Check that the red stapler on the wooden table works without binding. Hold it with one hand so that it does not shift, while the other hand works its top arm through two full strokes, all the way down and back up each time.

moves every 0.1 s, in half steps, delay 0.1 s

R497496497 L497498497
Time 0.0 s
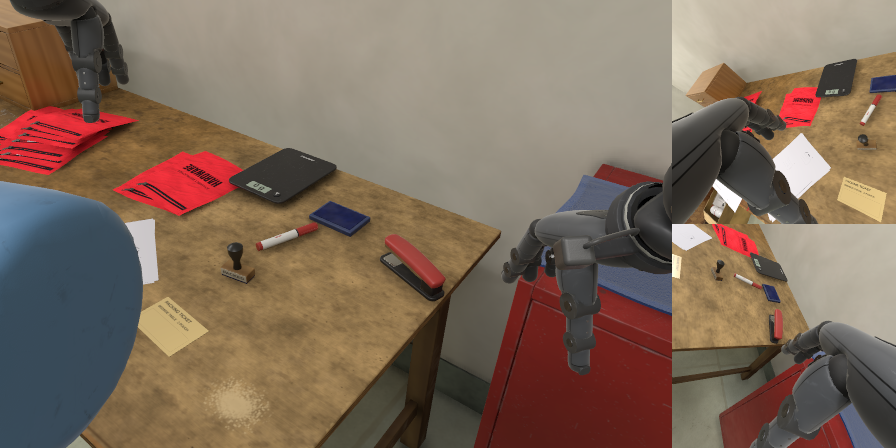C534 R552587343500600500486500599096t517487622i529606624m506607625r482607621e590598283 L433557402500600500514500401096t517513622i529394623m506393625r482393621e379544336

R495500512500504500500t500506502i499494501m500494500r501494500
R494506534502510501500t500511502i499489501m500488500r501488500e502498531
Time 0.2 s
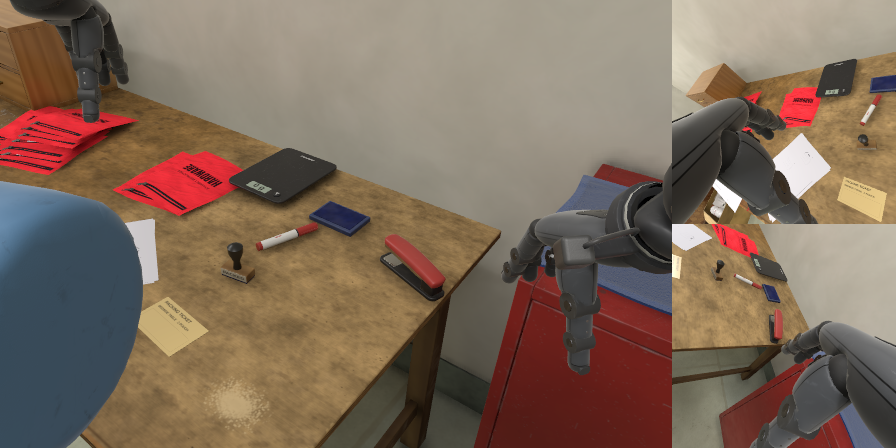C534 R552587343500600500487500599096t517487622i529606624m506607625r482607621e590598283 L433557402500600500514500401096t517513622i529394623m506393625r482393621e379544336

R491514563502518501500t500511501i499489501m500488500r501488500e504498554
R487518586503526503500t500512500i499488500m500488500r501489500e502488562
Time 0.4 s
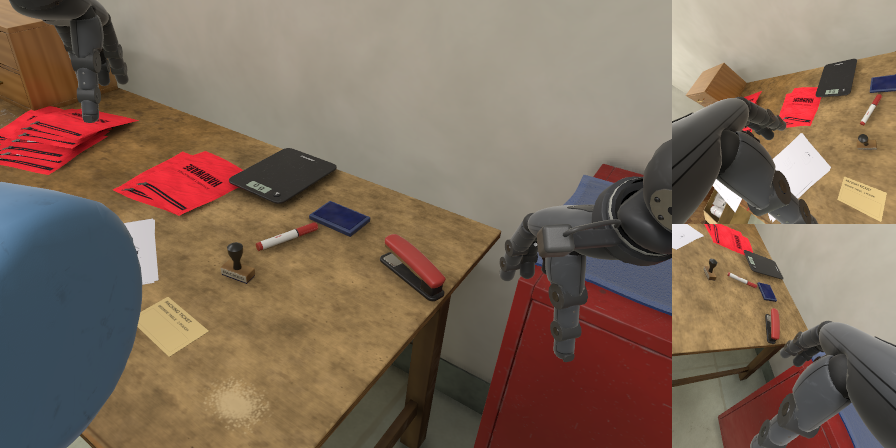C534 R551589351499600500494500600083t517497624i528596625m506597625r483596621e591597289 L433557402500600500514500401096t517513622i529394623m506393625r482393621e379544336

R485522595503530503500t500510500i499490500m500489500r501490500e500480558
R483524596502530504500t500505500i500496500m500495500r500495500e498476561
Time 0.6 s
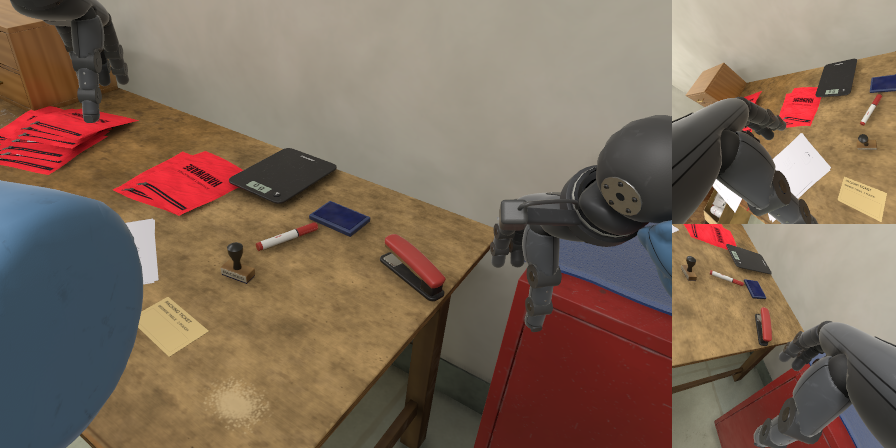C534 R549592361498600501505500600071t517503624i527589625m506591625r483591621e591595295 L433557403500600500514500401096t517513622i529394623m506393625r482393621e379544336

R485524598502528504500t500505500i500497500m500496500r500495500e495476561
R485526598503530503500t500509500i500496500r500498500
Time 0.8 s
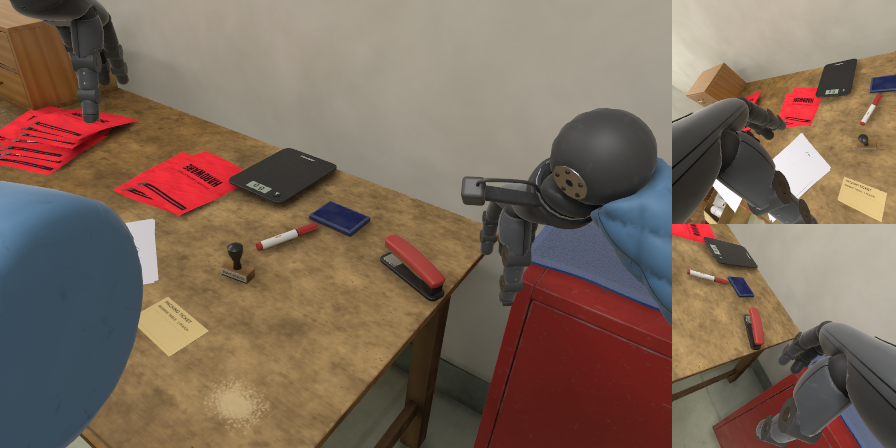C534 R548594369497600501513500599067t517505624i527588625m506588625r484588621e590594299 L433557403500600500514500401096t517513622i529394623m506393625r482393621e379544336

R485528598505530504500t500502500i500498500m500498500
R485530598505530504500t500507500i500496500m500497500
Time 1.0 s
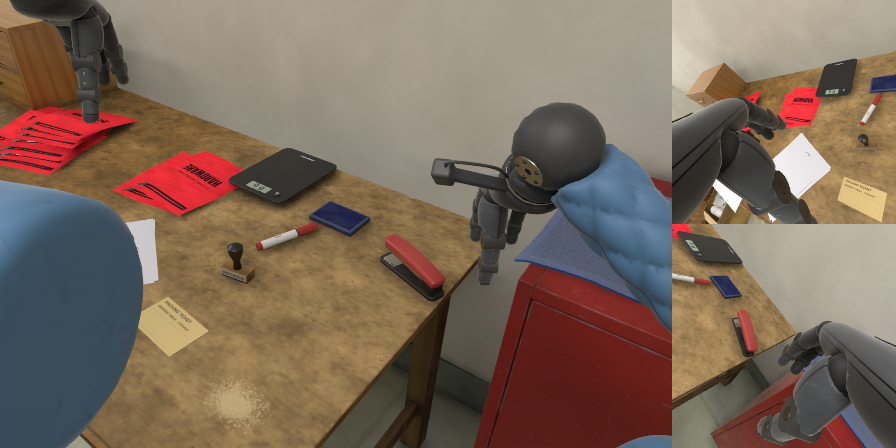C534 R546598380496600502524499597061t517509624i527585625m506587625r484587621e589591306 L433557403500600500514500401096t517513622i529394623m506393625r482393621e379544336

R486532596503530503500t500497500i500501500m500499500e478472566 Le503504503
R485534595503530503500e475470566
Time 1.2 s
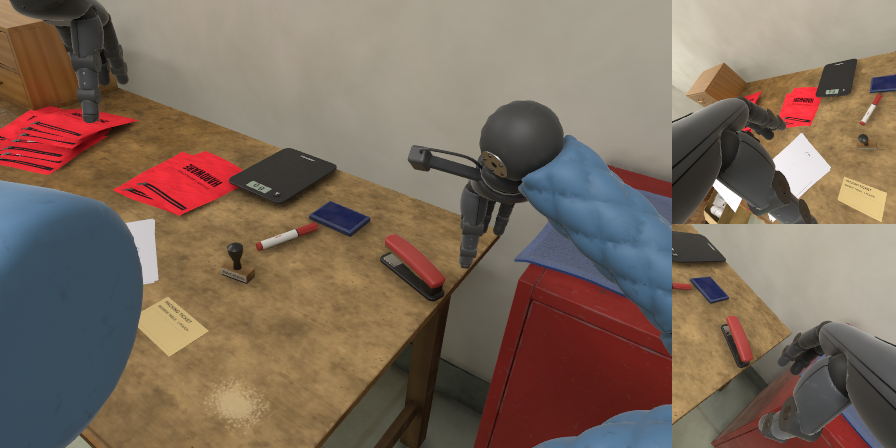C534 R545601391494600503535499594058t517511624i527584625m506586625r484586621e588589313 L433557403500600500514500401096t517513622i529394623m506393625r482393621e379544336

R486532593505530504500e468466565
R486540593503530503500e464470569
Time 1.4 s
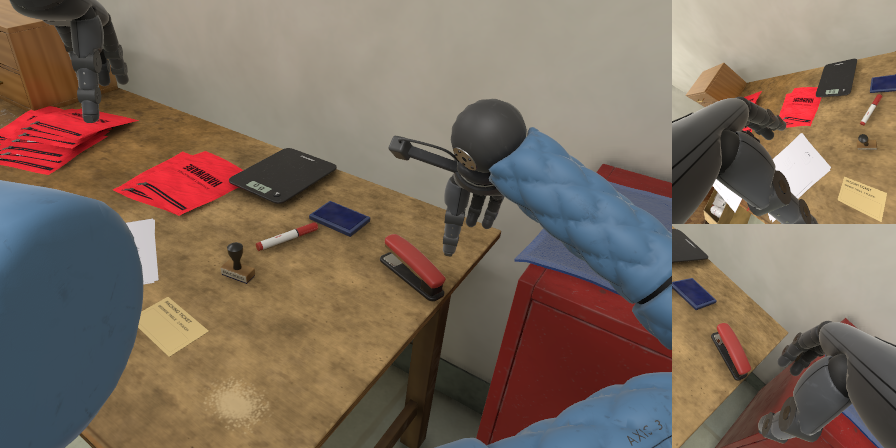C534 R543606404493600504547499588061t517508624i527586625m506586625r484586621e583584323 L433557403500600500514500401096t517513622i529394623m506393625r482393621e379544336

R487542592503530503500e460472568
R487548589503530503500
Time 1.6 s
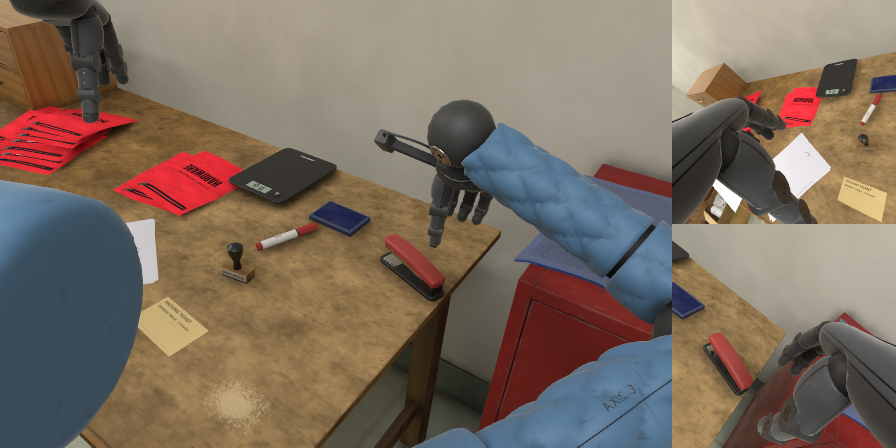C534 R542610412493600505555499584062t517508624i527586625m506586625r484586621e581582327 L433557403500600500514500401096t517513622i529394623m506393625r482393621e379544336

R487554583505530504500e450480568
R486562580505530504500e447486568
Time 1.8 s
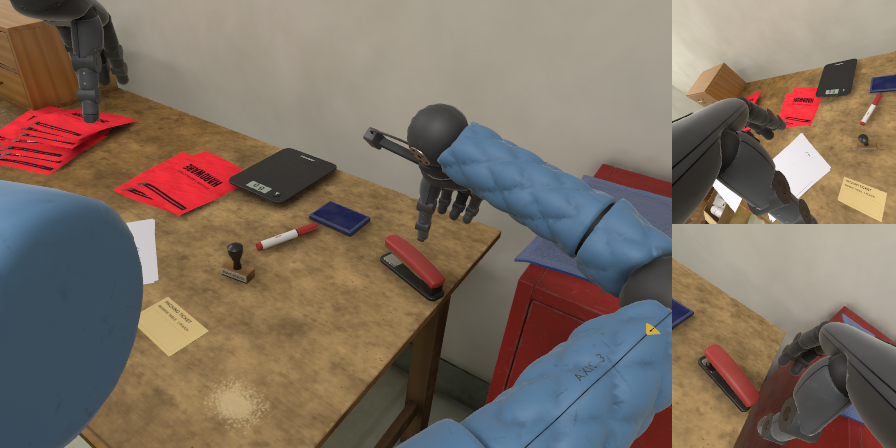C534 R541616422493600507564499577062t517508624i527586625m506586625r484586621e576579334 L433557403500600500514500401096t517513622i529394623m506393625r482393621e379544336

R490564567505528504500e448486564
R491568550503526503500e449490554
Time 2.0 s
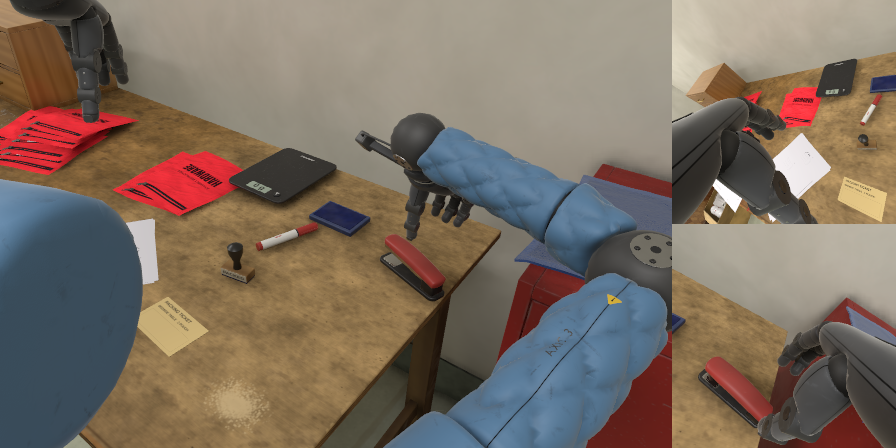C534 R539623431492599508572500570062t517508624i527586625m506586625r484586621e571577341 L433557403500600500514500401096t517513622i529394623m506393625r482393621e379544336

R494558532503522503500e459498541
R497548516503516503500e472500526 L500496494
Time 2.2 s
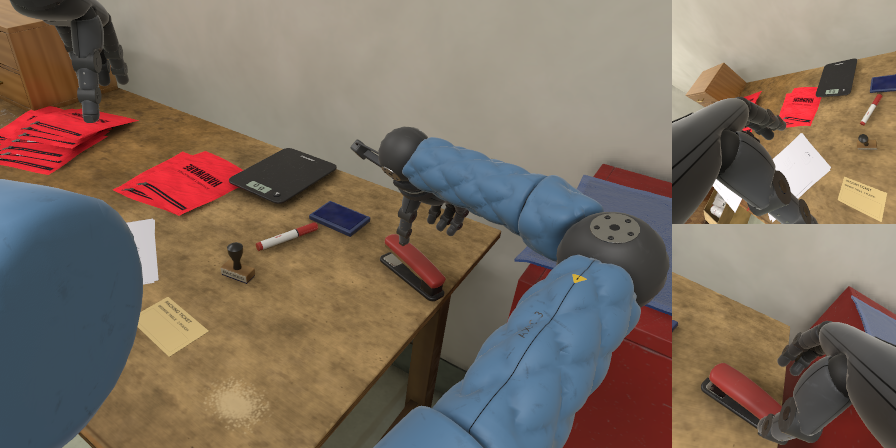C534 R538630436492599510578500563062t517508624i527586625m506586625r484586621e566576346 L433557403500600500514500401096t517513622i529394623m506393625r482393621e379544336

R499530504502510501500
R498508499
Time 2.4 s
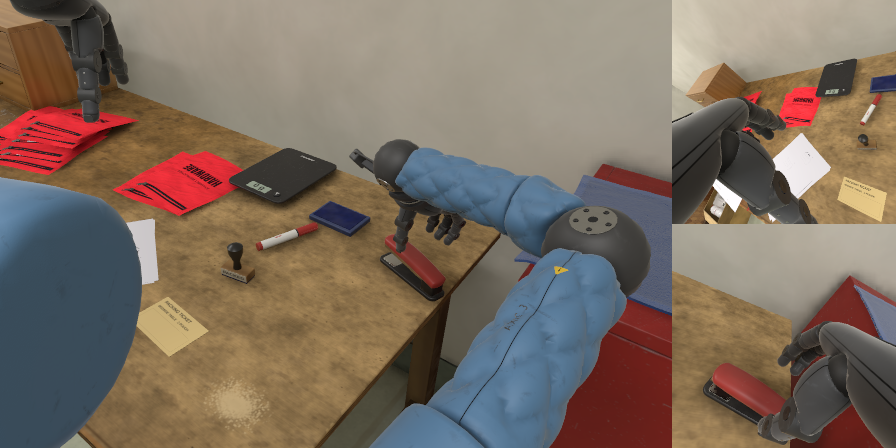C534 R538636438492599511581500558062t517508624i527586625m506586625r484586621e562576349 L433557402500600500514500401096t517513622i529394623m506393625r482393621e379544336

hold
hold
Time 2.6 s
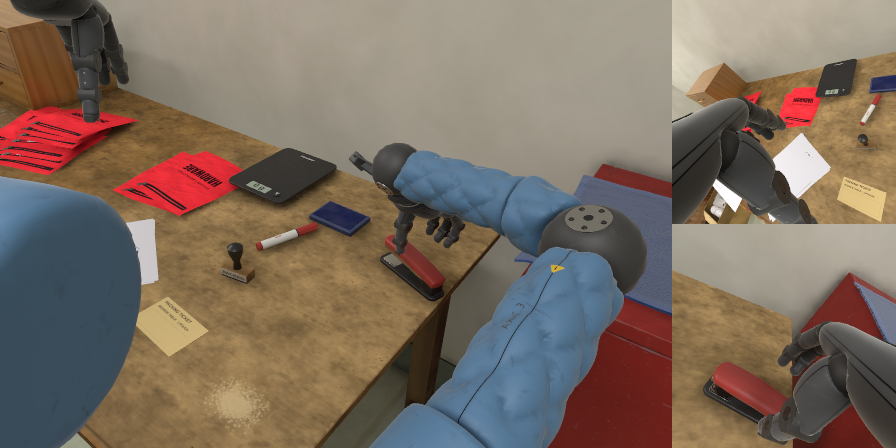C534 R538636437492599511582500558062t517508624i527586625m506586625r484586621e562576350 L433557402500600500514500401096t517513622i529394623m506393625r482393621e379544336

hold
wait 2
R497494495
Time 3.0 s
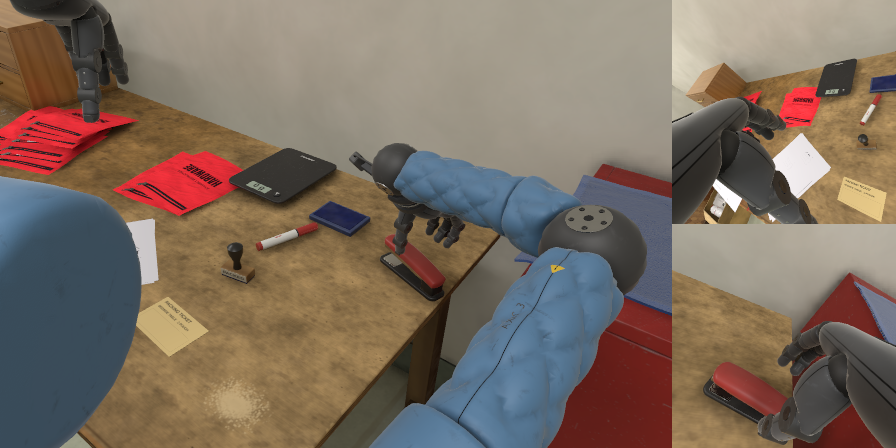C534 R538636437492599511582500558062t517508624i527586625m506586625r484586621e562576350 L433557402500600500514500401096t517513622i529394623m506393625r482393621e379544336

R497492495
hold
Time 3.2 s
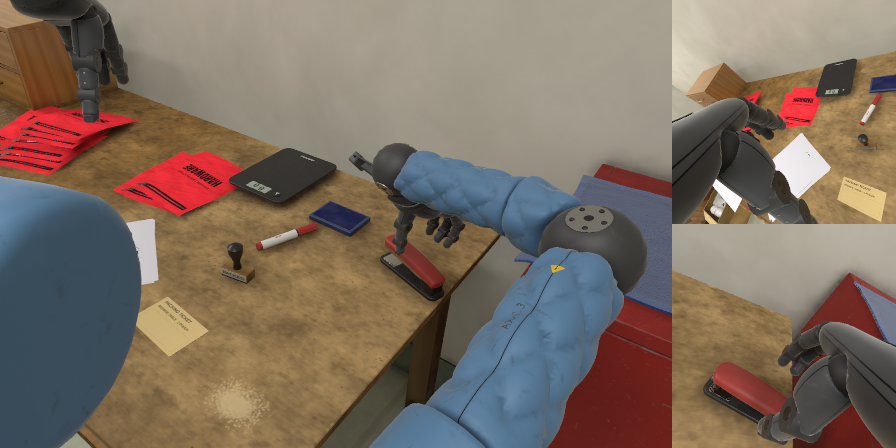C534 R538636437492599511582500558062t517508624i527586625m506586625r484586621e562576349 L433557402500600500514500401096t517513622i529394623m506393625r482393621e379544336

hold
R501516498i500499500m500499500r500499500
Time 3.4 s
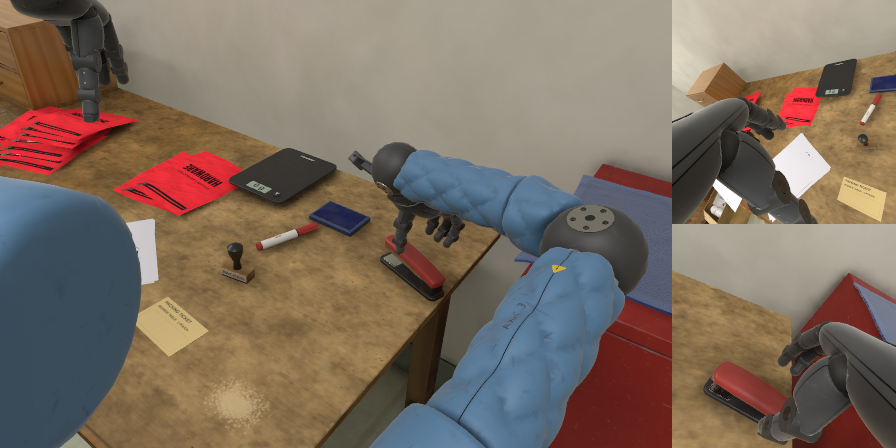C534 R538636437492599511582500558062t517508624i527586625m506586625r484586621e562576349 L433557402500600500514500401096t517513622i529394623m506393625r482393621e379544336

R503538500t500504500i500495500m500495500r500495500
R502548501e490510512
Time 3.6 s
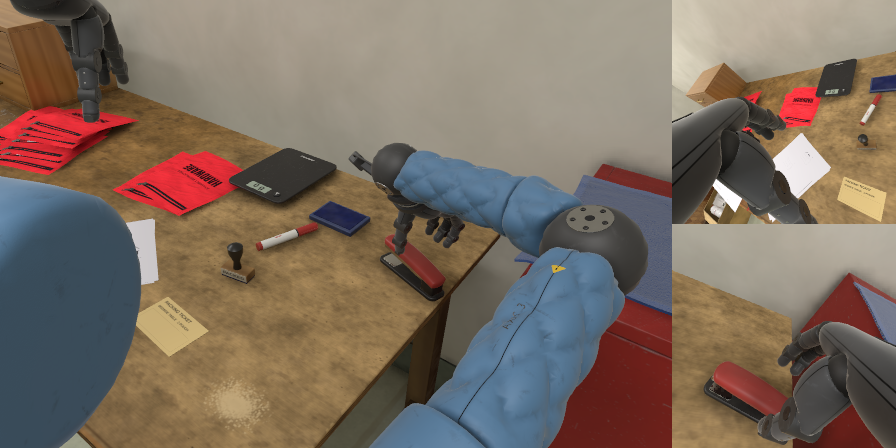C534 R539639437492599511582500558061t517508624i527585625m506585625r484586621e562577350 L433557402500600500514500401096t517513622i529394623m506393625r482393621e379544336

R502546501t500507500i499493500m500493500r501493500e487504512
R500532500t500510500i499490500m500490500r501490500
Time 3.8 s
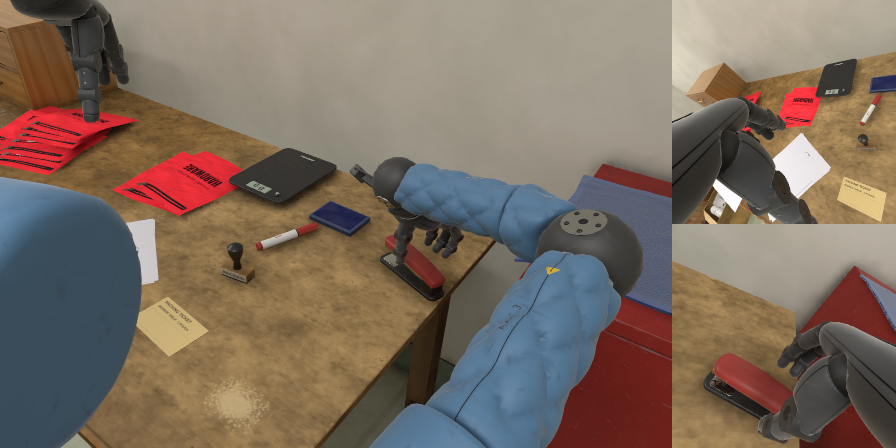C534 R539644438492599511582500558055t517511624i527581625m506581625r484582621e561578351 L433557402500600500514500401096t517513622i529394623m506393625r482393621e379544336

R500518497t500511500i499488500m500488500r501488500
R498506496t500510500i499488500m500488500r501488500
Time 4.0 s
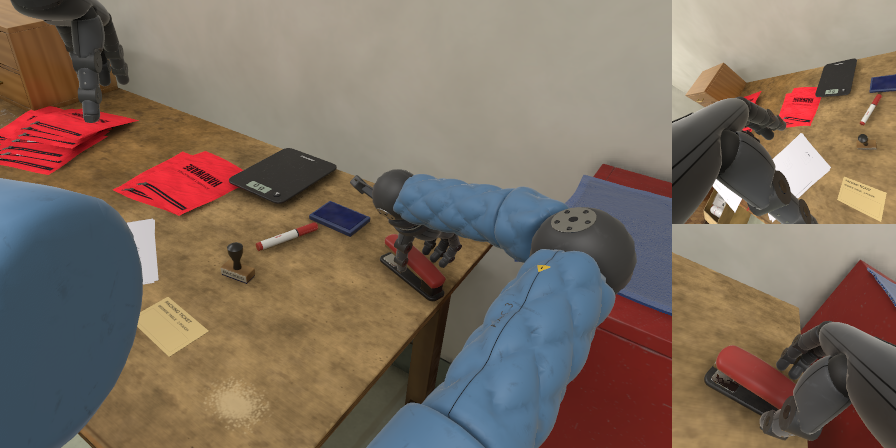C534 R539647438492599511582500558048t517514624i526578625m506578625r485579621e561578351 L433557403500600500514500401096t517513622i529394623m506393625r482393621e379544336

Rt500510500i499494500m500495500r500495500
Rt500500499i500499499m500500499r500494500
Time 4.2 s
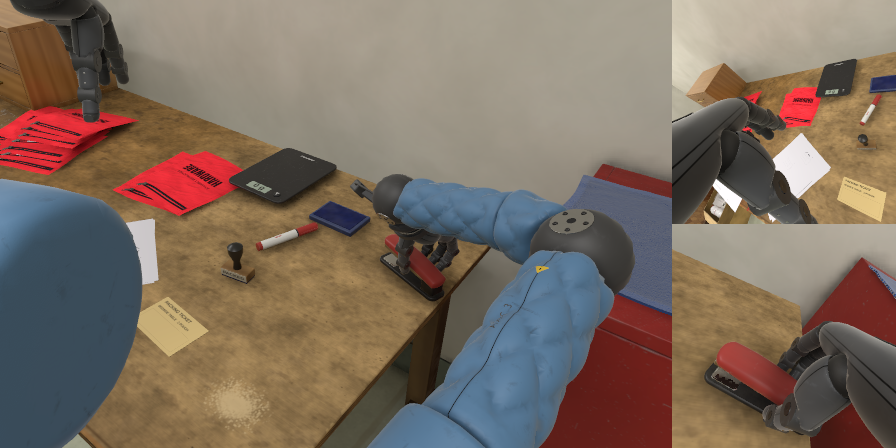C534 R539649438492599511582500558034t517521624i526571625m506571625r485571621e561578351 L433557402500600500514500401096t517513622i529394623m506393625r482393621e379544336

Rt501508498i500496499m500499499r500498499 L497498497
Rt501517495i499490497m500495498r500496499
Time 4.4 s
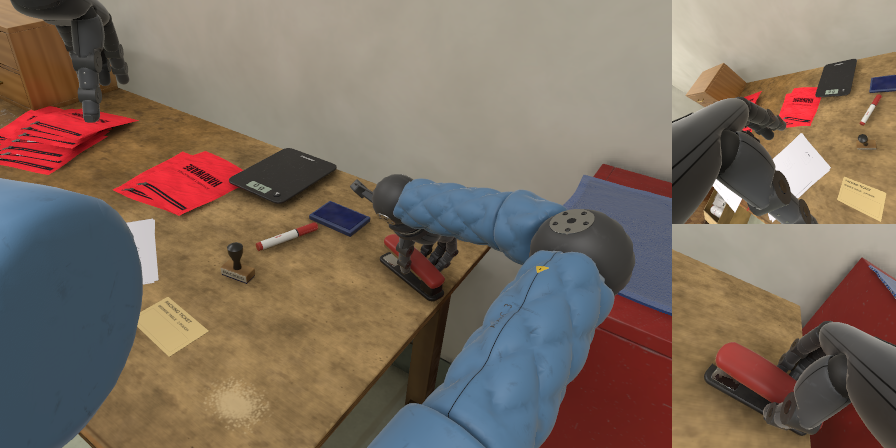C534 R539649438492599511582500558032t517521624i526570625m506570625r485570621e561578351 L433557402500600500514500401096t517513622i529394623m506393625r482393621e379544336

R498494499t502522494i499488497m500494498r500496499
R498486499r500497499
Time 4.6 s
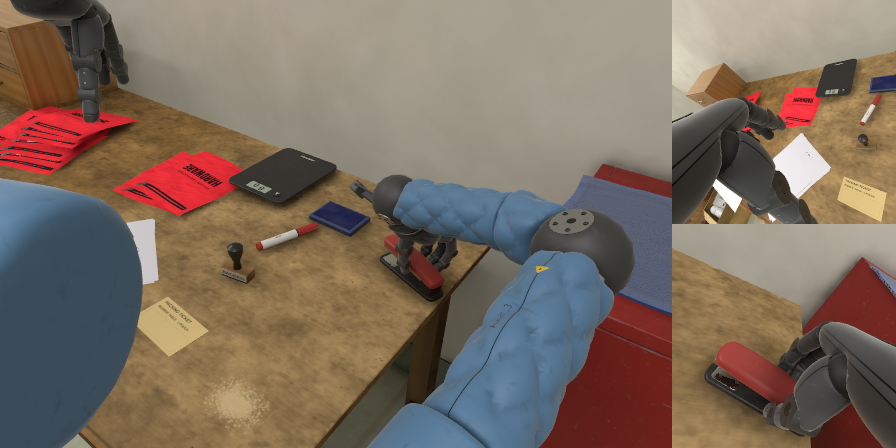C534 R539649438492599511581500558031t517522623i526569625m506570624r485569621e561578351 L433557403500600500514500401096t517513622i529394623m506393625r482393621e379544336

R498478499t501522494i499486496m500492498r500496499
R498466499
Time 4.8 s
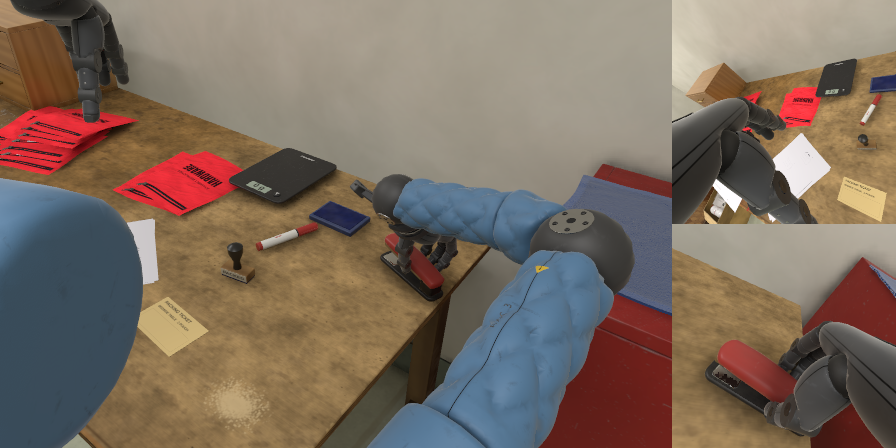C534 R539648438492599511582500558029t518523623i525568624m506569624r485569621e561578351 L433557403500600500514500401096t517513622i529394623m506393625r482393621e379544336

R500456497
R498456496i499487497
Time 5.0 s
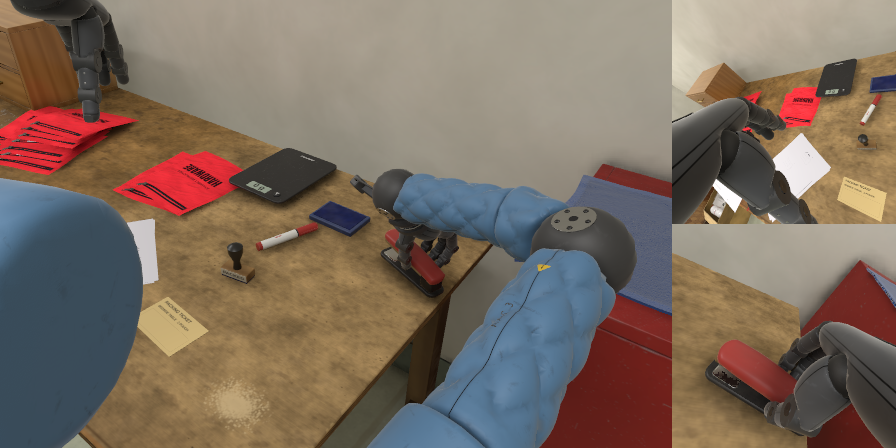C534 R539645438492599511582500558029t517523623i525568624m506568624r486568621e561577351 L433557403500600500514500401096t517513622i529394623m506393625r482393621e379544336

R498462496
R498476499
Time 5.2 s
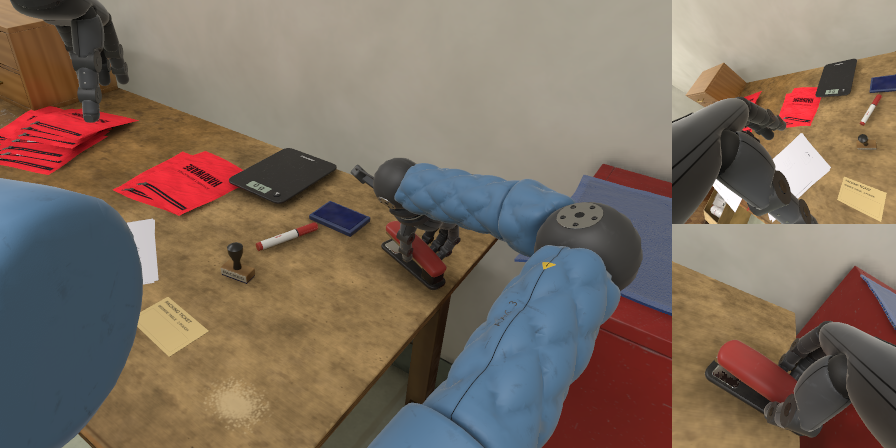C534 R539641438492599511582500558029t517523623i525567624m506568624r486568621e561575350 L433557402500600500514500401096t517513622i529394623m506393625r482393621e379544336

hold
hold
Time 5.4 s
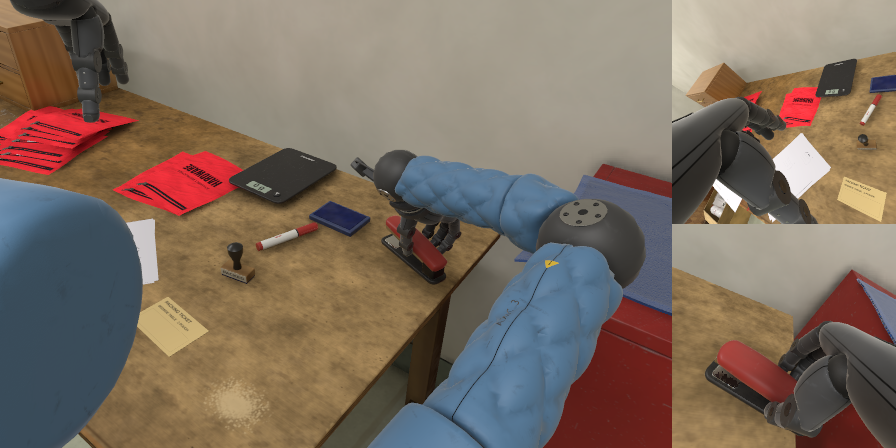C534 R539639438492599511582500558029t517523623i525567625m506568624r486568621e561574350 L433557402500600500514500401096t517513622i529394623m506393625r482393621e379544336

hold
hold
R489482488500494500500 L513510498501508496500t500498501i500502501m500503500r500503500
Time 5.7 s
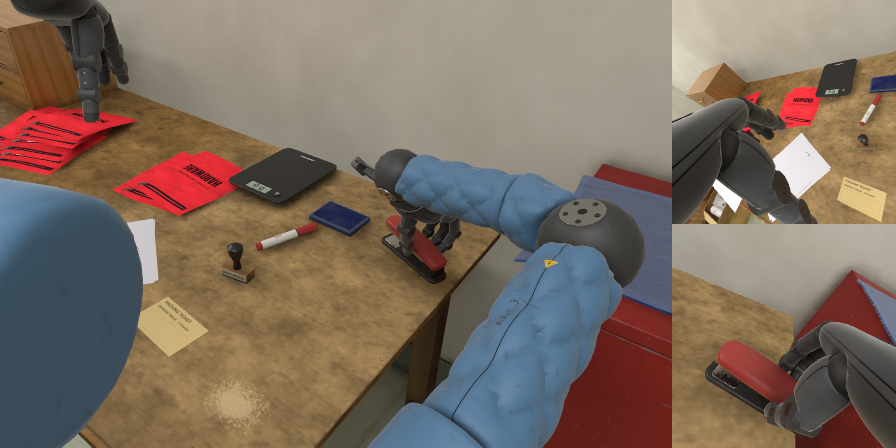C534 R539639438492599511582500558029t517523623i525567625m506568624r486568621e561574350 L433557403500600500514500401096t517513622i529394623m506393625r482393621e379544336

R477470478500490500500 L531524498502516494500t500492502i499508501m500508500r501508500
R462466465500484500500 L545536496502524491500t500489501i499511501m500512500r501512500
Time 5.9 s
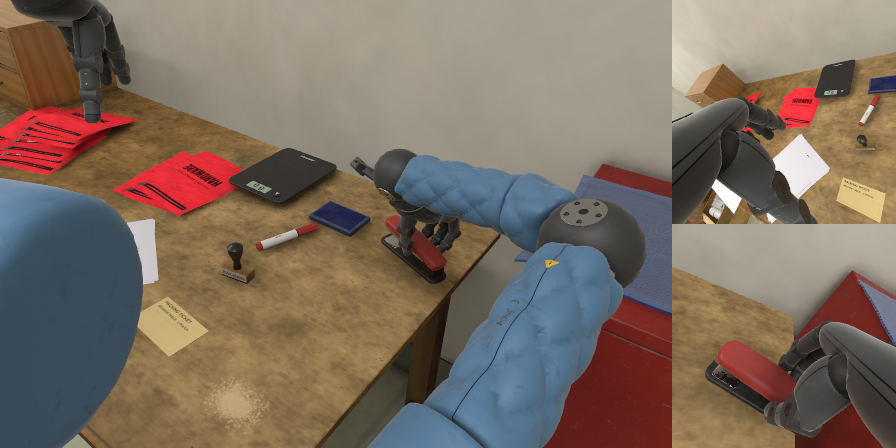C534 R538638437492599511580500559029t517523623i525567625m506568624r486568621e562574349 L434558403501600500511500401096t517512622i529394624m506393625r482394621e378545337

R451470456498478499500 L555544497502532489500t500490501i499511500m500512500r501512500
R445478450497474500500 L558552500502534489500t500488500i499511500m500512500r501512500
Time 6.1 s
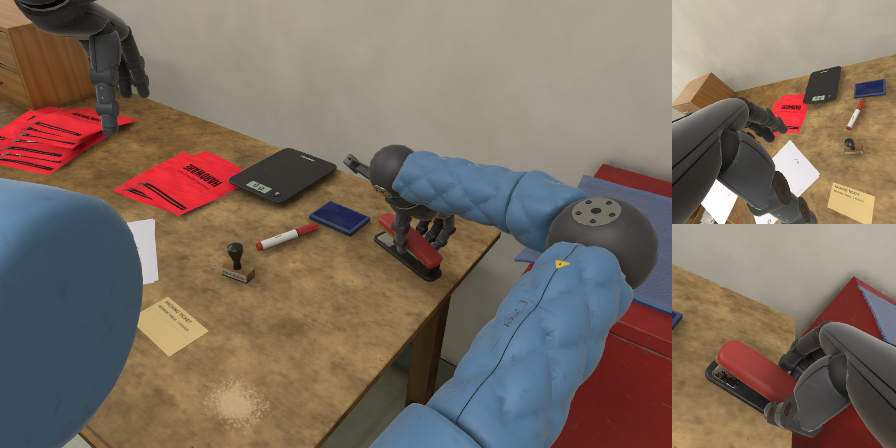C534 R535634434491599510577500564029t517523623i525567625m506568624r486568621e563572347 L439562403504600501503501400089t517506624i528402625m506400625r483400621e378547339

R442486448497474500500 L560554501502534489500t500488500i499512500m500512500r501512500
R442492448497474500500 L558556500502534489500t500488500i499512500m500512500r501512500
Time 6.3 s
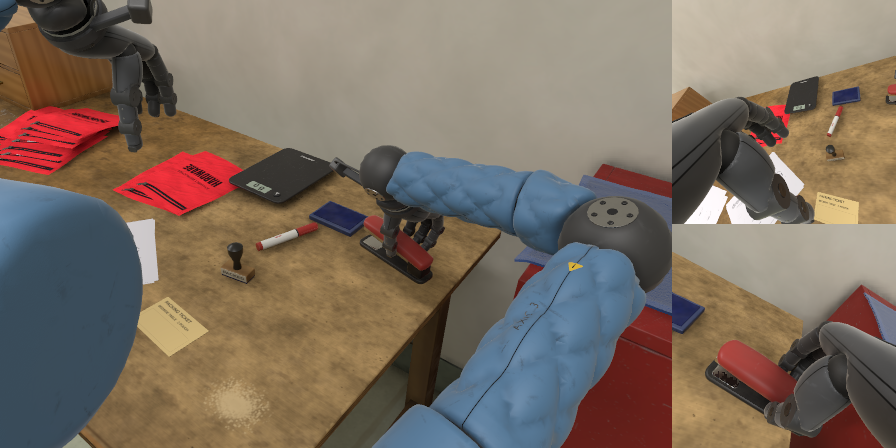C534 R529632428490599509570501571029t517523623i525567625m506568624r486568621e565571345 L446568403508600500490501401076t517500624i528408625m506408625r483408621e377552342

R442494448497474500500e508504494 L555556500503534487500t500496500i500502500m500501500r501506500e498548524
R442498448497474500500 L552558500502532486500t500483499i499509500m500505500r500504500
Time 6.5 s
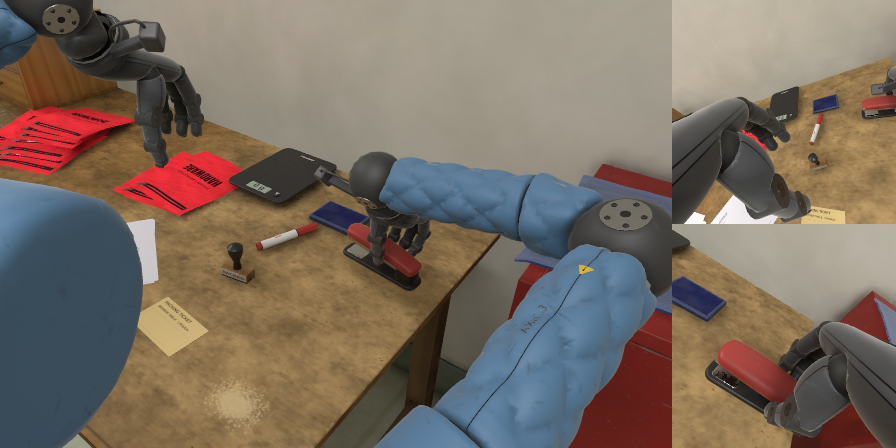C534 R522632423490599507563501578029t517523623i525567625m506568624r486568621e566570343 L453575403512599500477503403060t517492624i527416625m506415625r484415621e377557345

R442504448497472500500 L552560500500532487500t500498500i500502500
R442512451499474502500 L551562499502534489500t500498500m500502500
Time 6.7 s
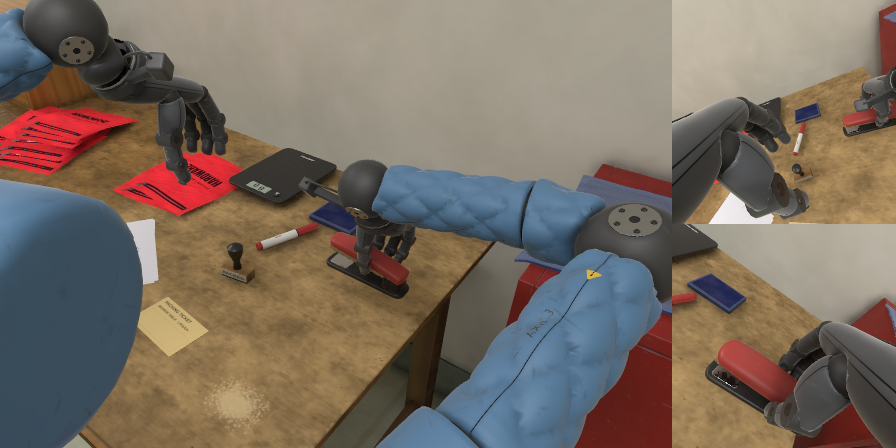C534 R516632417489599505555502583029t517523623i525567624m506568624r486568621e567571343 L459581404517599499465505406056t517489624i527417625m506415625r484418621e377562347

R447522455497476500500 L548564499503534487500i500499500m500502500r500501500
R456534462497480500500 L544566501503532487500
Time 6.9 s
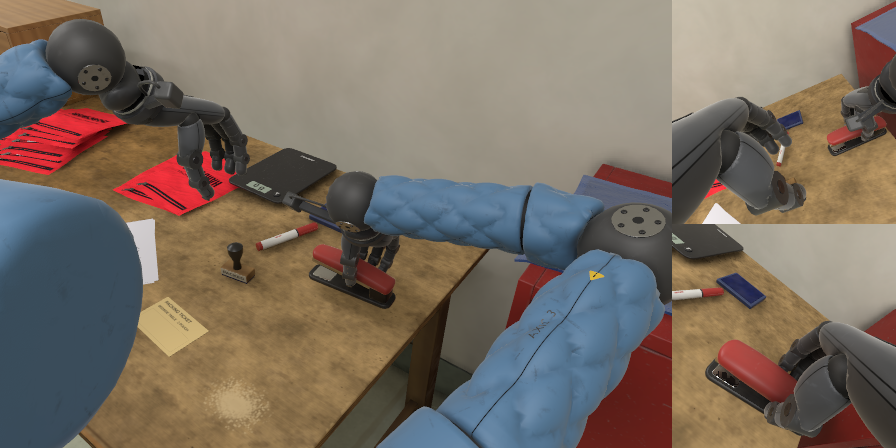C534 R510634412489599503546502589028t517523623i525567624m506568624r486568621e568571342 L465588404521598497453507412049t517485624i527421625m506419625r484419621e378569350

R467540471499486502500 L540570500502532489500
R482538482499492502500 L537572500502534489500e512568513
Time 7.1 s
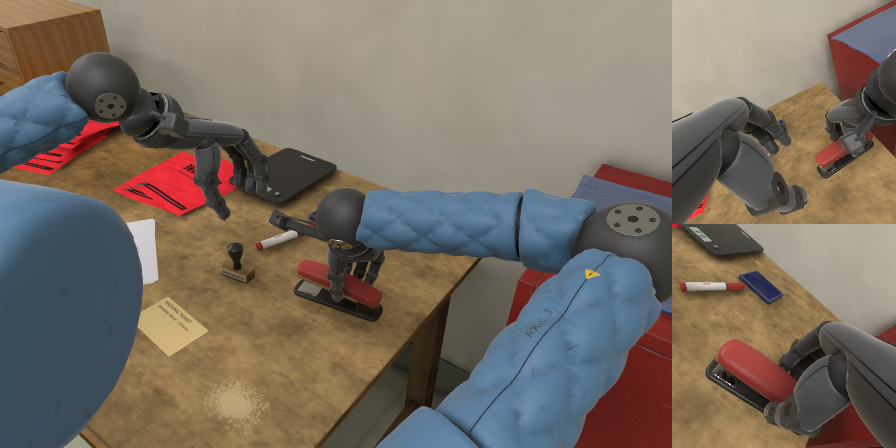C534 R505638408489599502539503592028t517523623i525567624m506568624r486568621e567571343 L471596404525597495443510418050t517486624i527420625m506419625r484419621e378576352

R492530491 L534572500503534487500e517568511
R497522495500498500500t502522494i499490497 L527574499503532487500
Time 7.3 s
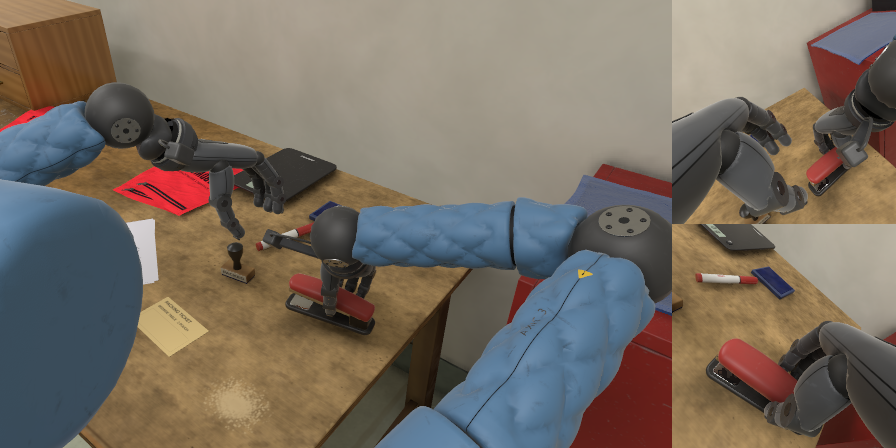C534 R503643406488599501536504593027t517523623i525566624m506567624r486568621e567573344 L475604404528596492433513427050t517486624i527420625m506420625r484420621e380583354

R498518496 L523576498500532487500
R498512499 L515572497501530490500e521558500
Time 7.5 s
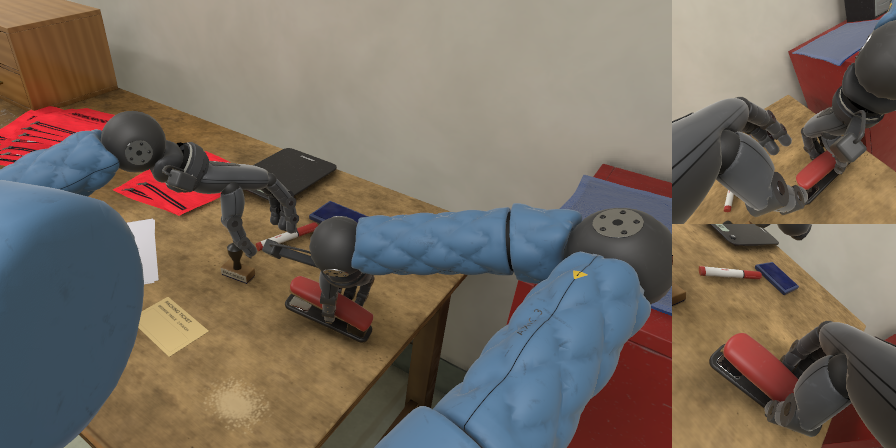C534 R503646405488599500535504594025t517524623i525565624m506566624r485569621e566574345 L479613405531594490426517436050t517486624i527420625m506420625r484420621e381591355

R498508499 L510564498502528491500e517536499
R500504497 L504548498502522491500e514524499
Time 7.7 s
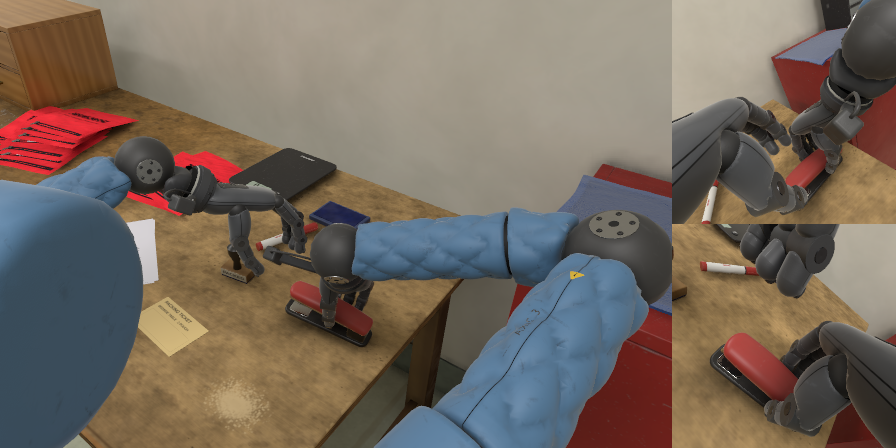C534 R503648405488599500535504594025t518524623i525565624m506566624r486568621e566575345 L481621405533593485419520445050t517486624i527420625m506420625r484420621e384598355

R500504497 L500536497502514494500e510516501
L497514497503508497500
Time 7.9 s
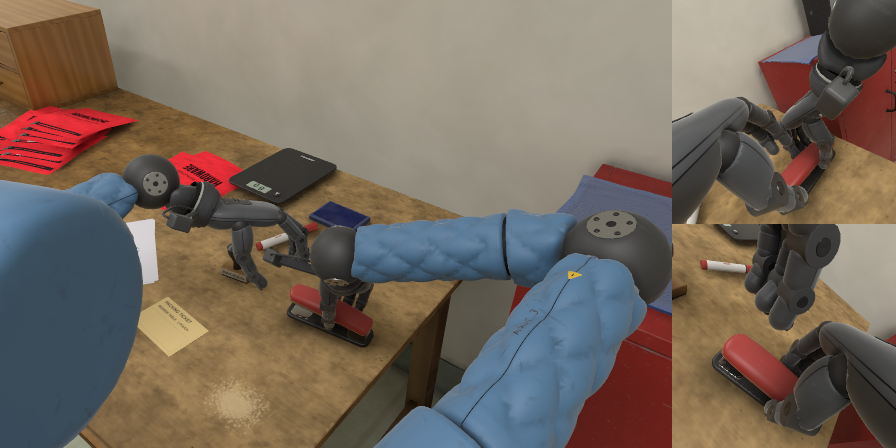C534 R503649405488599500535504594024t518525623i525565624m506566624r486568621e566575346 L482627405535592483415523452050t517486624i527420625m506420625r484420621e385600355

L497502497
hold
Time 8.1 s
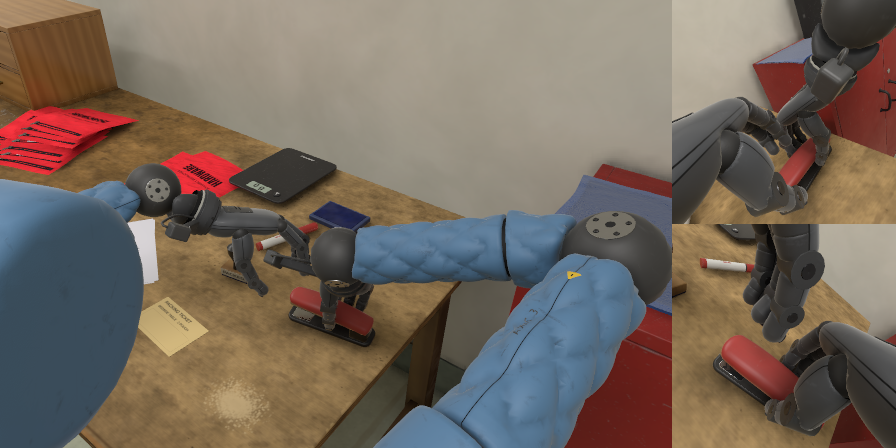C534 R503649405488599500535504594024t518525623i525566624m506565624r486568621e566575346 L482629405536592483414525455050t517486624i527420625m506420625r484420621e385601355

hold
Rt500519494r500496499
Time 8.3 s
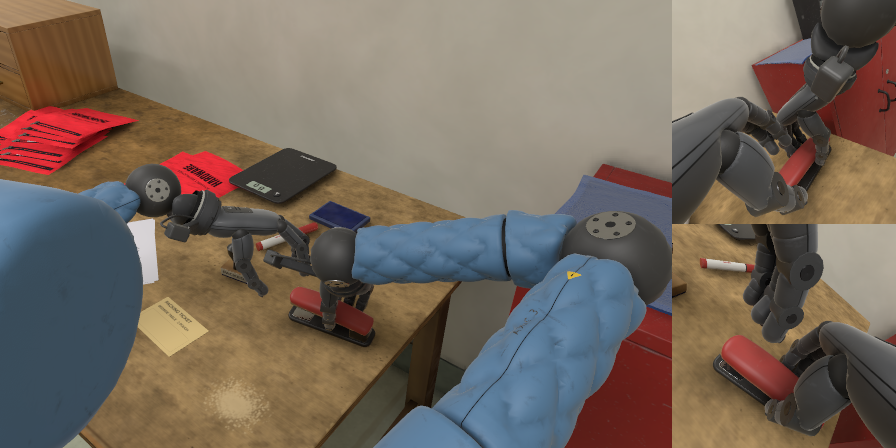C534 R503649405488599500535504594024t518525623i525566624m506565624r486568621e566575346 L482630405536592483414525455050t517486624i527420625m506420625r484420621e385601355

hold
L495494496
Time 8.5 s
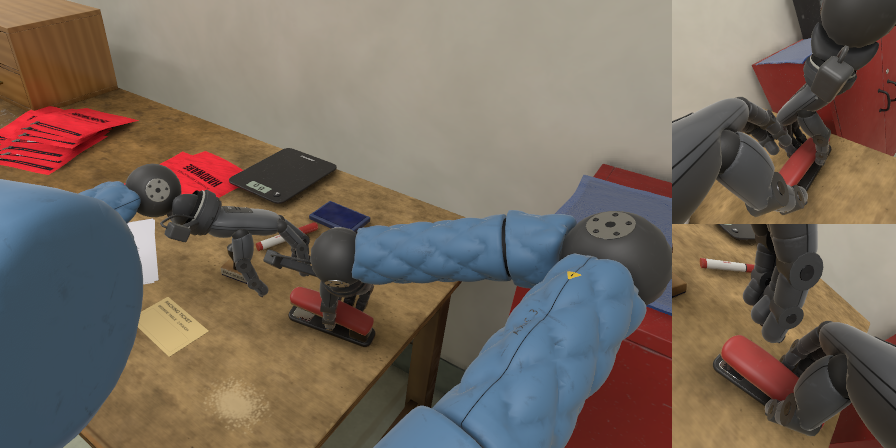C534 R503649405488599500535504594024t517525623i525565624m506565624r486568621e566575346 L482630405536592483414525455050t517486624i527420625m506420625r484420621e385601355

hold
L497494495
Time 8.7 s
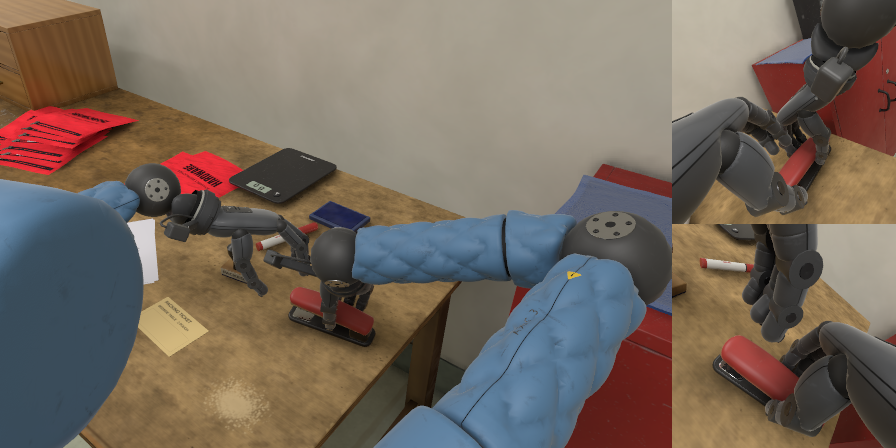C534 R503649405488599500535504594024t517525623i525565624m506565624r486568621e566575346 L481629405536592483414525455050t517486624i527420625m506420625r484420621e384601355

hold
hold
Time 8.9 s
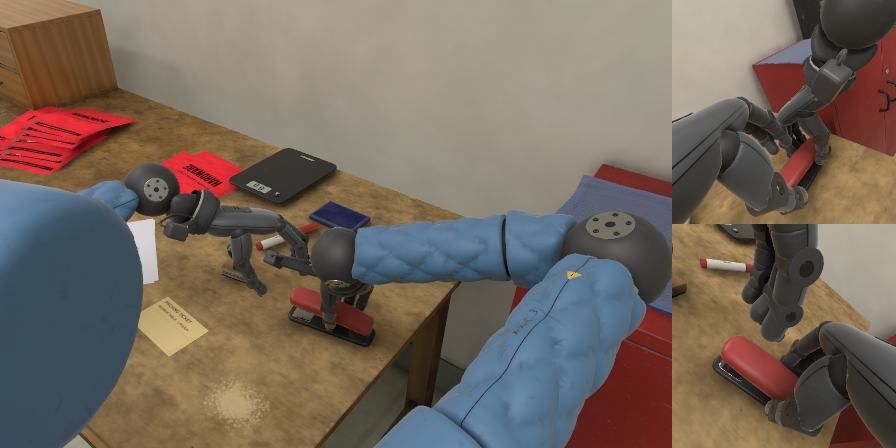C534 R503649405488599500535504594024t517525623i525565624m506565624r486568621e566575346 L481629405536592483414525455050t517486624i527420625m506420625r484420621e384601355

R500496497t501517496i500491498m500496499
Rt500508498i500496499m500498499r500498500
R500496497500502500500t500499500i500501500m500501500r500501500
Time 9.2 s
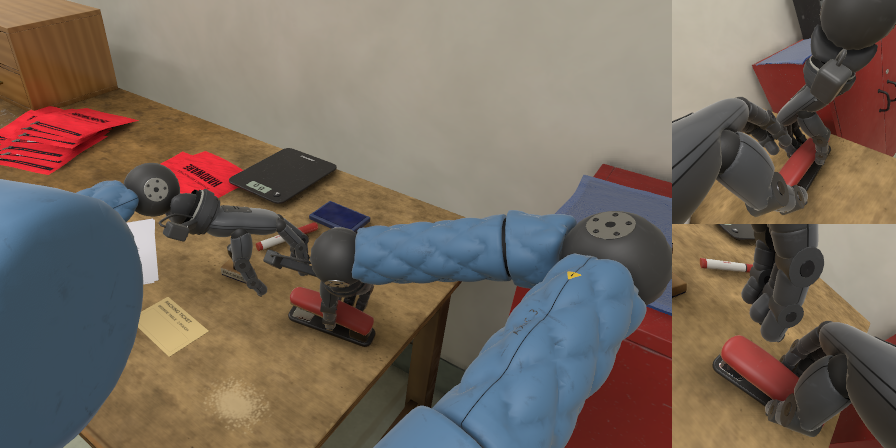C534 R503649405488599500535504594024t517525623i525566624m506565624r486568621e566575346 L481629405536592483414525455050t517486624i527420625m506420625r484420621e384601355

R503498497500502497500
R507500495500504497500t500499500i500502500m500502500r500502500 L498504499
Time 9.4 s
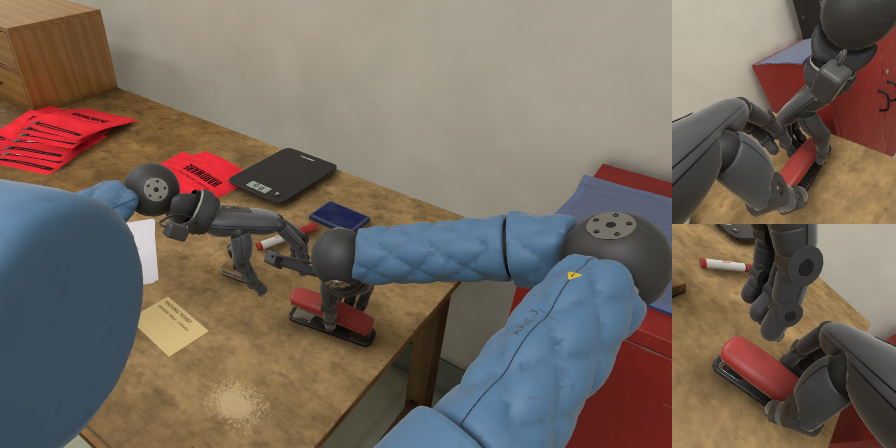C534 R503649405488599500536504593026t517524623i525566624m506566624r486568621e566575346 L481629405536592483414525455050t517486624i527420625m506420625r484420621e384601355

R512506492500506494500t500498500i500502500m500502500r500503500 L502512501e510498501
R525514490499512492500t500496500i500504500m500504500r500504500 L503524505e514500499
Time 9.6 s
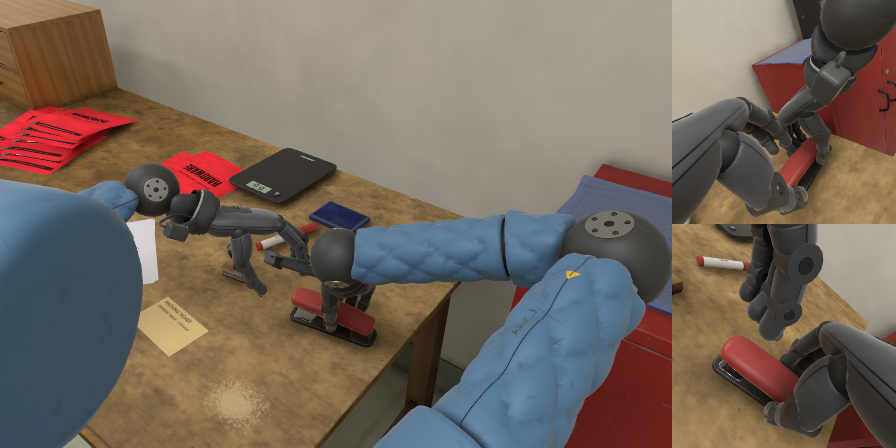C534 R504649405489599501537504593028t517523623i525567624m506567624r485569621e566575346 L481630405536592483414525455050t517486624i527420625m506420625r484420621e384601355

R533520486499516489500t500497500i500504500m500504500 L502532507e516506500
R533522486498516487500t500493500i501510500m500509500r499508500 L502536507499500502500
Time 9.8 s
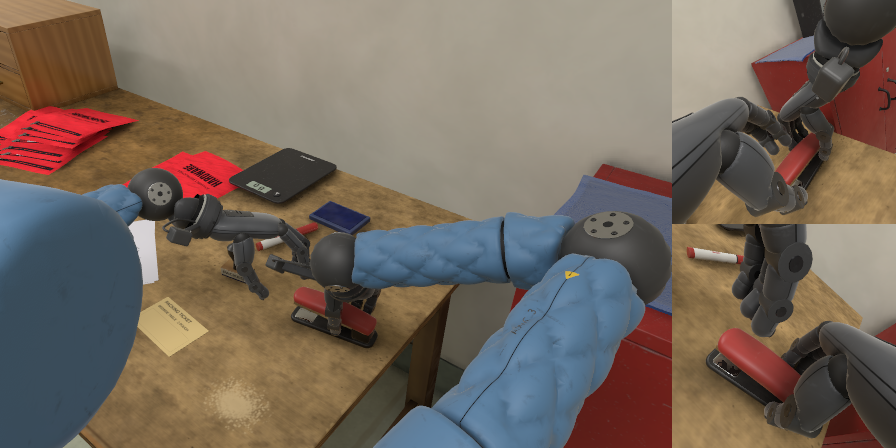C534 R507652404493600501542502591033t517521623i526570624m506570624r485572621e566576346 L482633406536592483414525455050t517486624i527420625m506420625r484420621e386601355

R528522489499514489500t500498500i500504500m500505500r500503500 L502534507
R516514493501508493500t500496500i500505500m500506500r500504500 L503526503
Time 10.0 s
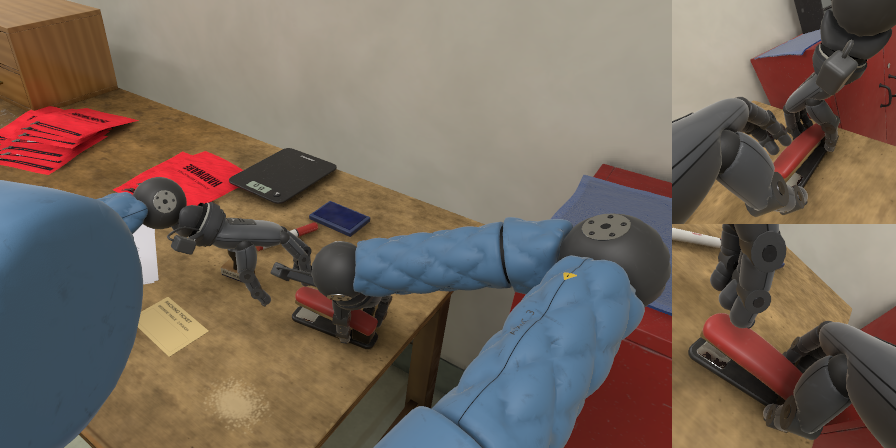C534 R510654403497600500546502589037t517519623i526573624m506572624r485574621e566576346 L482637407535592482414524455050t517486624i527420625m506420625r484420621e387602355

R505506494 L500516500
R501500496498502499500t500498501 L498506499
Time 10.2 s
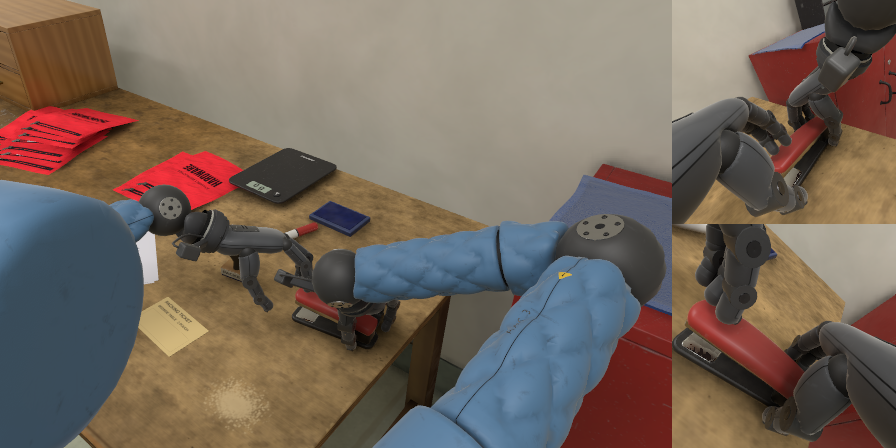C534 R513656402499600501549500587043t517517623i526576624m506577624r485577621e565577347 L483641407535592482414524455050t517486624i527420625m506420625r484420621e389604354

Rm500500501 L498500496
hold
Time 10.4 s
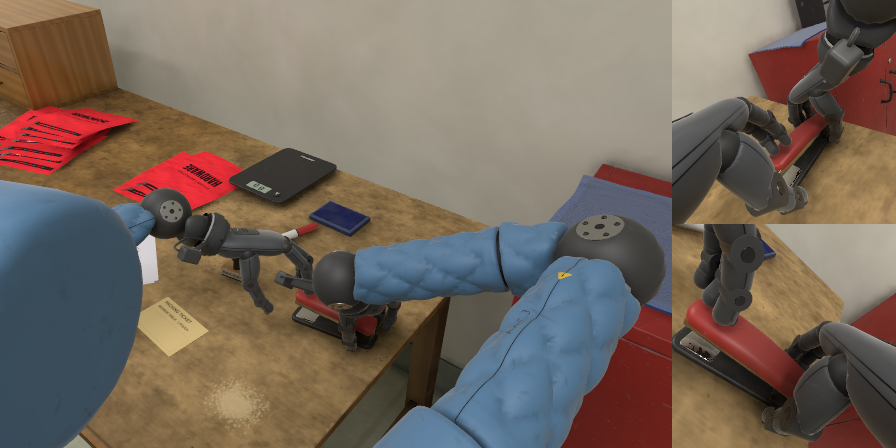C534 R513656402500600500550500587044t517517623i526577624m506578624r485578621e565577347 L483641408535592482414524455050t517486624i527420625m506420625r484420621e389605354

Rt499502500i500498500m500498500r500497500
Rt499508500i499492500m500493500r501491500
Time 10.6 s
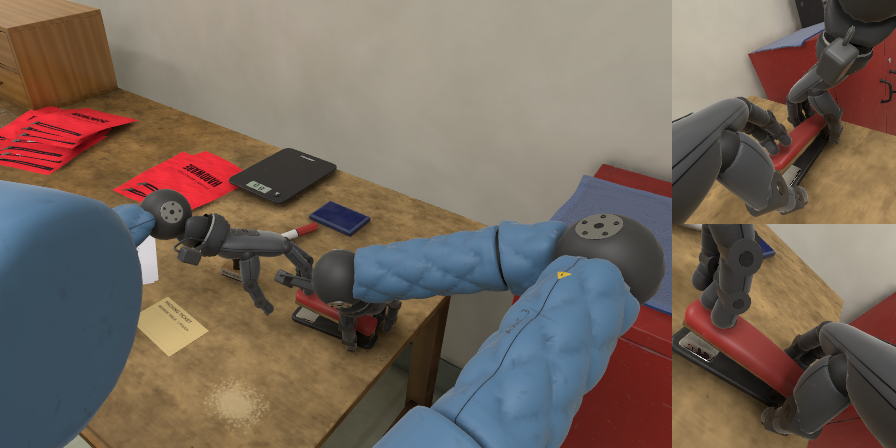C534 R513656402500600500550500586045t517516624i526577624m506578625r485578621e565577347 L483641407535592482414524455050t517486624i527420625m506420625r484420621e389605354

Rt499512500i499489500m500488500r501488500
Ri499489500m500488500r501490500
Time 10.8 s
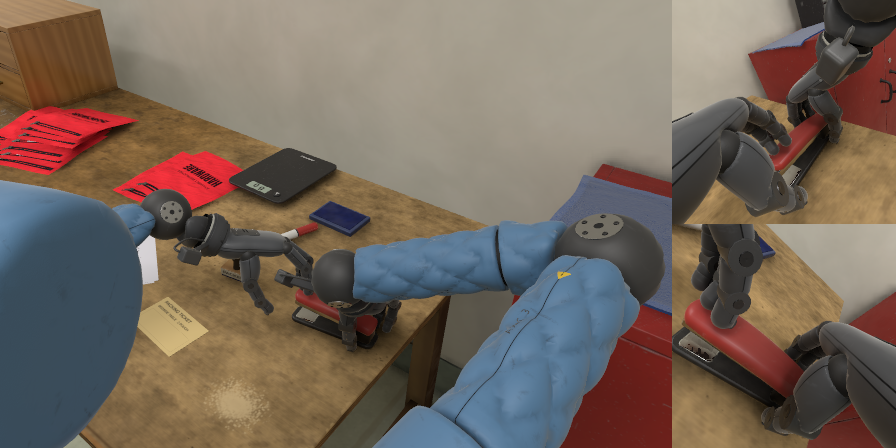C534 R513656402500600500550500586039t517518624i526573624m506574624r485573621e565577347 L483641407535592482414524455050t517486624i527420625m506420625r484420621e389605354

Rt500502500i500500499m500501500r500497500
Rt501508498i500499499m500501499
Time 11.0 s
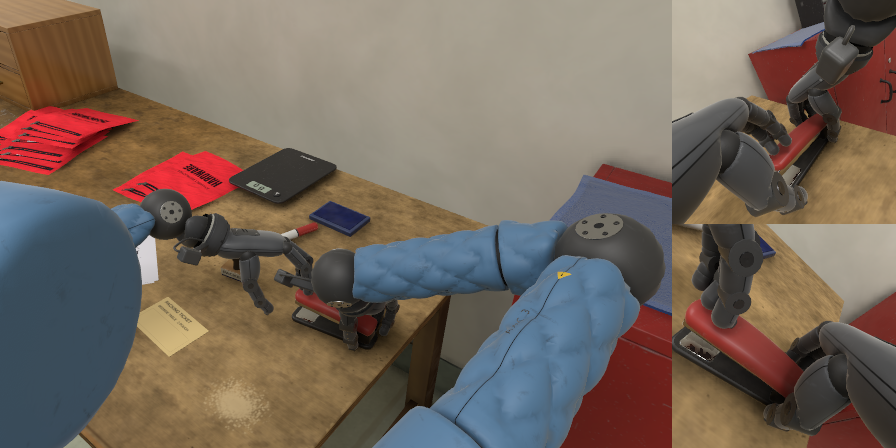C534 R513656402500600500550500587033t516521624i526569625m506570625r486567621e565577347 L483641407535592482414524455050t517486624i527420625m506420625r484420621e389605354

Rt502515496i500496498m500500498
Ri500494499m500497498
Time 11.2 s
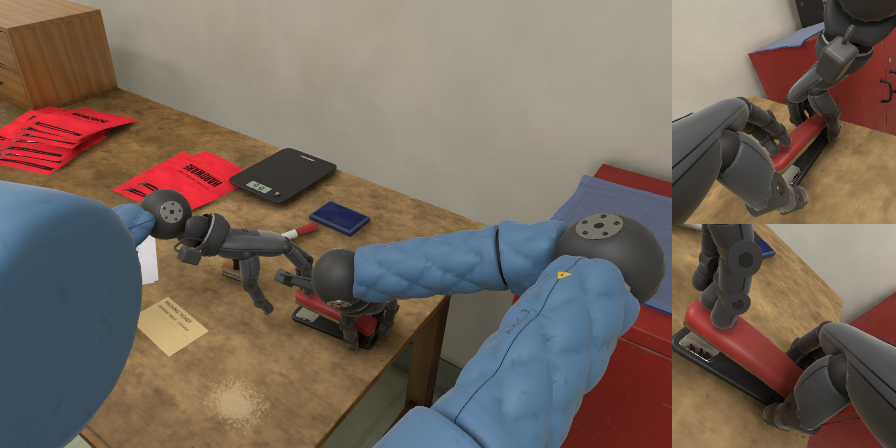C534 R513656402499600500550500586034t516520624i526570624m506572625r486567621e565577347 L483641407535592482414524455050t517486624i527420625m506420625r484420621e389605354

Rt501515497i499491499m500494499r500499500
Rr500498500
hold
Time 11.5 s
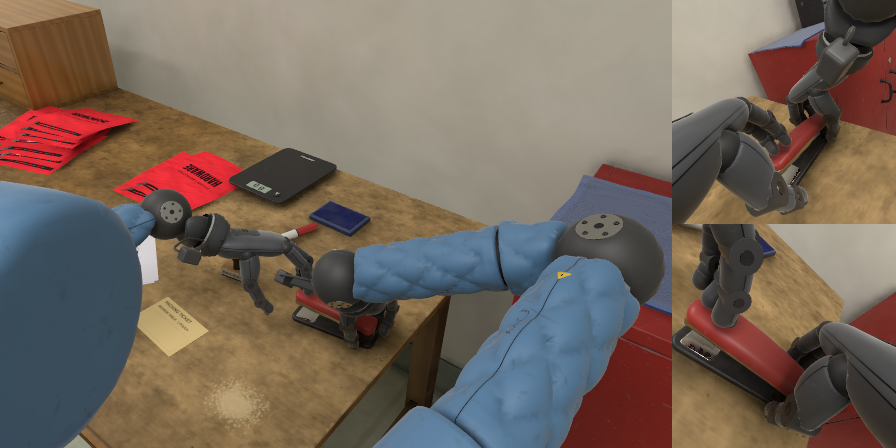C534 R513656402500600500550500587031t516523623i526570625m506571625r486566621e565577347 L483641407535592482414524455050t517486624i527420625m506420625r484420621e389605354

Ri499491498
hold
L498498499
L503506500
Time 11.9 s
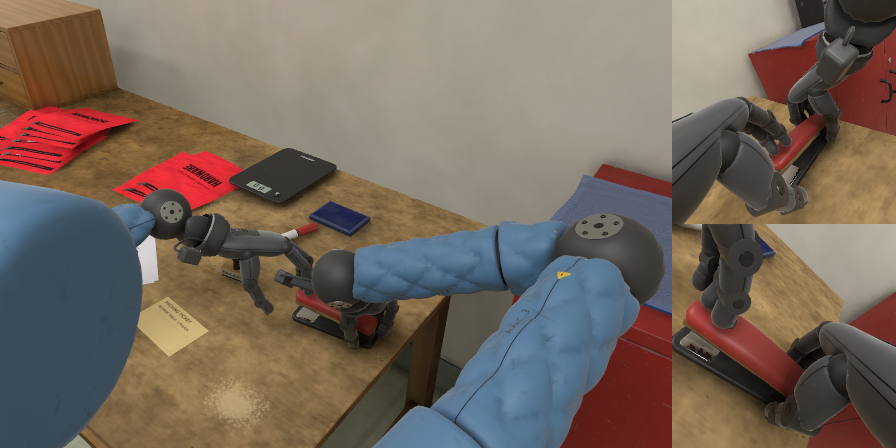C534 R513656402500600500550500586031t516523623i526569625m506571625r486565621e565577347 L483641408535592482414524455050t517486624i527420625m506420625r484420621e389605354

L506514500
L501524498
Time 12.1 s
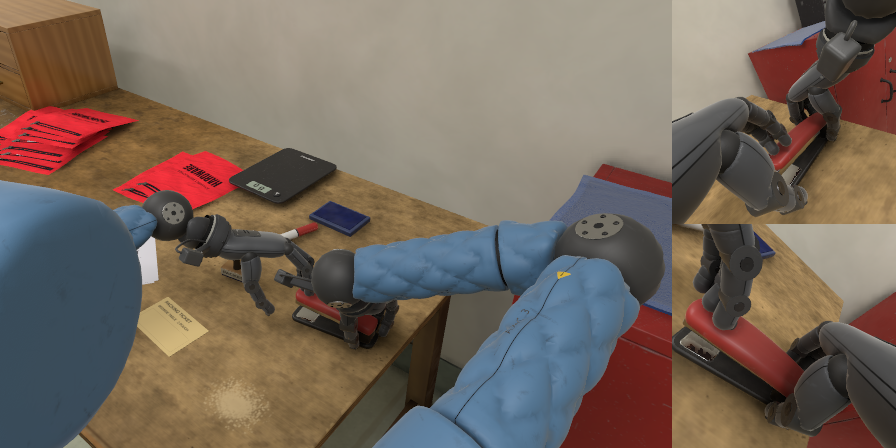C534 R513656402500600500550500586031t516523623i526569625m506571625r486565621e565577347 L484642408535592482414524455050t517486624i527420625m506421624r484420621e390605354

L494536498
L491540498m500497501
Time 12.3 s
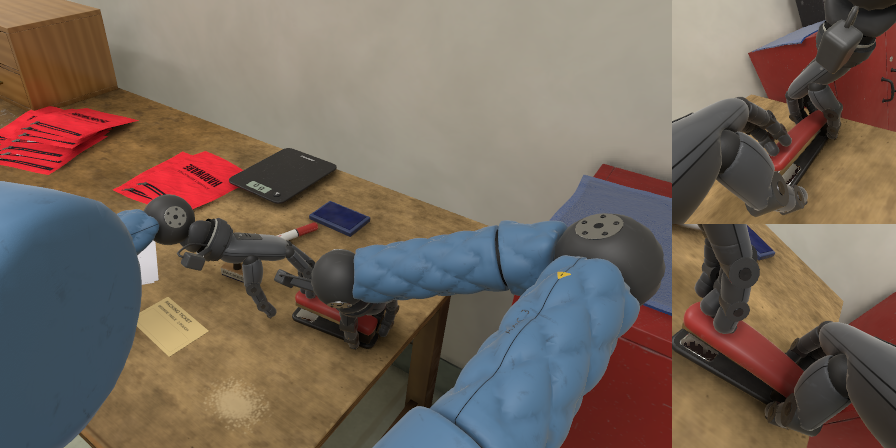C534 R513656402500600500550500586031t516523623i526569625m506571625r486565621e565577347 L484644408536592483414525455049t517486624i527420625m506422623r484420621e390606354

L493540496m500497502
L493538496
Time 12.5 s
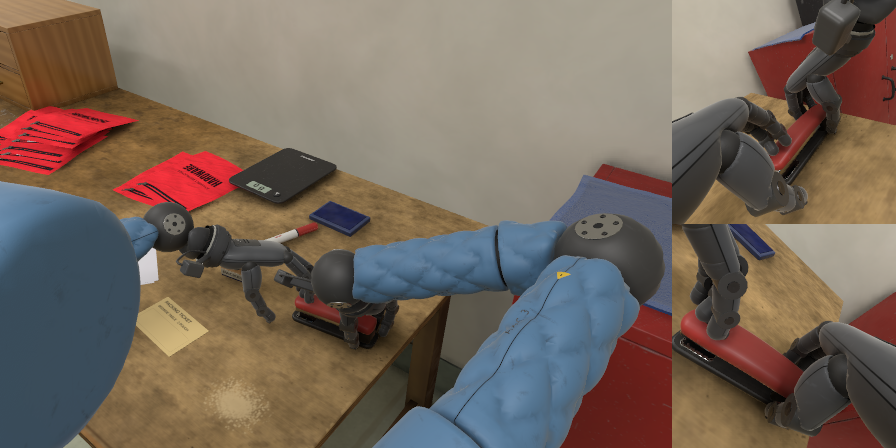C534 R513656402500600500550500586031t516523623i526570625m506571625r486565621e565577347 L483647408537592483414526455049t517486624i527420625m506421623r484420621e390609354

L493536496m500497503
Lm500497504
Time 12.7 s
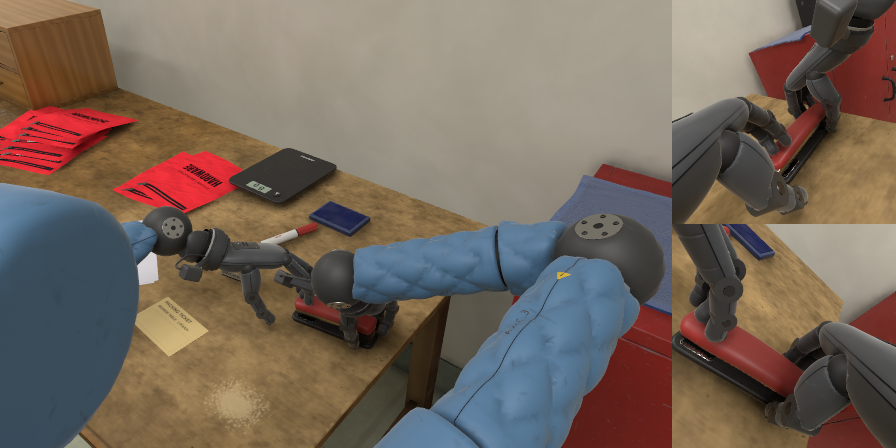C534 R513656402500600500550500586031t516523623i526570625m506571625r486565621e565577347 L483648408538591484415528456050t517486624i527420625m506420622r484420621e390610353

L494534498
Lm500498505
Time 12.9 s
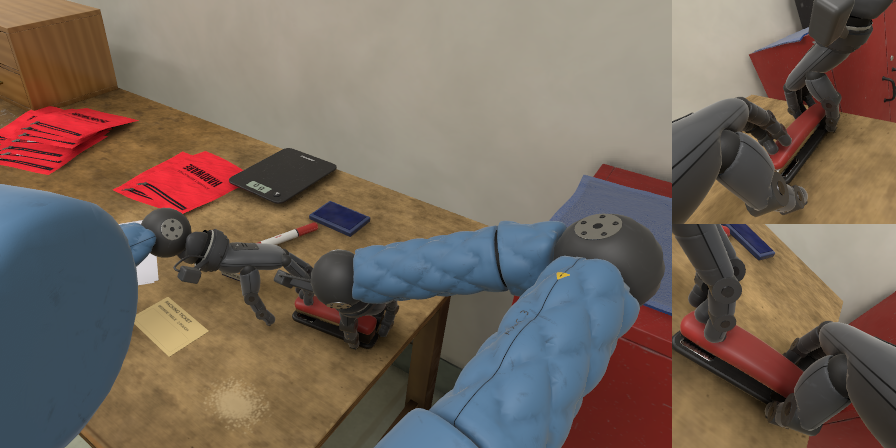C534 R513656402500600500550500586031t516523623i526570625m506571625r486565621e565577347 L483648408538591484415528456050t517486624i527420625m506420622r484420621e389611353

Lm500497505
Lm500497506
L497524497
L500514497
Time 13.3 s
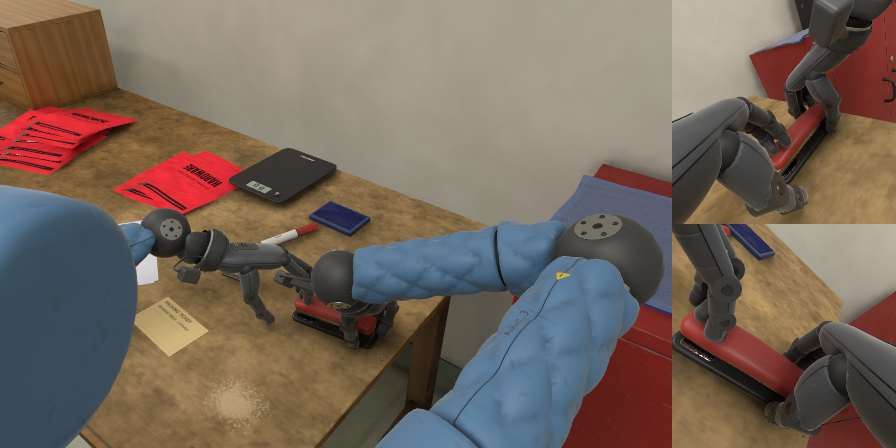C534 R513656402500600500550500586031t516523623i526570625m506571625r486565621e565577347 L483648408539591484415529456050t517486624i527420625m506421623r484420621e389611353

L504500495m500496504e514482502
L505486494
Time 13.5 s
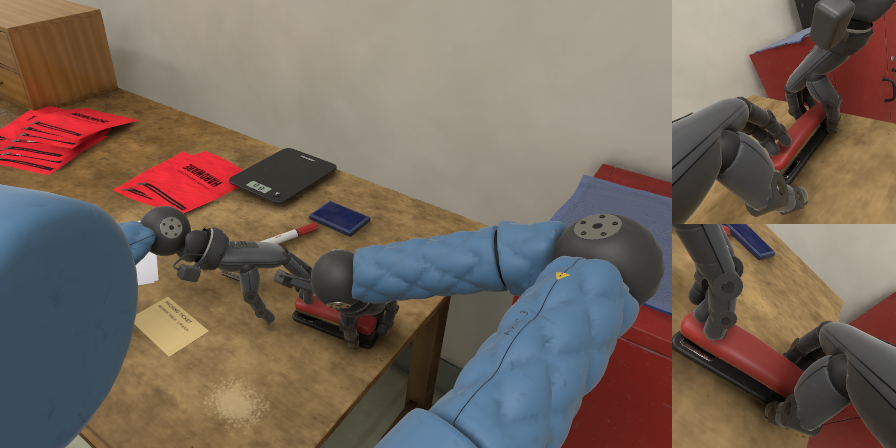C534 R513656402500600500550500586031t516523623i526570625m506571625r486565621e565577347 L483647408538591484415527456049t517486624i527420625m506422625r484420621e389609354

L506476492m500494503
L507476495m500493502
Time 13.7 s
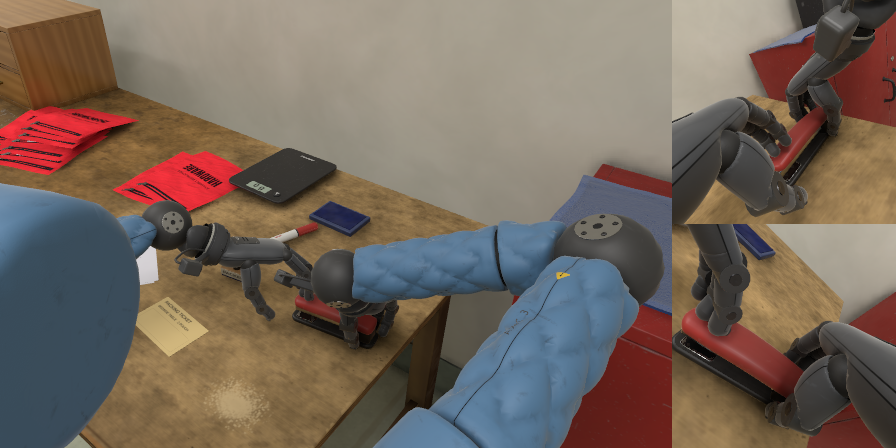C534 R513656402500600500550500586031t516523623i526570625m506571625r486565621e565577347 L483645408537591484414526455049t517486624i527420625m506423626r484420621e390607354

L507482495497500503500m500493501
L502486494m500498499
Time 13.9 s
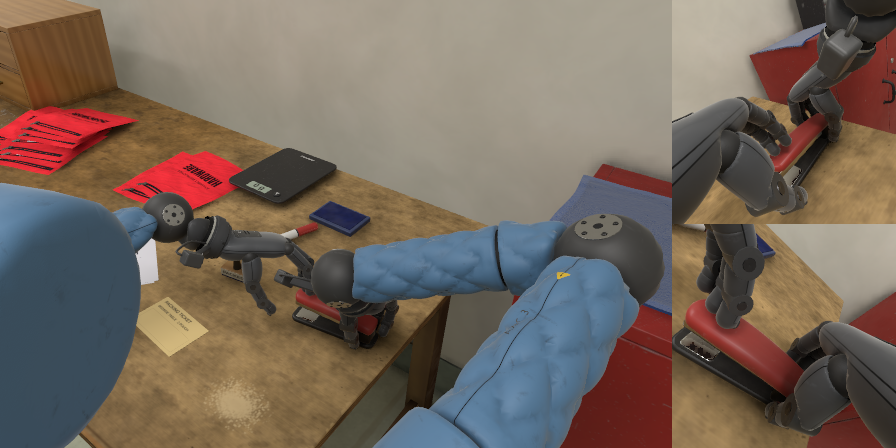C534 R513656402500600500550500586031t516523623i526570625m506571625r486565621e565577347 L484642408536592483414525455051t517486624i527420625m506418628r484420621e390605354

R500502497 L498494496m500503497
L494508498
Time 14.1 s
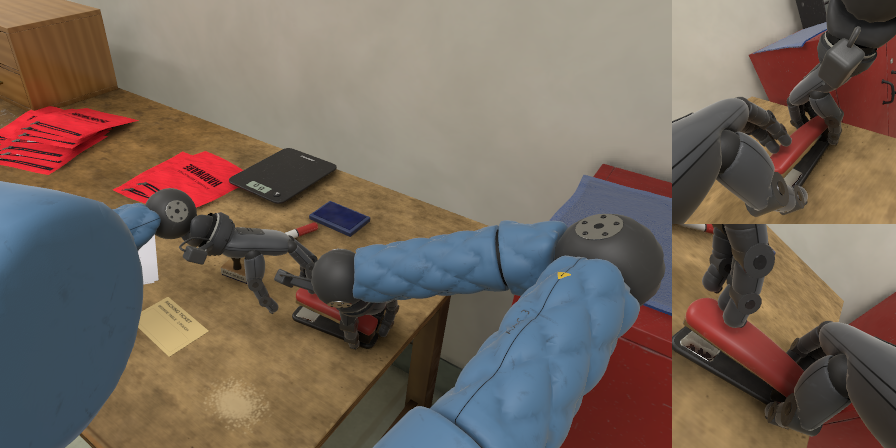C534 R513656402500600500550500586031t516523624i526570625m506571625r486565621e565577347 L485641408535592482414524455052t517486624i527420625m506416627r484420621e391604354

L493524496m500503498
L491534498
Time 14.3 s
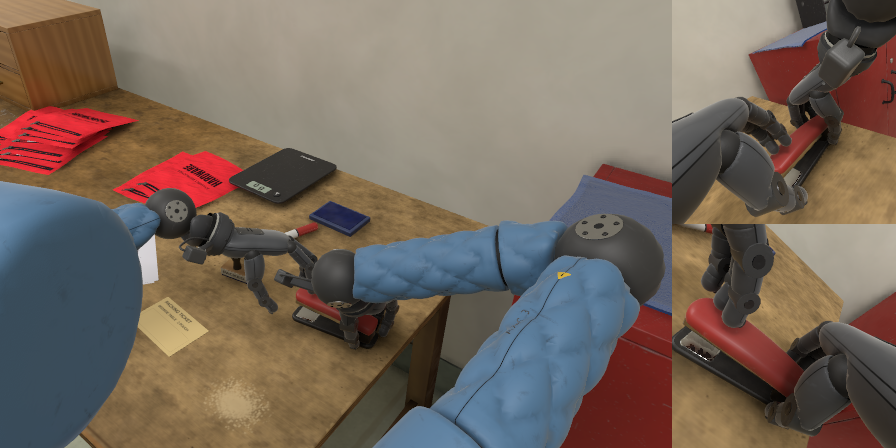C534 R513656402500600500550500586031t516523624i526570625m506571625r486565621e565577347 L484642408535592482414524455051t517486624i527420625m506419625r484420621e391605354

L490542499
L489544498
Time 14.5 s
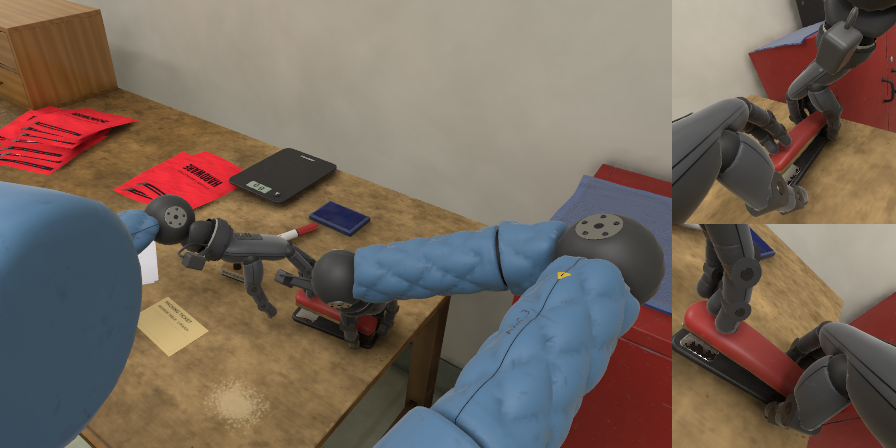C534 R513656402500600500550500586031t516523624i526570625m506571625r486565621e565577347 L484644408536592483414525455051t517486624i527420625m506418624r484420621e390607354

L490542497m500502501
L491538498
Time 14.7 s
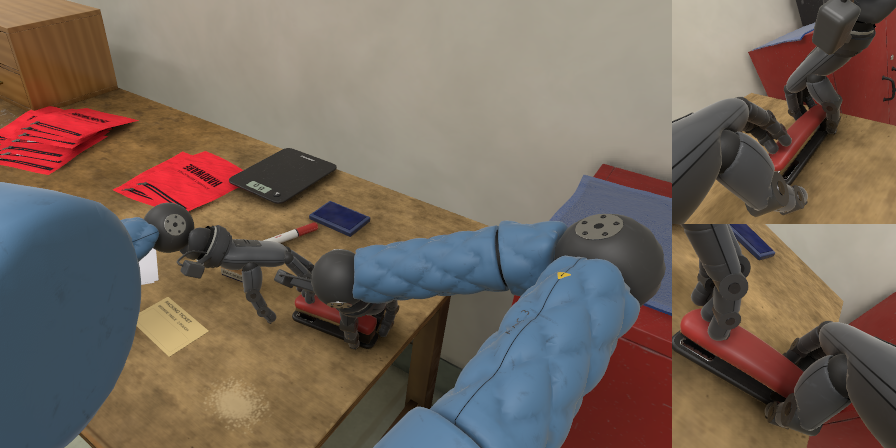C534 R513656402500600500550500586031t516523624i526570625m506571625r486565621e565577347 L483647408537591483414526455051t517486624i527420625m506418624r484420621e390609354

Rt503514497m500494498 L494536495m500505502
Lm500506503
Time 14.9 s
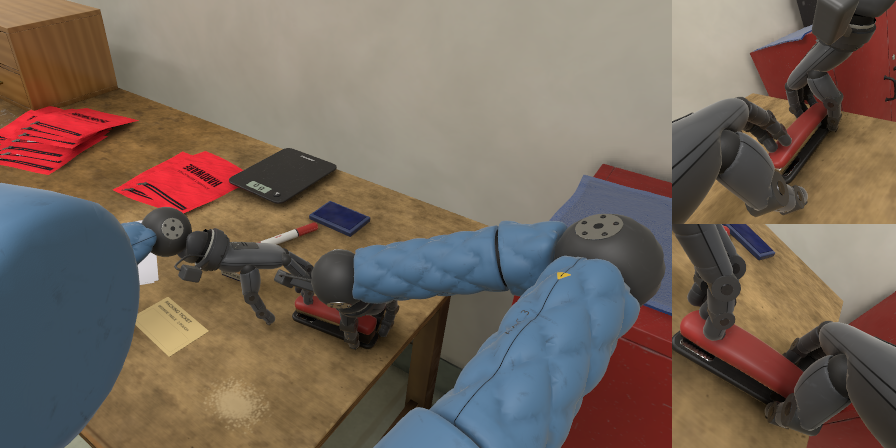C534 R513656402500600500550500586031t516523624i526570625m506571625r486565621e565577347 L483648409538591485415528455052t517486624i527420625m506416623r484420621e389611353

L499524489m500507503
L502512489m500508504
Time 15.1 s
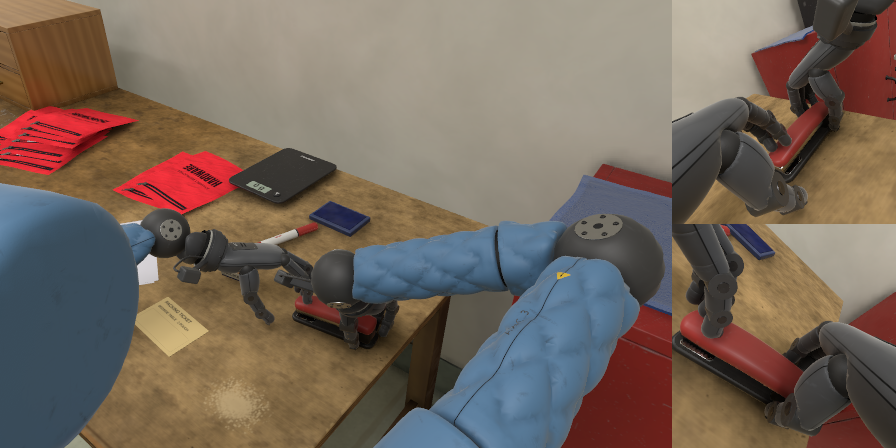C534 R513656402500600500550500586031t517523624i526570625m506571625r486565621e565577347 L482648409539591485415529455052t517486624i527420625m506416623r484420621e389611353

L505494488m500509503e517482501
L508478488e516474503
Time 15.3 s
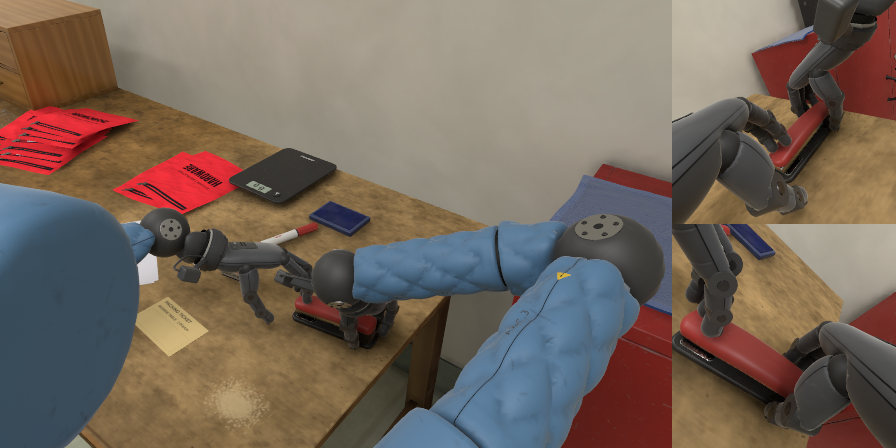C534 R513656402500600500550500586031t517523624i526570625m506571625r486565621e565577347 L482648409538591485415528455052t517486624i527420625m506417624r484420621e389610353

L512468486m500508501e517474501
L510470488m500507500
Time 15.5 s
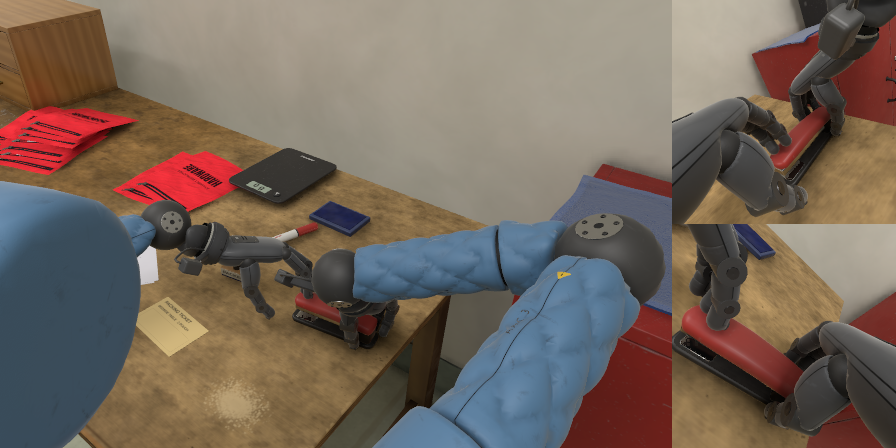C534 R513656402500600500550500587031t517523624i526569625m506571624r486565621e565577347 L483644409537591484415527455051t517486624i527420625m506419626r484420621e389607354

L505480491
Lm500498499
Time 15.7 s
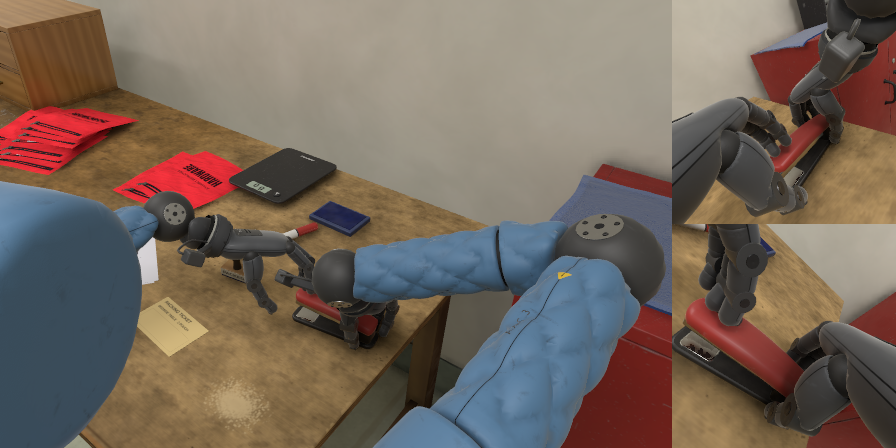C534 R513656402500600500550500587031t517523624i526569625m506571624r486565621e565577347 L484642408536592483414525455048t517486624i527420625m506424626r484420621e390605354

L498494496m500495499
Lm500495499
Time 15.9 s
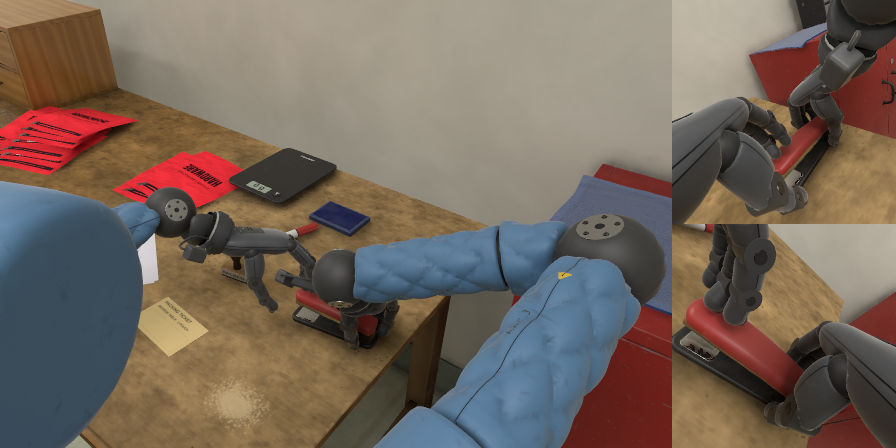C534 R513656402500600500550500587031t517523624i526569625m506571624r486565621e565577347 L485641408535592482414524455047t517486624i527420625m506425626r484420621e391604354

R498496499 Lm500497499
hold
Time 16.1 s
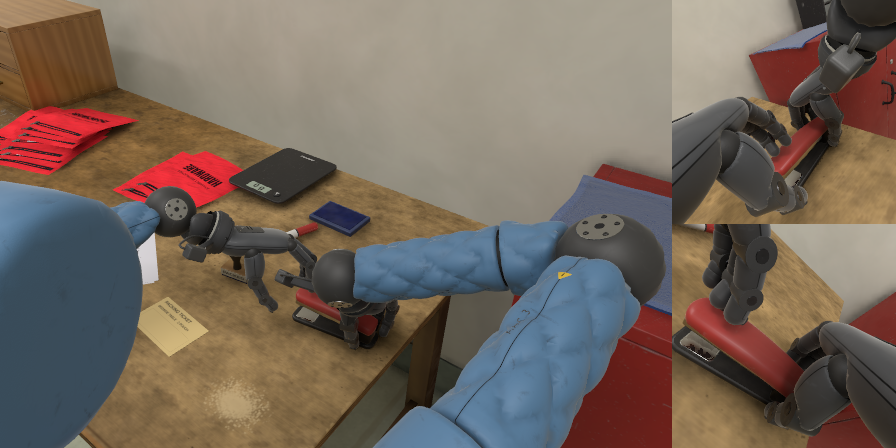C534 R513656402500600500550500587031t517523624i526569625m506571624r486565621e565577347 L485640408535592482414524455049t517486624i527420625m506421625r484420621e391604354

R498498499
hold
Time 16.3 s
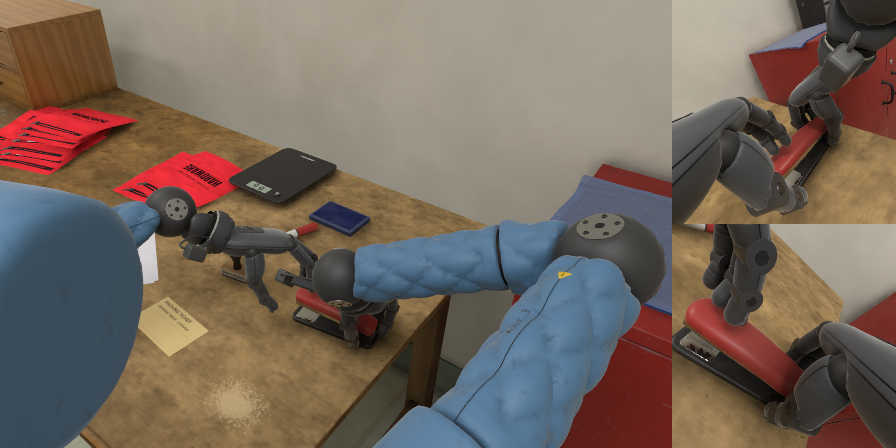C534 R513656402500600500550500587031t517523624i526569625m506571624r486565621e565577347 L485640408535592482414524455050t517486624i527420625m506420625r484420621e391604354

Rt501513497i499493498m500496498 L497496497
Rt501505499i500497499m500498499 L497488497
Rt500499500i500501500m500501500 L494476498
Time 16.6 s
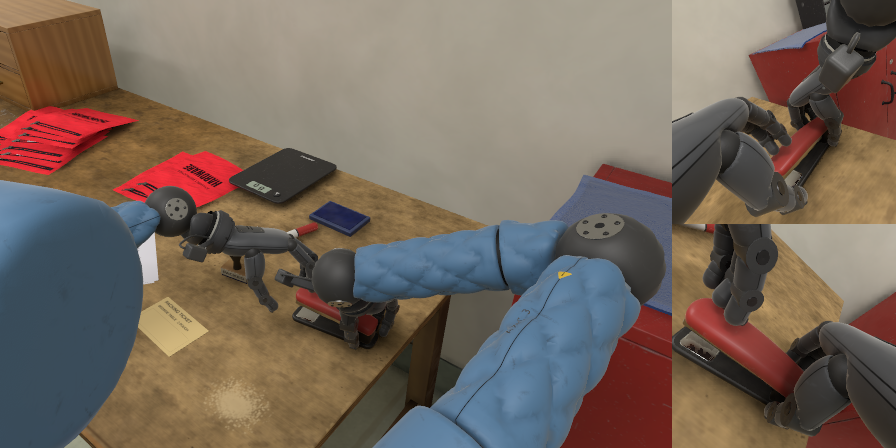C534 R513656402500600500550500587031t517523624i526569625m506571624r486565621e565577347 L485640408535592482414524455050t517486624i527420625m506420625r484420621e391604354

Rt500499500i500501500r500501500 L487462497
Rt500499500i500502500m500502500r500503500 L478452495
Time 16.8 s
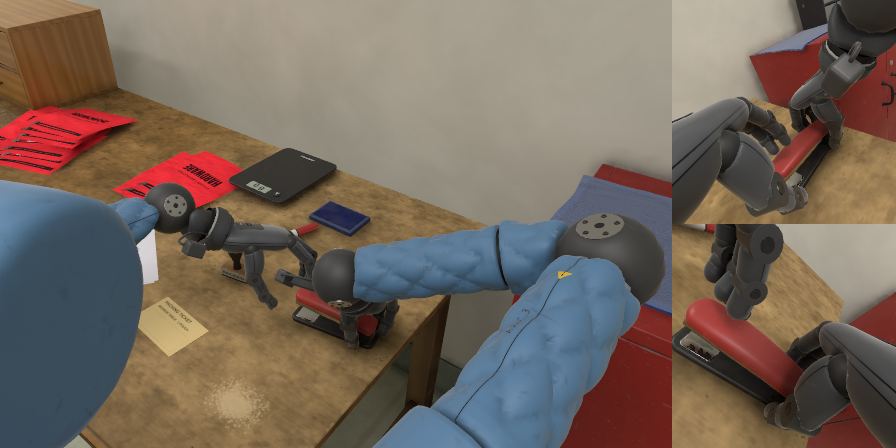C534 R513656402500600500550500587034t517521624i526570624m506571624r486565621e565577347 L484637408535592482414524455050t517486624i527420625m506420625r484420621e389601355

R493490499502498501500t500498500i500502500m500503500r500504500 L466446494e469470502
R487482502505498504500t500496500i500505500m500505500r499506500 L456446494e459466502
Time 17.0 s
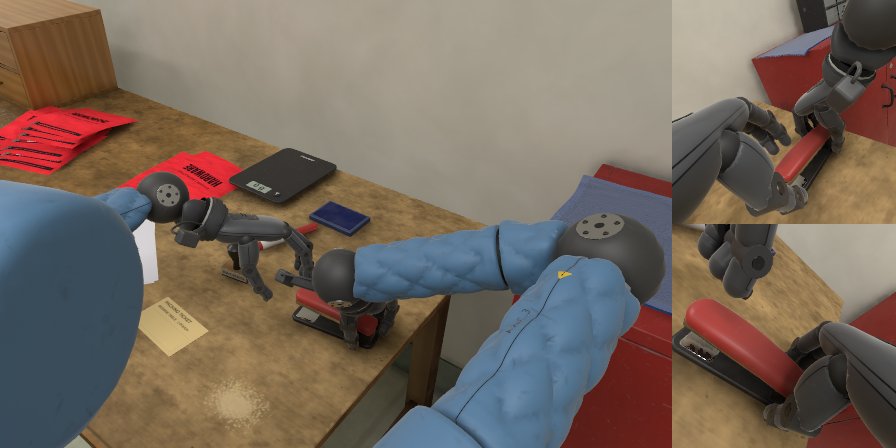C534 R513656402500600500550500587035t517520624i526571624m506572624r486566621e565577347 L482633408535592482414524455050t517486624i527420625m506420625r484420621e388600355

R481474507506496508500t500493500i501507500m500506500r499512500 L448450493
R474470512507496511500t500499500i500502500m500501500r499506500 L444454492
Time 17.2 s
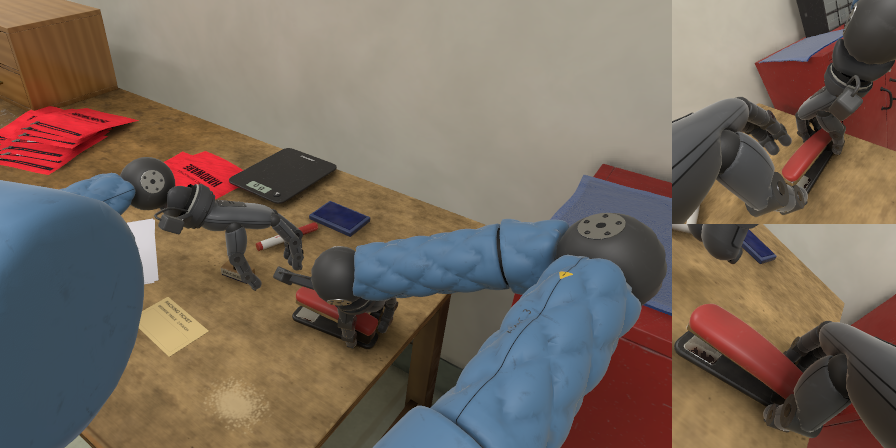C534 R512654403498600501549500587038t516519624i526573624m506574624r485569621e565576347 L478627407535592482414524455050t517486624i527420625m506420625r484420621e383596355

R471474512505496512500t500499500i500502500m500501500r499505500 L441456492
R474480509507496511500t500504500i500499500m500499500r500497500 L440460491
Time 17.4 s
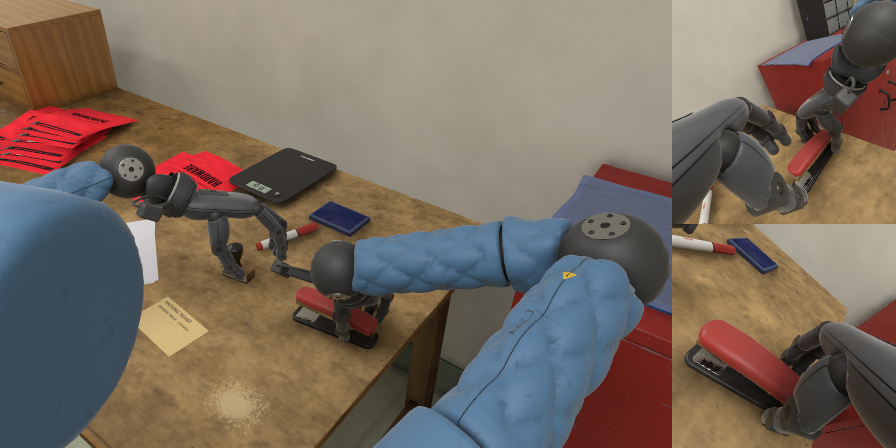C534 R508651405493600504548500588044t516516624i526576625m506577624r485576621e566576346 L470621407535592482414524455050t517486624i527420625m506420625r484420621e374593354

R482486506505496507500t500509500i499494500m500494500r501492500 L447468491
R490492502502498504500t500513500i499489500m500488500r501488500 L458476493
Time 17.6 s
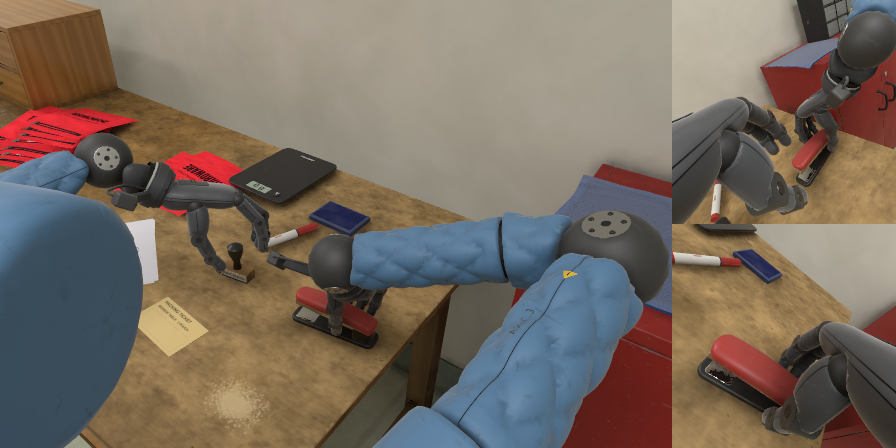C534 R506650406490599506547500588043t517517624i526576625m506577624r485576621e566575346 L465618406535592482414524455050t517486624i527420625m506420625r484420621e371592354

R496496502i499489500m500488500r501494500 L475486495
R498498499502500501500t501503499i500500499m500502500r500498499
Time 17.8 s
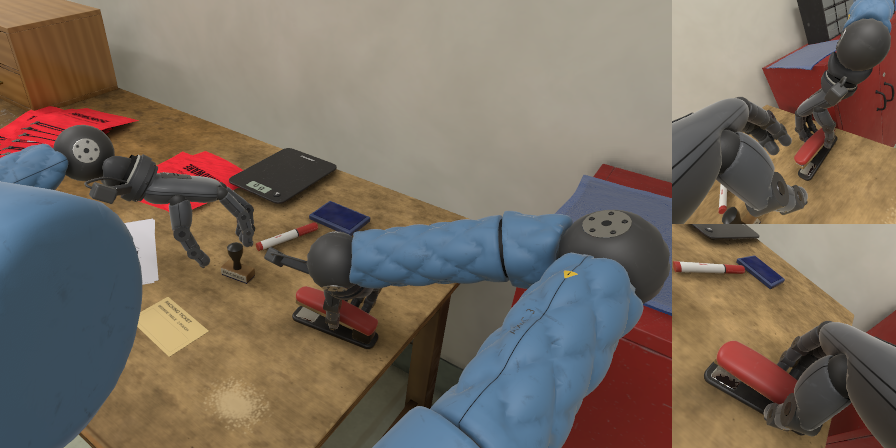C534 R505649406488599506546500589032t516522624i526570625m506570625r485570622e566575346 L460615405535592482414524455050t517486624i527420625m506420625r484420621e367591353

R497498497t502514496i500498498m500502498r500500499
Rt503523493i500493497m500500498r500499499
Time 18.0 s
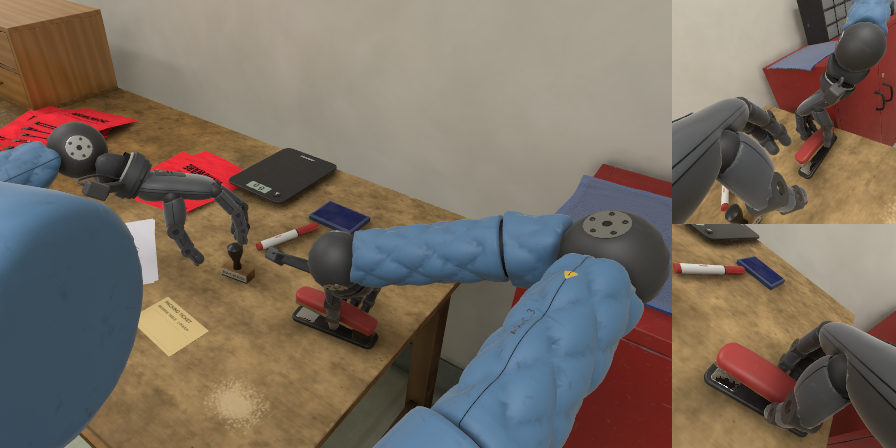C534 R505649406488599506546500589031t516522624i526569625m506569625r485569622e566575346 L460615405535592482414524455050t517486624i527420625m506420625r484420621e367591353

R498496499i499490498m500496498r500496499
Rt502521494i499486497m500493498
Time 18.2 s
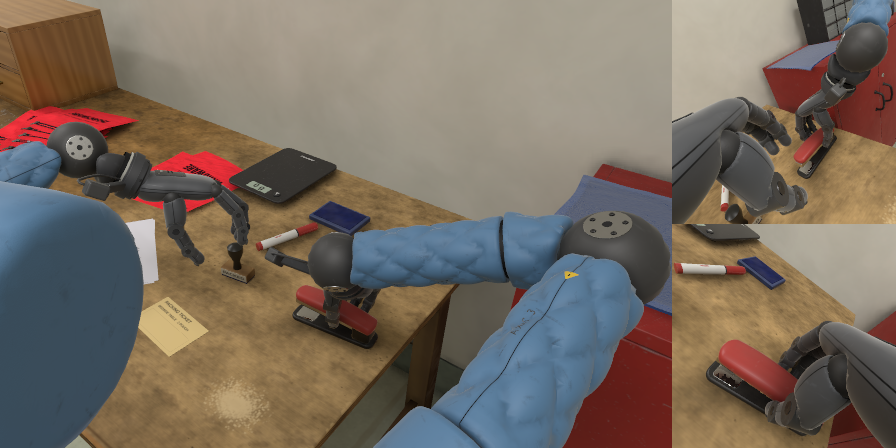C534 R505649406488599506546500589030t517525623i526572624m506572624r485571621e566576346 L460615405535592482414524455050t517486624i527420625m506420625r484420621e367591353

R500488497
R500480497
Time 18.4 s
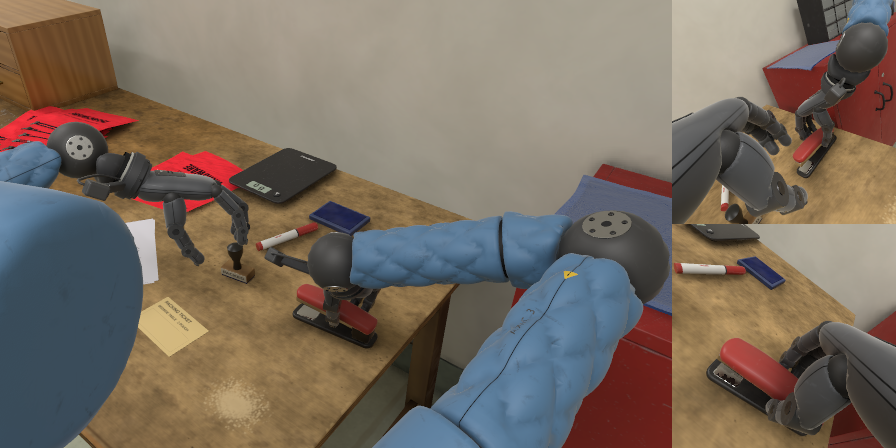C534 R505649406488599507546500589029t517526623i526571624m506572624r485571621e566576346 L460615405535592482414524455050t517486624i527420625m506420625r484420621e367591353

R498470499m500494499
R497460497
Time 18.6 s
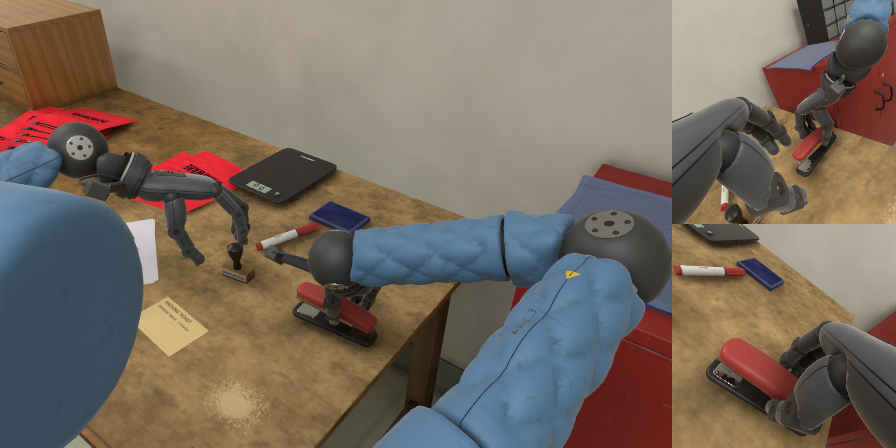C534 R505647406488599507546500589029t517526623i526571624m506571624r485570621e566575346 L460615405535592482414524455050t517486624i527420625m506420625r484420621e367591353

R498456499
R500460497
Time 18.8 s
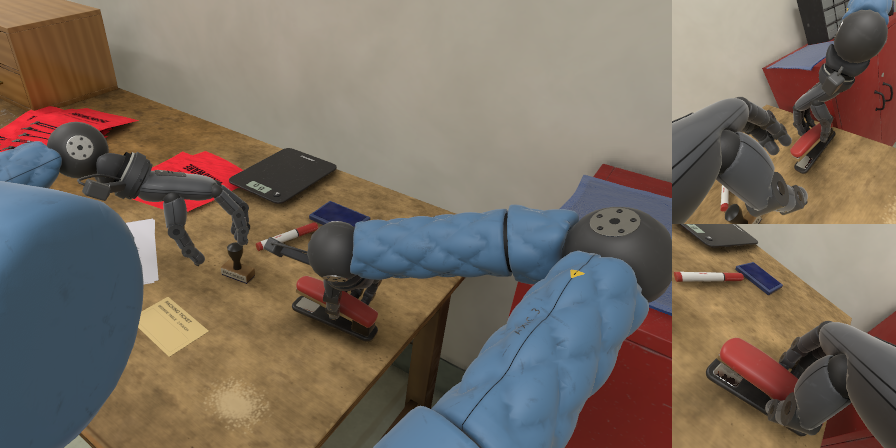C534 R505644406488599507546500589029t517526623i526571624m506571624r485570621e566573345 L460615405535592482414524455050t517486624i527420625m506420625r484420621e367591353

R500474497
hold
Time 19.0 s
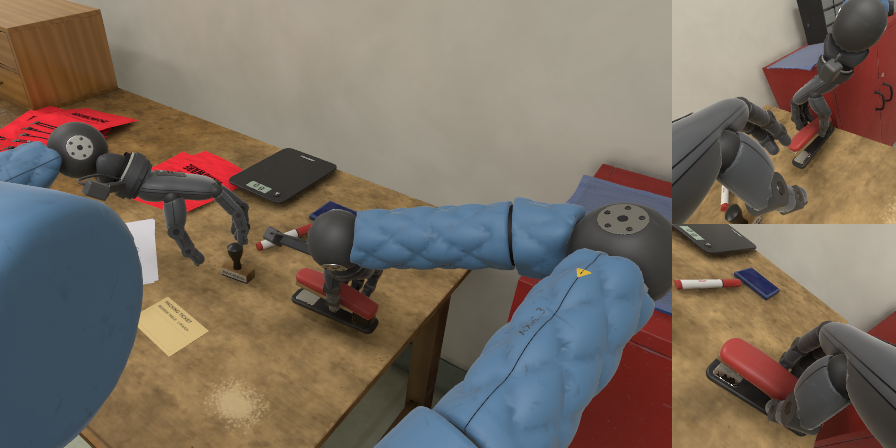C534 R505640406488599507546500589029t517526623i526571624m506571624r485570621e566572344 L460615405535592482414524455050t517486624i527420625m506420625r484420621e367591353

hold
R498496499
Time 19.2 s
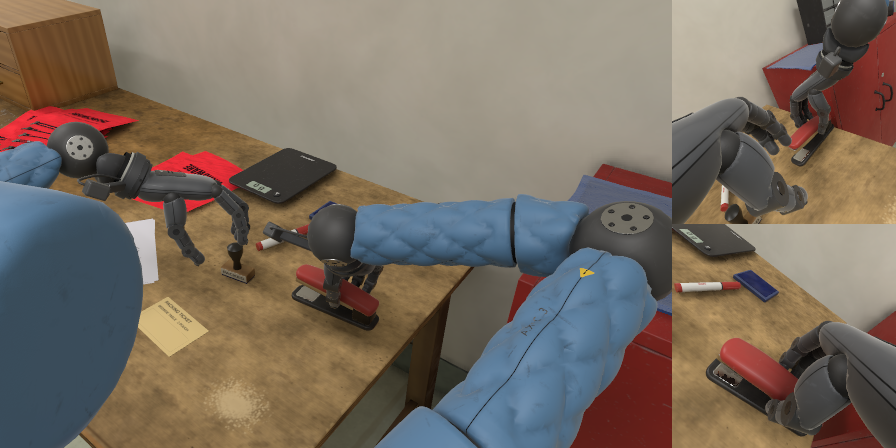C534 R505639406488599507546500589029t517526623i526571624m506571624r485570621e567571343 L460615405535592482414524455050t517486624i527420625m506420625r484420621e367591353

hold
hold
R498496499
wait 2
R511480509500504500500t501520494 Lt500502500i500498500m500498500r500499500
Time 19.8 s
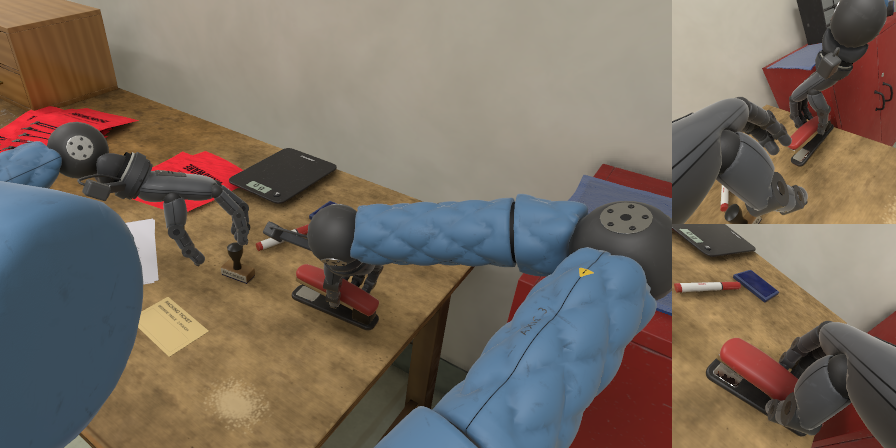C534 R505639407488599507546500589029t517526623i526571624m506571624r485570621e566571344 L460615405535592482414524455050t517486624i527420625m506420625r484420621e367591353

R529466525500512500500 Lt500507500i501493500m500493500r499493500
R550464543501520498500 Lt500513500i501488500m500487500r499488500
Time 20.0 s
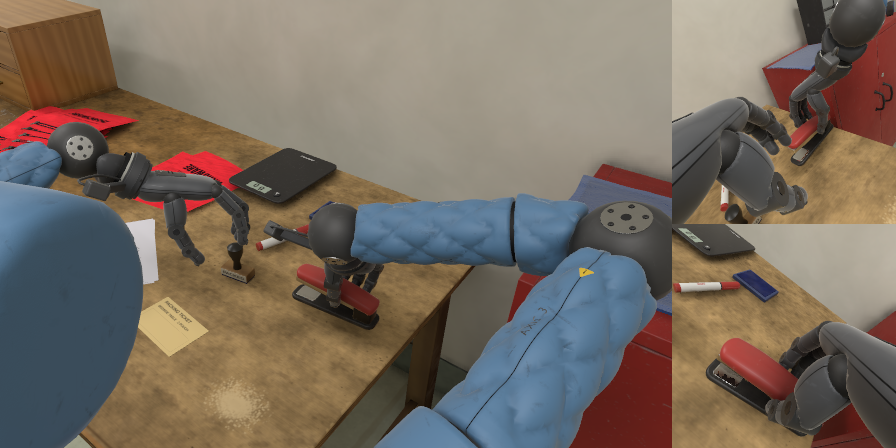C534 R506638408488599507547500588029t517526623i526571624m506571624r485570621e567571343 L460615405535592482414524455050t517487624i527420625m506420625r484420621e367591353

R565470556501524496500 Lt500517500i502484500m500484500r499484500
R572480564501526496500e492506512 Lt500518499i502484500m500482500r499486500
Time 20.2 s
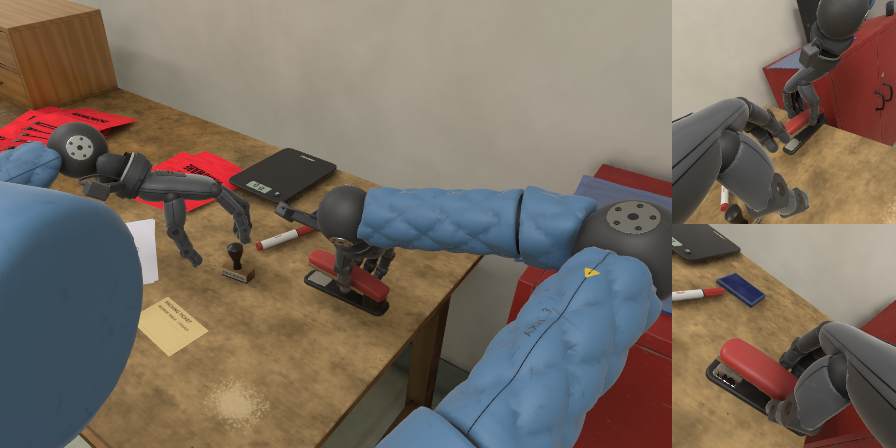C534 R511634412488599508553500585029t517526623i526571624m506571624r485570621e567570342 L460615405535592482414524455062t517492624i527414625m506414625r484414621e367591353

R573490565503528497500 Lt500515498i501488499m500485500r499487500
R576504565501528498500 Li501492498
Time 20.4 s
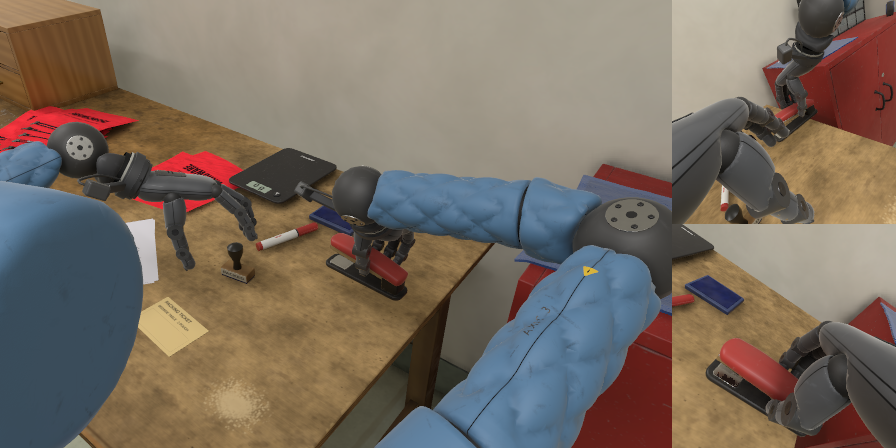C534 R519632420491599509561499579029t517526623i526571624m506571624r485570621e567570343 L460615405535592482414524455085t517504624i528402625m506403625r483404621e367591353

R573514562503528497500 Li500496499r499493500
R561530552501524496500
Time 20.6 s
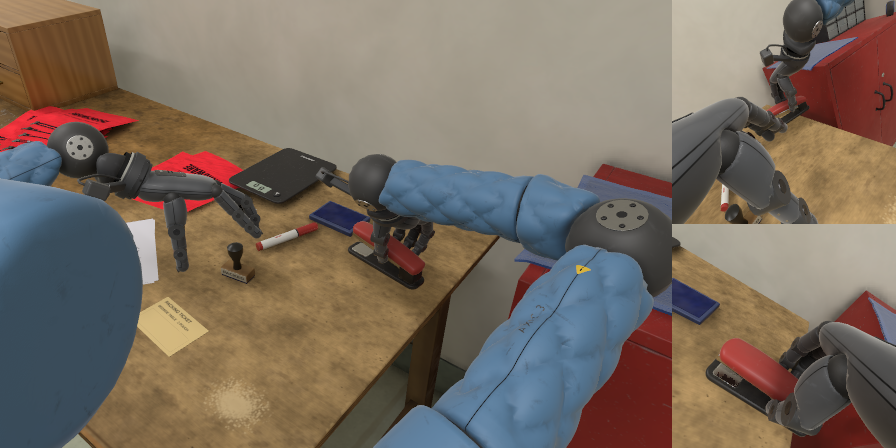C534 R528633427492599510569499572029t517526623i526571624m506571624r485570621e565571345 L460615405535592482414524455096t517511622i529399625m506395625r482397621e367591352

R546542539503518497500 Lm500499500
R525544524501510498500
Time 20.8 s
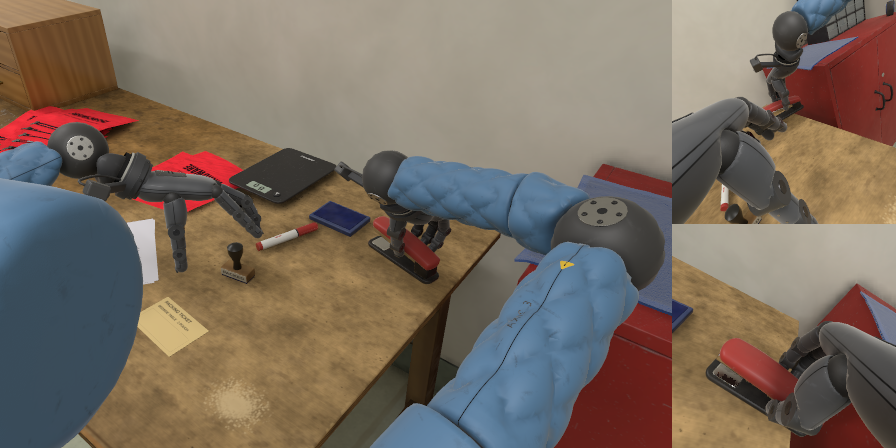C534 R535636434494599510576498565029t517526623i526571624m506571624r485570621e563573348 L460616405535592482414524455096t517512622i529395624m506394625r482394621e367591352

R511540509501506498500
R500530500
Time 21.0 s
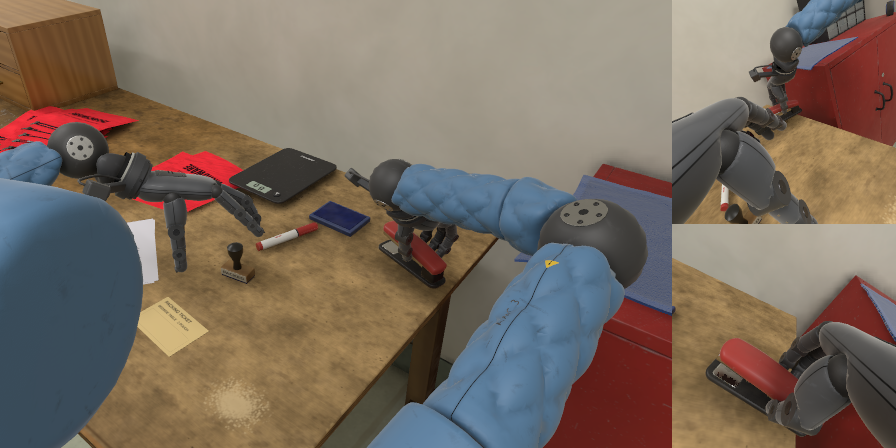C534 R538642437495599511579497562029t517526623i526571624m506571624r485570621e561575350 L460615405535592482414524455096t517513622i529394623m506393625r482393621e367591352

R500520497
R498512496
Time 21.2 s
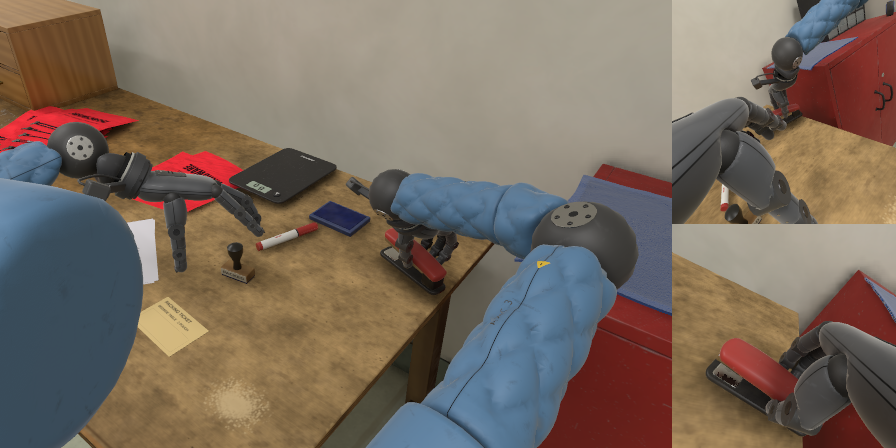C534 R539646437496599511579497561029t517526623i526571624m506571624r485570621e561576351 L460615405535592482414524455096t517513622i529394623m506393625r482393621e367591352

R497506497
R497504497
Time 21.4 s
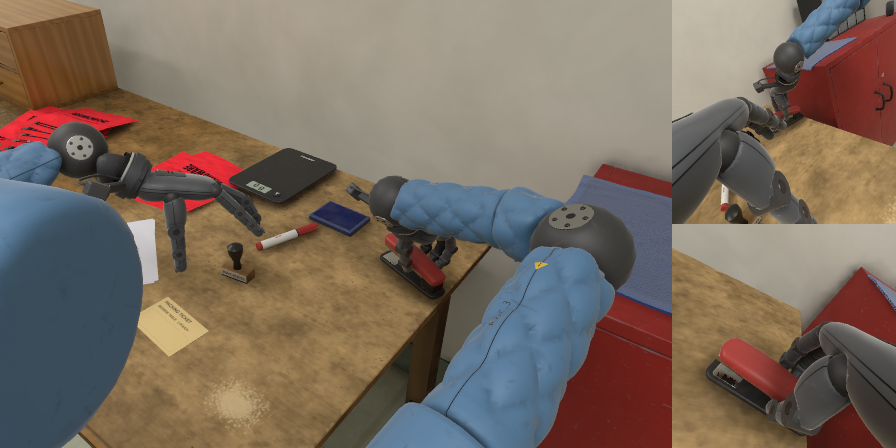C534 R539648437496599511579497561029t517526623i526571624m506571624r485570621e561577351 L460615405535592482414524455096t517513622i529394623m506393625r482393621e367591352

R500502497
hold
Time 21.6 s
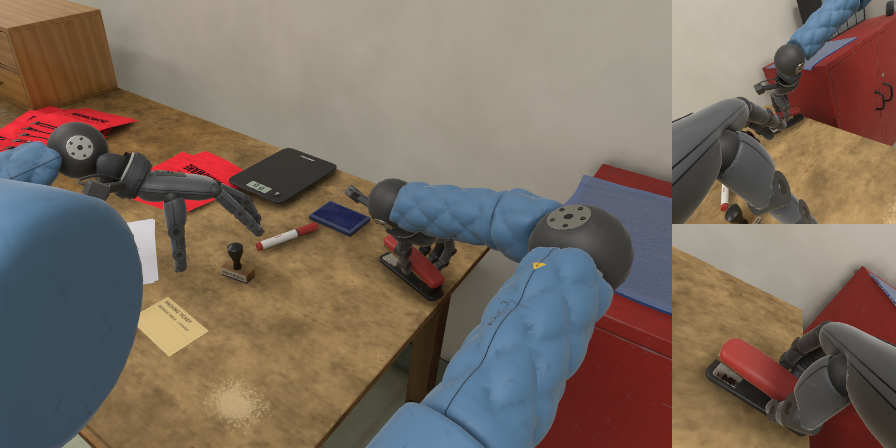C534 R539649437496599512579496561029t517526623i526571624m506571624r485570621e560577352 L460615405535592482414524455096t517513622i529394623m506393625r482393621e367591352

hold
R500498497t500510498i500494499m500497499r500498499
Rt499500500i500499500m500499500r500499500
R498496496t500499500i500501500m500501500r500501500
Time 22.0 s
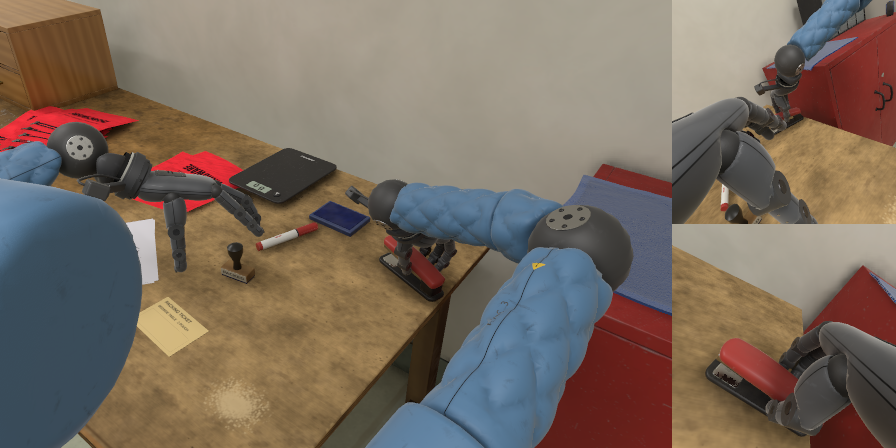C534 R539649437496599512579496561031t516524623i526571624m506571624r485570621e560577352 L460615405535592482414524455096t517513622i529394623m506393625r482393621e367591352

R498494496t500499500i500502500m500502500r500502500
R498492496t500499500i500502500m500503500r500503500
R500488497t500498500i500503500m500503500r500503500
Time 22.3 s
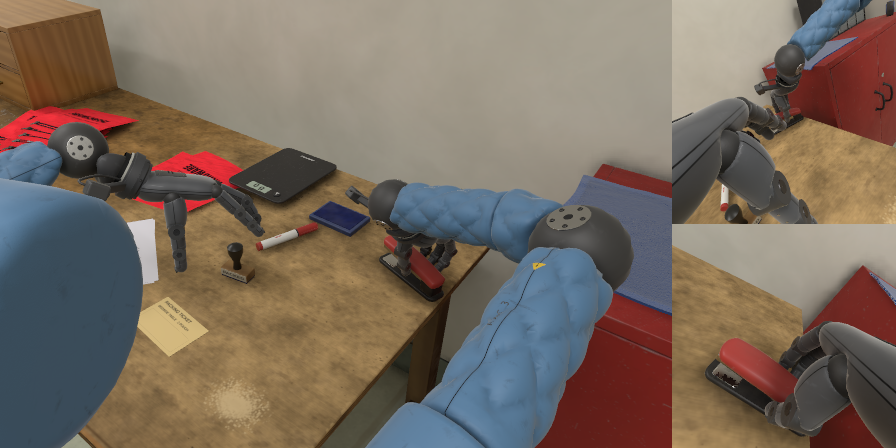C534 R539649437496599511579497561033t517523623i526573624m506572624r485572621e561577352 L460615405535592482414524455096t517513622i529394623m506393625r482393621e367591352

R500480497t500489500i501509500m500508500r499509500
R498470496t500482500i501515500m500513500r499513500
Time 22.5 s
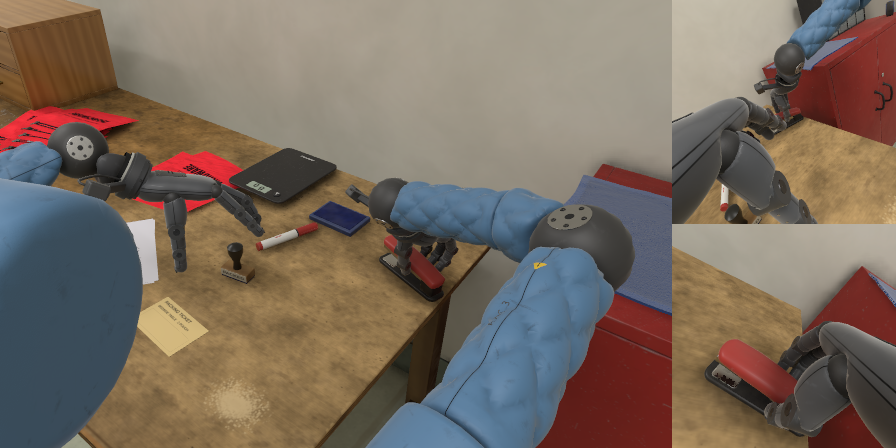C534 R539648437496599511579496561036t516522623i526574624m506574624r485574621e561577351 L460615405535592482414524455096t517513622i529394623m506393625r482393621e367591352

R499450492t500479500i502518500m500517500r499516500
R499432486t500481500i502518500m500518500r498517500e509486487
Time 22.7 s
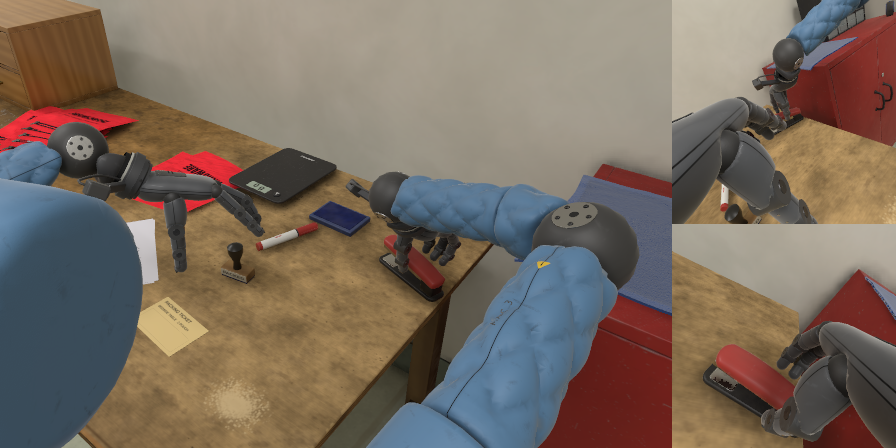C534 R539645437496599511579496561056t517511624i527584625m506583625r484582621e561576351 L460615405535592482414524455096t517513622i529394623m506393625r482393621e367591352

R501420472t500483499i501514500m500518500r498518500
R504420459t501485498i501510500m500516500r499516500
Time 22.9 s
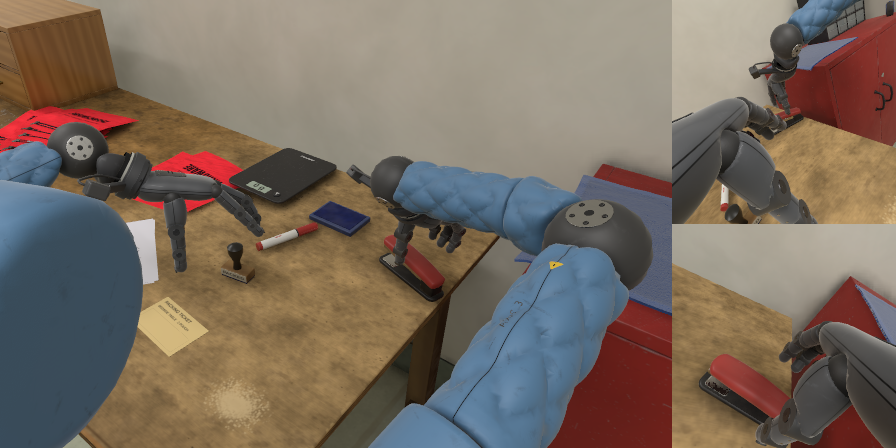C534 R539635434496599512579496561085t516497623i528598625m506597625r483596621e564573347 L460616405535592482414524455096t517513622i529394623m506393625r482393621e367591353

R505428441i501506499r499511500
R507444430i500505499
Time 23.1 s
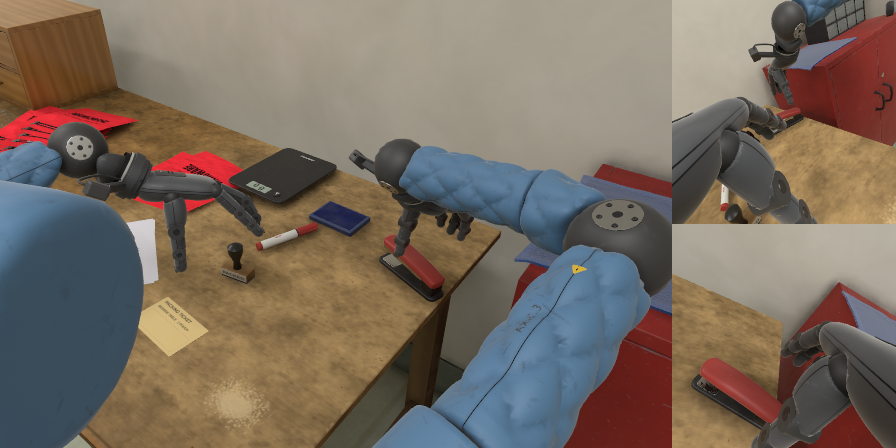C534 R540628430496599512579496561096t517490622i529602625m506604625r482604621e566571345 L460615405535592482414524455096t517513622i529394623m506393625r482393621e367591353

R508464436t500499500
R506480447
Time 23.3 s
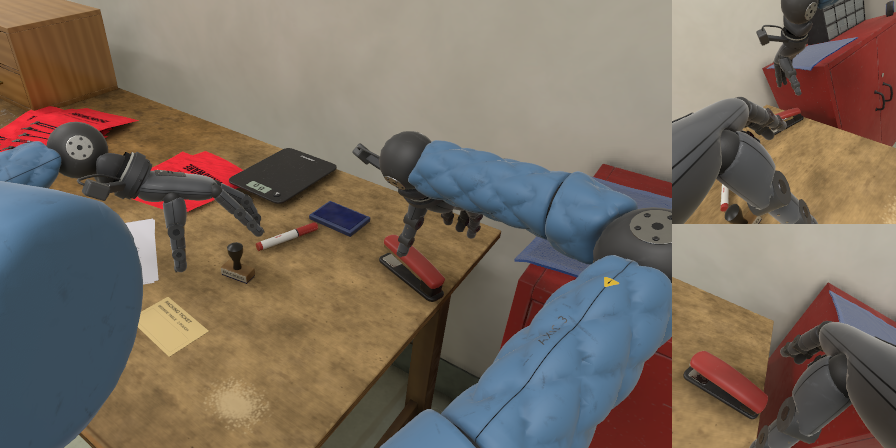C534 R541623423496599512579496561096t517487622i529603625m506607625r482607621e570570339 L460615405535592482414524455096t517513622i529394623m506393625r482393621e367591353

R502492470
R499496489
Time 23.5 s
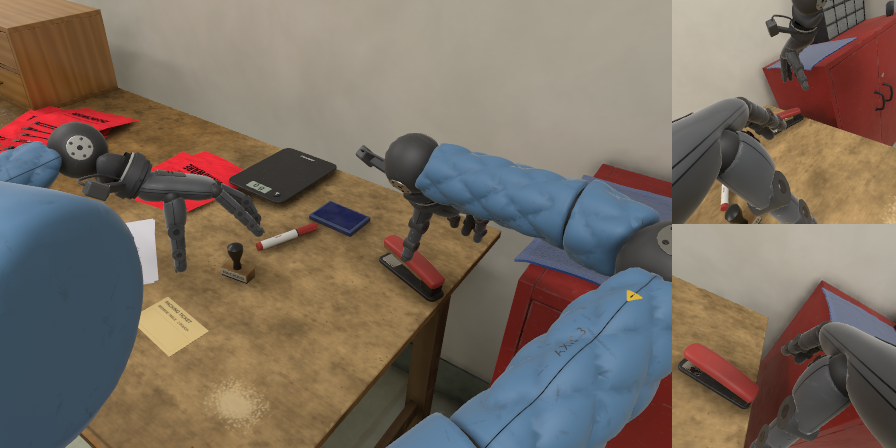C534 R541622418496599512579496561096t517487622i529605624m506607625r482607621e574571334 L460615405535592482414524455096t517513622i529394623m506393625r482393621e367591353

hold
hold
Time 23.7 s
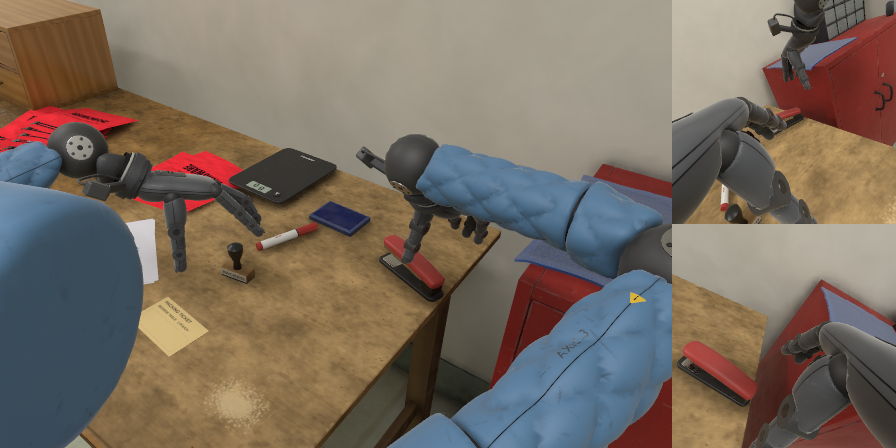C534 R541622417496599512579496561096t517487622i529605624m506607625r482607621e574571334 L460615405535592482414524455096t517513622i529394623m506393625r482393621e367591353

hold
hold
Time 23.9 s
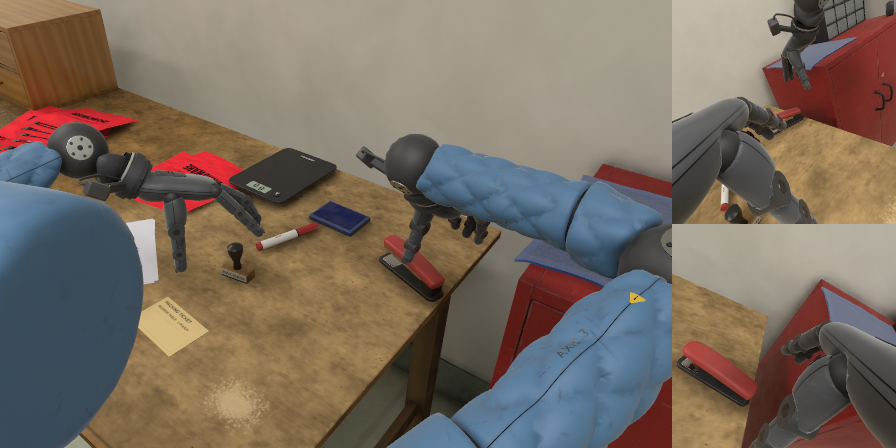C534 R541622417496599512579496561096t517487622i529605624m506607625r482607621e574571334 L460615405535592482414524455096t517513622i529394623m506393625r482393621e367591353

hold
hold
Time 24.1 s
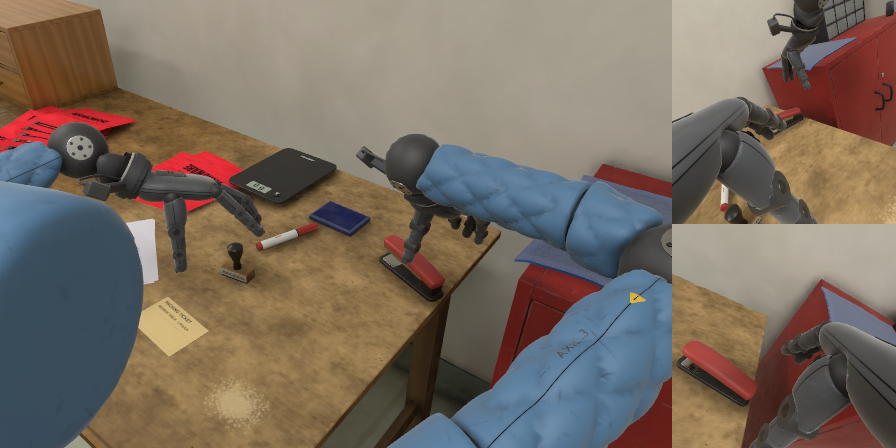C534 R541622417496599511579496561096t517487622i529605624m506607625r482607621e574571334 L460615405535592482414524455096t517513622i529394623m506393625r482393621e367591353

hold
hold
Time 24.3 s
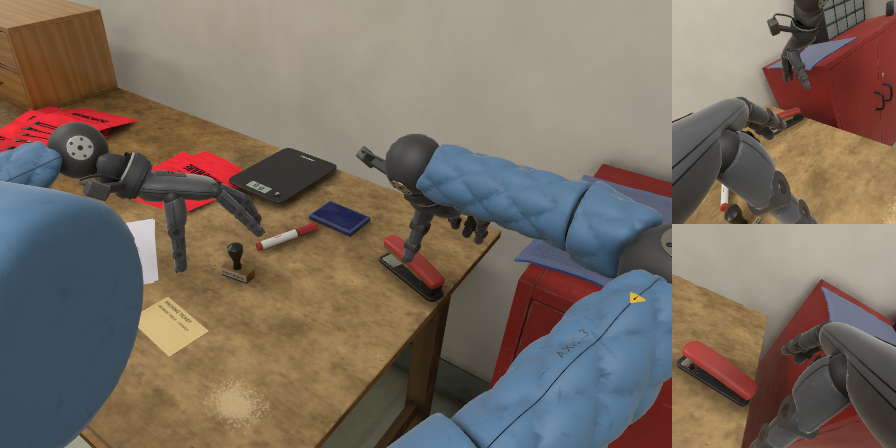C534 R541622417496599511579496561096t517487622i529605624m506607625r482607621e574571334 L460615405535592482414524455096t517513622i529394623m506393625r482393621e367591353

done
